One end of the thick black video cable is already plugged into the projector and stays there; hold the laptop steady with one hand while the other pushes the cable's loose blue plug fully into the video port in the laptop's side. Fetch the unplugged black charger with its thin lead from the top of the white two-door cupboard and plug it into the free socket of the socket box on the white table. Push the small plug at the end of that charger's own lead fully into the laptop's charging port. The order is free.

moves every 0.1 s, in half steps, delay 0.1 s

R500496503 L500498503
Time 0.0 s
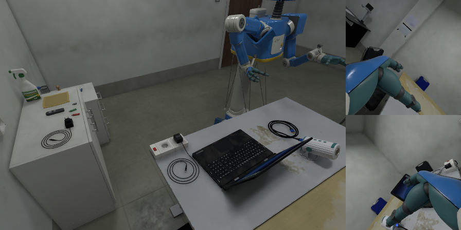C537 R635634519561505421421493439096t515488623i521606624m504606625e593565563 L770630549461505408408500539096t515512623i521394624m504394625e766673673

B500497499
B499489497
L499496502 B498477494
B496465491
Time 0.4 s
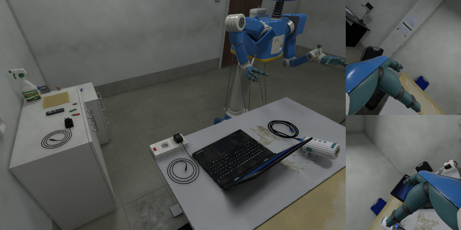C537 R633633519560505421421493439096t515488623i521606624m504606625e591564562 L768631548460505408408500540096t515512623i521394624m504394625e765673672

B495456488
B494447485
B493441483
B493436482
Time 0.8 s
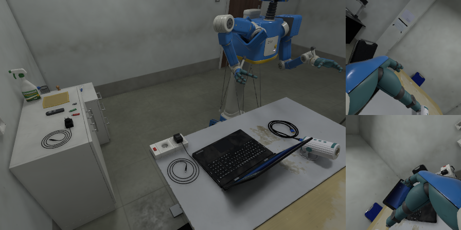C537 R605634510557505418418493443096t515488623i521606624m504606625e565564556 L741630533456505410410500544096t515512623i521394624m504394625e743673656

B492434481
B492434481
B492434481
B493438483
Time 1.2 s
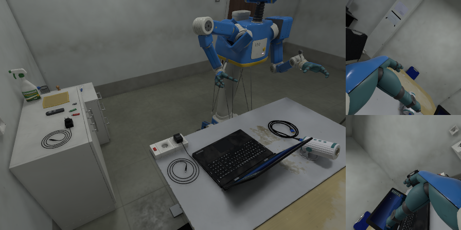C537 R576634502553505415415493447096t515488623i521606624m504606625e542564551 L713630518452505413413500548096t515512623i521394624m504394625e725673644

B494443484
B495450486
B495458488
B496469491
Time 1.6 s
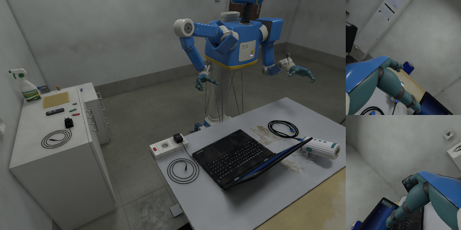C537 R545635496549505413413494451096t515488623i521606624m504606625e510564545 L682630505447506415415501553096t515512623i521394624m504394625e698673629

B498480494
B500491497
B500494498
B501488497
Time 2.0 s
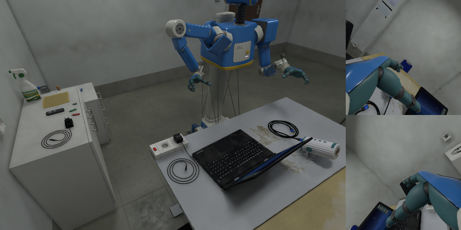C537 R538634495547505412412493452096t515488623i521606624m504606625e504564545 L676630502446505416416500554096t515512623i521394624m504394625e694673626

B501476494
B502465491
B502455489
B503447488
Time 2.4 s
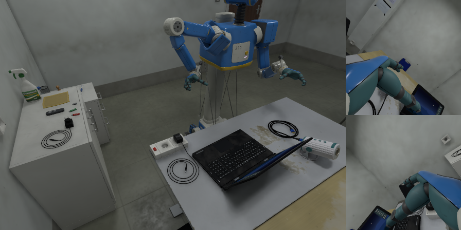C537 R529633492546505411411492454096t515488623i521606624m504606625e496564542 L667630497445504417417500556096t515512623i521394624m504394625e686673620

B503441486
B503437484
B503434482
B503432482
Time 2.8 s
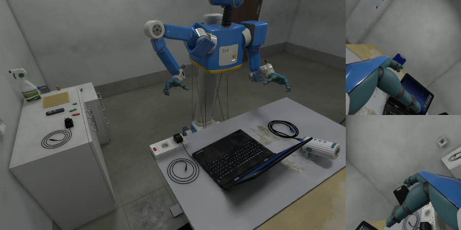C537 R498634483542505409409493458096t515488623i521606624m504606625e471564536 L636630482441505419419500559096t515512623i521394624m504394625e663673605

B503431482
B503433483
B503436484
B503439485
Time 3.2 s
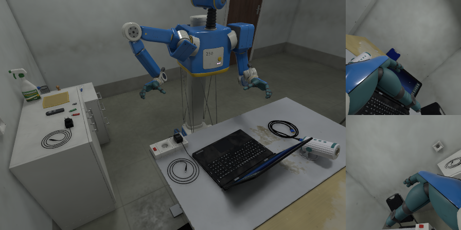C537 R461634475536505407407493463096t515488623i521606624m504606625e434564528 L599630465436505423423500564096t515512623i521394624m504394625e631673586

B502446487
B502455488
B502463490
B502473493
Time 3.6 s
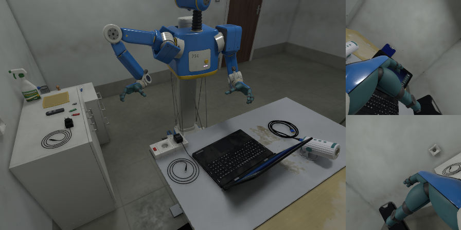C537 R440635471533505406406494466096t515488623i521606624m504606625e416564526 L577630457434506425425501566096t515512623i521394624m504394625e615673578

B501484496
B500494498
hold
hold
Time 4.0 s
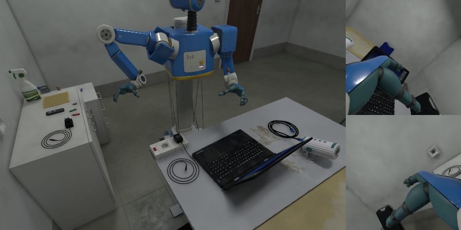C537 R434634470532505406406493467096t515488623i521606624m504606625e408564525 L571630455433505426426500567096t515512623i521394624m504394625e608673574

hold
hold
hold
hold
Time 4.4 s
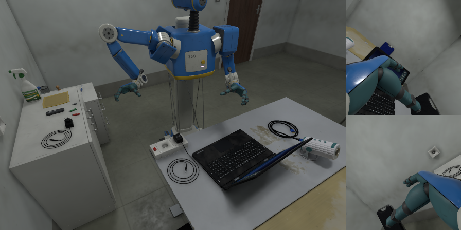C537 R434634470532505405406493467096t515488623i521606624m504606625e408564525 L571630455433505426426500567096t515512623i521394624m504394625e608673574

hold
hold
hold
hold
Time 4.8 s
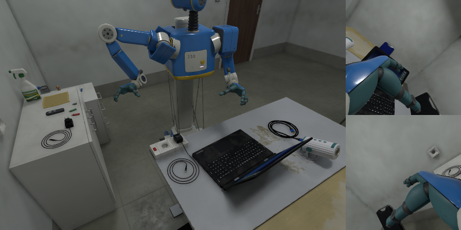C537 R434634470532505405406493467096t515488623i521606624m504606625e408564525 L571630455433505426426500567096t515512623i521394624m504394625e607673574

R499496502500498503500
R493496500500496507500
R487494497500492513500
R482490494503486520500
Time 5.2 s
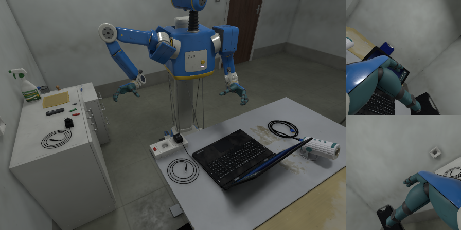C537 R432634470535507407407489465096t515488623i521606624m504606625e409563524 L571630455433505426426500567096t515512623i521394624m504394625e608673574

R476488492505480526500
R473486489506476532500e528456474
R470486487509470537500e536452467
R469486484514464544500e545448461
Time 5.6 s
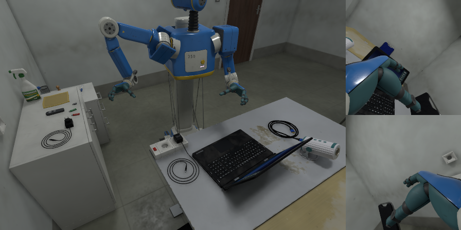C537 R428633468546517413417474451096t515488623i521606624m504606625e412556522 L571630455433505426426500567096t515512623i521394624m504394625e608673574

R467486484519458550500e554448456
R465488486526454555500e563450448
R464490485532450560500e573456438
R464494485540448563500e583464432
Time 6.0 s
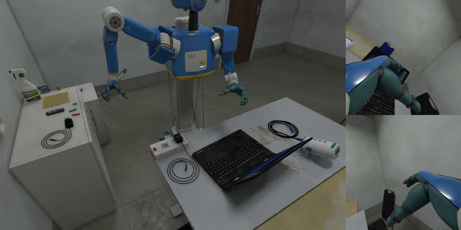C537 R421632465558549435449459424096t515488623i521606624m504606625e423545512 L571630455433505426426500567096t515512623i521394624m504394625e608673574

R462494483544444567500e593474425
R461492482550444569500e601488421
R456490479557442574500
R455488473559442578500
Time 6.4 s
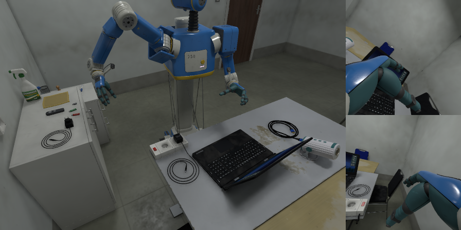C537 R410633462536593487509483402096t515488623i521606624m504606625e448540493 L571630455433505426426500567096t515512623i521394624m504394625e608673574

R457482464560440579500
R462476451562440580500
R472472435559440581500e616564435
R485472421555440580500e612572447
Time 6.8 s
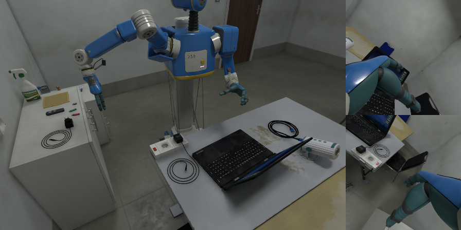C537 R400629454475591533543541420096t515488623i521606624m504606625e472550478 L571630455433505426426500567096t515512623i521394624m504394625e607673574

R502474408550440576500e607582456
R522480396548440572500e601592464
R541490388543440566500e591594477
R558500386536440561500e584592486
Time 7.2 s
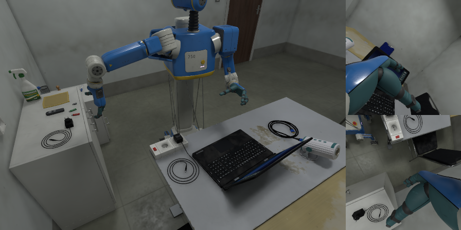C537 R400624435426556537539581456096t515488623i521606624m504606625e488563472 L571630455433505426426500567096t515512623i521394624m504394625e607673574

R571512391532444553500e574590496
R583522400527446546500e566582503
R586528412523450538500e557574508
R583530425518456532500e547564511
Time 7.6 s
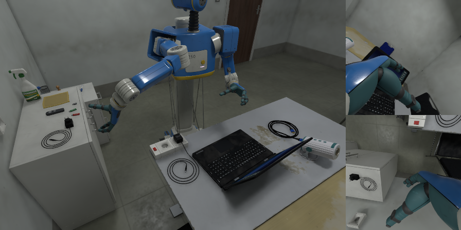C537 R414626411402518510516598488096t515488623i521606624m504606625e504581470 L571630455433505426426500567096t515512623i521394624m504394625e607673574

R575530442516464525500e537552511
R564530456511470519500e527542508
R548522471509478512500
R528512486505488506500
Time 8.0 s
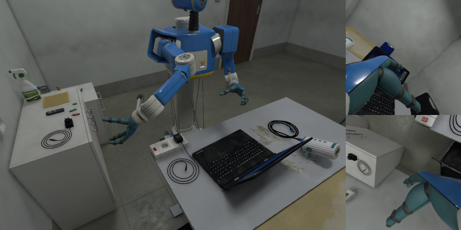C537 R429633398401501486501600501096t515488623i521606624m504606625e512592473 L571630455433505426426500567096t515512623i521394624m504394625e607673574

R511502496502494504500
hold
R499496502
L499498502
hold
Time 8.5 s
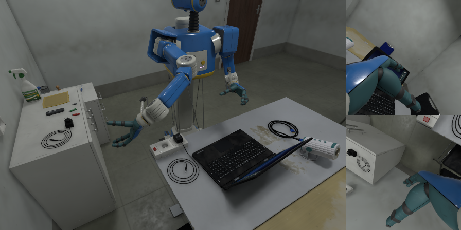C537 R432634396402499482498600503096t515488623i521606624m504606625e514595473 L571630455433505426426500567096t515512623i521394624m504394625e608674573

hold
hold
R498494506
hold
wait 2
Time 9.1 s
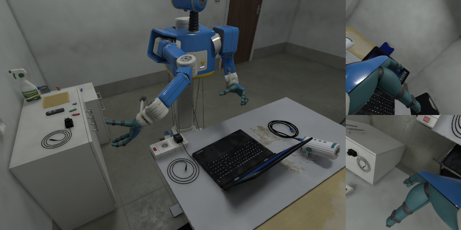C537 R431633397402499482499600502096t515488623i521606624m504606625e514594474 L571630455433505426426500567096t515512623i521394624m504394625e607674573

hold
R495500504
R484504505498500503500
R470512510498500506500
R455520513497498510500
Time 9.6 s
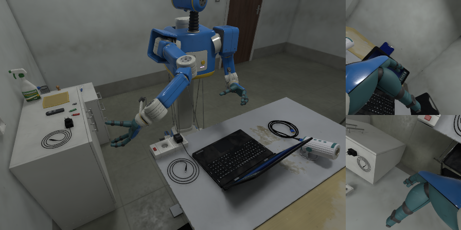C537 R429634397402497482497600502096t515488623i521606624m504606625e514595473 L571630455433505426426500567096t515512623i521394624m504394625e607674573

R441526515496496512500e487546500
R430526519495496516500e485558503
R422524523494494521500e480566503
R412522528492492524500e478576509
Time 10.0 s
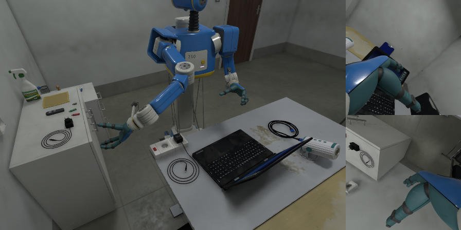C537 R414640401403485479485599498096t515488623i521606624m504606625e510607473 L571631455433505426426500567096t515512623i521394624m504394625e607673574

R408516530492488527500e474578510
R408508535493486532500e471586518
R411496537493482535500e468594526
R418486538493476538500e466598534
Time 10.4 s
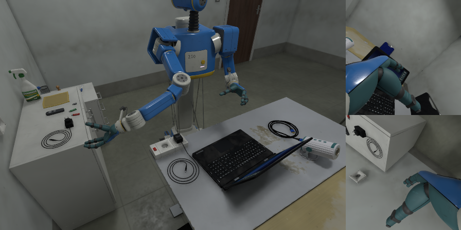C537 R398642406410466473468594492096t515488623i521606624m504606625e506619475 L571630455433505426426500567096t515512623i521394624m504394625e607673574

R432472536494472544500e463600542
R450462532496466548500e460602552
R474454523498460549500
R508438509506454555500
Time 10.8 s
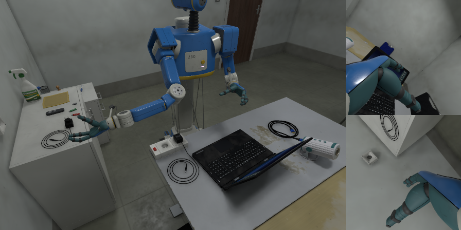C537 R386636411432440457444580479096t515488623i521606624m504606625e499639484 L571630455433505426426500567096t515512623i521394624m504394625e607673574

R556420477519448570500e452586572
R609408437535446585500e451568561
R652416410542454596500e452548546
R683440404545460603500e453536537
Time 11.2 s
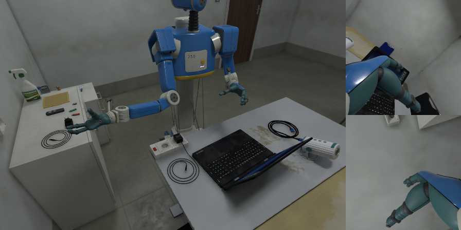C537 R402619402488430430420549464096t515488623i521606624m504606625e490656496 L571630455433505426426500567096t515512623i521394624m504394625e607673574

R700470417539462606500e456530534
R708502436534462607500e457526533
R708532456526462604500e460522532
R702558477521462600500e463520532
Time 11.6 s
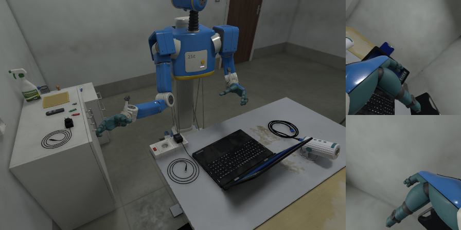C537 R446618386550466421415497448096t515488623i521606624m504606625e482662504 L571630455433505426426500567096t515512623i521394624m504394625e607673574

R695580496517462596500e466520532
R679594514512460590500e467518530
R662602529508460582500
R642604542504460574500
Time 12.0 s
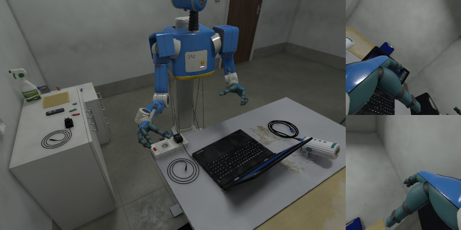C537 R486638386576517438449457426096t515488623i521606624m504606625e476666511 L571630455433505426426500567096t515512623i521394624m504394625e607673574

R622604551503462565500
R601598555500464556500
R584586555499466547500
R566572548498470539500
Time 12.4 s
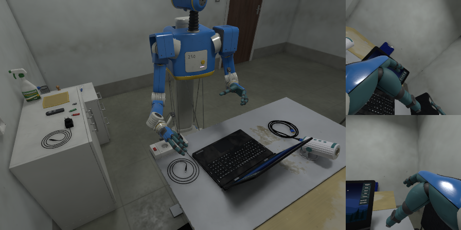C537 R510661398575552458492444417096t515488623i521606624m504606625e471669517 L571630455433505426426500567096t515512623i521394624m504394625e607673574

R548558542498476532500
R536546535499482522500
R522526524500488513500
R511510511500494507500
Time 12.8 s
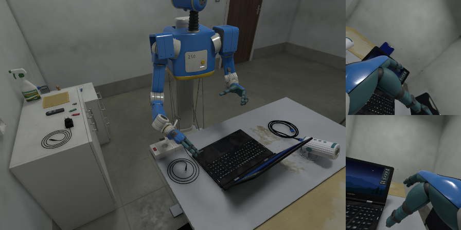C537 R520674407569566469517444419096t515488623i521606624m504606625e468670520 L571630455433505426426500567096t515512623i521394624m504394625e607673574

hold
hold
R499496502
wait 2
Li499500500m500507500
Li497500500m500533494
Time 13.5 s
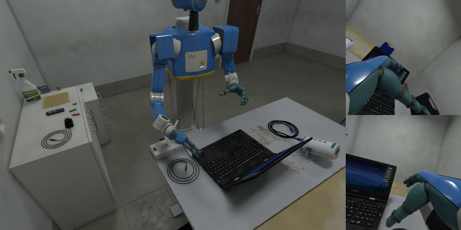C537 R520675407568567470519445419096t515488623i521606624m504606625e467670520 L571630455433505426426500567096t515512623i521394624m504394625e607673574

Li495500500m501555473
Li495500500m502550457
Lm502527461
hold
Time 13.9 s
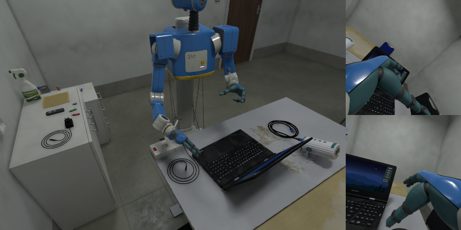C537 R520675407568567470519445419096t515488623i521606624m504606625e467670520 L571630455433505426426500567075t515512623i517395624m505448600e607673574

Lm500502492
Lm500501494
hold
hold
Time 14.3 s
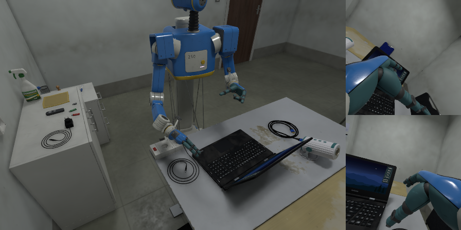C537 R520675407568567470519445419096t515488623i521606624m504606625e467670520 L571630455433505426426500567072t515512623i515395624m506456577e607673574

hold
hold
hold
L536516512511494496500t500493502i500512502
L573534523520488493500t500488502i500517502
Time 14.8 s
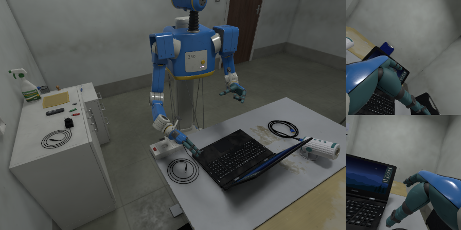C537 R520675407568567470519445419096t515488623i521606624m504606625e467670520 L573632455434508425425499566069t515511623i515398625m506456574e609673575

L594544529526486490500t500489501i500515501e558482540
L595546528526486490500t500489500i500511500e558478537
L592544525526486490500t500491500i500511500e553476533
L590546524526486490500t500490500i500511500e547476531
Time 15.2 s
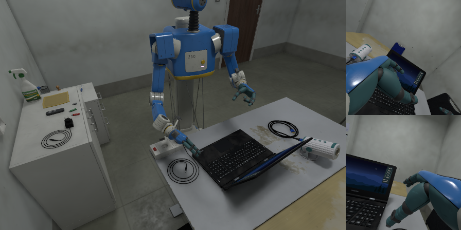C537 R520675407568567470519445419096t515488623i521606624m504606625e467670520 L593642461443526422418494557045t515496625i515416626m506456574e620669583

L589544526526484490500t500490500i500511500e545476530
L589544526526484490500t500491500i500510500e542476527
L589544526526486490500t500491500i500506500e540474523
L589544523526486490500t500491500i500504500e538474519
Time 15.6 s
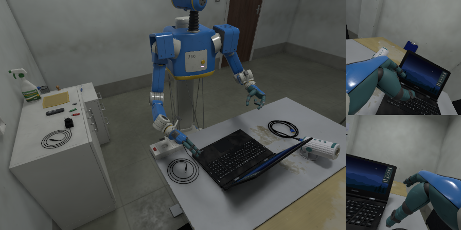C537 R520675407568567470519445419096t515488623i521606624m504606625e467670520 L609651465453542423413491548029t515486625i515428626m506457574e627665588

L589546523526486490500t500494500e535474517
L589544523526484490500t500490498i501514497m500500499e532474514
L589544523526484490500t500496500i500501500m500500501e530476510
L589544523526486490500t500498500m500500501e528476506
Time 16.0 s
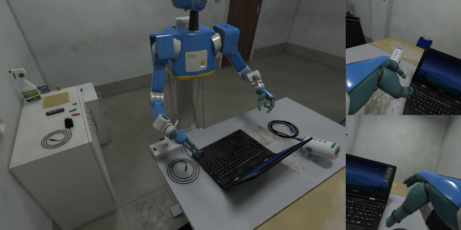C537 R520675407568567470519445419096t515488623i521606624m504606625e467670520 L631663470466561429407489535013t515475624i516437624m506457574e636658592

L589546523526486490500e528478504
L589544523526486490500e526478500
L589544523526486490500e524480496
L589544523524484488500e522480491
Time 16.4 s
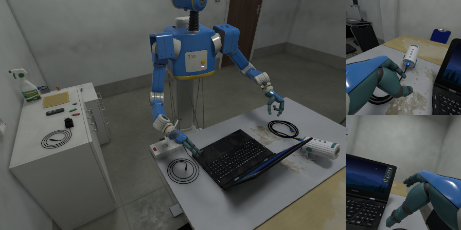C537 R521675407568567470519445419096t515488623i521606624m504606625e467670520 L648673474475574437404490526017t515476625i516431626m506457575e640655593

L589546523525484487500
L587546522527486488500
L588544520526486490500
L588544520526486490500
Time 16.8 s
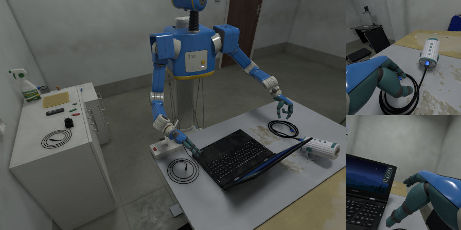C537 R521675407568567470519445419096t515488623i521606624m504606625e467670520 L667683479488586450401494514017t515476625i516431626m506457575e644651591

L589546523526484490500e516484469
L583542521523486490500
L550524513515492494500
L516508505
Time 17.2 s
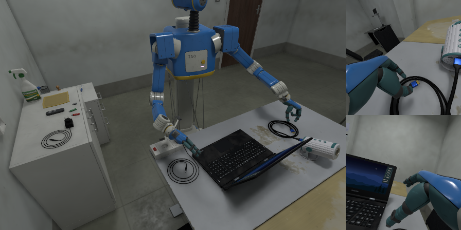C537 R521675407567567470519445419096t515488623i521606624m504606625e467670520 L685694484498594465400499503017t515476625i516431626m506457575e647648585

L500496503501498498500
hold
L497496500
L498508496
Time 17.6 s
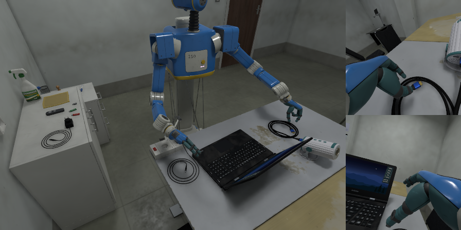C537 R521675407568567470519445419096t515488623i521606624m504606625e467670520 L686694484499594466400500503017t515476625i516431626m506457575e647648585

L500524490
L500536487498502499500
L499540484
L498538486
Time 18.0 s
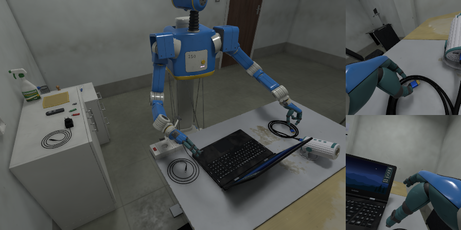C537 R521675407568567470519445419096t515488623i521606624m504606625e467670520 L686701481499594466400500503017t515476625i516431626m506457575e645650582

L497530490
L498522496
L497516498
L494514501
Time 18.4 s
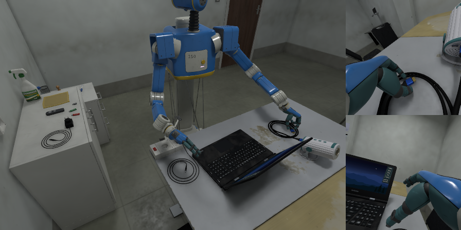C537 R521675407568567470519445419096t515488623i521606624m504606625e467670520 L686706480499594465400500503017t515476625i516431626m506457575e644652580

L496512502
L498508503
L499502502
hold
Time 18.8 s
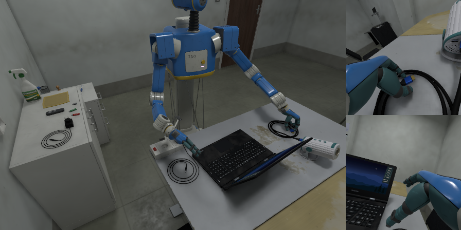C537 R521675407568567470519445419096t515488623i521606624m504606625e467670520 L686709480499594465400500503017t515476625i516431626m506457575e642653579

L499498502501500498500
hold
hold
Lt499494500i499506500
Li500506500
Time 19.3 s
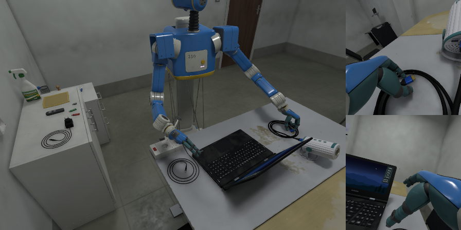C537 R521675407568567470519445419096t515488623i521606624m504606625e467670520 L686709480499594466400501504017t516476625i515431626m506457575e642653579

Li500507500
Lt500495500i501507500
Lt500495500i501507500
Lt499499499i500503499
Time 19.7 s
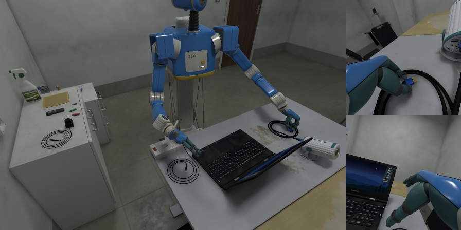C537 R520675407568567470519445419096t515488623i521606624m504606625e467670520 L686709480499594466400501504009t516471625i516438626m506457575e642653579

L499500502t501487496i502514495m500500498
L499502502t502475490i504525488m500500497
Lt503465485i506532484m500500497
L500502500t503466485m500500497
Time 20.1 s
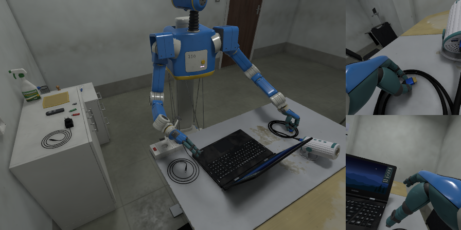C537 R520675407568567470519445419096t515488623i521606624m504606625e467670520 L685709480499594466400501504006t516469624i519441626m506456572e642653579

Lm500500497
Lt505468486m500500497
Lm500500497
L500504503
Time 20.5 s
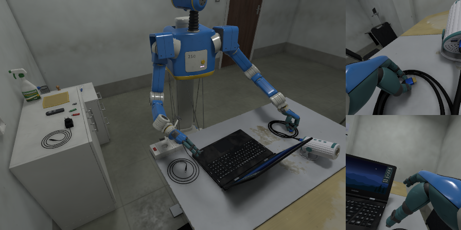C537 R520675407568567470519445419096t515488623i521606624m504606625e467670520 L685709480499594466400501504005t515469624i517441626m506456569e642653579

Lm500500497
hold
L500502500500500500500m500500497
hold
hold
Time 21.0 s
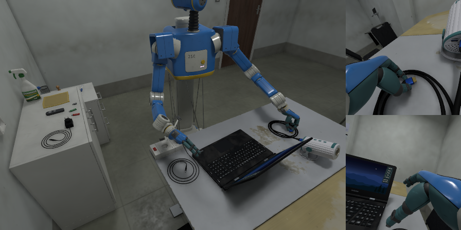C537 R520675407568567470519445419096t515488623i521606624m504606625e467670520 L685709480499594466400501504005t515469624i517440626m506456565e642653579

L499504502m500499498
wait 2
L500492500t505467485i506533482
L500488500
L500480500t505469486i506531484
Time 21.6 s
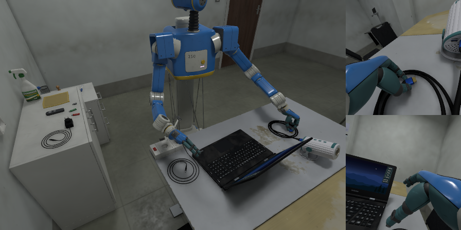C537 R521675407568567470519445419096t515488623i521606624m504606625e467670520 L686708480499594466400500504006t515469624i516440626m506455563e642653579

L499476502t504475491i504524489m500499499
L498474503t503483495i503517494
L499478502t502484495i502516494
L497484500
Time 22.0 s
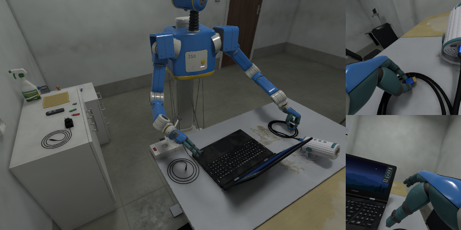C537 R521675407568567470519445419096t515488623i521606624m504606625e467670520 L686705480499594466400501504007t516469624i517440626m506454562e643652580

hold
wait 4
L498494503
hold
hold
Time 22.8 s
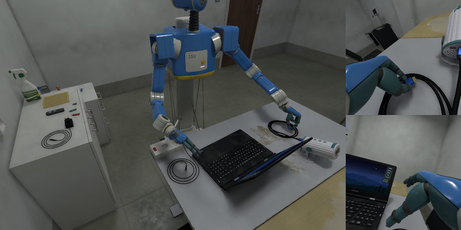C537 R521675407568567470519445419096t515488623i521606624m504606625e467670520 L685703480499594466400501504007t516470624i516440626m506454562e644652580

hold
Rt500515501i500497500m500486500
Rt499526502i501485503m500473500
Rt499533501i500474504m500476501
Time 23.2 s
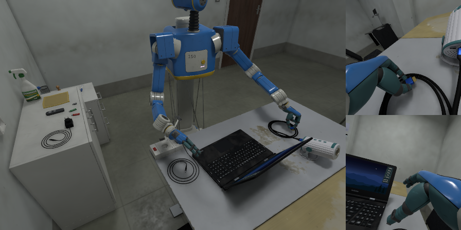C537 R521675407568567470519445419089t515496625i521603625m504598626e467670520 L685703480499594466400501504007t516470624i516440626m506454562e644652580

Rt500525499i500473502m500480500
Ri500480499m500484499
Ri500488498
Ri500493498
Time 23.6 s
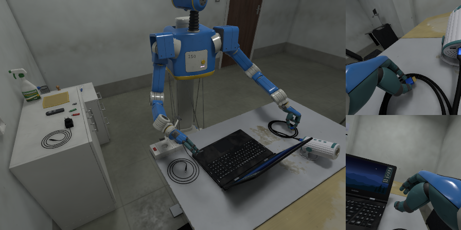C537 R521675407568567470519445419032t515525624i522573627m504571625e467670520 L685703480499594466400501504007t516470624i516440626m506454562e644652580

Rm500498500
hold
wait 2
L497488500
L497480500
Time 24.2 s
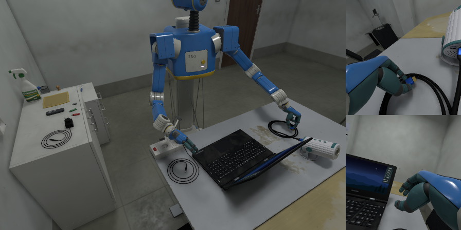C537 R521675407568567470519445419026t515527624i521568625m504567625e467670520 L685703480499594466400501504007t516470624i516440626m506454562e644652580

L499476502t502485496i503515495m500501501
L499476502
L499478502i502514495
L499478502
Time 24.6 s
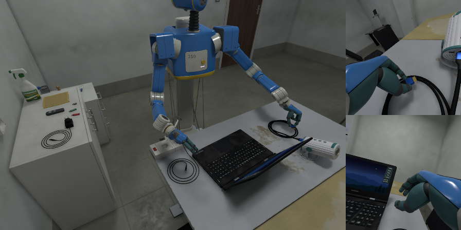C537 R521675407568567470519445419026t515527624i521568625m504567625e467670520 L685699480499594466400501504007t516470625i517440626m506455563e644651580

L499484502
hold
hold
R508502509504496508500 L488470493501510498500t502482494i503516494
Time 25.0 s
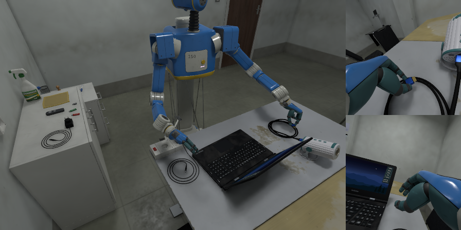C537 R521675407568567470519445419026t515527624i521568625m504567625e467670520 L685697480499594466400501504007t516470625i516440626m507455563e645651581

R518506516509492515500 L478446486502522497500t502479493i504519493
R523506520509488517500 L472432481505526496500i504520492e527468498
R524508521510488520500 L471434482506526495500
R525508520510488520500 L469438478505526496500t502477491i501522490
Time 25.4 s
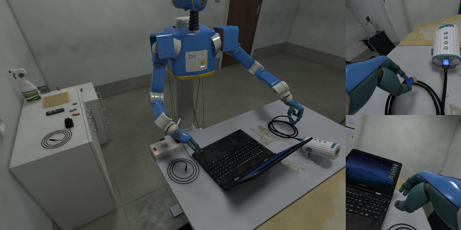C537 R525677411561577479531453417026t515527624i521568625m504567625e466669518 L680686476497595469402503520007t516469624i519440626m506455563e649645581

R525510520510488520500 L466448479505526496500t504473489i502526488
R523510520510488520500 L460460474505530496500t504469486i504530485
R524508521511488519500 L453474469505532494500t505465484i507533483
R525508520509488517500 L447488464505534494500t505462481i508536479
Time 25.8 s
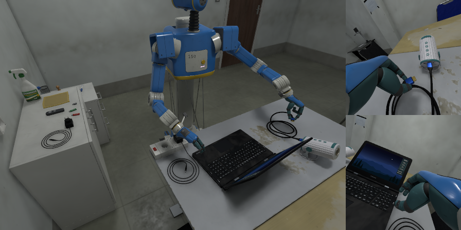C537 R529680415551585488543463418026t515527624i521568625m504567625e466668515 L674679472494596473407505537006t516469624i516441625m506455563e652642579

R525508520508488519500 L442500460506534495500t505458478i509540476
R524508518510488520500 L439508458506534495500
R523510520511488519500 L439510458506534495500t505459478e498496463
R524510518511490519500 L436510458506534495500
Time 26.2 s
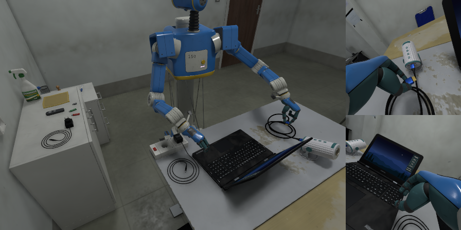C537 R534682419540592498554475419026t515527624i521568625m504567625e467666511 L662679464493598479419506559005t516468624i516441625m506455563e652642573

R524510521510488520500 L436510458506534495500
R527508521510488520500 L436510458505536496500t505462480i509538477
R524510521510488520500 L439510458506536495500t504468485i507532483m500499499
R525508520509488517500 L439510458505534494500t503475490i505526488m500499498
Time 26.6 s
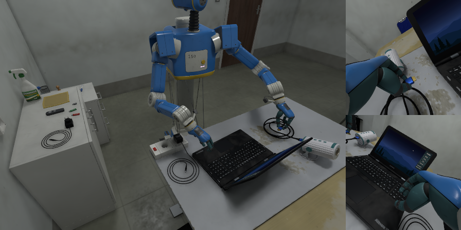C537 R540686424524597509564491424026t515527624i521568625m504567625e470662505 L648683454492599487440506579006t516468624i516440625m507455562e650641563

R524508518509490517500 L442510460505532494500t502481493i504520492m500499499
R515504514507494510500 L461504475502520497500
R505500506 L483498492m500500501
hold
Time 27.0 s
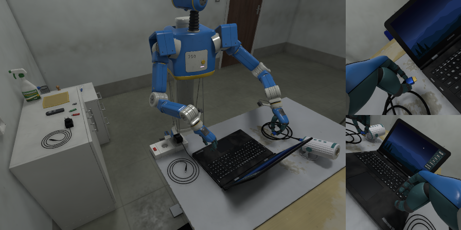C537 R543687426516598515568500427026t515527624i521568625m504567625e472660502 L640685448493599491452505588007t516469624i518440626m507454561e648641557

hold
L499496502500500500500
R499506502 L494516498498496499500
R500520500 L488550493497490498500
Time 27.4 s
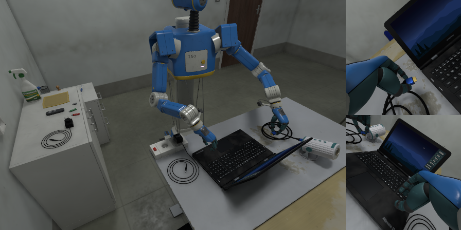C537 R543687427516598515568500427026t515527624i521568625m504567625e472660502 L640685448493599490452505588007t516469624i519440626m506454562e648641557

R500530500499498502500 L483574492497486498500
R500534500 L483574492496486495500
R502534501 L486562495496490495500t504480493e470526490
R502532501498500499500 L491546498
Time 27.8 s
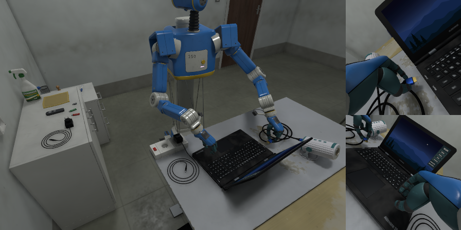C537 R544695426515598514569500427026t515527624i521568625m504567625e473661503 L637701446497599487444509582007t516469624i519440626m506454562e640650556

R502524501 L497526500
L499510502t504480493
R499500502 L499500502
hold
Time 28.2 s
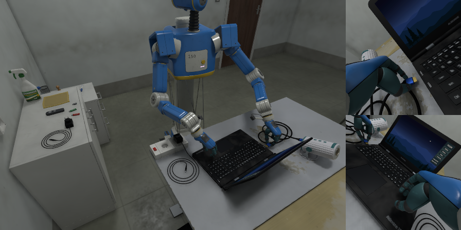C537 R544699426515598514569500427026t515527624i521568625m504567625e473662504 L637705446497599487444509582007t516469624i519440626m506454562e639651555

hold
hold
R499498502
Lt505480493
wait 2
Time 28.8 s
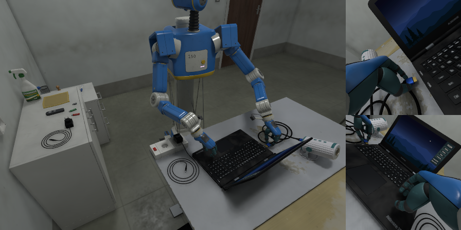C537 R544699426515598514569500427026t515527624i521568625m504567625e473662504 L637705446497599487444509582007t517469624i519440626m506454562e639651555

hold
hold
hold
R498504499 L497498500499502502500
R498508499 L494498498498504503500
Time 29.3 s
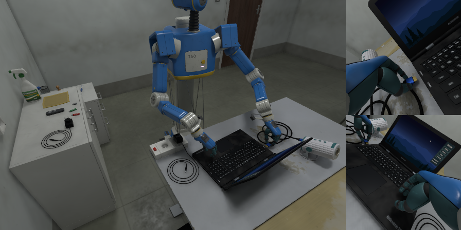C537 R544699426515598514569500427026t515527624i521568625m504567625e473662504 L637705446497599487444509582007t518469624i519440626m506454562e639651555

R499510502 L494500498498504503500
R499510502 L494500498498504503500
R499510502 L493502500499506502500
R499510502 L493500500499506502500
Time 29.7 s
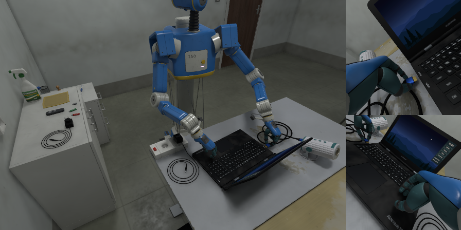C537 R544701426515598514569500427026t515527624i521568625m504567625e474662504 L636706445495599486446509584007t518469624i519440626m506454562e639651556

hold
hold
hold
R499502502
R499510502
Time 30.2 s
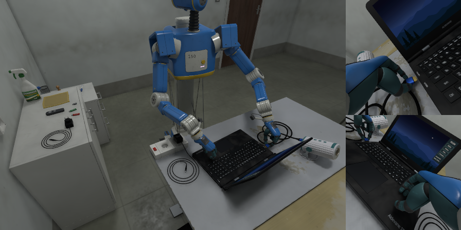C537 R544703426515598514569500427026t515527624i521568625m504567625e474662505 L635706445493599485448509585007t518469624i519440626m506454562e639650556

R499516502 L497498500
R496522502m500502502
R495528504m500504503 L498498499
R495536504t500500501m499506505
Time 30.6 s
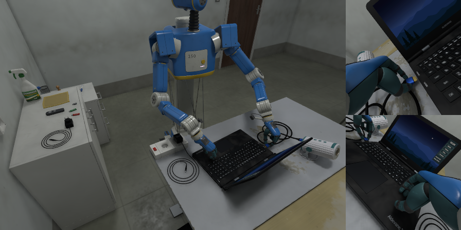C537 R544703426516598513569498427025t515526624i521568625m504565624e474662505 L635706445493599485448509585007t518469624i519440626m506454562e639650556

R495538504m499508505 L498500496500500500500
R495538504506500502500m499510506 L499502494
R495540504t500500501m499513505
Rm499515505
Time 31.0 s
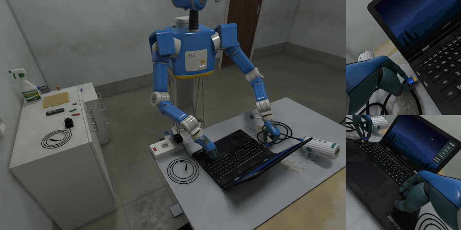C537 R544703426516598512569498427025t515526625i521568625m504565625e475662504 L635705446494599485448510585007t518469624i519440626m506454562e639650555

Rm498518506
hold
R495544504 L497506490
L497508488
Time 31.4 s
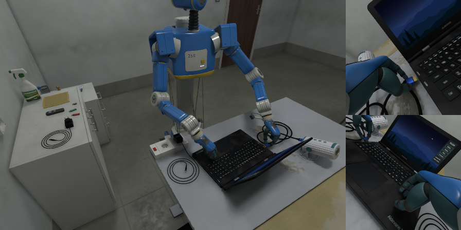C537 R544703426516598512569498427025t515527625i521568625m504565625e475662504 L635705446494599485448510585007t518469624i519440626m506454562e639651555

L495508486
hold
L497502490
L500498490t504480493i500521491
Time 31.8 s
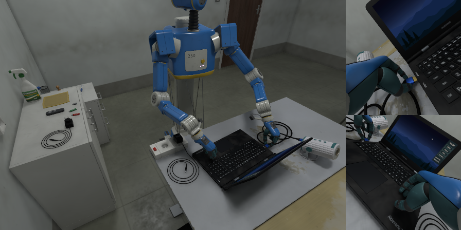C537 R544703426516598512569498427025t515527625i521568625m504565625e475662504 L634706445494599485448510585007t518469624i519440626m506454562e638651554

L501498488
L501500488
L500504493498498506500i504519492
L499508494493494512500
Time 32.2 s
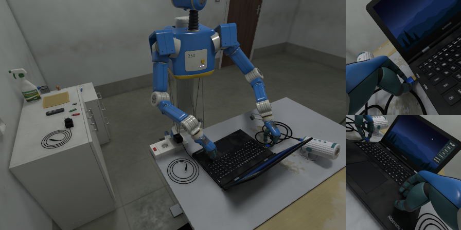C537 R544703426516598512569498427025t515527625i521568625m504565625e475662504 L635705444493599484448510585007t520469624i515441625m507454562e638651554

L500510497492490514500t501478492i504521491
L497512498493490515500i503522491
L494512498495492514500t502474490i504526488m500501501
L494512498495494509500t503470487i506530485
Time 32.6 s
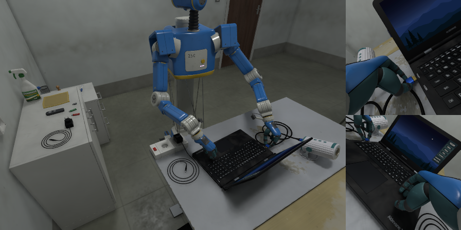C537 R545703426516598512569498427025t515527625i521568625m504565625e475662504 L635706444486597479443510582007t519469624i516441625m507454562e638652556

L492510497t503466485i507533483
L494508495500498503500t503462482i508536479
Lt503459479i509540475
Lt503460479
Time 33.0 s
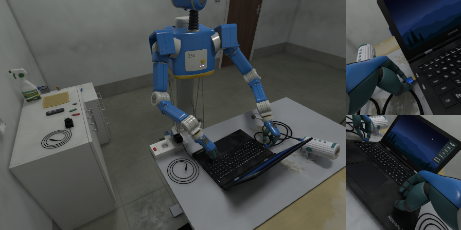C537 R545703426516598512569498427025t515527625i521568625m504565625e475662504 L634707445482595476440509580005t520468624i516441625m507455563e637654558

hold
hold
L496506495
L498506496
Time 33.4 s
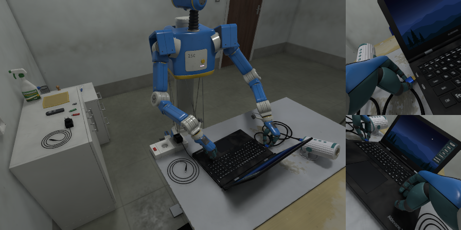C537 R545703426516598512569498427025t515527625i521568625m504565625e475662504 L634707445482595476440509580005t520468624i516440625m507455563e637654558

L496506499
L494506501
L493506500t501460479
hold
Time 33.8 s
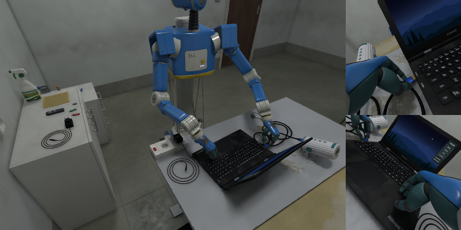C537 R545703426516598512569498427025t515527625i521568625m504565625e475662504 L633707446482595476440509580005t520468624i516440625m507455563e637654559

hold
L495506494
L496506489
L498506483
L499506484
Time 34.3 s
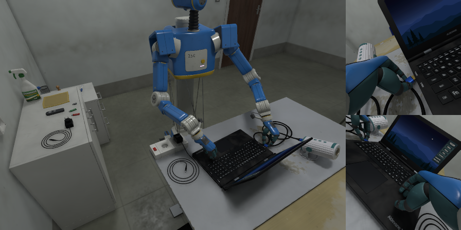C537 R545703426516598512569498427025t515527625i521568625m504565625e475662504 L633707446482595476440509579005t520468624i516440625m507455563e637654559

L499506484
hold
hold
hold
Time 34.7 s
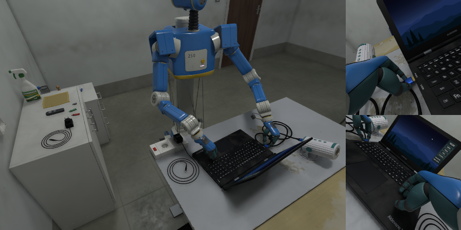C537 R544703426516598512569497427025t515527625i521568625m504565625e475662504 L633707445482595476440509580005t517468624i516440625m507455563e636654558

L495506491501496498500t503461480
L490506493501494498500
L486508495500492500500
L484508495502490501500t504462481
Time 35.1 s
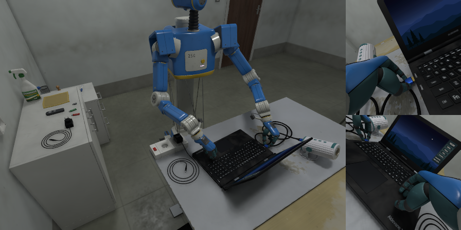C537 R545703426516598512569498427025t515527625i521568625m504565625e475662504 L633707445483595475437509577005t516467624i515440625m507455563e635655558

L481508495502490501500
L479510494502492501500t504464482i509541476
L480510490502494501500
L481510485502494501500
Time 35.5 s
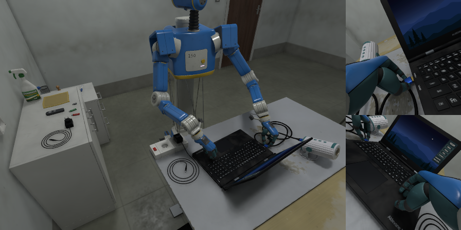C537 R545703426515598512569498427025t515527625i521568625m504565625e475662504 L632707445485595474432509573004t514465623i515438626m507455563e633657558

L481508483502492501500
L481508483500492500500
L480510487500492500500t508467484
L477510490502494501500
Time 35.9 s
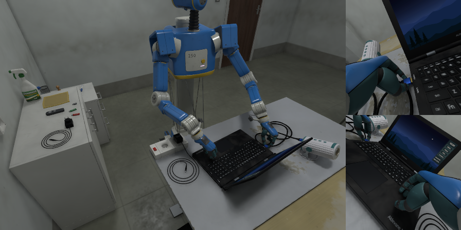C537 R545703426515598512569498427025t514527625i521568625m504565625e475662504 L631707444487595473428510568003t510465623i515438626m507455563e631658556

hold
L479510491502500501500t511468484
hold
L482510491
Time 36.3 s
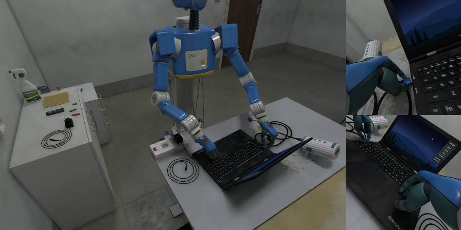C537 R545703426515598512569498427025t514527625i521568625m504565625e475662504 L631707445488596473426510566003t510464622i515437626m507455563e629659556

Lt513469485
L481510488
L481510485
L482510484
L483510479e500496490
L483510479t513468484i510543474
L483508479
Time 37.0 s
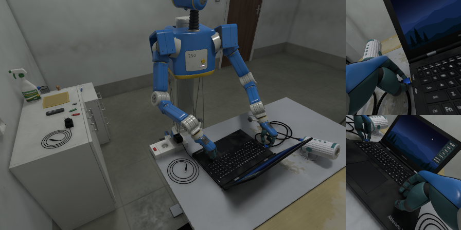C537 R545703426516598511569498427025t514527625i521568625m504565625e475662504 L631707444488596473426509566003t510464622i515437626m507455563e629658555

R493546502 L483508482
L481508483t515467484i510542475
L479508484
Lt510465482i509541476
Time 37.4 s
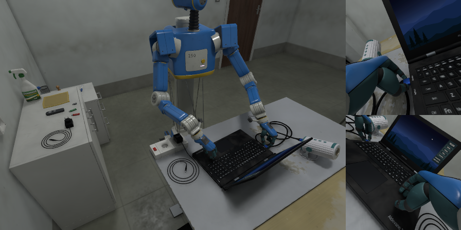C537 R544703426516598511569497427025t514527625i521568625m503566625e475662504 L630707443488596473426509566003t509465622i515438626m507455563e629658554

hold
hold
hold
L484508485
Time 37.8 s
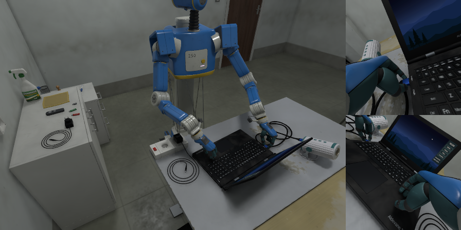C537 R544703426516598511569497427025t515527625i521568625m504566625e475662504 L630707443488596473426509566002t507464622i515438626m507455563e629658554

L482508484
L479508484
L478508486
Lt516467483
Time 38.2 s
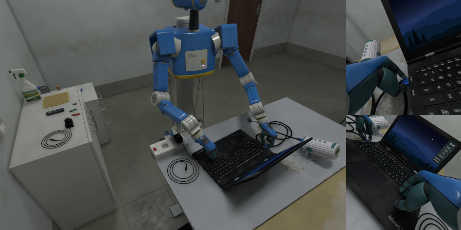C537 R544703426516598511569497427025t515527625i521568625m504565625e475662504 L630707443488596473425509566002t505463621i515438626m507455563e629658554

hold
hold
L478508486t518462478i511547470
Lt518460476i511548468
L477508484
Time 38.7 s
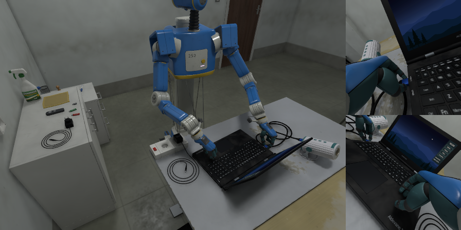C537 R544703426516598511569497427025t515527625i521568625m504565625e475662504 L629707443488596473425509566001t505462621i515437626m507455563e629658554

Lt518462477i512549467
L478508483t516462477i511549467
L478508483
L478508483
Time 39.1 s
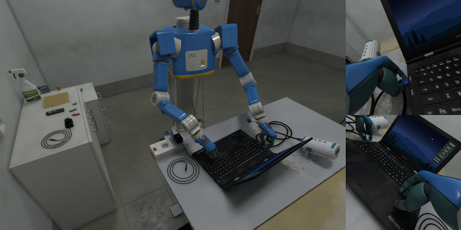C537 R544703426516598511569497427025t514527625i521568625m504566625e475662504 L629707443488596473425509566000t504461620i515436626m507455563e628659554

hold
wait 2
L483508487
L487508490
L492508491
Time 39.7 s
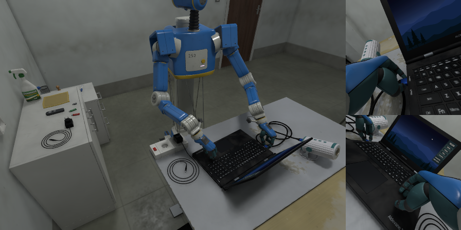C537 R544703426516598511569497427025t515527625i521568625m504566625e475662504 L629707443488596473425509566000t503460619i515435626m507455563e628659553

L493508492
L495508494
L495508494
L496508495
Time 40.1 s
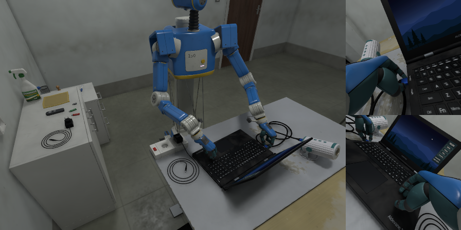C537 R544703426516598511569497427025t515527625i521568625m504565625e475662504 L629707443488595473426509566000t504460620i516435626m507455563e629659554

hold
hold
L500504493500500500500
hold
hold
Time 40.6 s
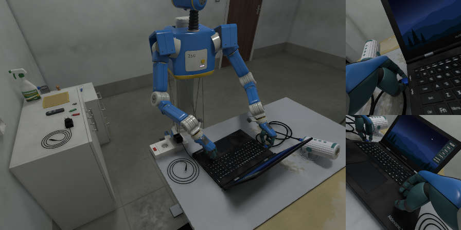C537 R544703426516598512569497427025t515527625i521568625m504565625e475662504 L629707443487595473426509566000t505460620i516436626m507455563e629659555

hold
R495536504t500499499m500502500 Lt514468483i508545475
R496528502t500499500m500501500 Lt506485495i502521493
R496518502i500501500 Lt500501500i500499500
R496506502t500497501i500503500m500503501 Lt500502500i500496500
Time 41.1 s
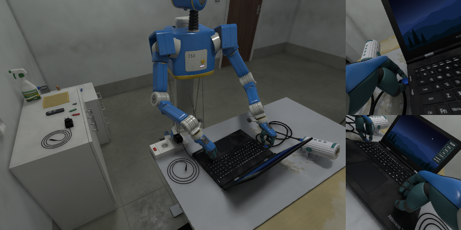C537 R544703426515598512569498427025t515527624i521568625m504566624e475662504 L629707443488595472425509566001t504462620i516437626m507455563e629659555

R495494504t500495500i500505500m500505501 Lt502503500i501494500
R495480504t500483500i500513500m500516501 L498502499t506513502i500488500m500501504
R495462506m500518501 Lt511516503i500494500m500502507
R494448508t500490500m500511501 L499494502500500500500t511514503i499497500m500502507
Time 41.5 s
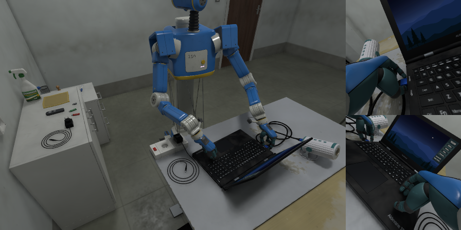C537 R544702426515598514569500427037t515521625i521574626m504572625e474662504 L629708442487595473426509566011t505468621i516430626m507456564e629659555

R489442514m500503500 L499484504t508508502m500500506
R482440517t501500500m500499500 L495470506500502500500t507506502i499501500m500499504
R470448520503498492500t500501500 L495458506t508505501m500499503
R457458523505498486500 L497448508t509504501
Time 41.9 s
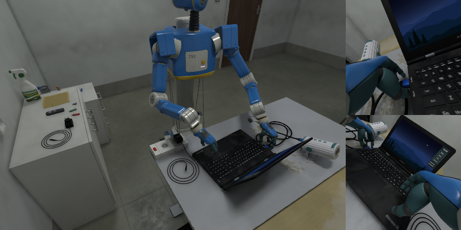C537 R542691428515598514569500427056t515511625i521581625m504583625e471662504 L630706443487596473426509567022t511479624i515427626m507457572e630658556

R445470528508498483500 L493430512
R440474529509498482500 L494416521500500503500t501500500
R438476531510498480500 L492416534499504512500t497497500e533482523
R440476532510500480500 L489428544497510520500t496497500
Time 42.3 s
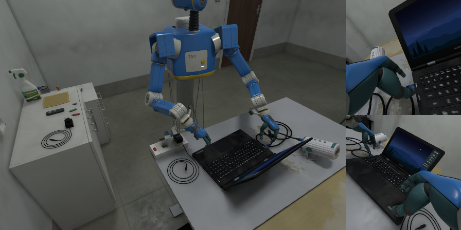C537 R531683434527594520569495428055t515512625i521582625m504582625e461664510 L629690446486595473426508567026t519482625i515427626m507456574e636655559

R442478533509500482500 L484440553496516528500
R443478532509498482500 L482448557496518532500
R441478530509498482500 L480452558496518535500
R440478532509498482500 L482452557496518535500
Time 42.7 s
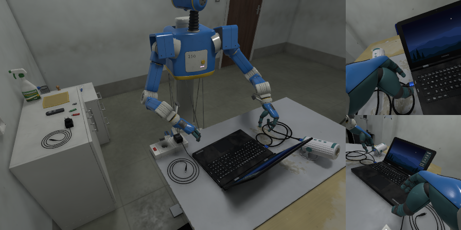C537 R519679441540588526569491428055t515512625i521582625m504582625e453665518 L625678456464589473434496575023t516480625i515427626m507456574e642653571

R440478532509498482500 L482452557496518535500
R444480530508498483500 L481456554496516532500
R465486519506500489500 L488472536497510520500
hold
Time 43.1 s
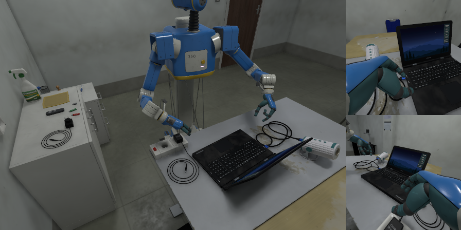C537 R508674447550581531568486428055t515512625i521582625m504582625e448666523 L620669468442578476445485582023t516480625i515427626m507456574e645651580

L500498500500502503500
L501500498
hold
hold
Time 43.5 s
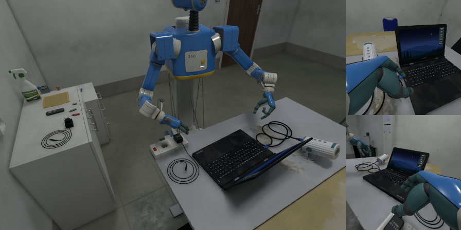C537 R508674447550580532568486428055t515512625i521582625m504582625e448666523 L620669468440577477447483583023t516480625i515427626m507456574e645650580

R498492503 L498492503
R499480502e507486498 L499480502e503480500
R499464502e507468498 L500464500e503462500
R499450502e504454498 L500450500e501452498
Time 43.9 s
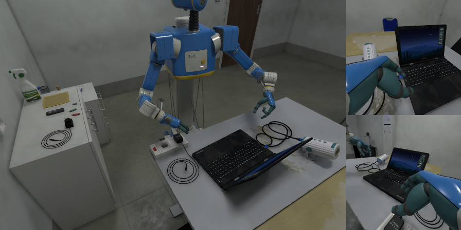C537 R508673447550580532568486428055t515512625i521582625m504582625e448665523 L620667468440577477446483583023t516480625i515427626m507456574e645649580

R499444504e498452496 L499444504e501452498
R500446503e499454494 L498444503e501454498
R499452502e501456496 L499452502e501456498
R499460502e503458500 L500460500e498460499
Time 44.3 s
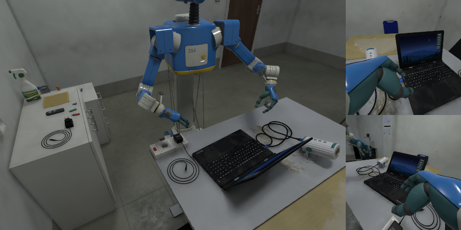C537 R508662447550580532568486428055t515512625i521582625m504582625e448655523 L620656468440577477446483583023t516480625i515427626m507456574e646639580

R500470500e503460502 L499472502e496464502
L499486502
hold
hold
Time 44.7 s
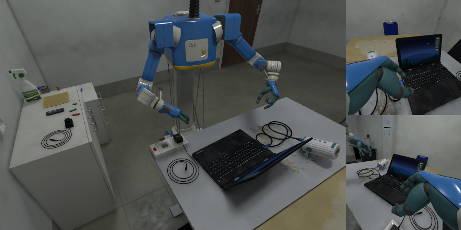C537 R508656447550580532568486428055t515512625i521582625m504582625e449648523 L620651468440577477447484583023t516480625i515427626m507456574e645632581

hold
hold
hold
B500497499
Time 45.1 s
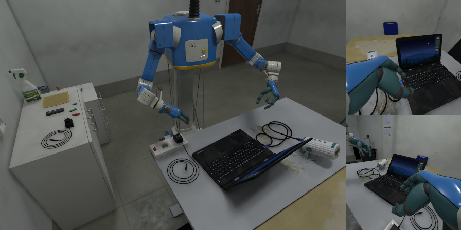C537 R508656447550580532568486428055t515512625i521582625m504582625e449648523 L620651468440577477447483583023t516480625i515427626m507456574e645632580

B499490498
B497480496
B495469494
R484500501 B494460492
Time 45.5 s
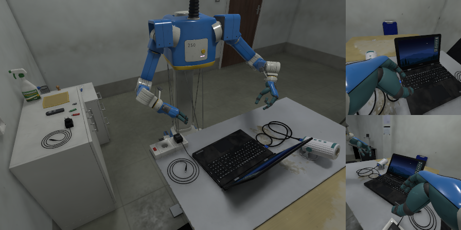C537 R503656447550581531567487427055t515512625i521582625m504582625e440648523 L615651467439576477447483583023t516480625i515427626m507456574e638632578

B493453491
B492447489
B491442488
B490437487
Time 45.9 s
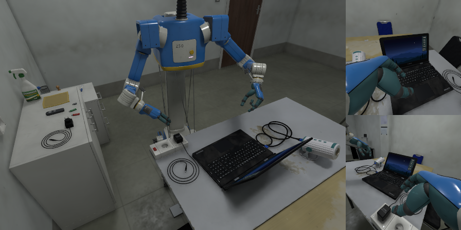C537 R476656445551580530565486425055t515512625i521582625m504582625e416648523 L589651461439577479450483585023t516480625i515427626m507456574e615632571

B489433487
B489431486
B489431486
B489431486
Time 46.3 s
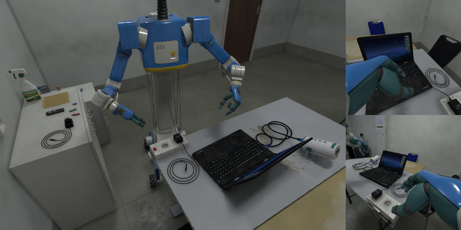C537 R446656444552580528562486423055t515512625i521582625m504582625e393648524 L560651456439577481453483587023t516480625i515427626m507456574e593632566

R499498502 B490434487
B491438487
B491442488
B492450490
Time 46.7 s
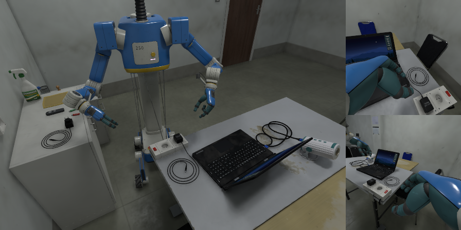C537 R408656443554580526559486420055t515512625i521582625m504582625e356648527 L522651451438577484457483589023t516480625i515427626m507456574e558632559

B493457491
B495464493
B496473495
B498483496
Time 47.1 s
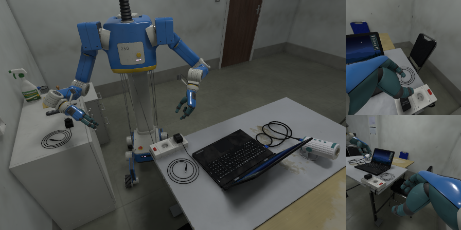C537 R386656444555580524557486419055t515512625i521582625m504582625e339648528 L501650449438577485459484590023t516480625i515427626m507456574e541632557

B499493498
hold
hold
hold
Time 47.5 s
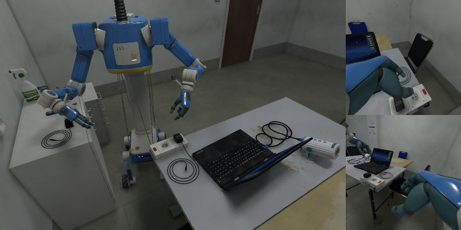C537 R383656444555580524556486419055t515512625i521582625m504582625e337648528 L497651449438577486459483590023t516480625i515427626m507456574e540632557

hold
hold
R496498502 L494496501
R499498502t500498500i500503501m500501500
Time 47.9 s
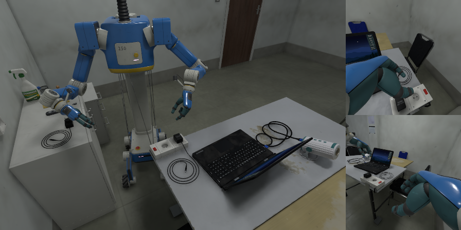C537 R384656444554580524556486419055t515512625i521582625m504582625e337648529 L498651449437577486459483590023t516480625i515427626m507456574e540632556

Rt500491501i501511501m501506501
Rt500483500i501517500m501515501
Rt500480498i502516499m502520500
Rt500485498i502513498m502517499
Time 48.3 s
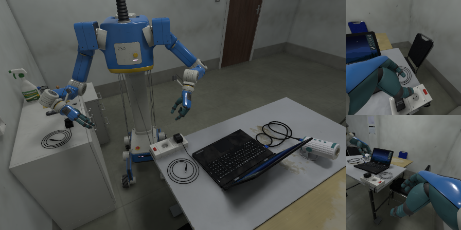C537 R384656444554580524556486419073t515503626i522592627m505589626e337648528 L498651449437577486459483590023t516480625i515427626m507456574e540632556

hold
hold
hold
hold
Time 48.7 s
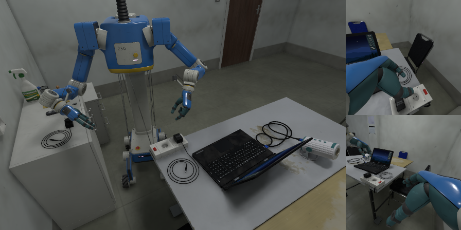C537 R384656444554580524556486419096t515488623i524605624m506606625e337648528 L498651449437577486459483590023t516480625i515427626m507456574e540632556

Lt499502500i500496500m499500503
Lt499512501i501486501m499497519
Lt500523501i502477501m498477542
Lt500528498i502475498m497454545
Lt500521497i505482497m499442530
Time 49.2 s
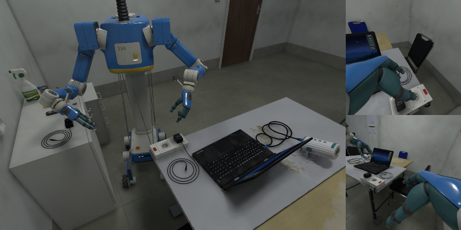C537 R384656444554580524556486419096t515488623i524605624m506606625e337648528 L498651449437577486459483590055t515496626i516407627m505446607e540632556

Lm500465510
Lm501479500
hold
R498498503500498500500t500508501i500496501m500496500 L495498504t500496501i501504501m500504500
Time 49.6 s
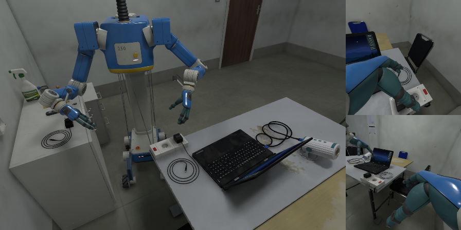C537 R384656444554580524556486419096t515488623i524605624m506606625e337648528 L498651449437577486459483590096t515512623i521395624m504397625e540632556

R478504516499486502500t500516501i500488501m500488500 L464504505497508508500t500489501i500512501m500512500
R455514529496472505500t500515501i500487501m500488500 L422512506493518515500t500485501i500513501m500512500
R439520536495466506500t500512500i500489500m500488500 L400516506490524520500t500488500i500511500m500510500
R436520537495464506500t500505500i500490500m500488500 L394516507490524520500t500496500i500503500m500505500
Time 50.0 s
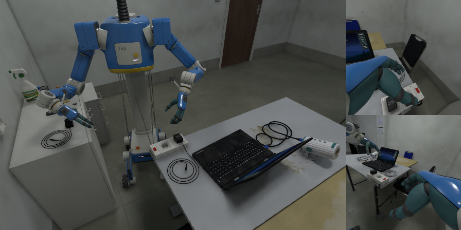C537 R378658448549582530567486427075t515503624i524593626m506594625e334647528 L488653449431572489468484593077t515499625i521408626m504407625e537635556

R438520538495462506500i500497500m500499500 L394518507490524523500t500496500i500503500m500504500
R439518539495462506500t501514499i499496500m500496499 L395518505490524523500t500495500i500501500m500501500
R442518539497462508500t500503500i500498500m500496500 L398518505489524521500t501482499i500509500m500504499
R442518539497462508500t501515499i499493500m500490499e454464495 L400516506490524520500t500496500i500501500m500502500
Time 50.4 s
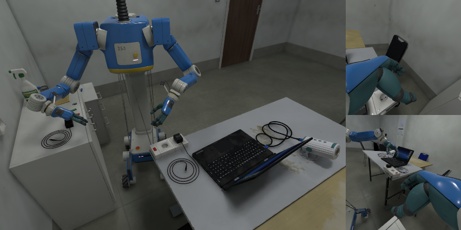C537 R365663456536585538584487447059t515513624i524586626m506587625e327642528 L466656450420560497487487598066t515493624i521411626m504412625e529641554

R442520539497462508500t500496500i500498499m500497500e441452498 L398516507490524520500t500504500m499500500
R441520540497462508500e438446498 L397518506491524521500m500499500
R441518540495462506500i501502500e444444497 L395518505490524523500i500499500m500499500
R442518539495464506500e450444497 L395516505489524521500
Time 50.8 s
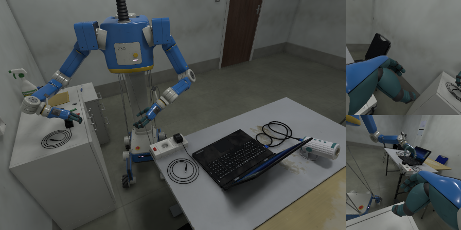C537 R352668464521588544596491473056t515512624i523583625m506582625e316634528 L444660452412548508506493600065t515492624i521412626m504413625e520647550

R442520539497464508500e455444496 L398518505490524520500
R444520540497464508500e465452496 L398518505490524520500
R443518542495462506500e470454497 L397518506491524521500
R444518540496462505500e475460496 L397516506490524520500
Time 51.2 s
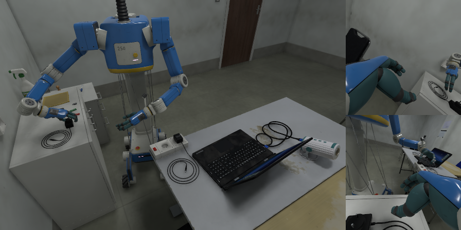C537 R339673472505590544600495499058t515510624i524584626m506583625e307622528 L421664453409535521524503597066t515493624i521412626m504413625e507651543

R443518542497462508500e474458498 L398518507490524520500e428500452
R447518540497466508500e479462501 L404516504490522520500e427494451
R466510527496476505500 L436510504493514512500
R487502513 L475502503496506505500
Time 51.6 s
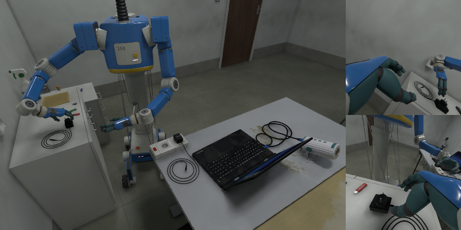C537 R326677480490591541597500524058t515510624i524584626m506583625e301614528 L400667454409524534538513591066t515493624i521412626m504413625e491651534

hold
hold
hold
hold
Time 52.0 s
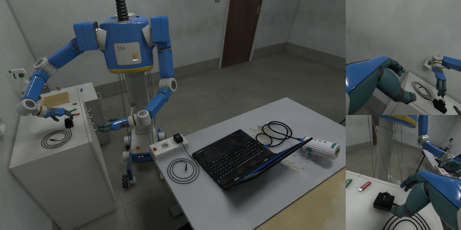C537 R326677481489591541596500526058t515510624i524584626m506583625e301613528 L399668454409523535539515591066t515493624i521412626m504413625e488651532

hold
R504496501 L503498502
L506496502
hold
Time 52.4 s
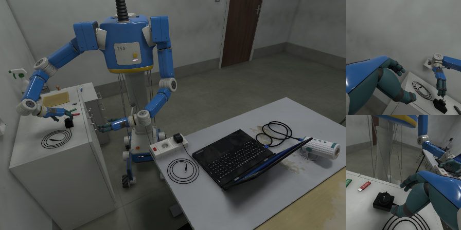C537 R326677480489591541596500526058t515510624i524584626m506583625e301613528 L400668454409523535539514591066t515493624i521412626m504413625e488651533

hold
hold
R493506525 L500498503
R486514545500502500500
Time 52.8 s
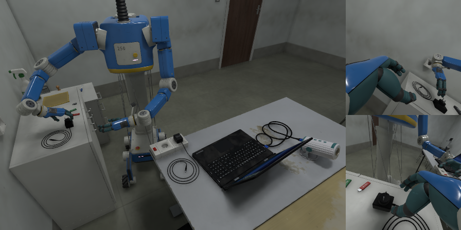C537 R326677481489591541596500526058t515510624i524584626m506583625e301613528 L400668454409523535539514591066t515493624i521412626m504413625e488651533

R484518551
R487520543
R492524530
R497526518
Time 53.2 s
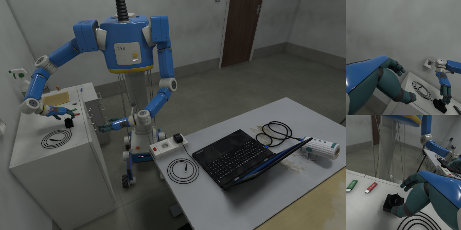C537 R323682490489591541597500526058t515510624i524584626m506583625e298612535 L400668454409523535539515591066t515493624i521412626m504413625e488651533

R500528510
R500526507
R501516506
hold
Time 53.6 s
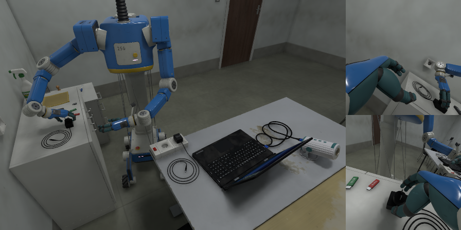C537 R322688492489591541597500526058t515510624i524584626m506583625e299614537 L400668454409523535539514591066t515493624i521412626m504413625e488651533

hold
hold
R502498501t500506500i500495500m500495500
hold
Rt500506500i500495500
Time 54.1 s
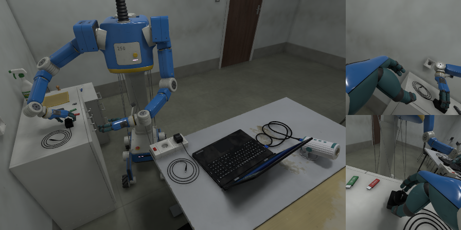C537 R322689492489591541597500526051t515514624i524580626m506579625e300615537 L400668454409523535539514591066t515493624i521412626m504413625e488651533

Rt500504500i500495500m500495500
Rt500504500i500495500
Ri500494500m500496500
Rt500503500i500494500m500501500
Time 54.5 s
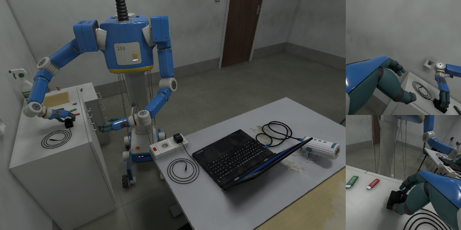C537 R322689492489591541597500526042t515518624i524575626m506575625e300615537 L400668454409523535539514591066t515493624i521412626m504413625e488651533

Rt500504500i500494500
Ri500494500
Rt500504500i500494500
Rt500504500i500494500
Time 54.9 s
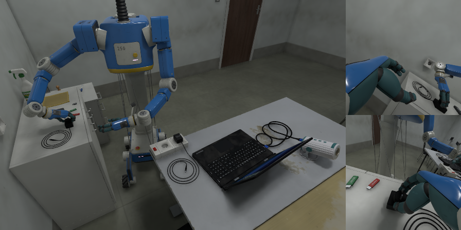C537 R322689492489591541597500526036t515522624i524568626m506577625e300615537 L400668454409523535539514591066t515493624i521412626m504413625e488651533

Rt500508498i499495498m500496499
Rt501517496i498491497m500491498
Rt502525493i498488496m500488497
Rt503524493i498487496
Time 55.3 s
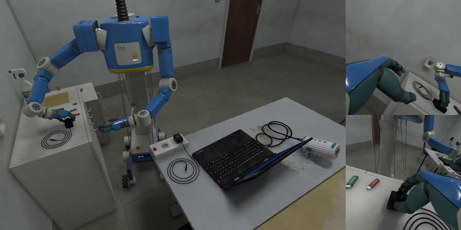C537 R322689492489591541597500526032t515524624i524567625m507574624e300615537 L400668454409523535539514591066t515493624i521412626m504413625e488651533

Rt503526492i498485495m499489497
hold
hold
hold
hold
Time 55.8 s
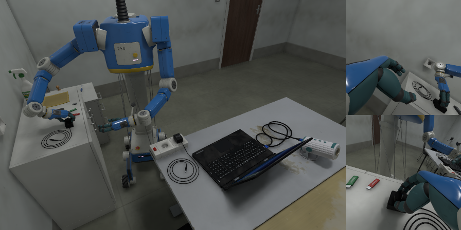C537 R322689492489591541597500526031t515525624i524567625m507574624e300615537 L400668454409523535539514591066t515493624i521412626m504413625e488651533

R502488501
R502480501
R502476501
R502478504
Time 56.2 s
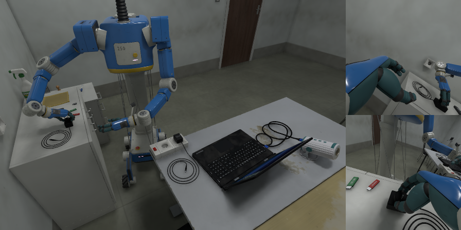C537 R322686492489591541597500526031t515525624i524567625m506574625e299614537 L400668454409523535539514591066t515493624i521412626m504413625e488651533

R503474502
R502476501
R502484501
hold
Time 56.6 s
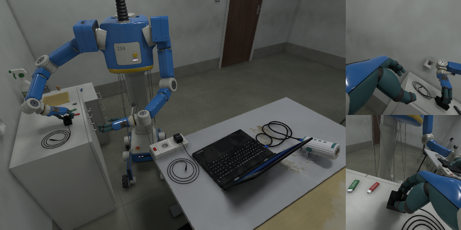C537 R322683492489591541597500526031t515525624i524567625m506574625e298612538 L400668454409523535539514591066t515493624i521412626m504413625e488651533

hold
hold
R503474502t504525492 L492494507
R504454501498500499500 L484490511
R511450499490494493500 L479488514
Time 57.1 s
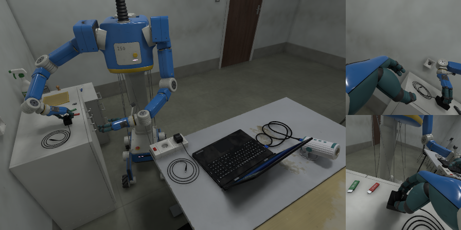C537 R322681492489591541597500526031t515525624i524567625m506574625e297611538 L399668454409524535539514591066t515493624i521412626m504413625e488651533

R517462498482488484500 L479490514
R521468496476484479500 L479490514
R522472494474482478500 L479488514
R523474493474482478500 L479488514
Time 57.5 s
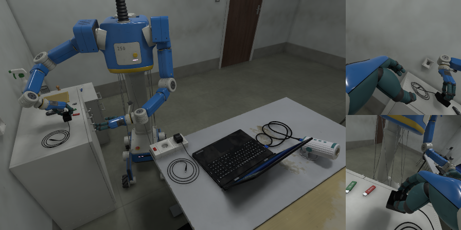C537 R325673490496595530594494533030t516525624i524567625m506573625e295608541 L394666457409523535539514591066t515493624i521412626m504413625e486652534

R523474493474482478500 L479490514
R525474494474484478500e497498513 L480490513
R524474496474482478500 L480490513
R522474494474482478500 L480488513
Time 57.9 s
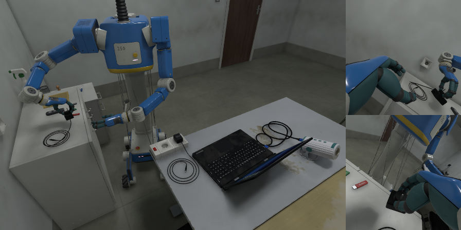C537 R330669488509599512588486546030t517525624i524567625m506573625e295607545 L390664459409523535539514591066t515493624i521412626m504413625e485652535

R523474493474482478500 L479488514
R523476493476484476500 L479488514e495498496
R523476493476484476500 L479490514e500496493
R522476494474482478500 L480490513e503496490
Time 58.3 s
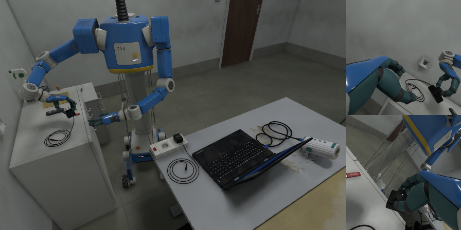C537 R335664485524597497578482560030t517525624i524567625m506573625e295609548 L385663461409523535539514591066t515493624i521412626m504413625e484652535

R524476496474482478500 L480490513e503496490
R523478493474482478500t501525492 L480488513e499498492
R523476493474484478500 L479490514e494498495
R523478493474484478500 L479490514
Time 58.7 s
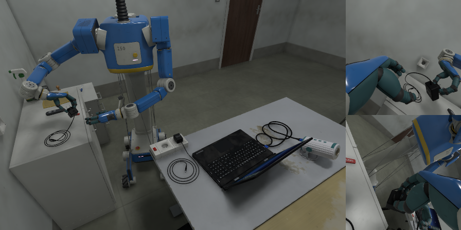C537 R340660483541590484567482572030t517525624i524567625m506573625e297612550 L380661463409523535539514591066t515493624i521412626m504413625e485652533

R523478493474482478500 L479490514
R523478493474482478500 L480488513
R522476491474482478500 L479488511
R523478490474484478500 L479490514
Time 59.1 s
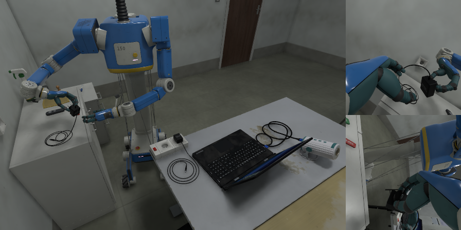C537 R346656480558578474555487583030t517525624i524567625m506573625e299617550 L376660466409523535539514591066t515493624i521412626m504413625e483652533

R522480491476484479500 L480490513
R515486497483490487500t500525492 L488492509
hold
hold
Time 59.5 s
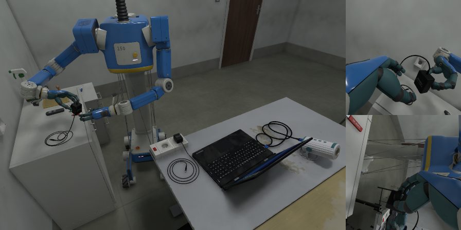C537 R350652478570564470544494589030t517525624i524567625m506573625e301621549 L372658467409523535539514591066t515493624i521412626m504413625e481651533

hold
hold
hold
hold
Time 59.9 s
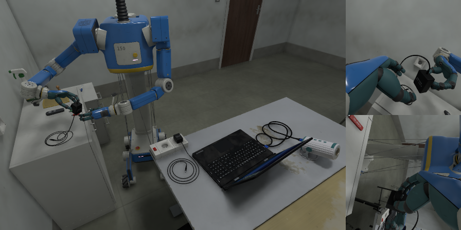C537 R350652478570564469544494589030t516525624i524567625m506573625e301621549 L372658468409523535539514591066t515493624i521412626m504413625e481652533

hold
L483492512503504502500
L464488520508506503500
L456486524506506502500
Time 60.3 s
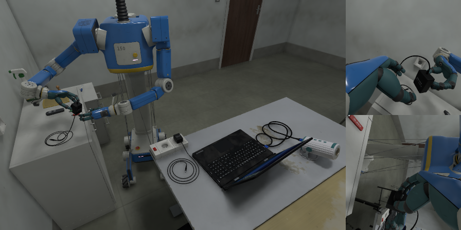C537 R350652478570564469544494589030t516525624i524567625m506573625e301621549 L371658468410523536540514591066t515493624i521412626m504413625e480651533

L463488519504504501500
L469488517e486496489
L475488516e494494488
L479488514e498492486
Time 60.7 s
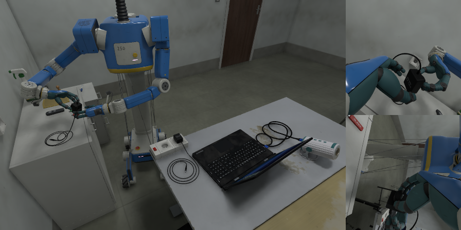C537 R350652478570564469544494589030t516525624i524567625m506573625e301621549 L361656473411520540543511590066t515493624i521412626m504413625e476650531

L482488514e498492486
L490492510e500496490
Le499498494
hold
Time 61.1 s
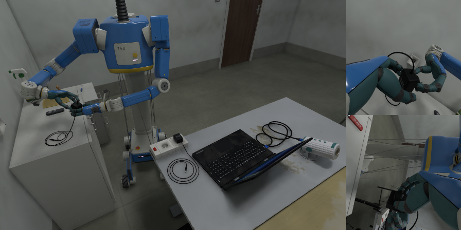C537 R350652478570564469544494589030t516525624i524567625m506573625e301621549 L358654474411520540543511590066t515493624i521412626m504413625e476650529

hold
Rt499525492 Lt500495500i500503500m500505500
hold
Lt500495500i500503500m500505500
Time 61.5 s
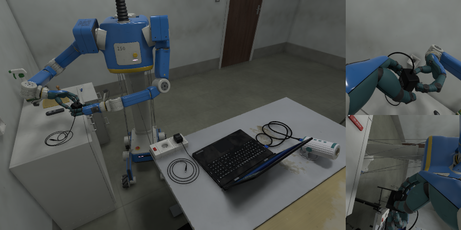C537 R350652478570564469544494589030t515525624i524567625m506573625e301621549 L358654474411520540543511590062t515491624i521414626m504415625e476649529

Lt500496500i500503500m500505500
Lt500496500i500503500m500505500
Lt500496500i500504500m500505500
Lt500496500i500504500m500505500
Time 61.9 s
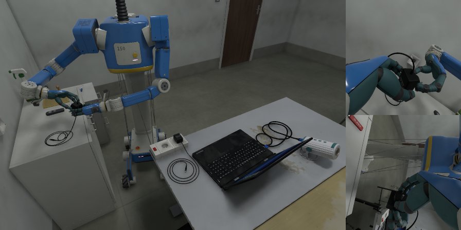C537 R350652478570564469544494589030t515525624i524567625m506573625e301621549 L358654474411520540543511590051t515486624i521418626m504422625e476649529

Lt500496500i500504500m500500501
Lt500496500i500505500m500499500
Lt500496500i500505500
Lt500496500i500506500
Rt502525492i498486496 Lt500494499i500505499m500503499
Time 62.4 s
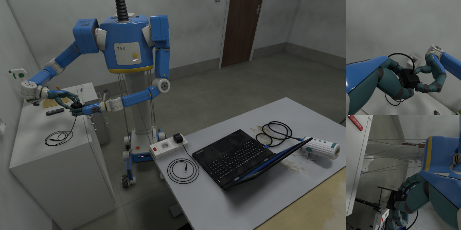C537 R350652478570564469544494589030t514525624i524567625m507573625e301621549 L358654474411520540543511590044t515481625i521424626m504422625e476649529

Lt501480495i500515497m500508498
Lt503466489i499523494m500513497
Lt504463487i499526493m500513497
Lt504463487i499527492m500514497
hold
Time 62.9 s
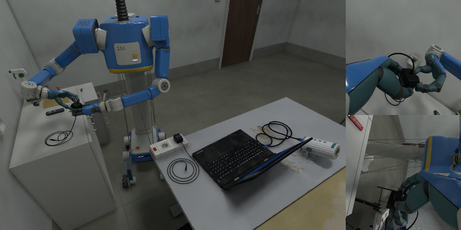C537 R350652478570564469544494589030t515525624i524567625m506573625e301621549 L358654474411520540543511590040t515479624i521425626m504424625e476649529

Lm501514496
Lt504463486
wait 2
Rt501513497i499492498m500494498
Rt499500500i500499500m500499500
Rt500498500i500502500m500502500
Rt500496500i500504500m500505500
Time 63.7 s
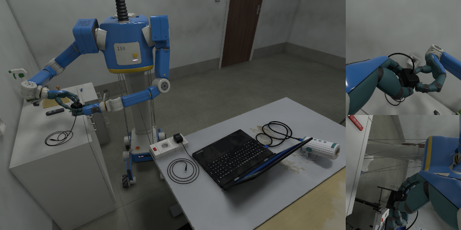C537 R350652478570564469544494589033t515523624i524568626m507574625e301621549 L358654474411520540543511590040t515479624i521425626m504424625e476649529

Rt500490500i500513500m500511500
Rt500484500i499518499m500512500
Rt500488500i499513499m500507500
Rt500494500m500502500
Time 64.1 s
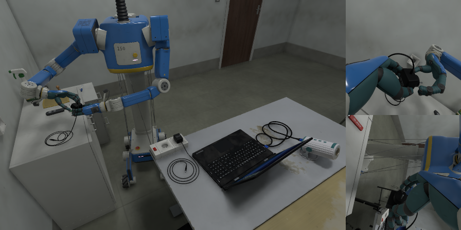C537 R350652478570564469544494589058t515511624i524583625m507585625e301621549 L358655474411520540543511590040t515479624i521425626m504424625e476649529

hold
hold
Ri500499500
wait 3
R492492507
R476480514
R463472522
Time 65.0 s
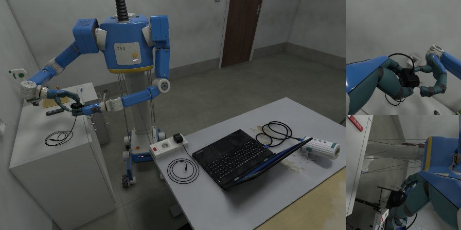C537 R349651479570564469544494589062t515508624i523585625m507585625e301621550 L358654474411520540543511590040t515479624i521425626m504424625e476649529

R459468524e484472518
R458470525
R457470523
R468476518
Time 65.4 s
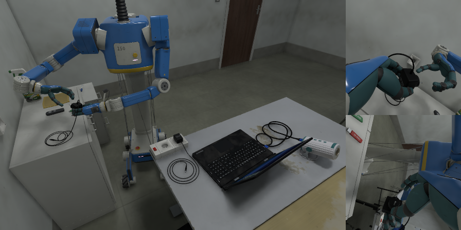C537 R338645484570564469545494589062t515508624i523585625m507585625e298615555 L358654474411520540543511590040t515479624i521425626m504424625e476649529

R484486511
hold
hold
hold
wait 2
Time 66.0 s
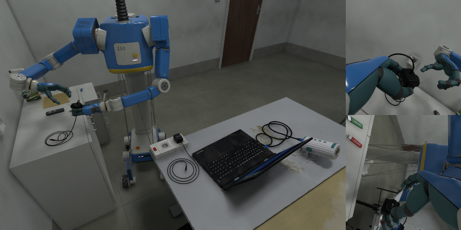C537 R336643485570564469544494589062t515508624i523585625m507585625e297614556 L358654474411520540543511590040t515479624i521425626m504424625e476649529

R504496505
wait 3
Ri500501501m500499500
Rt500495501i498506502m499489498
Rt500488501i495513501m498467479
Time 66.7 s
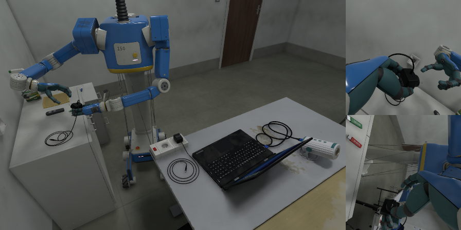C537 R336643485570564469544494589063t515508624i523586626m507585625e297614556 L358654474411520540543511590040t515479624i521425626m504424625e476649529

Rt500483499i493517498m499462461
Rt500485498i494513497m501474456
hold
Rm501498488
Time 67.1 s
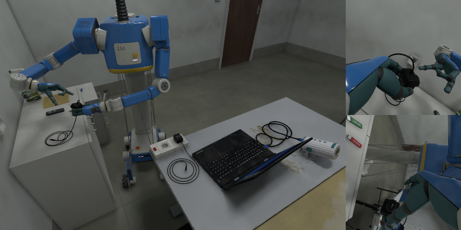C537 R336643485570564469544494589070t515490624i516604624m506545582e297614556 L358654474411520540543511590040t515479624i521425626m504424625e476649529

Rm500499496
hold
hold
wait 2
R496514489505496514500t500511502i499490502e490480474
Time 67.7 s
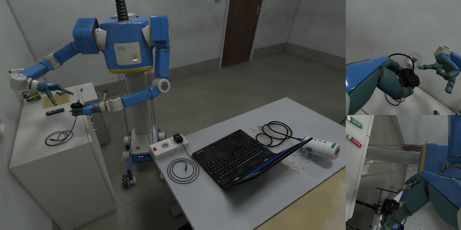C537 R336643485570564469544494589072t515488623i516605624m506543575e297614556 L358654474411520540543511590040t515479624i521425626m504424625e476649529

R488532476508492526500t501516501i500484500e481458453
R484540468509490535500t500515498i500485497e482456441 L502496501
R484542468509492535500t500511493i500489490e492472441
R484542468509492535500t500511486i500488483
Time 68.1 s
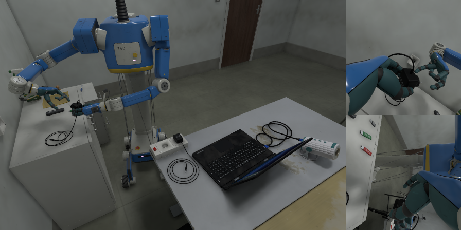C537 R333652479557579478540497592044t515506622i515586621m506543575e294606546 L358655474411520540543511590040t515479624i521425626m504424625e476649529

R486542469509492535500t501510485i501489486e502484438 L502496504499500502500
R486540472509492535500t501512489i501490493e503478437 L502496504
R486540472509492535500t501512495i501490499e508486441
R486542469509492535500t501510498i501489500e513490437
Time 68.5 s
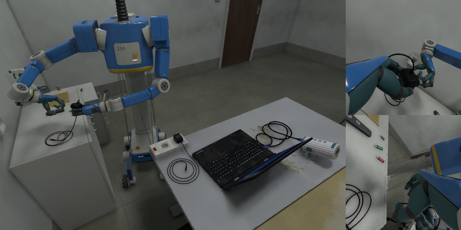C537 R329661474540590486535499594026t516518608i516574608m506543575e295604536 L358654474410520540542511590040t515479624i521425626m504424625e476650529

R486544469509492535500t501509499i501495500e518500438 Lt503463487
R486542469508492536500t500502500i500499499e522504439
R488544470509490535500t500500499i501495498m500500498e526506437
R488544470509490535500t500499500i500498500m500501500e530506435
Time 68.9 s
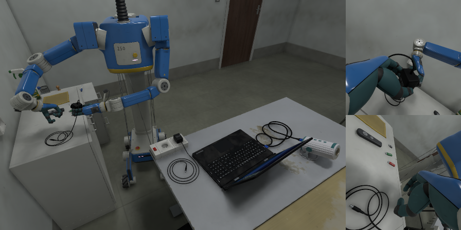C537 R325671467517598494529501596013t517527607i517567608m506543575e298603523 L358654474410520540542511590040t515479624i521425626m504424625e476650529

R488544470509492535500t500502500e533506437
R489544471509492535500t500502499i500498499m500500501e539510437
R486544472509492535500t501509497i502491496m500500497e543510437
R486546472509490535500t500502499i500497499m500500499e552520439
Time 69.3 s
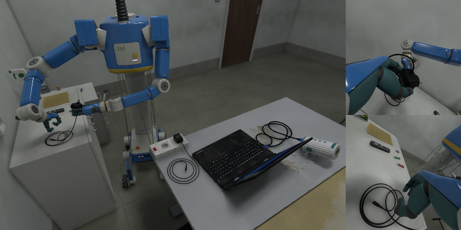C537 R321681461493600501523500597010t517528606i518564607m506544574e305605510 L358654474410520540542511590040t515479624i521425626m504424625e476650529

R488542473507492533500t500500501i499503502m500500501
R495526484504494521500
hold
Ri500501500
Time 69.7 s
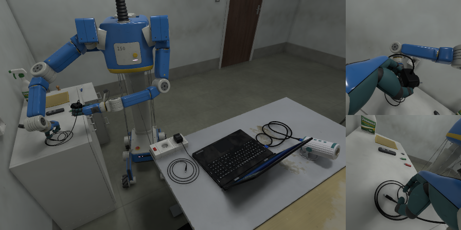C537 R318689456475597505518499598009t517530606i518564608m506543574e315609500 L358654474410520540543511590040t515479624i521425626m504424625e476649529

hold
hold
R489514504499500502500
R478532506499502502500
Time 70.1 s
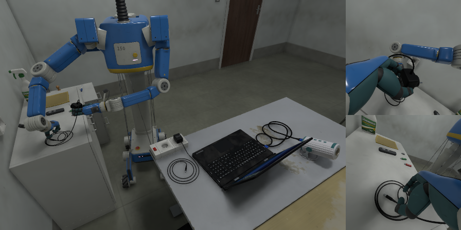C537 R317689456475597505518500598009t517530606i518565608m506543574e315609500 L358654475410520540543511590040t515479624i521425626m504424625e476649529

R474540508
R478534506
R486526505
R495520504499500502500
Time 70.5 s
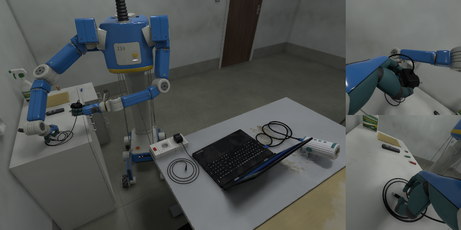C537 R312697457475597505518500598009t517530606i518565608m506543574e317612499 L358654474410520540542511590040t515479624i521425626m504424625e476649529

R500516503
R503512502
R502506501
hold
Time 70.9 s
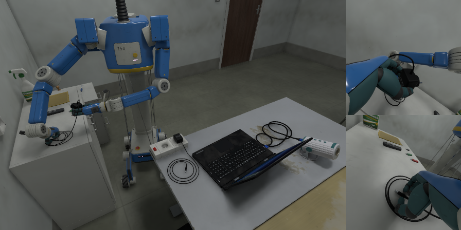C537 R312701457474596505518500598009t517530606i518565608m506543574e320615498 L358654474410520540543511590040t515479624i521425626m504424625e476649529

hold
Rt500504500i500495500
hold
hold
R502498504t500503500i500495500
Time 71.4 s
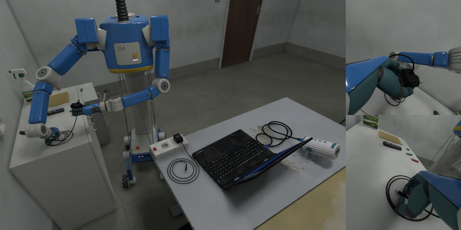C537 R312701457474596504518500598005t517532606i518561608m506543574e320615498 L358654474410520540543511590040t515479624i521425626m504424625e476649529

Ri500495500
Ri500495500
Rt500502500i500495500
R502500501t500499500i500499500
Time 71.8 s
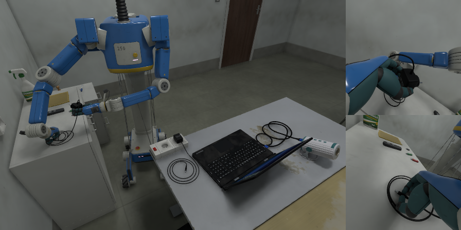C537 R312701457474596505518500598000t517535606i518556608m506543574e320615499 L358654475410520540543511590040t515479624i521425626m504424625e476649529

Rt501501499i501497498m500500499
R502498501t501503498i501496497m500500497
Rt501505498i501495497
R502498501m500500497
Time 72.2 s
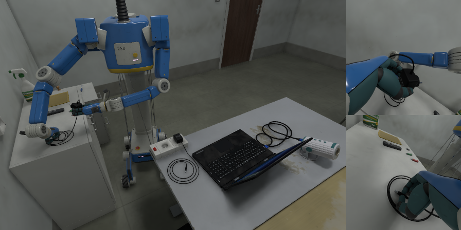C537 R312701457474596505518500598000t518535605i519555607m506543572e320615499 L358654474410520540543511590040t515479624i521425626m504424625e476649529

Rt500503499i500496499m500500497
Rt500504499m500500497
Ri501495498m500500497
Rt500505498m500500497
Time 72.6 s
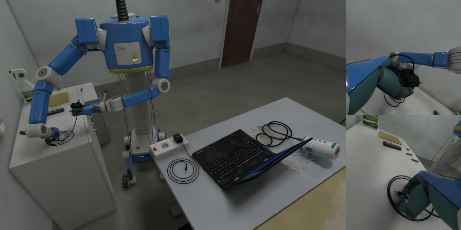C537 R312701457474596505519500598000t518535606i519555608m506544569e320615498 L358654475410520540543511590040t515479624i521425626m504424625e476649529

Ri501495497m500500497
Rm500500497
Rm500500497
hold
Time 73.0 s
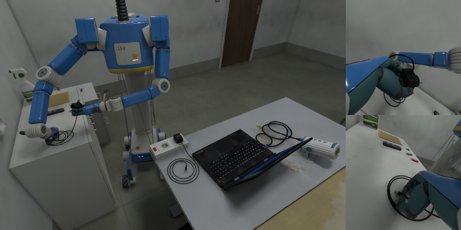C537 R312701457474596505519500598000t518535606i519555608m506544565e320615498 L358654475410520540543511590040t515479624i521425626m504424625e476649529

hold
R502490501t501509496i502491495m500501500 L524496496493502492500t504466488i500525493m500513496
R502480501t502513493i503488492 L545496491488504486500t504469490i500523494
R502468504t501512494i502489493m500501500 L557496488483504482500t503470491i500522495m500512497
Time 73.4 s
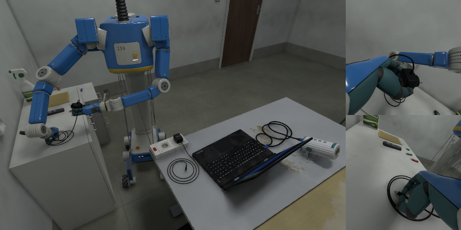C537 R312701457474597505518500598000t518535606i519555608m506544563e320615499 L359655474411522540543512589040t515479624i521425626m504424625e477649528

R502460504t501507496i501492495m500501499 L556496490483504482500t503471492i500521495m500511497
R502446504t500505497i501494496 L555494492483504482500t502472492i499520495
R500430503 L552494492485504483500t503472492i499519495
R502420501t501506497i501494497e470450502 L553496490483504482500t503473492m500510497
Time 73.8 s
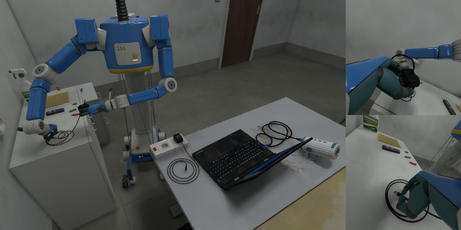C537 R312694457474596504518500598000t518535606i519555608m506545563e315611500 L371655471416538539547516587040t515480624i522425626m504424625e489646524

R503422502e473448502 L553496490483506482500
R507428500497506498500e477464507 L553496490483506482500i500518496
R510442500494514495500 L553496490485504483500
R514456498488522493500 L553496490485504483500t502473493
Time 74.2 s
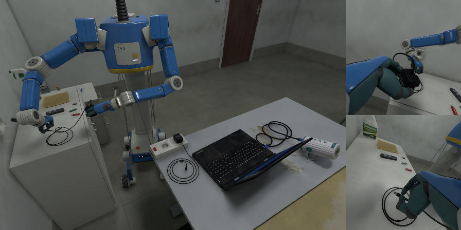C537 R313677456475597503521502598000t518535606i519554608m506545563e308600503 L383656468424555536553520582040t515480624i522425626m504424625e500642520

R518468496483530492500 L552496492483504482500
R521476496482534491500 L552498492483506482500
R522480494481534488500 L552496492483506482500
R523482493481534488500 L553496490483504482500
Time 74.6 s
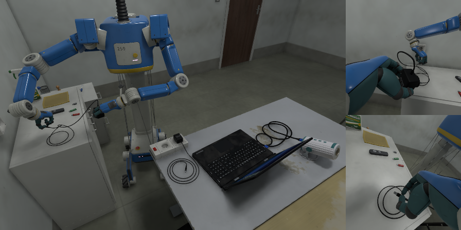C537 R316672455480598498539510592000t518535606i519554608m506545563e304598507 L392656466432566532558521579040t515480624i522426626m504424625e507639519

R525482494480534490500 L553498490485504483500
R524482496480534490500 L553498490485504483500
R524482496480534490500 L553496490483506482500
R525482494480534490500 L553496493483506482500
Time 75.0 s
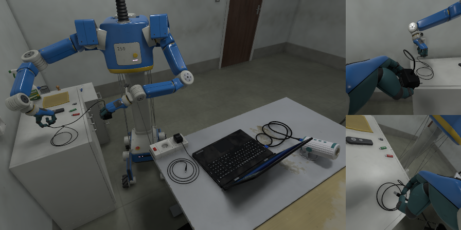C537 R321669453486598488561518577000t518535606i519554608m506545563e300595513 L403657463442577526563522574040t515480624i522426626m504424625e514634517

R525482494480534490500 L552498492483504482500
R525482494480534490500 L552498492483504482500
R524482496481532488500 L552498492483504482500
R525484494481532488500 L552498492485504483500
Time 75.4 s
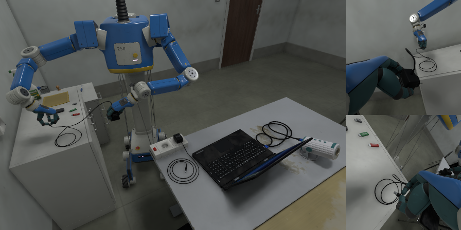C537 R326666451488597478579523557000t518535606i519554608m506545563e296592520 L414658461454587518568522569040t515480624i522426626m504424625e521629517

R525484494480534490500 L552498492485504483500
R526482495480534490500 L553498490483506482500
R525482497480534490500 L555498492483506482500t504473493i499517496m500509498e530468500
R525482494480534490500 L553498493483504482500
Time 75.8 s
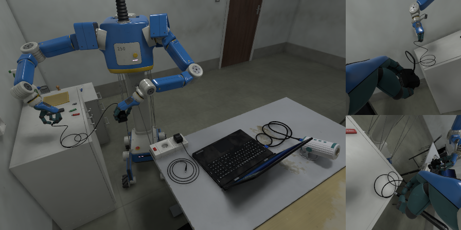C537 R331662448489593466593522530000t518535606i519554608m506545563e292587530 L427658458467594507574521564040t515480624i522426626m504424625e529622518

R525484494480534490500e492472524 L552498492483504482500
R525484494480532490500 L550500493485504483500
R525484494480534490500 L552500492483504482500
R525484494480534490500 L552500492483504482500
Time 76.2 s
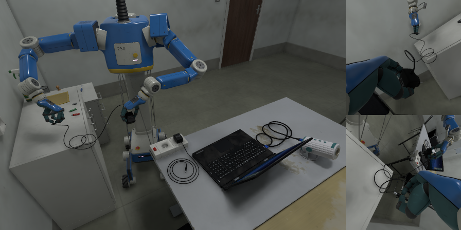C537 R335660446486590458598518507000t518535606i519554608m506545563e291582533 L437659456478597498578519560040t516481624i521426625m504425625e534619519

R528484494480534490500 L552500492485504481500
R525484494482532491500 L550500493485504483500
R525484494482530491500e499488504 L548500494485504483500t501473493
R528486496482530491500e496538522 L549500492485504483500e510490507
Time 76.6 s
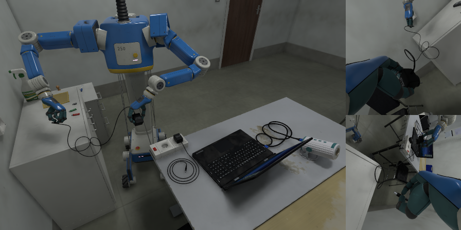C537 R341657444480584449597510478000t518535606i519554608m506545563e291575536 L449660453492599486582515555040t517481624i521426625m504425625e540614523

R529486495481532488500e497590540 L549500492485504483500e519480512
R525484494480534490500e505628552 L550500493485504483500
R522482491479534491500 L550498493483504482500
R522484491479536491500t501507497i502494496 L550500493483504482500
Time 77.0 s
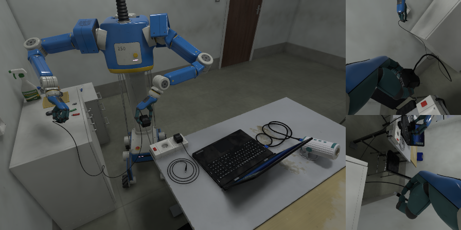C537 R346655442475579444591500459000t518535606i519554608m506545563e290590542 L458660451502597477585511552040t516480624i521426625m504425625e543611525

R525484491480536490500t501508496i502493495 L552500492485506483500
R526482492480534490500t501506497i501494496 L552502492485506483500
R527482491479534491500 L553502490483504482500
R526482492479534491500 L552502492483504482500
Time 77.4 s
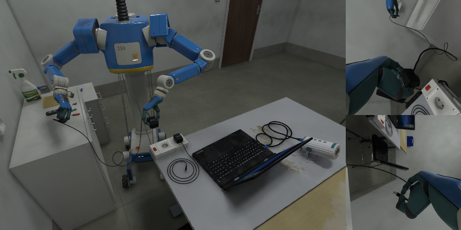C537 R350652440467574441578486439000t518535606i520554608m506545563e300618550 L469661448513593466588506548040t516480624i521426625m504425625e547607529

R526484492479534491500t500506497 L552500492483504482500
R521486496485524493500 L538500497488502486500
R511492499494512498500 L517498501
hold
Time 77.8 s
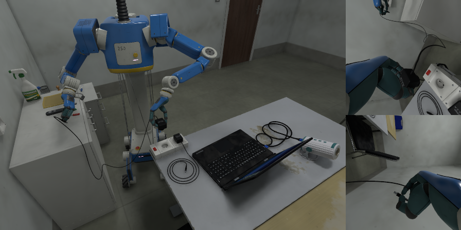C537 R355649438457568440561473425000t517535606i519554608m506545563e316639552 L479662446523587456589500545040t516480624i521426625m504425625e550605533

hold
hold
hold
hold
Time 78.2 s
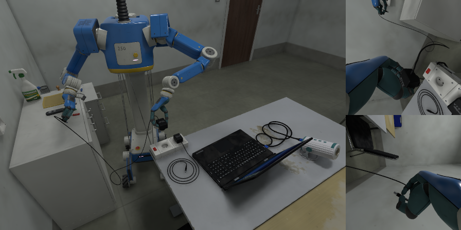C537 R355649438457568441560473425000t517535606i519554608m506545563e317639552 L479662446523587456589499545040t516480624i521426625m504425625e550605533

R499498502
L498496503
R498498503
Lt500473493m501509498
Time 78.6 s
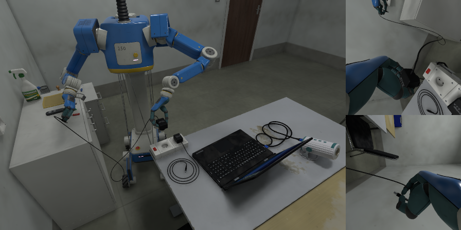C537 R355649438457568441560473425000t517535606i519554608m506545563e316639552 L479662446523587456589500545040t516480624i521426625m504425625e549605533

hold
hold
hold
hold
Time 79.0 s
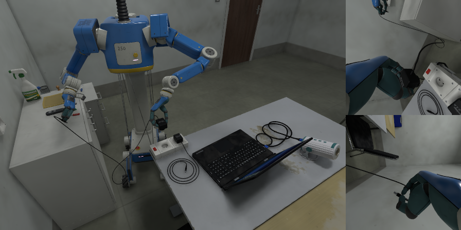C537 R355649438457568441560473425000t517535606i519554608m506545563e316639553 L479662446523587456589499545040t515480624i522426625m505424625e549605533

hold
hold
hold
hold
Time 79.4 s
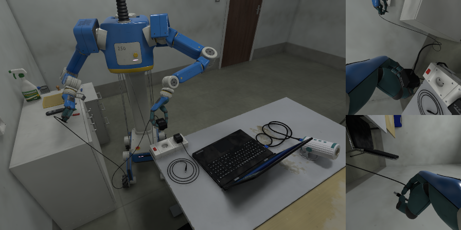C537 R355649438457568441560473425000t517535606i519554608m506545563e316639552 L479662446523587456589499545040t515480624i522426625m505424625e549605533

hold
Lt503473493
hold
hold
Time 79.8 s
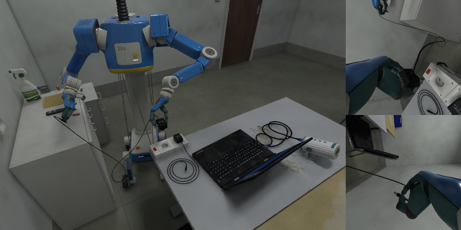C537 R355649438457568441560473425000t517535606i519554608m506545563e316639552 L479662446523587456589499545040t515480624i522426626m505424625e549605533

hold
hold
hold
hold
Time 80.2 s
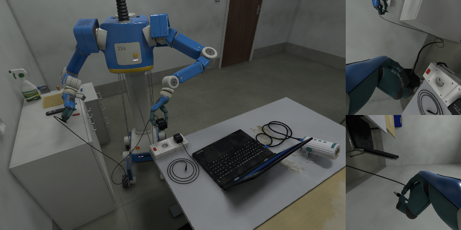C537 R355649438457568441560473425000t517535606i519554608m506545563e316639552 L479662446523587456589499545040t515480624i522426626m505424625e549605533

hold
hold
hold
hold
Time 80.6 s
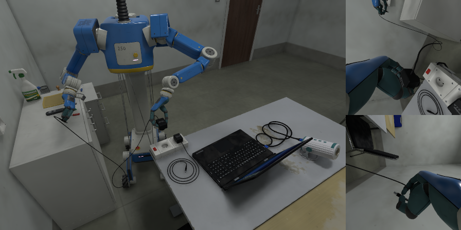C537 R355649438457568441560473425000t517535606i519554608m506545563e316639552 L479662446523587456589499545040t515480624i522426626m505424625e549605533

hold
hold
Ri501495497
hold
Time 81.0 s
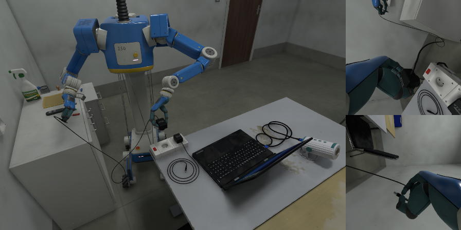C537 R355649438457568441560473425000t517535606i519554608m506545563e316639552 L479662446523587456589499545040t515480624i522426626m505424625e549605533

hold
hold
hold
hold
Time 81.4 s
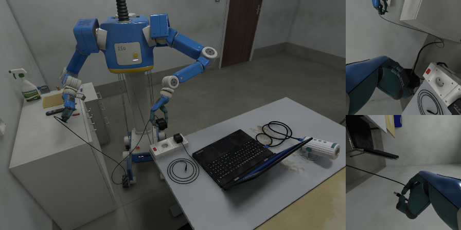C537 R355649438457568441560473425000t517535606i519554608m506545563e316639552 L479662446523587456589499545040t515480624i522426626m505424625e549605533

hold
hold
hold
hold
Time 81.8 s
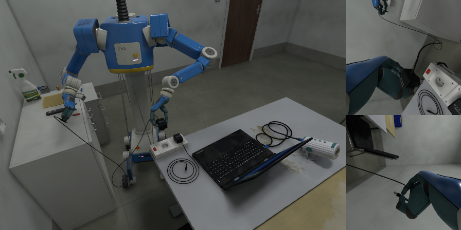C537 R355649438457568441560473425000t517535606i519554608m506545563e316639552 L479662446523587456589499545040t515480624i522426626m505424625e549605533

hold
hold
hold
hold
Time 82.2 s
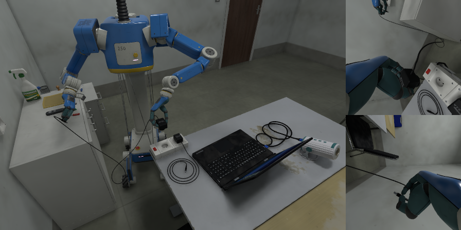C537 R355649438457568441560473425000t517535606i519554608m506545563e316639552 L479662446523587456589499545040t515480624i522426626m505424625e549605533

hold
hold
hold
hold
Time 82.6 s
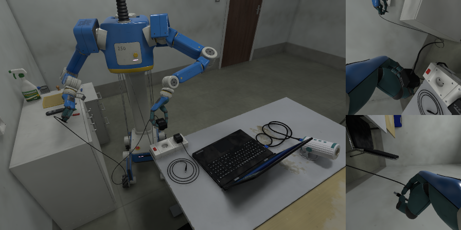C537 R355649438457568441560473425000t517535606i519554608m506545563e316639552 L479662446523587456589499545040t515480624i522426626m505424625e549605533

R493516510512496491500
R487536517523494483500
R483544522530492478500 L499494502
R484544523530492478500
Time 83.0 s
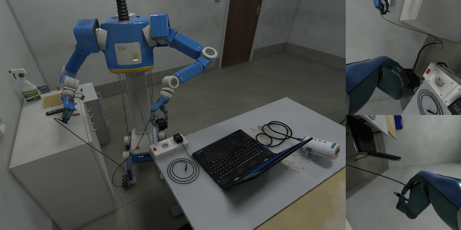C537 R354653440462575445561476424000t517535606i519554608m506545563e313635553 L479662446523587456589500545040t515480624i522426626m505424625e549605533

R483544522531492479500
R484544521531492479500
R484544521533492477500t501507496 Lt503473492i499517496
R486546522531492476500
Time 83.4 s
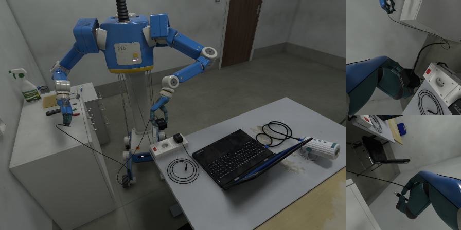C537 R351663444477590462562483423000t517535606i519554608m506545563e305626552 L479661446523587456589499545040t515480624i522426626m505424625e549605533

R486546522531492476500
R486546522530492478500
R484546521531494479500t501506497
R484546521531494479500
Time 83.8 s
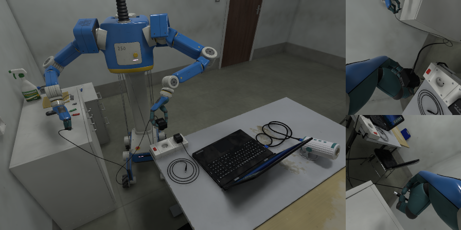C537 R348674449495598483564490424000t517535606i519554608m506545563e299617549 L479661446523587456589499545040t516480624i521425626m505424625e549605533

R484546521531492476500
R487548520531492476500
R489546517529494479500
R491544515523494483500t501508496i501494496
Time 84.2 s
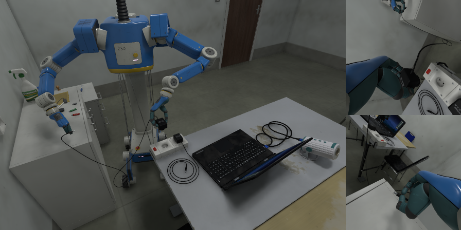C537 R345685454511599505567497425000t517535606i519554608m506545563e299617544 L479661446523587456589499545040t516480624i521425626m505424625e549605533

R496542512514496488500t502509495i502492495
R500540507t502511495i502491495
R501534506t501509495i501492495
R500526503t500505497i499495497
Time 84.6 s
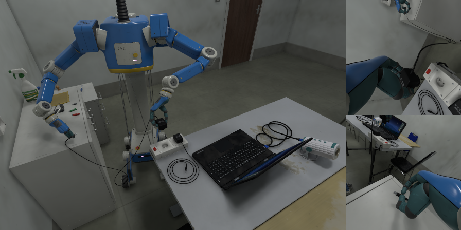C537 R344695456519597517569499427000t519536606i521555608m506545563e304624541 L479661446523587456589499545040t516480624i521425626m505424625e549605533

R500520503
R500516500
R502508501
hold
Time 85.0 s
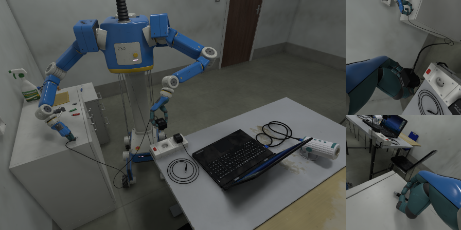C537 R344700456519597517569499427000t518535606i519555608m506545563e306626540 L479661446523587456589499545040t516480624i521425626m505424625e549605533

hold
hold
Lt501474493i499518496m500509497
R500500503t501504498i501496498
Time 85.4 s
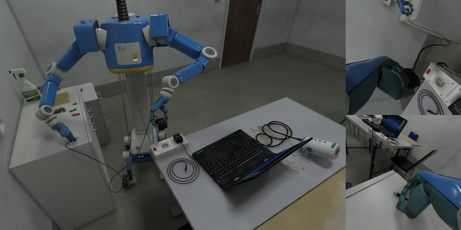C537 R344700456519597517568499427000t518535606i519555608m506545563e306626540 L479661446523587456589499545040t516480624i521425626m505424625e549605533

R500504503i501497498
R500508503t501503498
hold
R499504502t500503499i500496498
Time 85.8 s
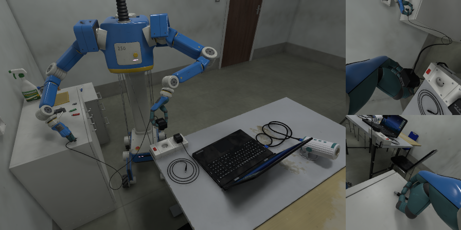C537 R344701456519597517568499427000t519536605i519555608m506545563e306626540 L479661446523587456589500545040t516480624i521425626m504425625e549605533

R499504502t500504499
R500504503i501495497
R500506503
hold
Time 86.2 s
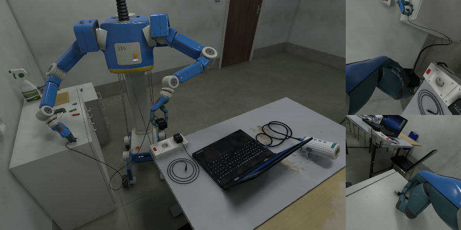C537 R344701456519597517568499427000t518536605i519555608m506545563e306626540 L479661446523587456589500545040t516480624i521425626m504425625e549605532

Ri500496499
Ri500495498
hold
hold
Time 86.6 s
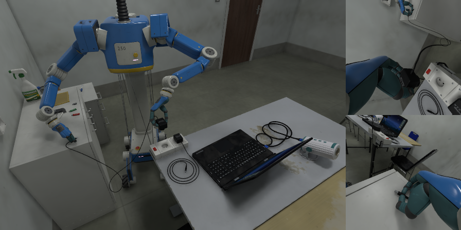C537 R344701456519597517568499427000t518535605i519555607m506545563e306627540 L479661446523587456589500545040t516480624i521425626m504425625e549605532

hold
hold
Lt500473493
hold
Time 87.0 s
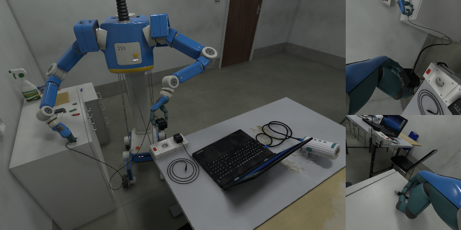C537 R344701456519597517569499427000t518535605i519555607m506545563e306627540 L479661446523587456589500545040t516480624i521425626m504425625e549605532

hold
hold
hold
hold
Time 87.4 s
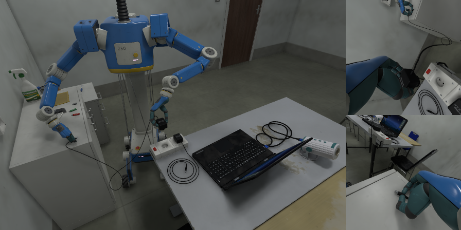C537 R344701456519597517569499427000t518535605i519555607m506545563e306627540 L479661446523587456589500545040t515480624i521425626m504424625e549605532

hold
hold
R499500502t500506498i501494497m500500501 L510526493502500501500t502469490i499520495m500511497
R499498502t501513494i502488493m500499502 L517552485506498502500t503463487i499525493m500513496
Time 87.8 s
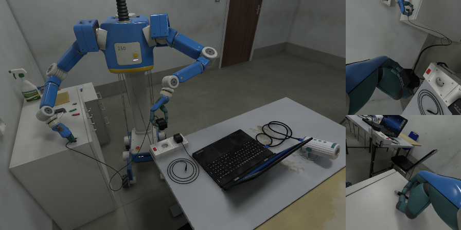C537 R344701456519597517569499427000t518535605i519555607m506545563e306627540 L479662446523587455589500545040t515480624i521426626m504424625e549605532

R499496502t502519489i504482488 L514562488t503462486
R500496503t502520488i504482487m501500500 L504550495t503462486
R500494503t502517491i503484489m500501498 L500548503i500526492
R500494503t501513493i502487491 L499544504
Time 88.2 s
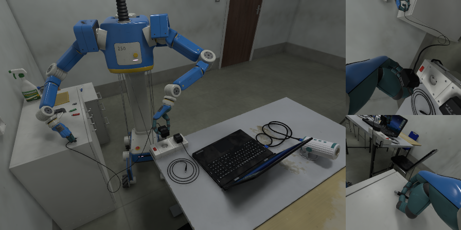C537 R344701457519597517568499427000t517536606i519555608m507545563e306626540 L481676443523588458589499546040t515480624i521425625m504424625e547611532

Rt501509495i502490494 L500526503
L500508503
hold
hold
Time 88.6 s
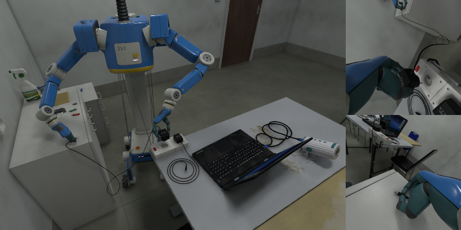C537 R344701456519597517568499427000t517536606i519555608m506545562e306626540 L481680444523588458589499546040t515480624i522426625m504424625e546613532

hold
hold
hold
hold
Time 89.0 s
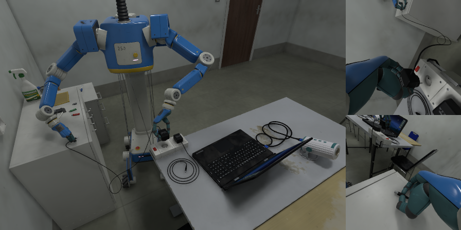C537 R344701456519597517568499427000t517536606i519555608m506545562e306626540 L481679444523588458589499546040t515480624i522426625m504424625e546613532

hold
hold
hold
hold
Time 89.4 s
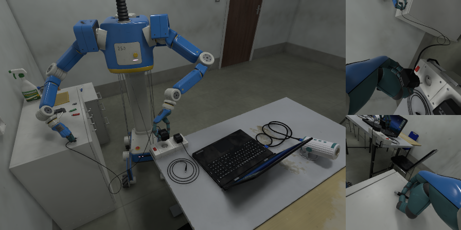C537 R344701456519597517568499427000t517536606i519555608m506545562e306626540 L481679444523588458589499546040t515480624i522426625m504424625e546613532

hold
hold
hold
L502508501
L502520501499498502500
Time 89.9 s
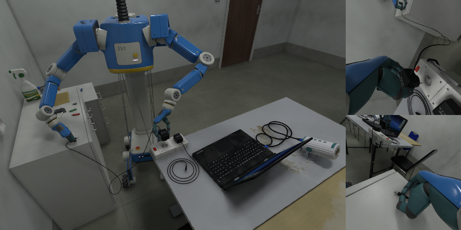C537 R344701456519597517568499427000t517536606i519555608m506545562e306626540 L481679444523588458589499546040t515480624i522426625m504424625e546613532

L502528504t504462486
L503526502
L500524503
L500522503
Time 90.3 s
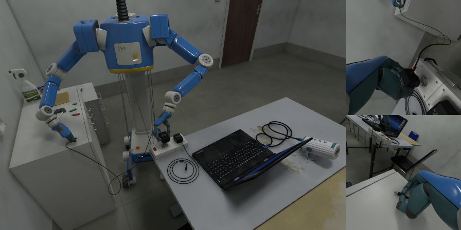C537 R344701456519597517568499427000t517536606i519555608m506545562e306626540 L482686443523588458588500547040t515480624i522426625m504424625e544617533

L500520503498500499500
L502518501
L500510503
hold
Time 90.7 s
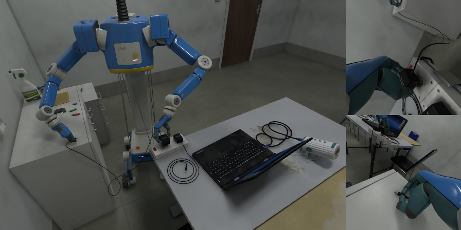C537 R344701456519597517568499427000t517536606i519555608m506545562e306626540 L482690443523588458588500547040t515480624i522426625m504424625e543619533

hold
hold
hold
hold
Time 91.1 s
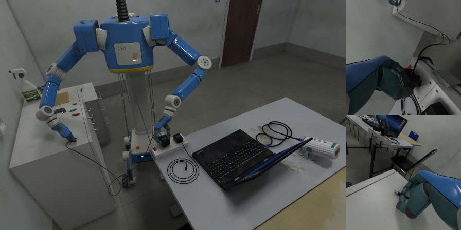C537 R344701456519597517568499427000t517536606i519555608m506545562e306626540 L482691444523588457588500547040t515480624i522426625m504424625e542619534

L502496501
hold
hold
hold
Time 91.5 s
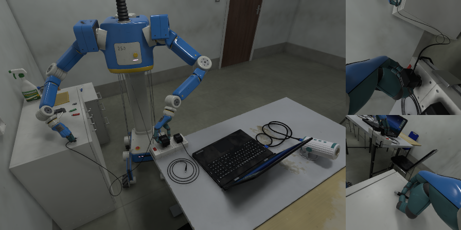C537 R344701456519597517568499427000t517536606i519555608m506545562e306626540 L482691443523588457588500547040t515480624i522426625m504424625e542619534

Lt505460485i498527492m501514496
L502502501t507452478i498533488m501518495
L502510501t507451477i499534488
L500516503
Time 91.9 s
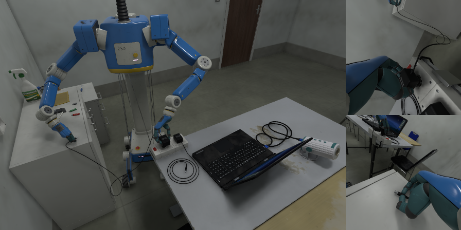C537 R344701456519597517568499427000t517536606i519555608m506545562e306626540 L482691443523588457588500547039t517479624i519425625m505425625e542620533

Rt501509496i502489493 L499516504t504451476i500534487m500517494
L499518504
L502518504
L500518503
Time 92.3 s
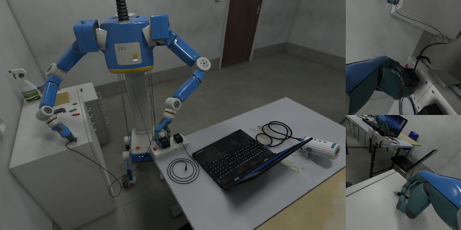C537 R344701456519597517568499427000t517536606i521554608m506545562e306626540 L482695443523587457588500547039t517479624i523426626m505425625e541621534

L502518504
R502496501 L502524504
L505526504
L505528504
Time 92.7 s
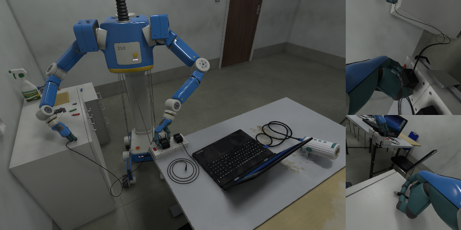C537 R344701457519597517568499427000t517536606i522554608m506545562e306626540 L481697443523587456588500547039t513480624i523427625m505425625e540623534

Rt502509496 L505530504
L505532504
hold
hold
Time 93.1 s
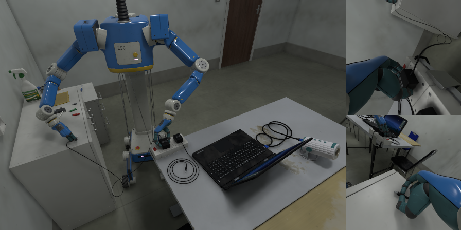C537 R344700457519597517568499427000t518535606i522554608m506545562e306626540 L481697443523587455588501547039t513481624i522428625m504426624e539623534

L508530503
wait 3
R502500497502500501500
hold
L504506498502500501500
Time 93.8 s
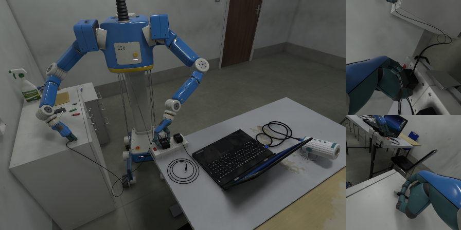C537 R344701457519597517568499427000t518535606i522554608m506545562e306626540 L481697443523587455588501547039t513481624i522428625m504426624e539624534

Rt502510495 L506514502503500500500
L508520503506500499500
L506518505
L506516505
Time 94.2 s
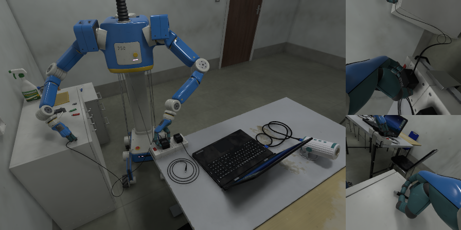C537 R344701457519597517568500427000t518535606i522554608m506545562e306626540 L481697443523587456588501547039t513481624i523427625m505425624e540623534

R501498498
hold
hold
R503498500
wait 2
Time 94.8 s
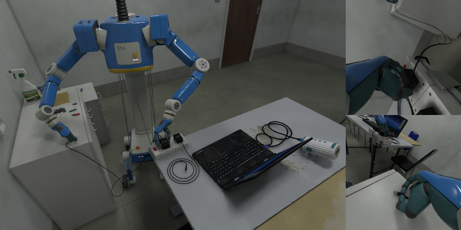C537 R344701457519597517568500427000t518535606i522554608m506545562e306626540 L481697443523587457588501547039t513481624i523427625m505425624e540623534

hold
hold
Rt503510496
hold
L503500500500500500500
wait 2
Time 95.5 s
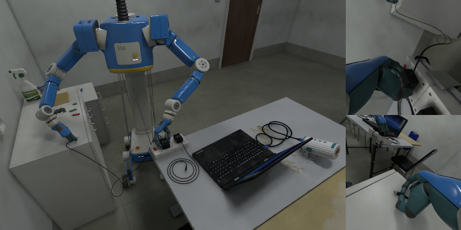C537 R344701457519597517568500427000t519535607i522554608m506545562e306626540 L481697443523587456588501547039t513481624i523427625m505425624e540623534

hold
L502498501
hold
hold
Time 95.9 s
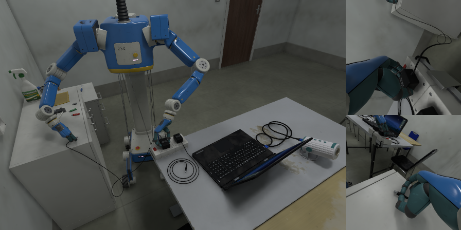C537 R344701457519597517568500427000t519535607i522554608m506545562e306626540 L481697443523587457588501547039t514481624i523427625m505425624e540623534

hold
R500496503 Lt506451479i497530489
R502488501 Lt502475494i498515497m500508499
R502480501 Lt500501500i501500500m500500501
R502476501 Lt500502500i501498500m500498500
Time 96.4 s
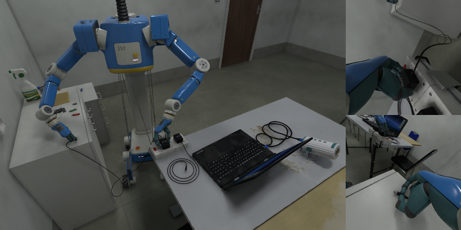C537 R344700457519597517568500427000t519535607i522554608m506545562e306626540 L481697443523587457588501547040t514481624i522427625m505425625e540623534

R502476501 Lt500504500i501496500m500496500
R502472501 Lt501512499i500489500m500489499
R502466501 Lt501510500i499489500m499489500
R500458503 L502490504503500500500t501505500i498495500m499495500
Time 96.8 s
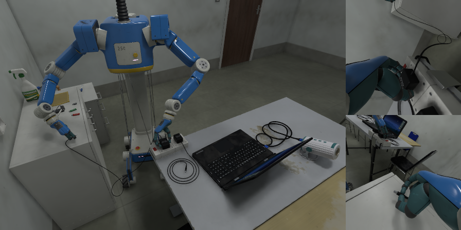C537 R344695456518597517568500427000t519535607i522554608m506545562e304623541 L481697443523587457588501547051t514487624i523421625m505420625e540623534

R500450503 L504482505t501499500m499502500
R503446502 L505472504
R509448502 L503466502t500498500m500502500
R514450498500502497500 L499460502
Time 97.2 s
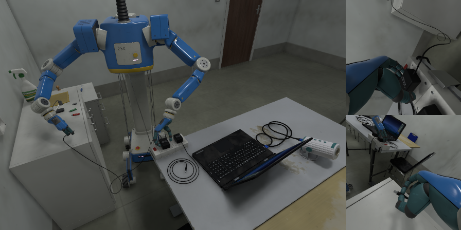C537 R344686457518597517568500427000t519535607i522554608m506545562e301619542 L482694443523588458588500547060t515491624i522416625m504416625e541621534

R522456494499504494500 L495460504
R530460490499508489500 L490462503
R539464489497512485500 L485462503498498503500
R547470488498514483500 L478462503495494509500
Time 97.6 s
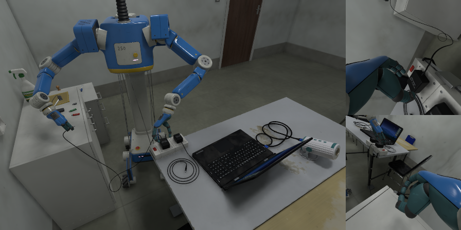C537 R348677455523596516566497425000t519535607i522554608m506545562e299616542 L481686444523588458588500547059t515490624i522416625m504416625e543618533

R550474488498514483500 L475464506493492515500
R554474486496514482500 L470466507494490518500
R555474487496514482500 L465466506494490518500
R555474487496514482500 L461468505494488518500
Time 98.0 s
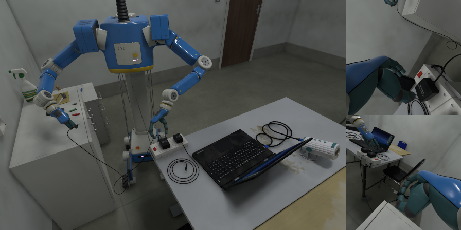C537 R359672452536593512557488419000t519535607i522554608m506545562e301620542 L475679444517588456585509552059t515490624i522416625m504416625e543620536

R554474486496514482500 L460468507492488517500
R554474486496514482500 L460466507492488517500
R554474486498514483500t503510495 L461466508492490517500
R554476486498514483500 L460468507492490517500
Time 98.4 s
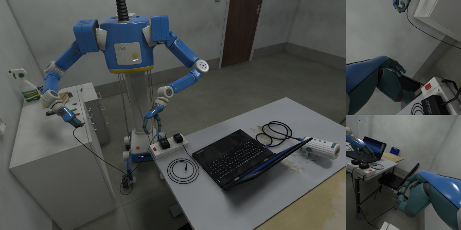C537 R370667448548587505547479414000t519535607i522554608m506545562e304624542 L467673445510587453578522558059t515490624i522416625m504416625e539628540

R551478486497514485500e513518493 L462470506492490517500
R533484493497508490500 L476480504
L492490504499498504500
hold
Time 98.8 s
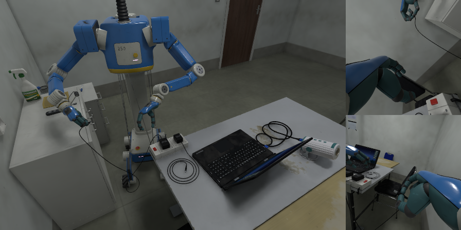C537 R381663445557582500537474411000t520535607i522554608m506545562e307627540 L459667445504586449572533561059t515490624i522416625m504416625e533635543

hold
hold
L502498501
hold
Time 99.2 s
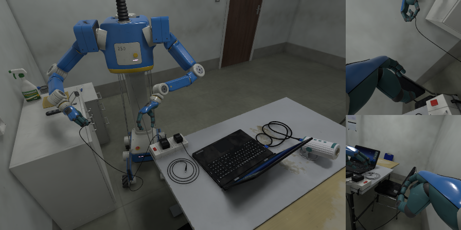C537 R380663445557582500537474411000t520535607i522554608m506545562e307627540 L459667446504586450572533562059t515490624i522416625m504416625e533635543

L502500501
hold
hold
hold
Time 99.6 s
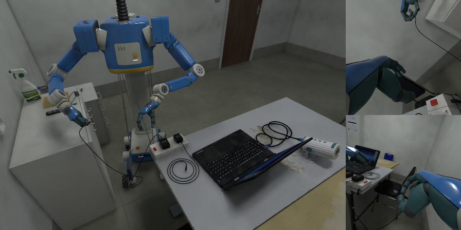C537 R380663445557582500537474411000t520535607i522554608m506545562e307627540 L459668445504586450572533562059t515490624i522416625m504416625e533635543

hold
hold
hold
hold
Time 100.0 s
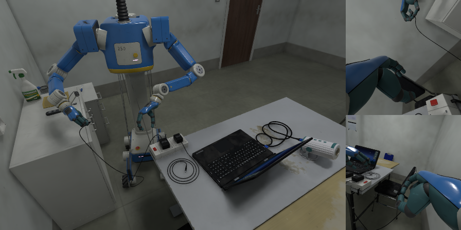C537 R380663445557582500537474411000t520535607i522554608m506545562e307627540 L459668445504586450572533562059t515490624i522416625m504416625e533635543

hold
hold
hold
hold
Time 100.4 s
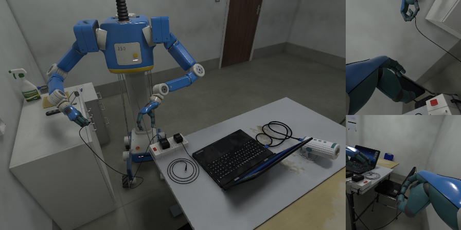C537 R380663445557582500537474411000t520535607i522554608m506545562e307627540 L459668445504586450572533562059t515490624i522416625m504416625e533635543

hold
hold
hold
hold
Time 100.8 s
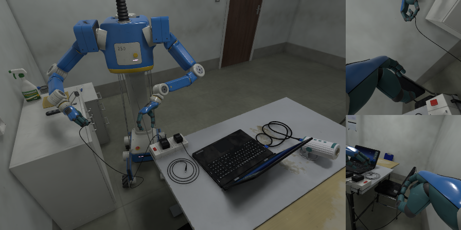C537 R380663445557582500537474411000t520535607i522554608m506545562e307627540 L459668445504586450572533562059t515490624i522416625m504416625e533635543

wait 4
B500501501
B502507505
B505517511
L507498500499500502500 B508528518
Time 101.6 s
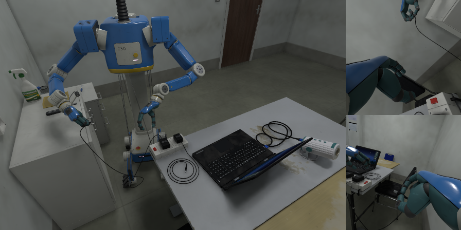C537 R382663445558582500538474411000t520535607i522554608m506545562e308627540 L461667446505586450571532562059t515490624i522416625m504416625e535635544

L514500501 B510538525
B513548531
B515555535
B516560539
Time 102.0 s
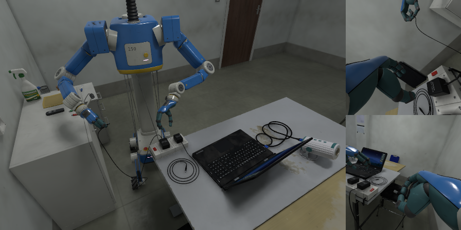C537 R411663440557582505545474414000t520535607i522554608m506545562e327627529 L490667447508586450566533568059t515490624i522416625m504416625e553635550

B516563543
B517565544
B517566544
B517564543
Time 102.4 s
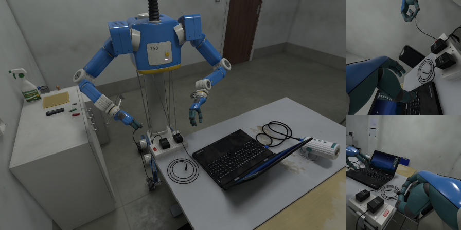C537 R463663437556582513556474422000t520535607i522554608m506545562e370627513 L540667455515586451556533576059t515490624i522416625m504416625e590635568

B515560540
B514555536
B512548531
B510538526
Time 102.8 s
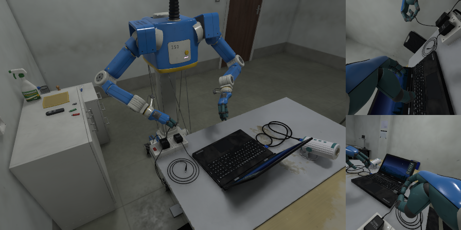C537 R499663439554582518564474427000t520535607i522554608m506545562e395627506 L573668465519586453548534581059t515490624i522416625m504416625e609635580

B508528520
B506518512
B503508505
B508504505
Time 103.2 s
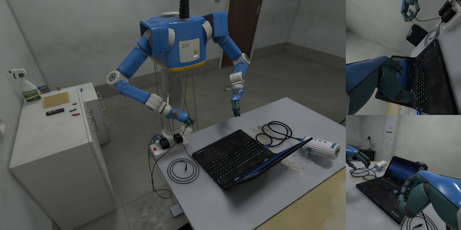C537 R518663442553582521567474431000t520535607i522554608m506545562e413627503 L591668472522586454544534583059t515490624i522416625m504416625e622635589

B520508511
B534515518
B544521524
B551524528
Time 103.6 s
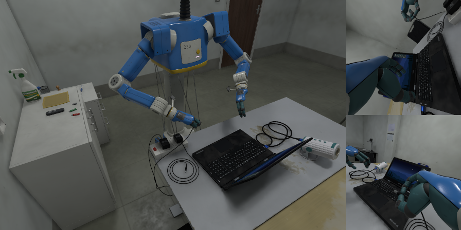C537 R528663436553581523570473433000t520535607i522554608m506545562e422627495 L600666468525586455541533585059t515490624i522416625m504416625e628635588

B553525529
B550524527
B542519523
B531513517
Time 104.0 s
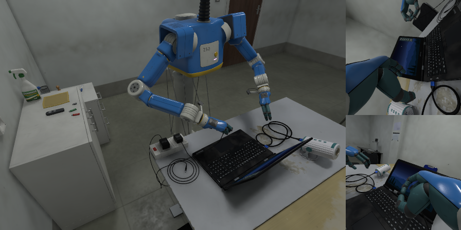C537 R564663425550582527575474439000t520535607i522554608m506545562e449627475 L632668463527586457533533588059t515490624i522416625m504416625e647635585

B517507510
hold
hold
hold
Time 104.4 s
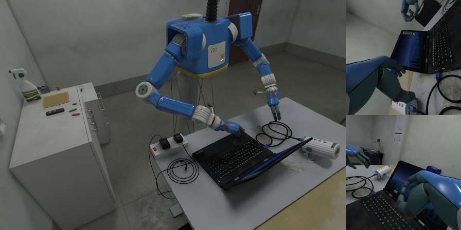C537 R572663422549582528577474441000t520535607i522554608m506545562e460627467 L640668462528586458531533589059t515490624i522416625m504416625e654635584

hold
hold
hold
hold
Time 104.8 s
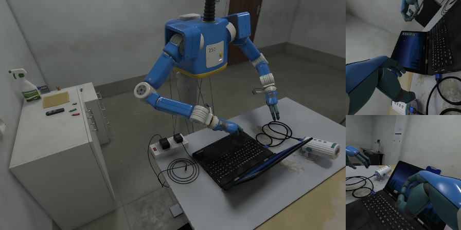C537 R571663422550582528577474441000t520535607i522554608m506545562e460627467 L639668461529586458531533589059t515490624i522416625m504416625e654635584

hold
hold
hold
hold
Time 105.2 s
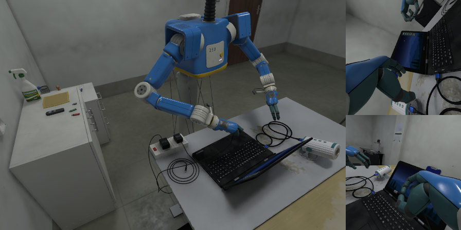C537 R571663422550582528577474441000t520535607i522554608m506545562e460627467 L639667462529586458531533589059t515490624i522416625m504416625e654635584

hold
Lt500489500i500509500m500508500
Lt500483500i500516500m500516500
hold
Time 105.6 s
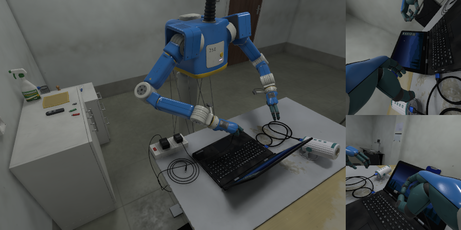C537 R571663422550582528577474441000t520535607i522554608m506545562e460627467 L639668462529586458531533589049t515485624i522421625m504421625e654635584

Lt500492500m500509500
hold
hold
hold
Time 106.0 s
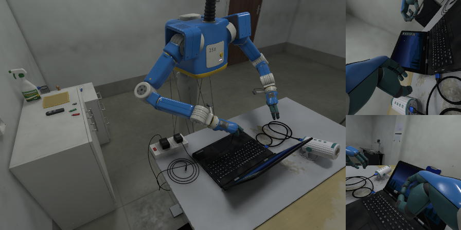C537 R571663422550582528577474441000t520535607i522554608m506545562e460627467 L639668462529586458531533589027t515474624i521432625m504433625e654635584

hold
hold
Rt502511494i499491494
hold
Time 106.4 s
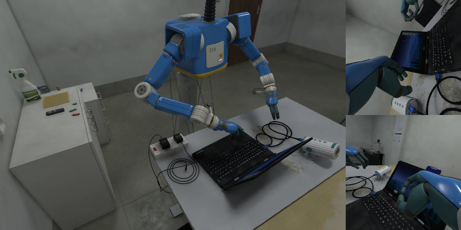C537 R571663422550582528577474441000t520535607i522554608m506545562e460627467 L639667462529586458531533589026t515474624i521432625m504433625e654635584

hold
hold
hold
hold
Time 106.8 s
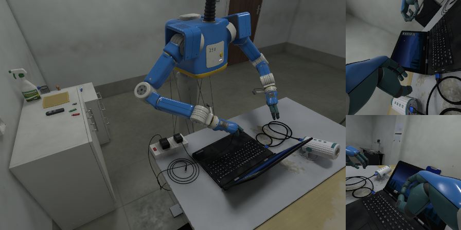C537 R571663422550582528577474441000t520535607i521554608m506545562e460627467 L639667462529586458531533589026t515474624i521432625m504433625e654635584

hold
hold
hold
hold
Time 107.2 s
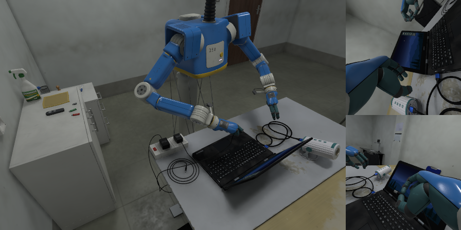C537 R571663422550582528577474441000t520535607i521554608m506545562e460627467 L639667462529586458531533589026t515474624i521432625m504433625e654635584

hold
hold
R473510476497508510500 L476508499508500509500
R444522452496516522500 L450520497517500518500
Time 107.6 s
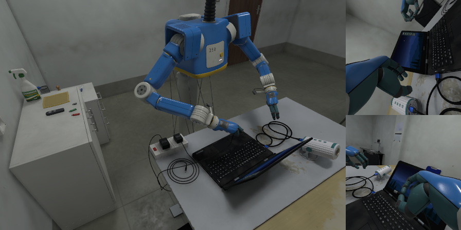C537 R571663422549582528577474441000t520535607i521554608m506545562e460627467 L639668462528586458531533589026t515474624i521432625m504433625e654635584

R429528438494520528500 L436526494521502521500
R429528435494520528500 L435526493521502521500
R433532436494518528500 L438526492521502521500
R438534437492520530500 L439526494523500523500
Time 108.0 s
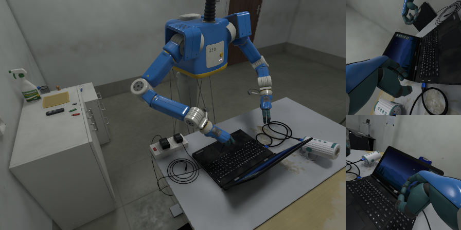C537 R555671406534592518571487431000t520535607i521554608m506545562e456621465 L624675460512596473527523594026t515474624i521432625m504433625e652638574

R445538437492522530500t502512493i500490493 L440528496523502523500
R450542437492522527500 L438528495521502521500
R456550436490524523500t502514492i501488492 L439528494521502521500
R460556437489526521500t501516491i503487492 L439526494520500523500
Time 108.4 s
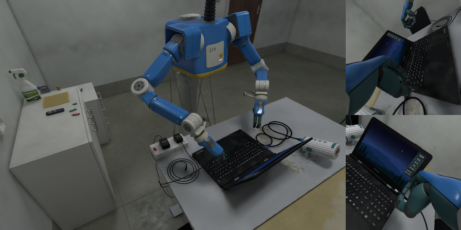C537 R543681392518598508560496420000t521535607i519554608m506545562e459621462 L610681459497599489525511596026t515474624i521432625m504433625e648640565

R465560438490526523500t501518489i503486490 L444528494520500523500
R471560440490526523500t502520487i504484488 L450530497521500521500
R486564456492520517500t501521486i504482487 L461530498515502517500
R501568476494514511500 L470534500510502510500
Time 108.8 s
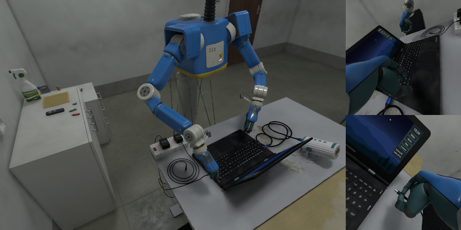C537 R537694379504600501546498411000t521536607i519554608m506545562e467628460 L599688458482598503525501597026t515474624i521432625m504433625e644642558

R512564497495506506500 L483534502504500505500
R517558508496502502500 L493536502
R511546511t501520487i504483488 L498536503
R507532508t501516490i503486491m500500499 L499534502
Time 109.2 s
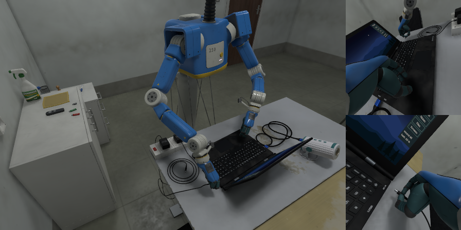C537 R539707379502600499544498410000t521536607i519554608m506545562e475634462 L597696458480598505525500597026t515474624i521432625m504433625e641644557

R502516504t500512493i502490494 L500522503
Rt500510494i502491495
hold
R500496503t500510494i501491494m500500501
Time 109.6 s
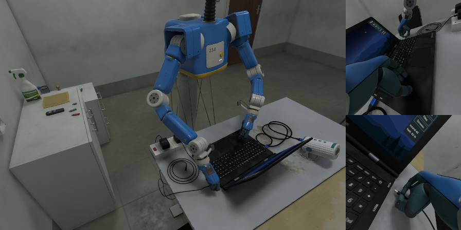C537 R539710379502600498544498410000t521536607i520554609m506545561e476635462 L597699458480598505525500597026t515474624i521432625m504433625e640644558

hold
hold
hold
R502496501
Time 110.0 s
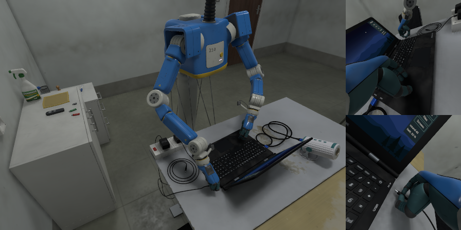C537 R539710379502600498544498410000t520536607i519554608m506545562e476635462 L597699458480598505525500597026t515474624i521432625m504433625e640644558

hold
hold
hold
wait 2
R502496504502496501500 L502502501
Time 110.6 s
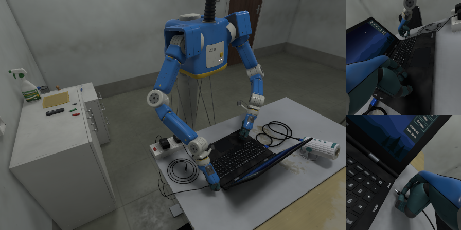C537 R539710379502600498544498410000t520536607i519554608m506545562e476635462 L597699458480598505525500597026t515474624i521432625m504433625e640644558

R505498506500492503500 L502508501
R508498506500490503500t499510494 L500510500
R508500506500488503500 L502510501
R508498506500488503500 L502510501
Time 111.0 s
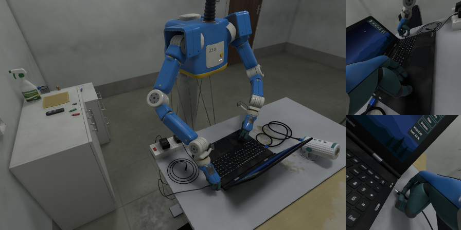C537 R541710380500600499550499413000t520536607i519554608m506545562e476634460 L597701458480598505525500597026t515474624i521432625m504433625e639645557

R508498506502490501500 L502510501
R504498505502494501500
R500498503
Lm500499501
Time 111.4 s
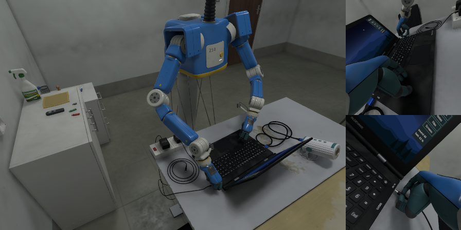C537 R541711381499600500554500416000t519536607i519554608m506545562e476633459 L597703458480598505525500597026t515474624i521432625m504433625e639645557

hold
Lm499498502
Lm499497502
L500506503
L502514501m500496501
L502522504501500498500
L502526504m500493502
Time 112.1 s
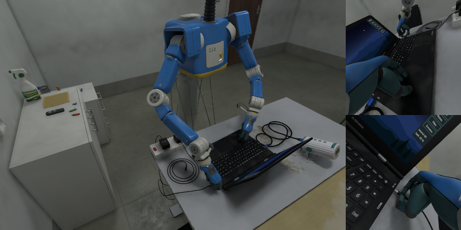C537 R541711381499600500554500416000t519536607i519554608m506545562e477633459 L597703457480598504525501597025t515474624i521432625m504435624e638645557

L502532507m500490504
L502536507t500500501m500487505
Lm500485505
hold
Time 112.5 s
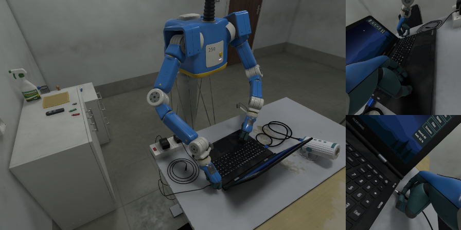C537 R541710381499600500554500416000t519536607i519554608m506545562e477633459 L597703457480598503525502597025t515474624i521432625m504435624e638645556

Lm499484505
Lt499501501m498484505
Lm497484505
L504538505
R504502495
R506506492t499510495i502490494
R507508490 L504538505
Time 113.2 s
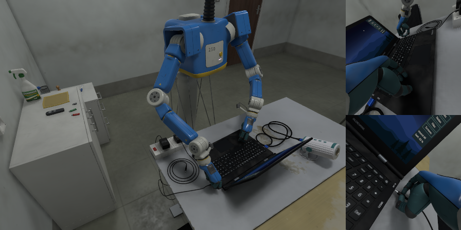C537 R541710381499600500554500416000t519536607i519554608m506545562e477633459 L597703457481598504525501597025t515473625i521432625m503433624e638645556

R508506493 L504536505
R505502496
R504500498
R502498497
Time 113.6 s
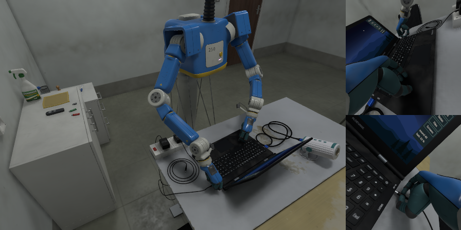C537 R542711381499600500554500416000t518536607i519554609m506545562e478634459 L597703457481598504525501597026t515473625i521432625m503433624e638645556

hold
R502498497
R502498497502500497500
R502500497505500494500
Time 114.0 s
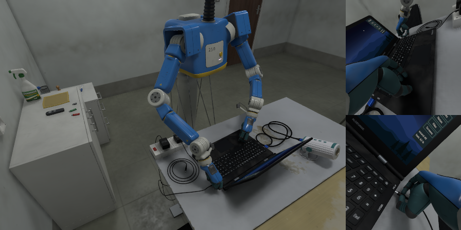C537 R542710381499600500554500416000t518536607i519554609m506545562e478634459 L597703457481598504525501597026t515473625i521432625m503433624e638645556

R501506496509500489500
R504510495511500483500
R504510495513500480500
R502510497512500481500
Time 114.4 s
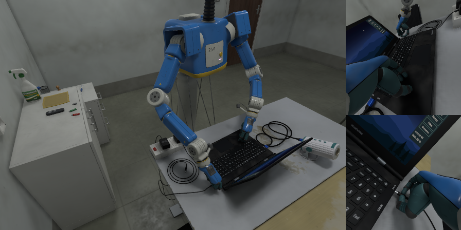C537 R543711381509599506554500416000t518536607i519555609m506545562e477632457 L597703457481598504525501597026t515473625i521432625m503433624e638645556

R504508498
hold
Rt501511494i503489492
R504504498t501513493i503487491
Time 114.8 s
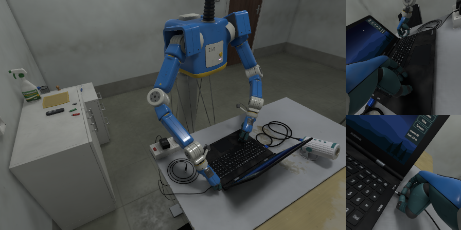C537 R543711381516598509554500416000t517536607i519555609m506545562e477632457 L597703457481598504525501597026t515473625i521432625m503433624e638645556

Rt502515491i504485489
Rt502517490i504483488
Rt503520487i505481485
R504502498498502503500i505480484
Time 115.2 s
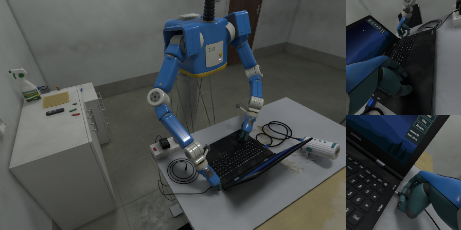C537 R543711381516598510554500416000t517536607i519555609m506545562e477632457 L597703457481598504525501597026t515473625i521432625m503433624e638645556

R502502497495508506500
R501502498494512511500
R504500498492514514500
R504500498492514514500t502517489i504483487
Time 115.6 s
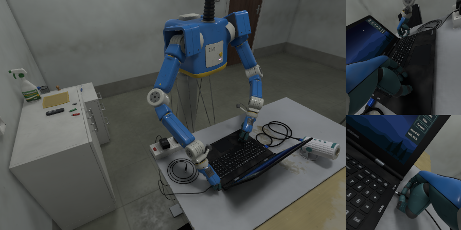C537 R543712381512599506550499413000t517536607i519555609m506545562e477633459 L597703457481598504525501597026t515473625i521432625m503433624e638645556

R504500498494514511500t502513492i503486490m500500499
R502500497497510508500t502515491i504485489
Rt502517490i504483487m501500500
Rt502516490m500500501
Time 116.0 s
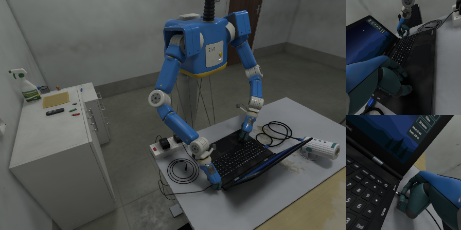C537 R543711381505600501542499409000t517536606i519555609m506545562e479636462 L597703457481598504525501597026t515473625i521432625m503433624e638645556

R502504497t502512493i503487491m500501500
Rt501509495i502490493
Rm500499500
Rm500499500
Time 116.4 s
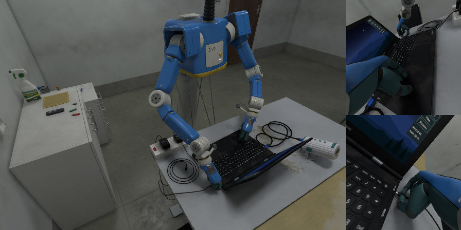C537 R543711381505600500541498409000t517536606i520554609m507546562e479637462 L597703457481598504525501597026t515473625i521432625m503433624e638645556

R504506495
R505508494t501511494i499488492m500500501
R505508494t502510495i499490493
Rt501509496i499490494
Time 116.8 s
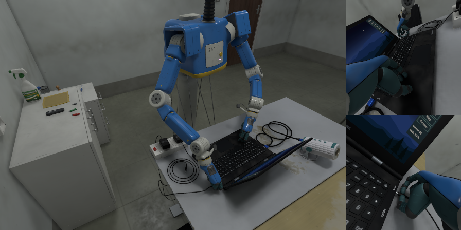C537 R543711381505600500541499409000t517536606i522554608m507545562e479637461 L597703457481598504525501597026t515473625i521432625m503433624e638645556

Rt502509495
Rt502510495i502490493
Rt502511494i500489492
Rt502510495i501491493
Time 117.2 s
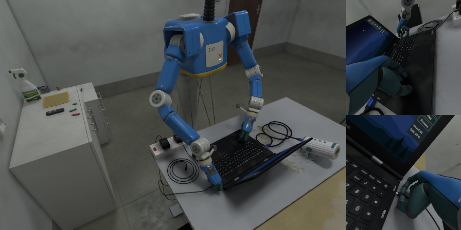C537 R543712381505600500541498409000t517536606i520554608m507545563e480637461 L597703457481598504525501597026t515473625i521432625m503433624e638645556

hold
Ri502490494
Ri502490494
hold
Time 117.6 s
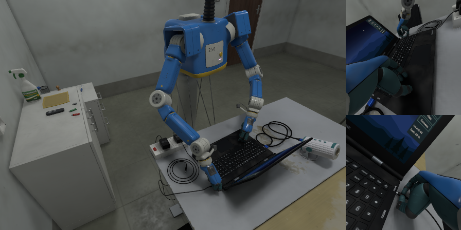C537 R543712381505600500541498409000t517535606i519554608m507545563e480637461 L597703457481598504525501597026t515473625i521432625m503433624e638645556

hold
hold
R501500496500502500500
R500498497499506502500
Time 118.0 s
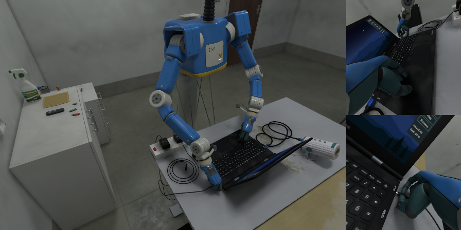C537 R543712381505600500541498409000t518536606i520554608m507545563e480637461 L597703457481598504525501597026t515473625i521432625m503433624e638645556

R498498499
R501498498
hold
hold
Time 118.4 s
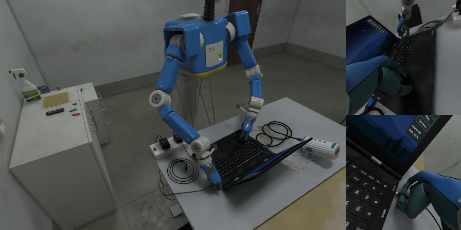C537 R542711381504600500539498408000t518536606i520554608m507545563e479637462 L597703457481598504525501597026t515473625i521432625m503433624e638645556

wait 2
R501502498504502498500
R501502498506502495500
R502502497505502496500
R502500497
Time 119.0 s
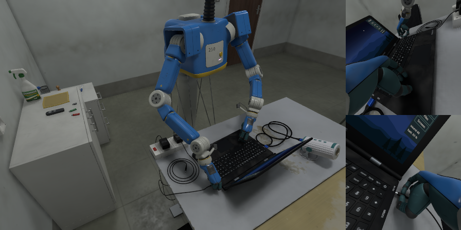C537 R542711381506600502538499408000t518536606i520554608m507545563e479637462 L597703457481598504525501597026t515473625i521432625m503433624e638645556

hold
R502498497
R504498495501500498500
R504500495504500495500
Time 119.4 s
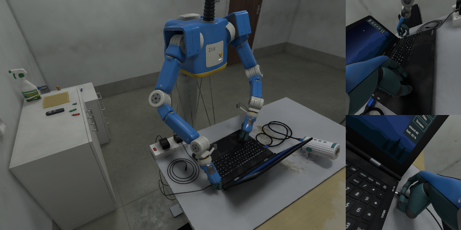C537 R542710381506600502538500407000t518536606i520554608m507545563e479637462 L597703457481598504525501597026t515473625i521432625m503433624e638645556

R502504497507500490500
R502508497509500485500
R504510498512500481500
R504512498513500480500
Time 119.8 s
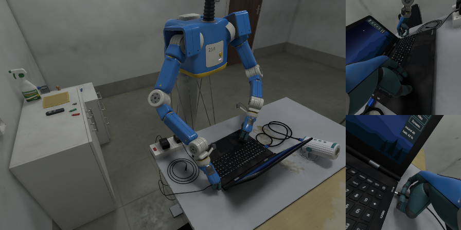C537 R543710381513599506538501407000t517536606i520554608m507545563e478636461 L597703457481598504525501597026t515473625i521432625m503433624e638645556

R505510496508500486500
R507508498t503512494i501488492
Rt504514492i502486490
R506504499t504516491i502485489
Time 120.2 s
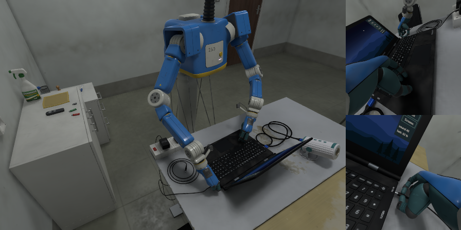C537 R543711381523597512538502407000t517536606i520554608m507545563e478635460 L597703457481598504525501597026t515473625i521432625m503433624e638645556

Rt504518489i504483487
Rt504520488i504482486
Rt504521487i504481485
hold
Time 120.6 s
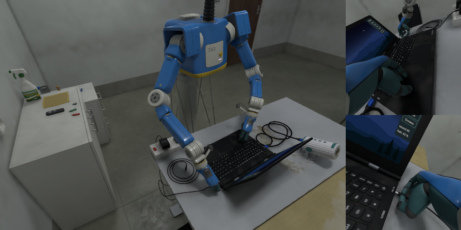C537 R543712382523597511538502407000t517536606i519554608m507545563e478635460 L597703457481598504525501597026t515473625i521432625m503433624e638645556

Ri504481485
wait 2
R502502497
R501502498
hold
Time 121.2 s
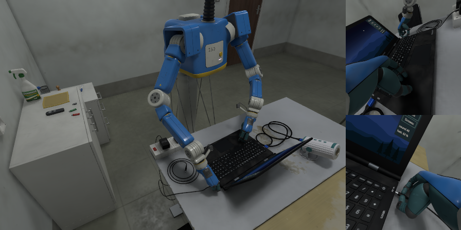C537 R543712381523597512538502407000t518536606i519554608m507545563e478635460 L597703457481598504525501597026t515473625i521432625m503433624e638645556

R501504498t503517490i503484488m500500499
Rt503513492i503487491m500501498
Rt503510495i502490494
Rt502510495m499500500
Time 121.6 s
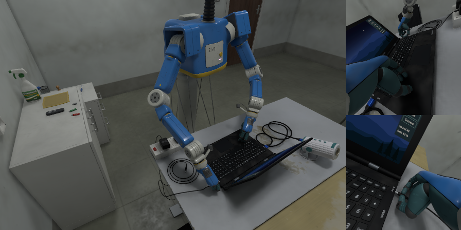C537 R543712382523597511538502407000t519535607i519554608m507546562e478635461 L597703457481598504525501597026t515473625i521432625m503433624e638645556

R502502497t501511494i502490493m500499501
Rt501510495i502491494
Rt501511494i502489493
Rt501510495i500490493
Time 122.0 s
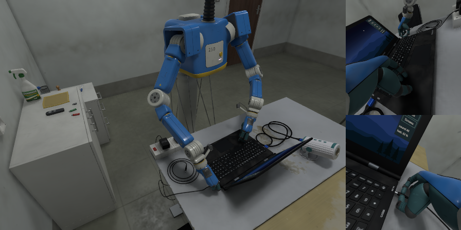C537 R543711382523597512538502407000t519536606i520554608m507545562e478635461 L597703457481598504525501597026t515473625i521432625m503433624e638645556

Ri502490494
Ri502491494
hold
hold
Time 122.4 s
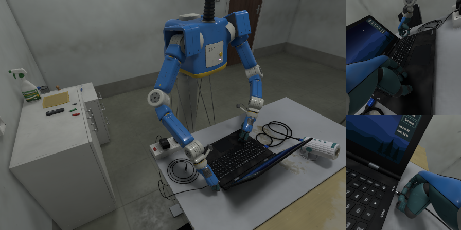C537 R543711382523597512538502407000t519535607i519554608m507545562e478635461 L597703457481598504525501597026t515473625i521432625m503433624e638645556

hold
hold
hold
hold
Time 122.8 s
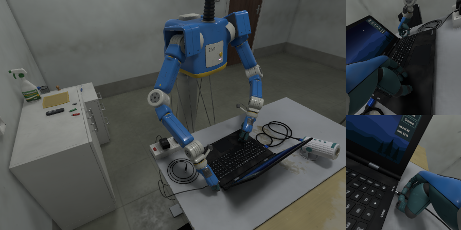C537 R543711382523597511538502407000t519535607i519554608m507545562e478635461 L597703457481598504525501597026t515473625i521432625m503433624e638645556

hold
R502502497
hold
R502500497
hold
R504500498
hold
R504502498
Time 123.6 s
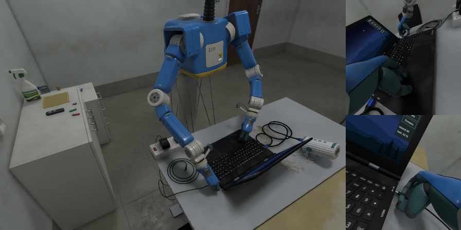C537 R543711382523597512538502407000t519535607i519554608m507545562e477635461 L597703457481598504525501597026t515473625i521432625m503433624e638645556

Rt500510495
hold
hold
Rt500511494i502489493
R503502500502498501500t501513493i503488492
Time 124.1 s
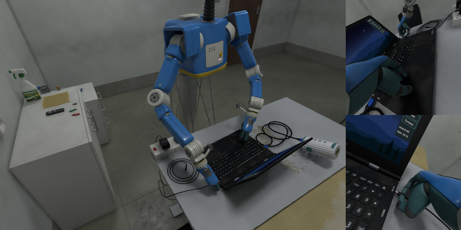C537 R543711382523597511538502407000t519535607i519554608m507545562e477635461 L597703457481598504525501597026t515473625i521432625m503433624e638645556

R502502501501498498500t501511494i502489493
R497502500501498498500t500510495i501490494
R498504499502494497500e493490492
R501504498504492495500t500510495e495486486
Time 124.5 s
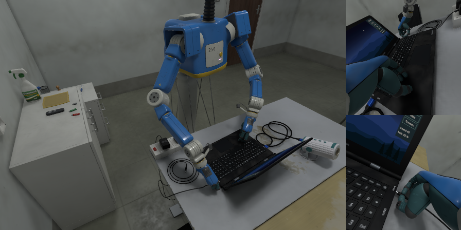C537 R543711383523596512539502408000t519535607i519554608m507545562e476635461 L597703457481598504525501597026t515473625i521432625m503433624e638645556

Rt500511494i501487491
R499502502503496500500t501513492i501485489
Rt502515491i502484488
R500504500t502517489i503482486
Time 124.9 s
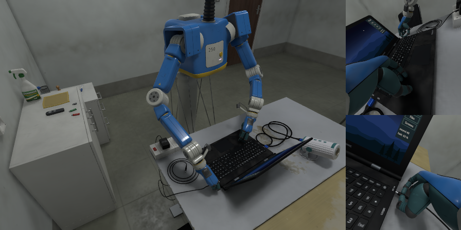C537 R543711383525596515542503409000t518536607i519555609m507545562e476633459 L597703457481598504525501597026t515473625i521432625m503433624e638645556

Rt502519487i505481485
Rt502520487i505480484
hold
R501504498500500500500
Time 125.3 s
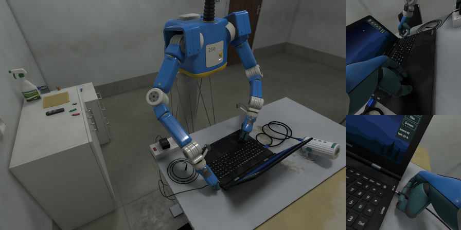C537 R543711383525596515543503410000t519536607i519555609m507545562e476633459 L597703457481598504525501597026t515473625i521432625m503433624e638645556

hold
hold
R502504497505492496500
R504506495506486492500
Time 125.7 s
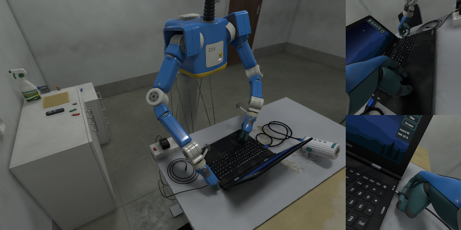C537 R543711383525596515543503410000t519536607i519555609m507545562e476633459 L597703457481598504525501597026t515473625i521432625m503433624e638645556

R504508495509482489500
R504506495509480489500
R505506496507482488500
R506508495507484488500
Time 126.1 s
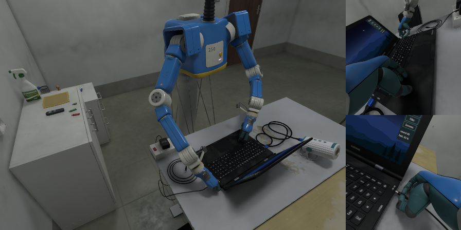C537 R543711382530592523554504416000t519536607i519555609m507545562e480633456 L597703457481598504525501597026t515473625i521432625m503433624e638645556

R505508496509488489500
R507506498506490492500
R507504500502496494500
R507502500500502500500
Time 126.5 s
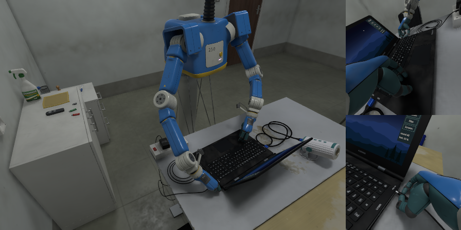C537 R544712382535589530561502420000t519536607i519555609m507545562e486634454 L597703457481598504525501597026t515473625i521432625m503433624e638645556

R506502502500504500500
hold
hold
R507502500t502522485i506478482
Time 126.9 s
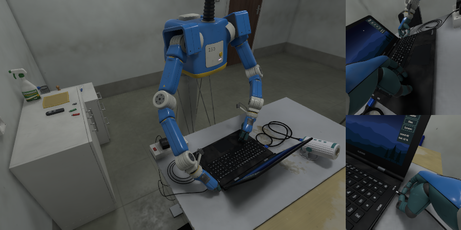C537 R544712382536589529559502419000t518536607i519555609m507545562e485634455 L597703457481598504525501597026t515473625i521432625m503433624e638645556

R513502503t502524483i506476480
R516502505t502524482i506476479
R520502507
R522502507
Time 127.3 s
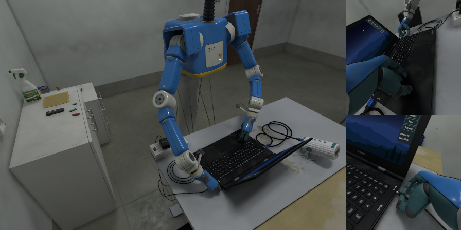C537 R544712383536589529559502419000t518536607i519555609m507545562e485634455 L597703457481598504525501597026t515474625i521432625m503433624e638645556

R521500506
R521500506
R522500507
R522500507
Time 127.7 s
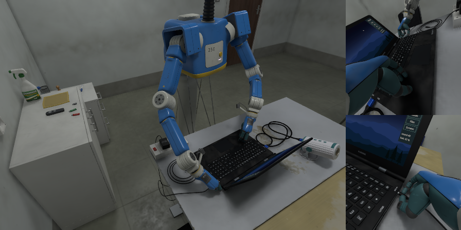C537 R545712383536589529559502419000t516536607i519555608m507545562e485635456 L597703457481598504525501597026t515474625i521432625m503434624e638645556

R524500508
hold
R522498507
hold
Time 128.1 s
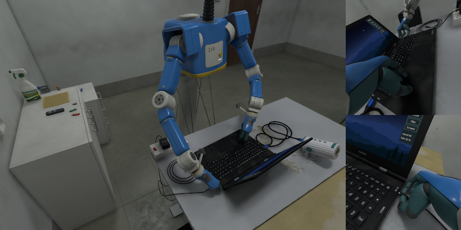C537 R546712383536589529559502419000t515537606i519555608m507545562e485635456 L597703457481598504525501597026t515474625i521432625m503434624e638645556

Rt506524482i506477481
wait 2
R525498507t506525481i506476480
R527500508
R528500509
hold
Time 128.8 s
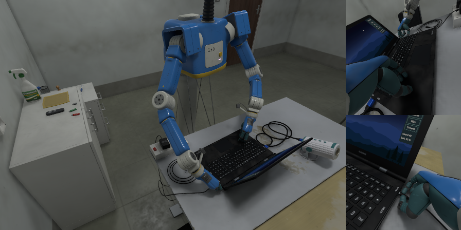C537 R546712383536589529559502419000t515537606i519555608m507545562e485635456 L597703457481598504525501597026t515474625i521432625m503434624e638645556

R528500509
hold
R530500510
R530500510502498501500
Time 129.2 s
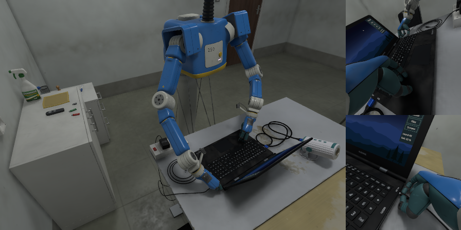C537 R546712383536589528558502419000t515537606i519555608m507545562e485635456 L596703457481598504525501597026t515474625i521432625m503434624e638645556

hold
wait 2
R530500510
R531500512
R533500513
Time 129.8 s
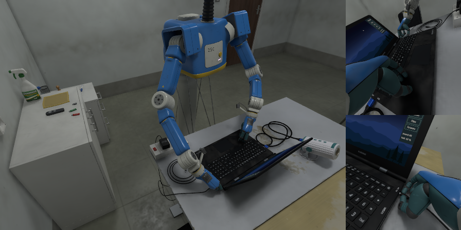C537 R546712384536589528558503418000t515537606i519555608m507545562e485635456 L596703457481598504525501597026t515474625i521432625m503434624e638645556

hold
hold
hold
R535500514
hold
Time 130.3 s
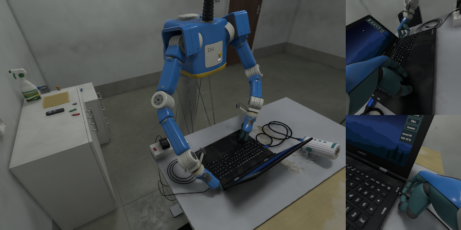C537 R546712384536589528557503418000t515537606i519555608m507545562e484635456 L596703457481598504525500597026t515474625i521432625m503434624e638645556

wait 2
R536502512
R537502514
R539502515
hold
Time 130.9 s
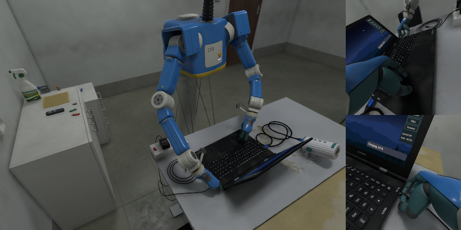C537 R546712384536589528557503418000t515537606i519555608m507545562e484635456 L596703457482598504525501597026t515474625i521432625m503434624e638645556

hold
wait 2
R534502511
R525502507
R516502502
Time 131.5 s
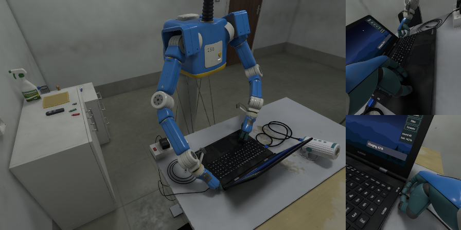C537 R546712384536589528557503418000t515537606i519555608m507545562e484635456 L596703457482598504525500597026t514474625i521432625m503434624e638645556

R513502500
R510502497
R508502496
R506502495
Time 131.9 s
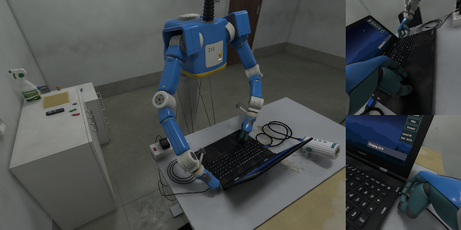C537 R546712384536589529558503419000t515537606i519555608m507545562e485635456 L597703457481598504525501597026t515473625i521432625m503433624e638645556

hold
hold
Rt504520486i504480485 L504530505t500501500m501500501
Rt501508496i501492496 L504524505t500501500m500500501
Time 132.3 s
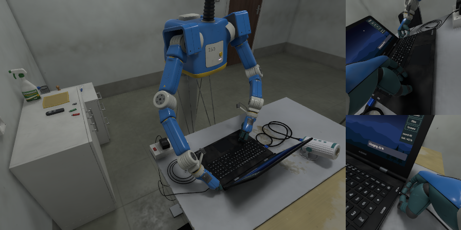C537 R546712384536589529559503419000t516537606i519555608m507545562e486635456 L597703457481598503525501597026t515473625i521432625m503433624e638645556

Rt500499500i500501500 L504518505i500499500m500499500
Rt500497500i500504500 L502512507t500503500i500496500m499496500
Rt499496500i499506500 L502506507t500505500i500494500m499494500
Rt499486500i498518499m500499505 L504498505t500518500i500487500m500482501
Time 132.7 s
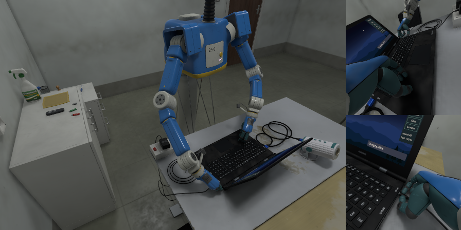C537 R546713383535589529559503419002t516534606i519556608m507545562e486635456 L597703457481598505525500597027t515473624i522430625m503432623e638645556

Rt500486501i498519499m500498507 L502492504t500521500i500490500m501480502
R503492502i498516498m500498508 L500486503t500515499m501481501
R499482502t501499500i499505500m500500506 L499478504t500503500m501489501
R494472501i500497501m500501505 L498472506t500497500m500503501
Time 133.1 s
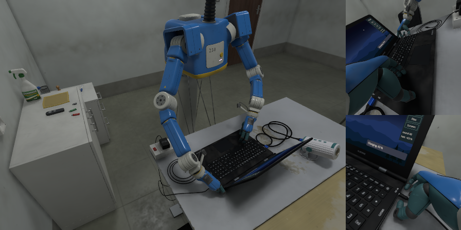C537 R547713383535589530559503419023t516520607i516575607m507543569e486635455 L597702458480598505525500597060t515491624i522419625m504413625e639645557

R494466501t501503499i501494501 L497468508m500508500
R496464502i501494500 L497466508m500508500
R495454504t500501500 L498460509m500504500
R492442507i500499500 L497458510
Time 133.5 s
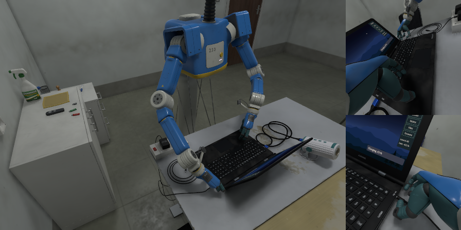C537 R546707382535589529559503419020t517523606i517571608m507544574e481633456 L597696458480598505525500597056t515489624i522419625m504417625e640644558

R487428510 L495456509
R486424515i500501500 L495458509
R490446510 L498472506
R498478506 L499490504
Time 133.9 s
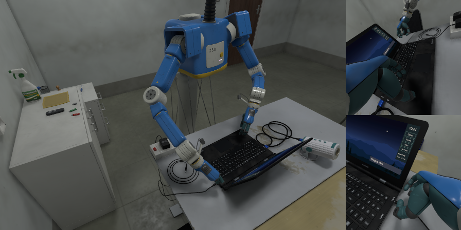C537 R543693384535589529559503419019t517523607i517570608m507544574e470626457 L596687460480598505525500597055t515489624i522419625m504418625e643643558

hold
R502498501
hold
hold
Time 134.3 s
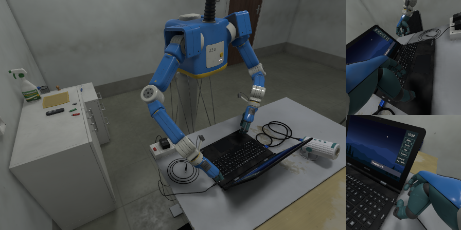C537 R543692384535589529559503419019t517523607i517571608m507544574e470626457 L596687460480598505525500597055t515489624i522419625m504418625e643643558

hold
R498494506 L499498504
R498492509
hold
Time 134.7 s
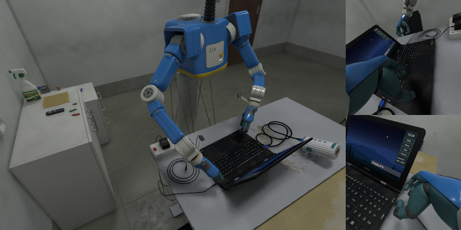C537 R543691384535589529559503419019t517523607i517571608m507544574e469626457 L596687460480598505525500597055t515489624i522419625m504418625e643643558

hold
hold
hold
hold
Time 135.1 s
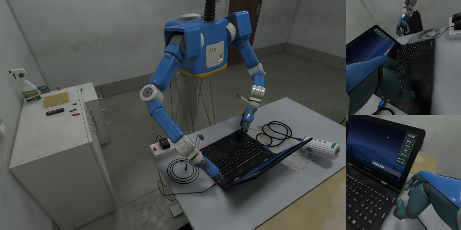C537 R543691385535589529559503419019t517523607i517571608m507544574e469626457 L596687460480598505525500597055t515489624i522419625m504418625e643643558

hold
hold
hold
hold
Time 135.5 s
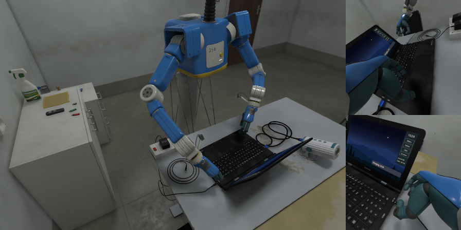C537 R543691385535589529559503419019t517523607i517571608m507544574e469626457 L596687460480598505525500597055t515489624i522419625m504418625e643643558

hold
hold
hold
hold
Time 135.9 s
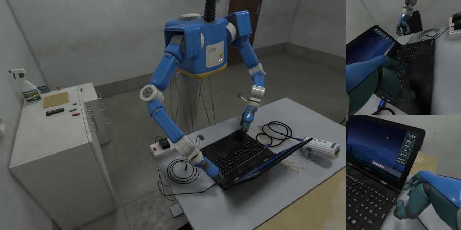C537 R543691385535589529559503419019t517523607i517571608m507544574e469626457 L596687460480598505525500597055t515489624i522419625m504418625e643643558

done
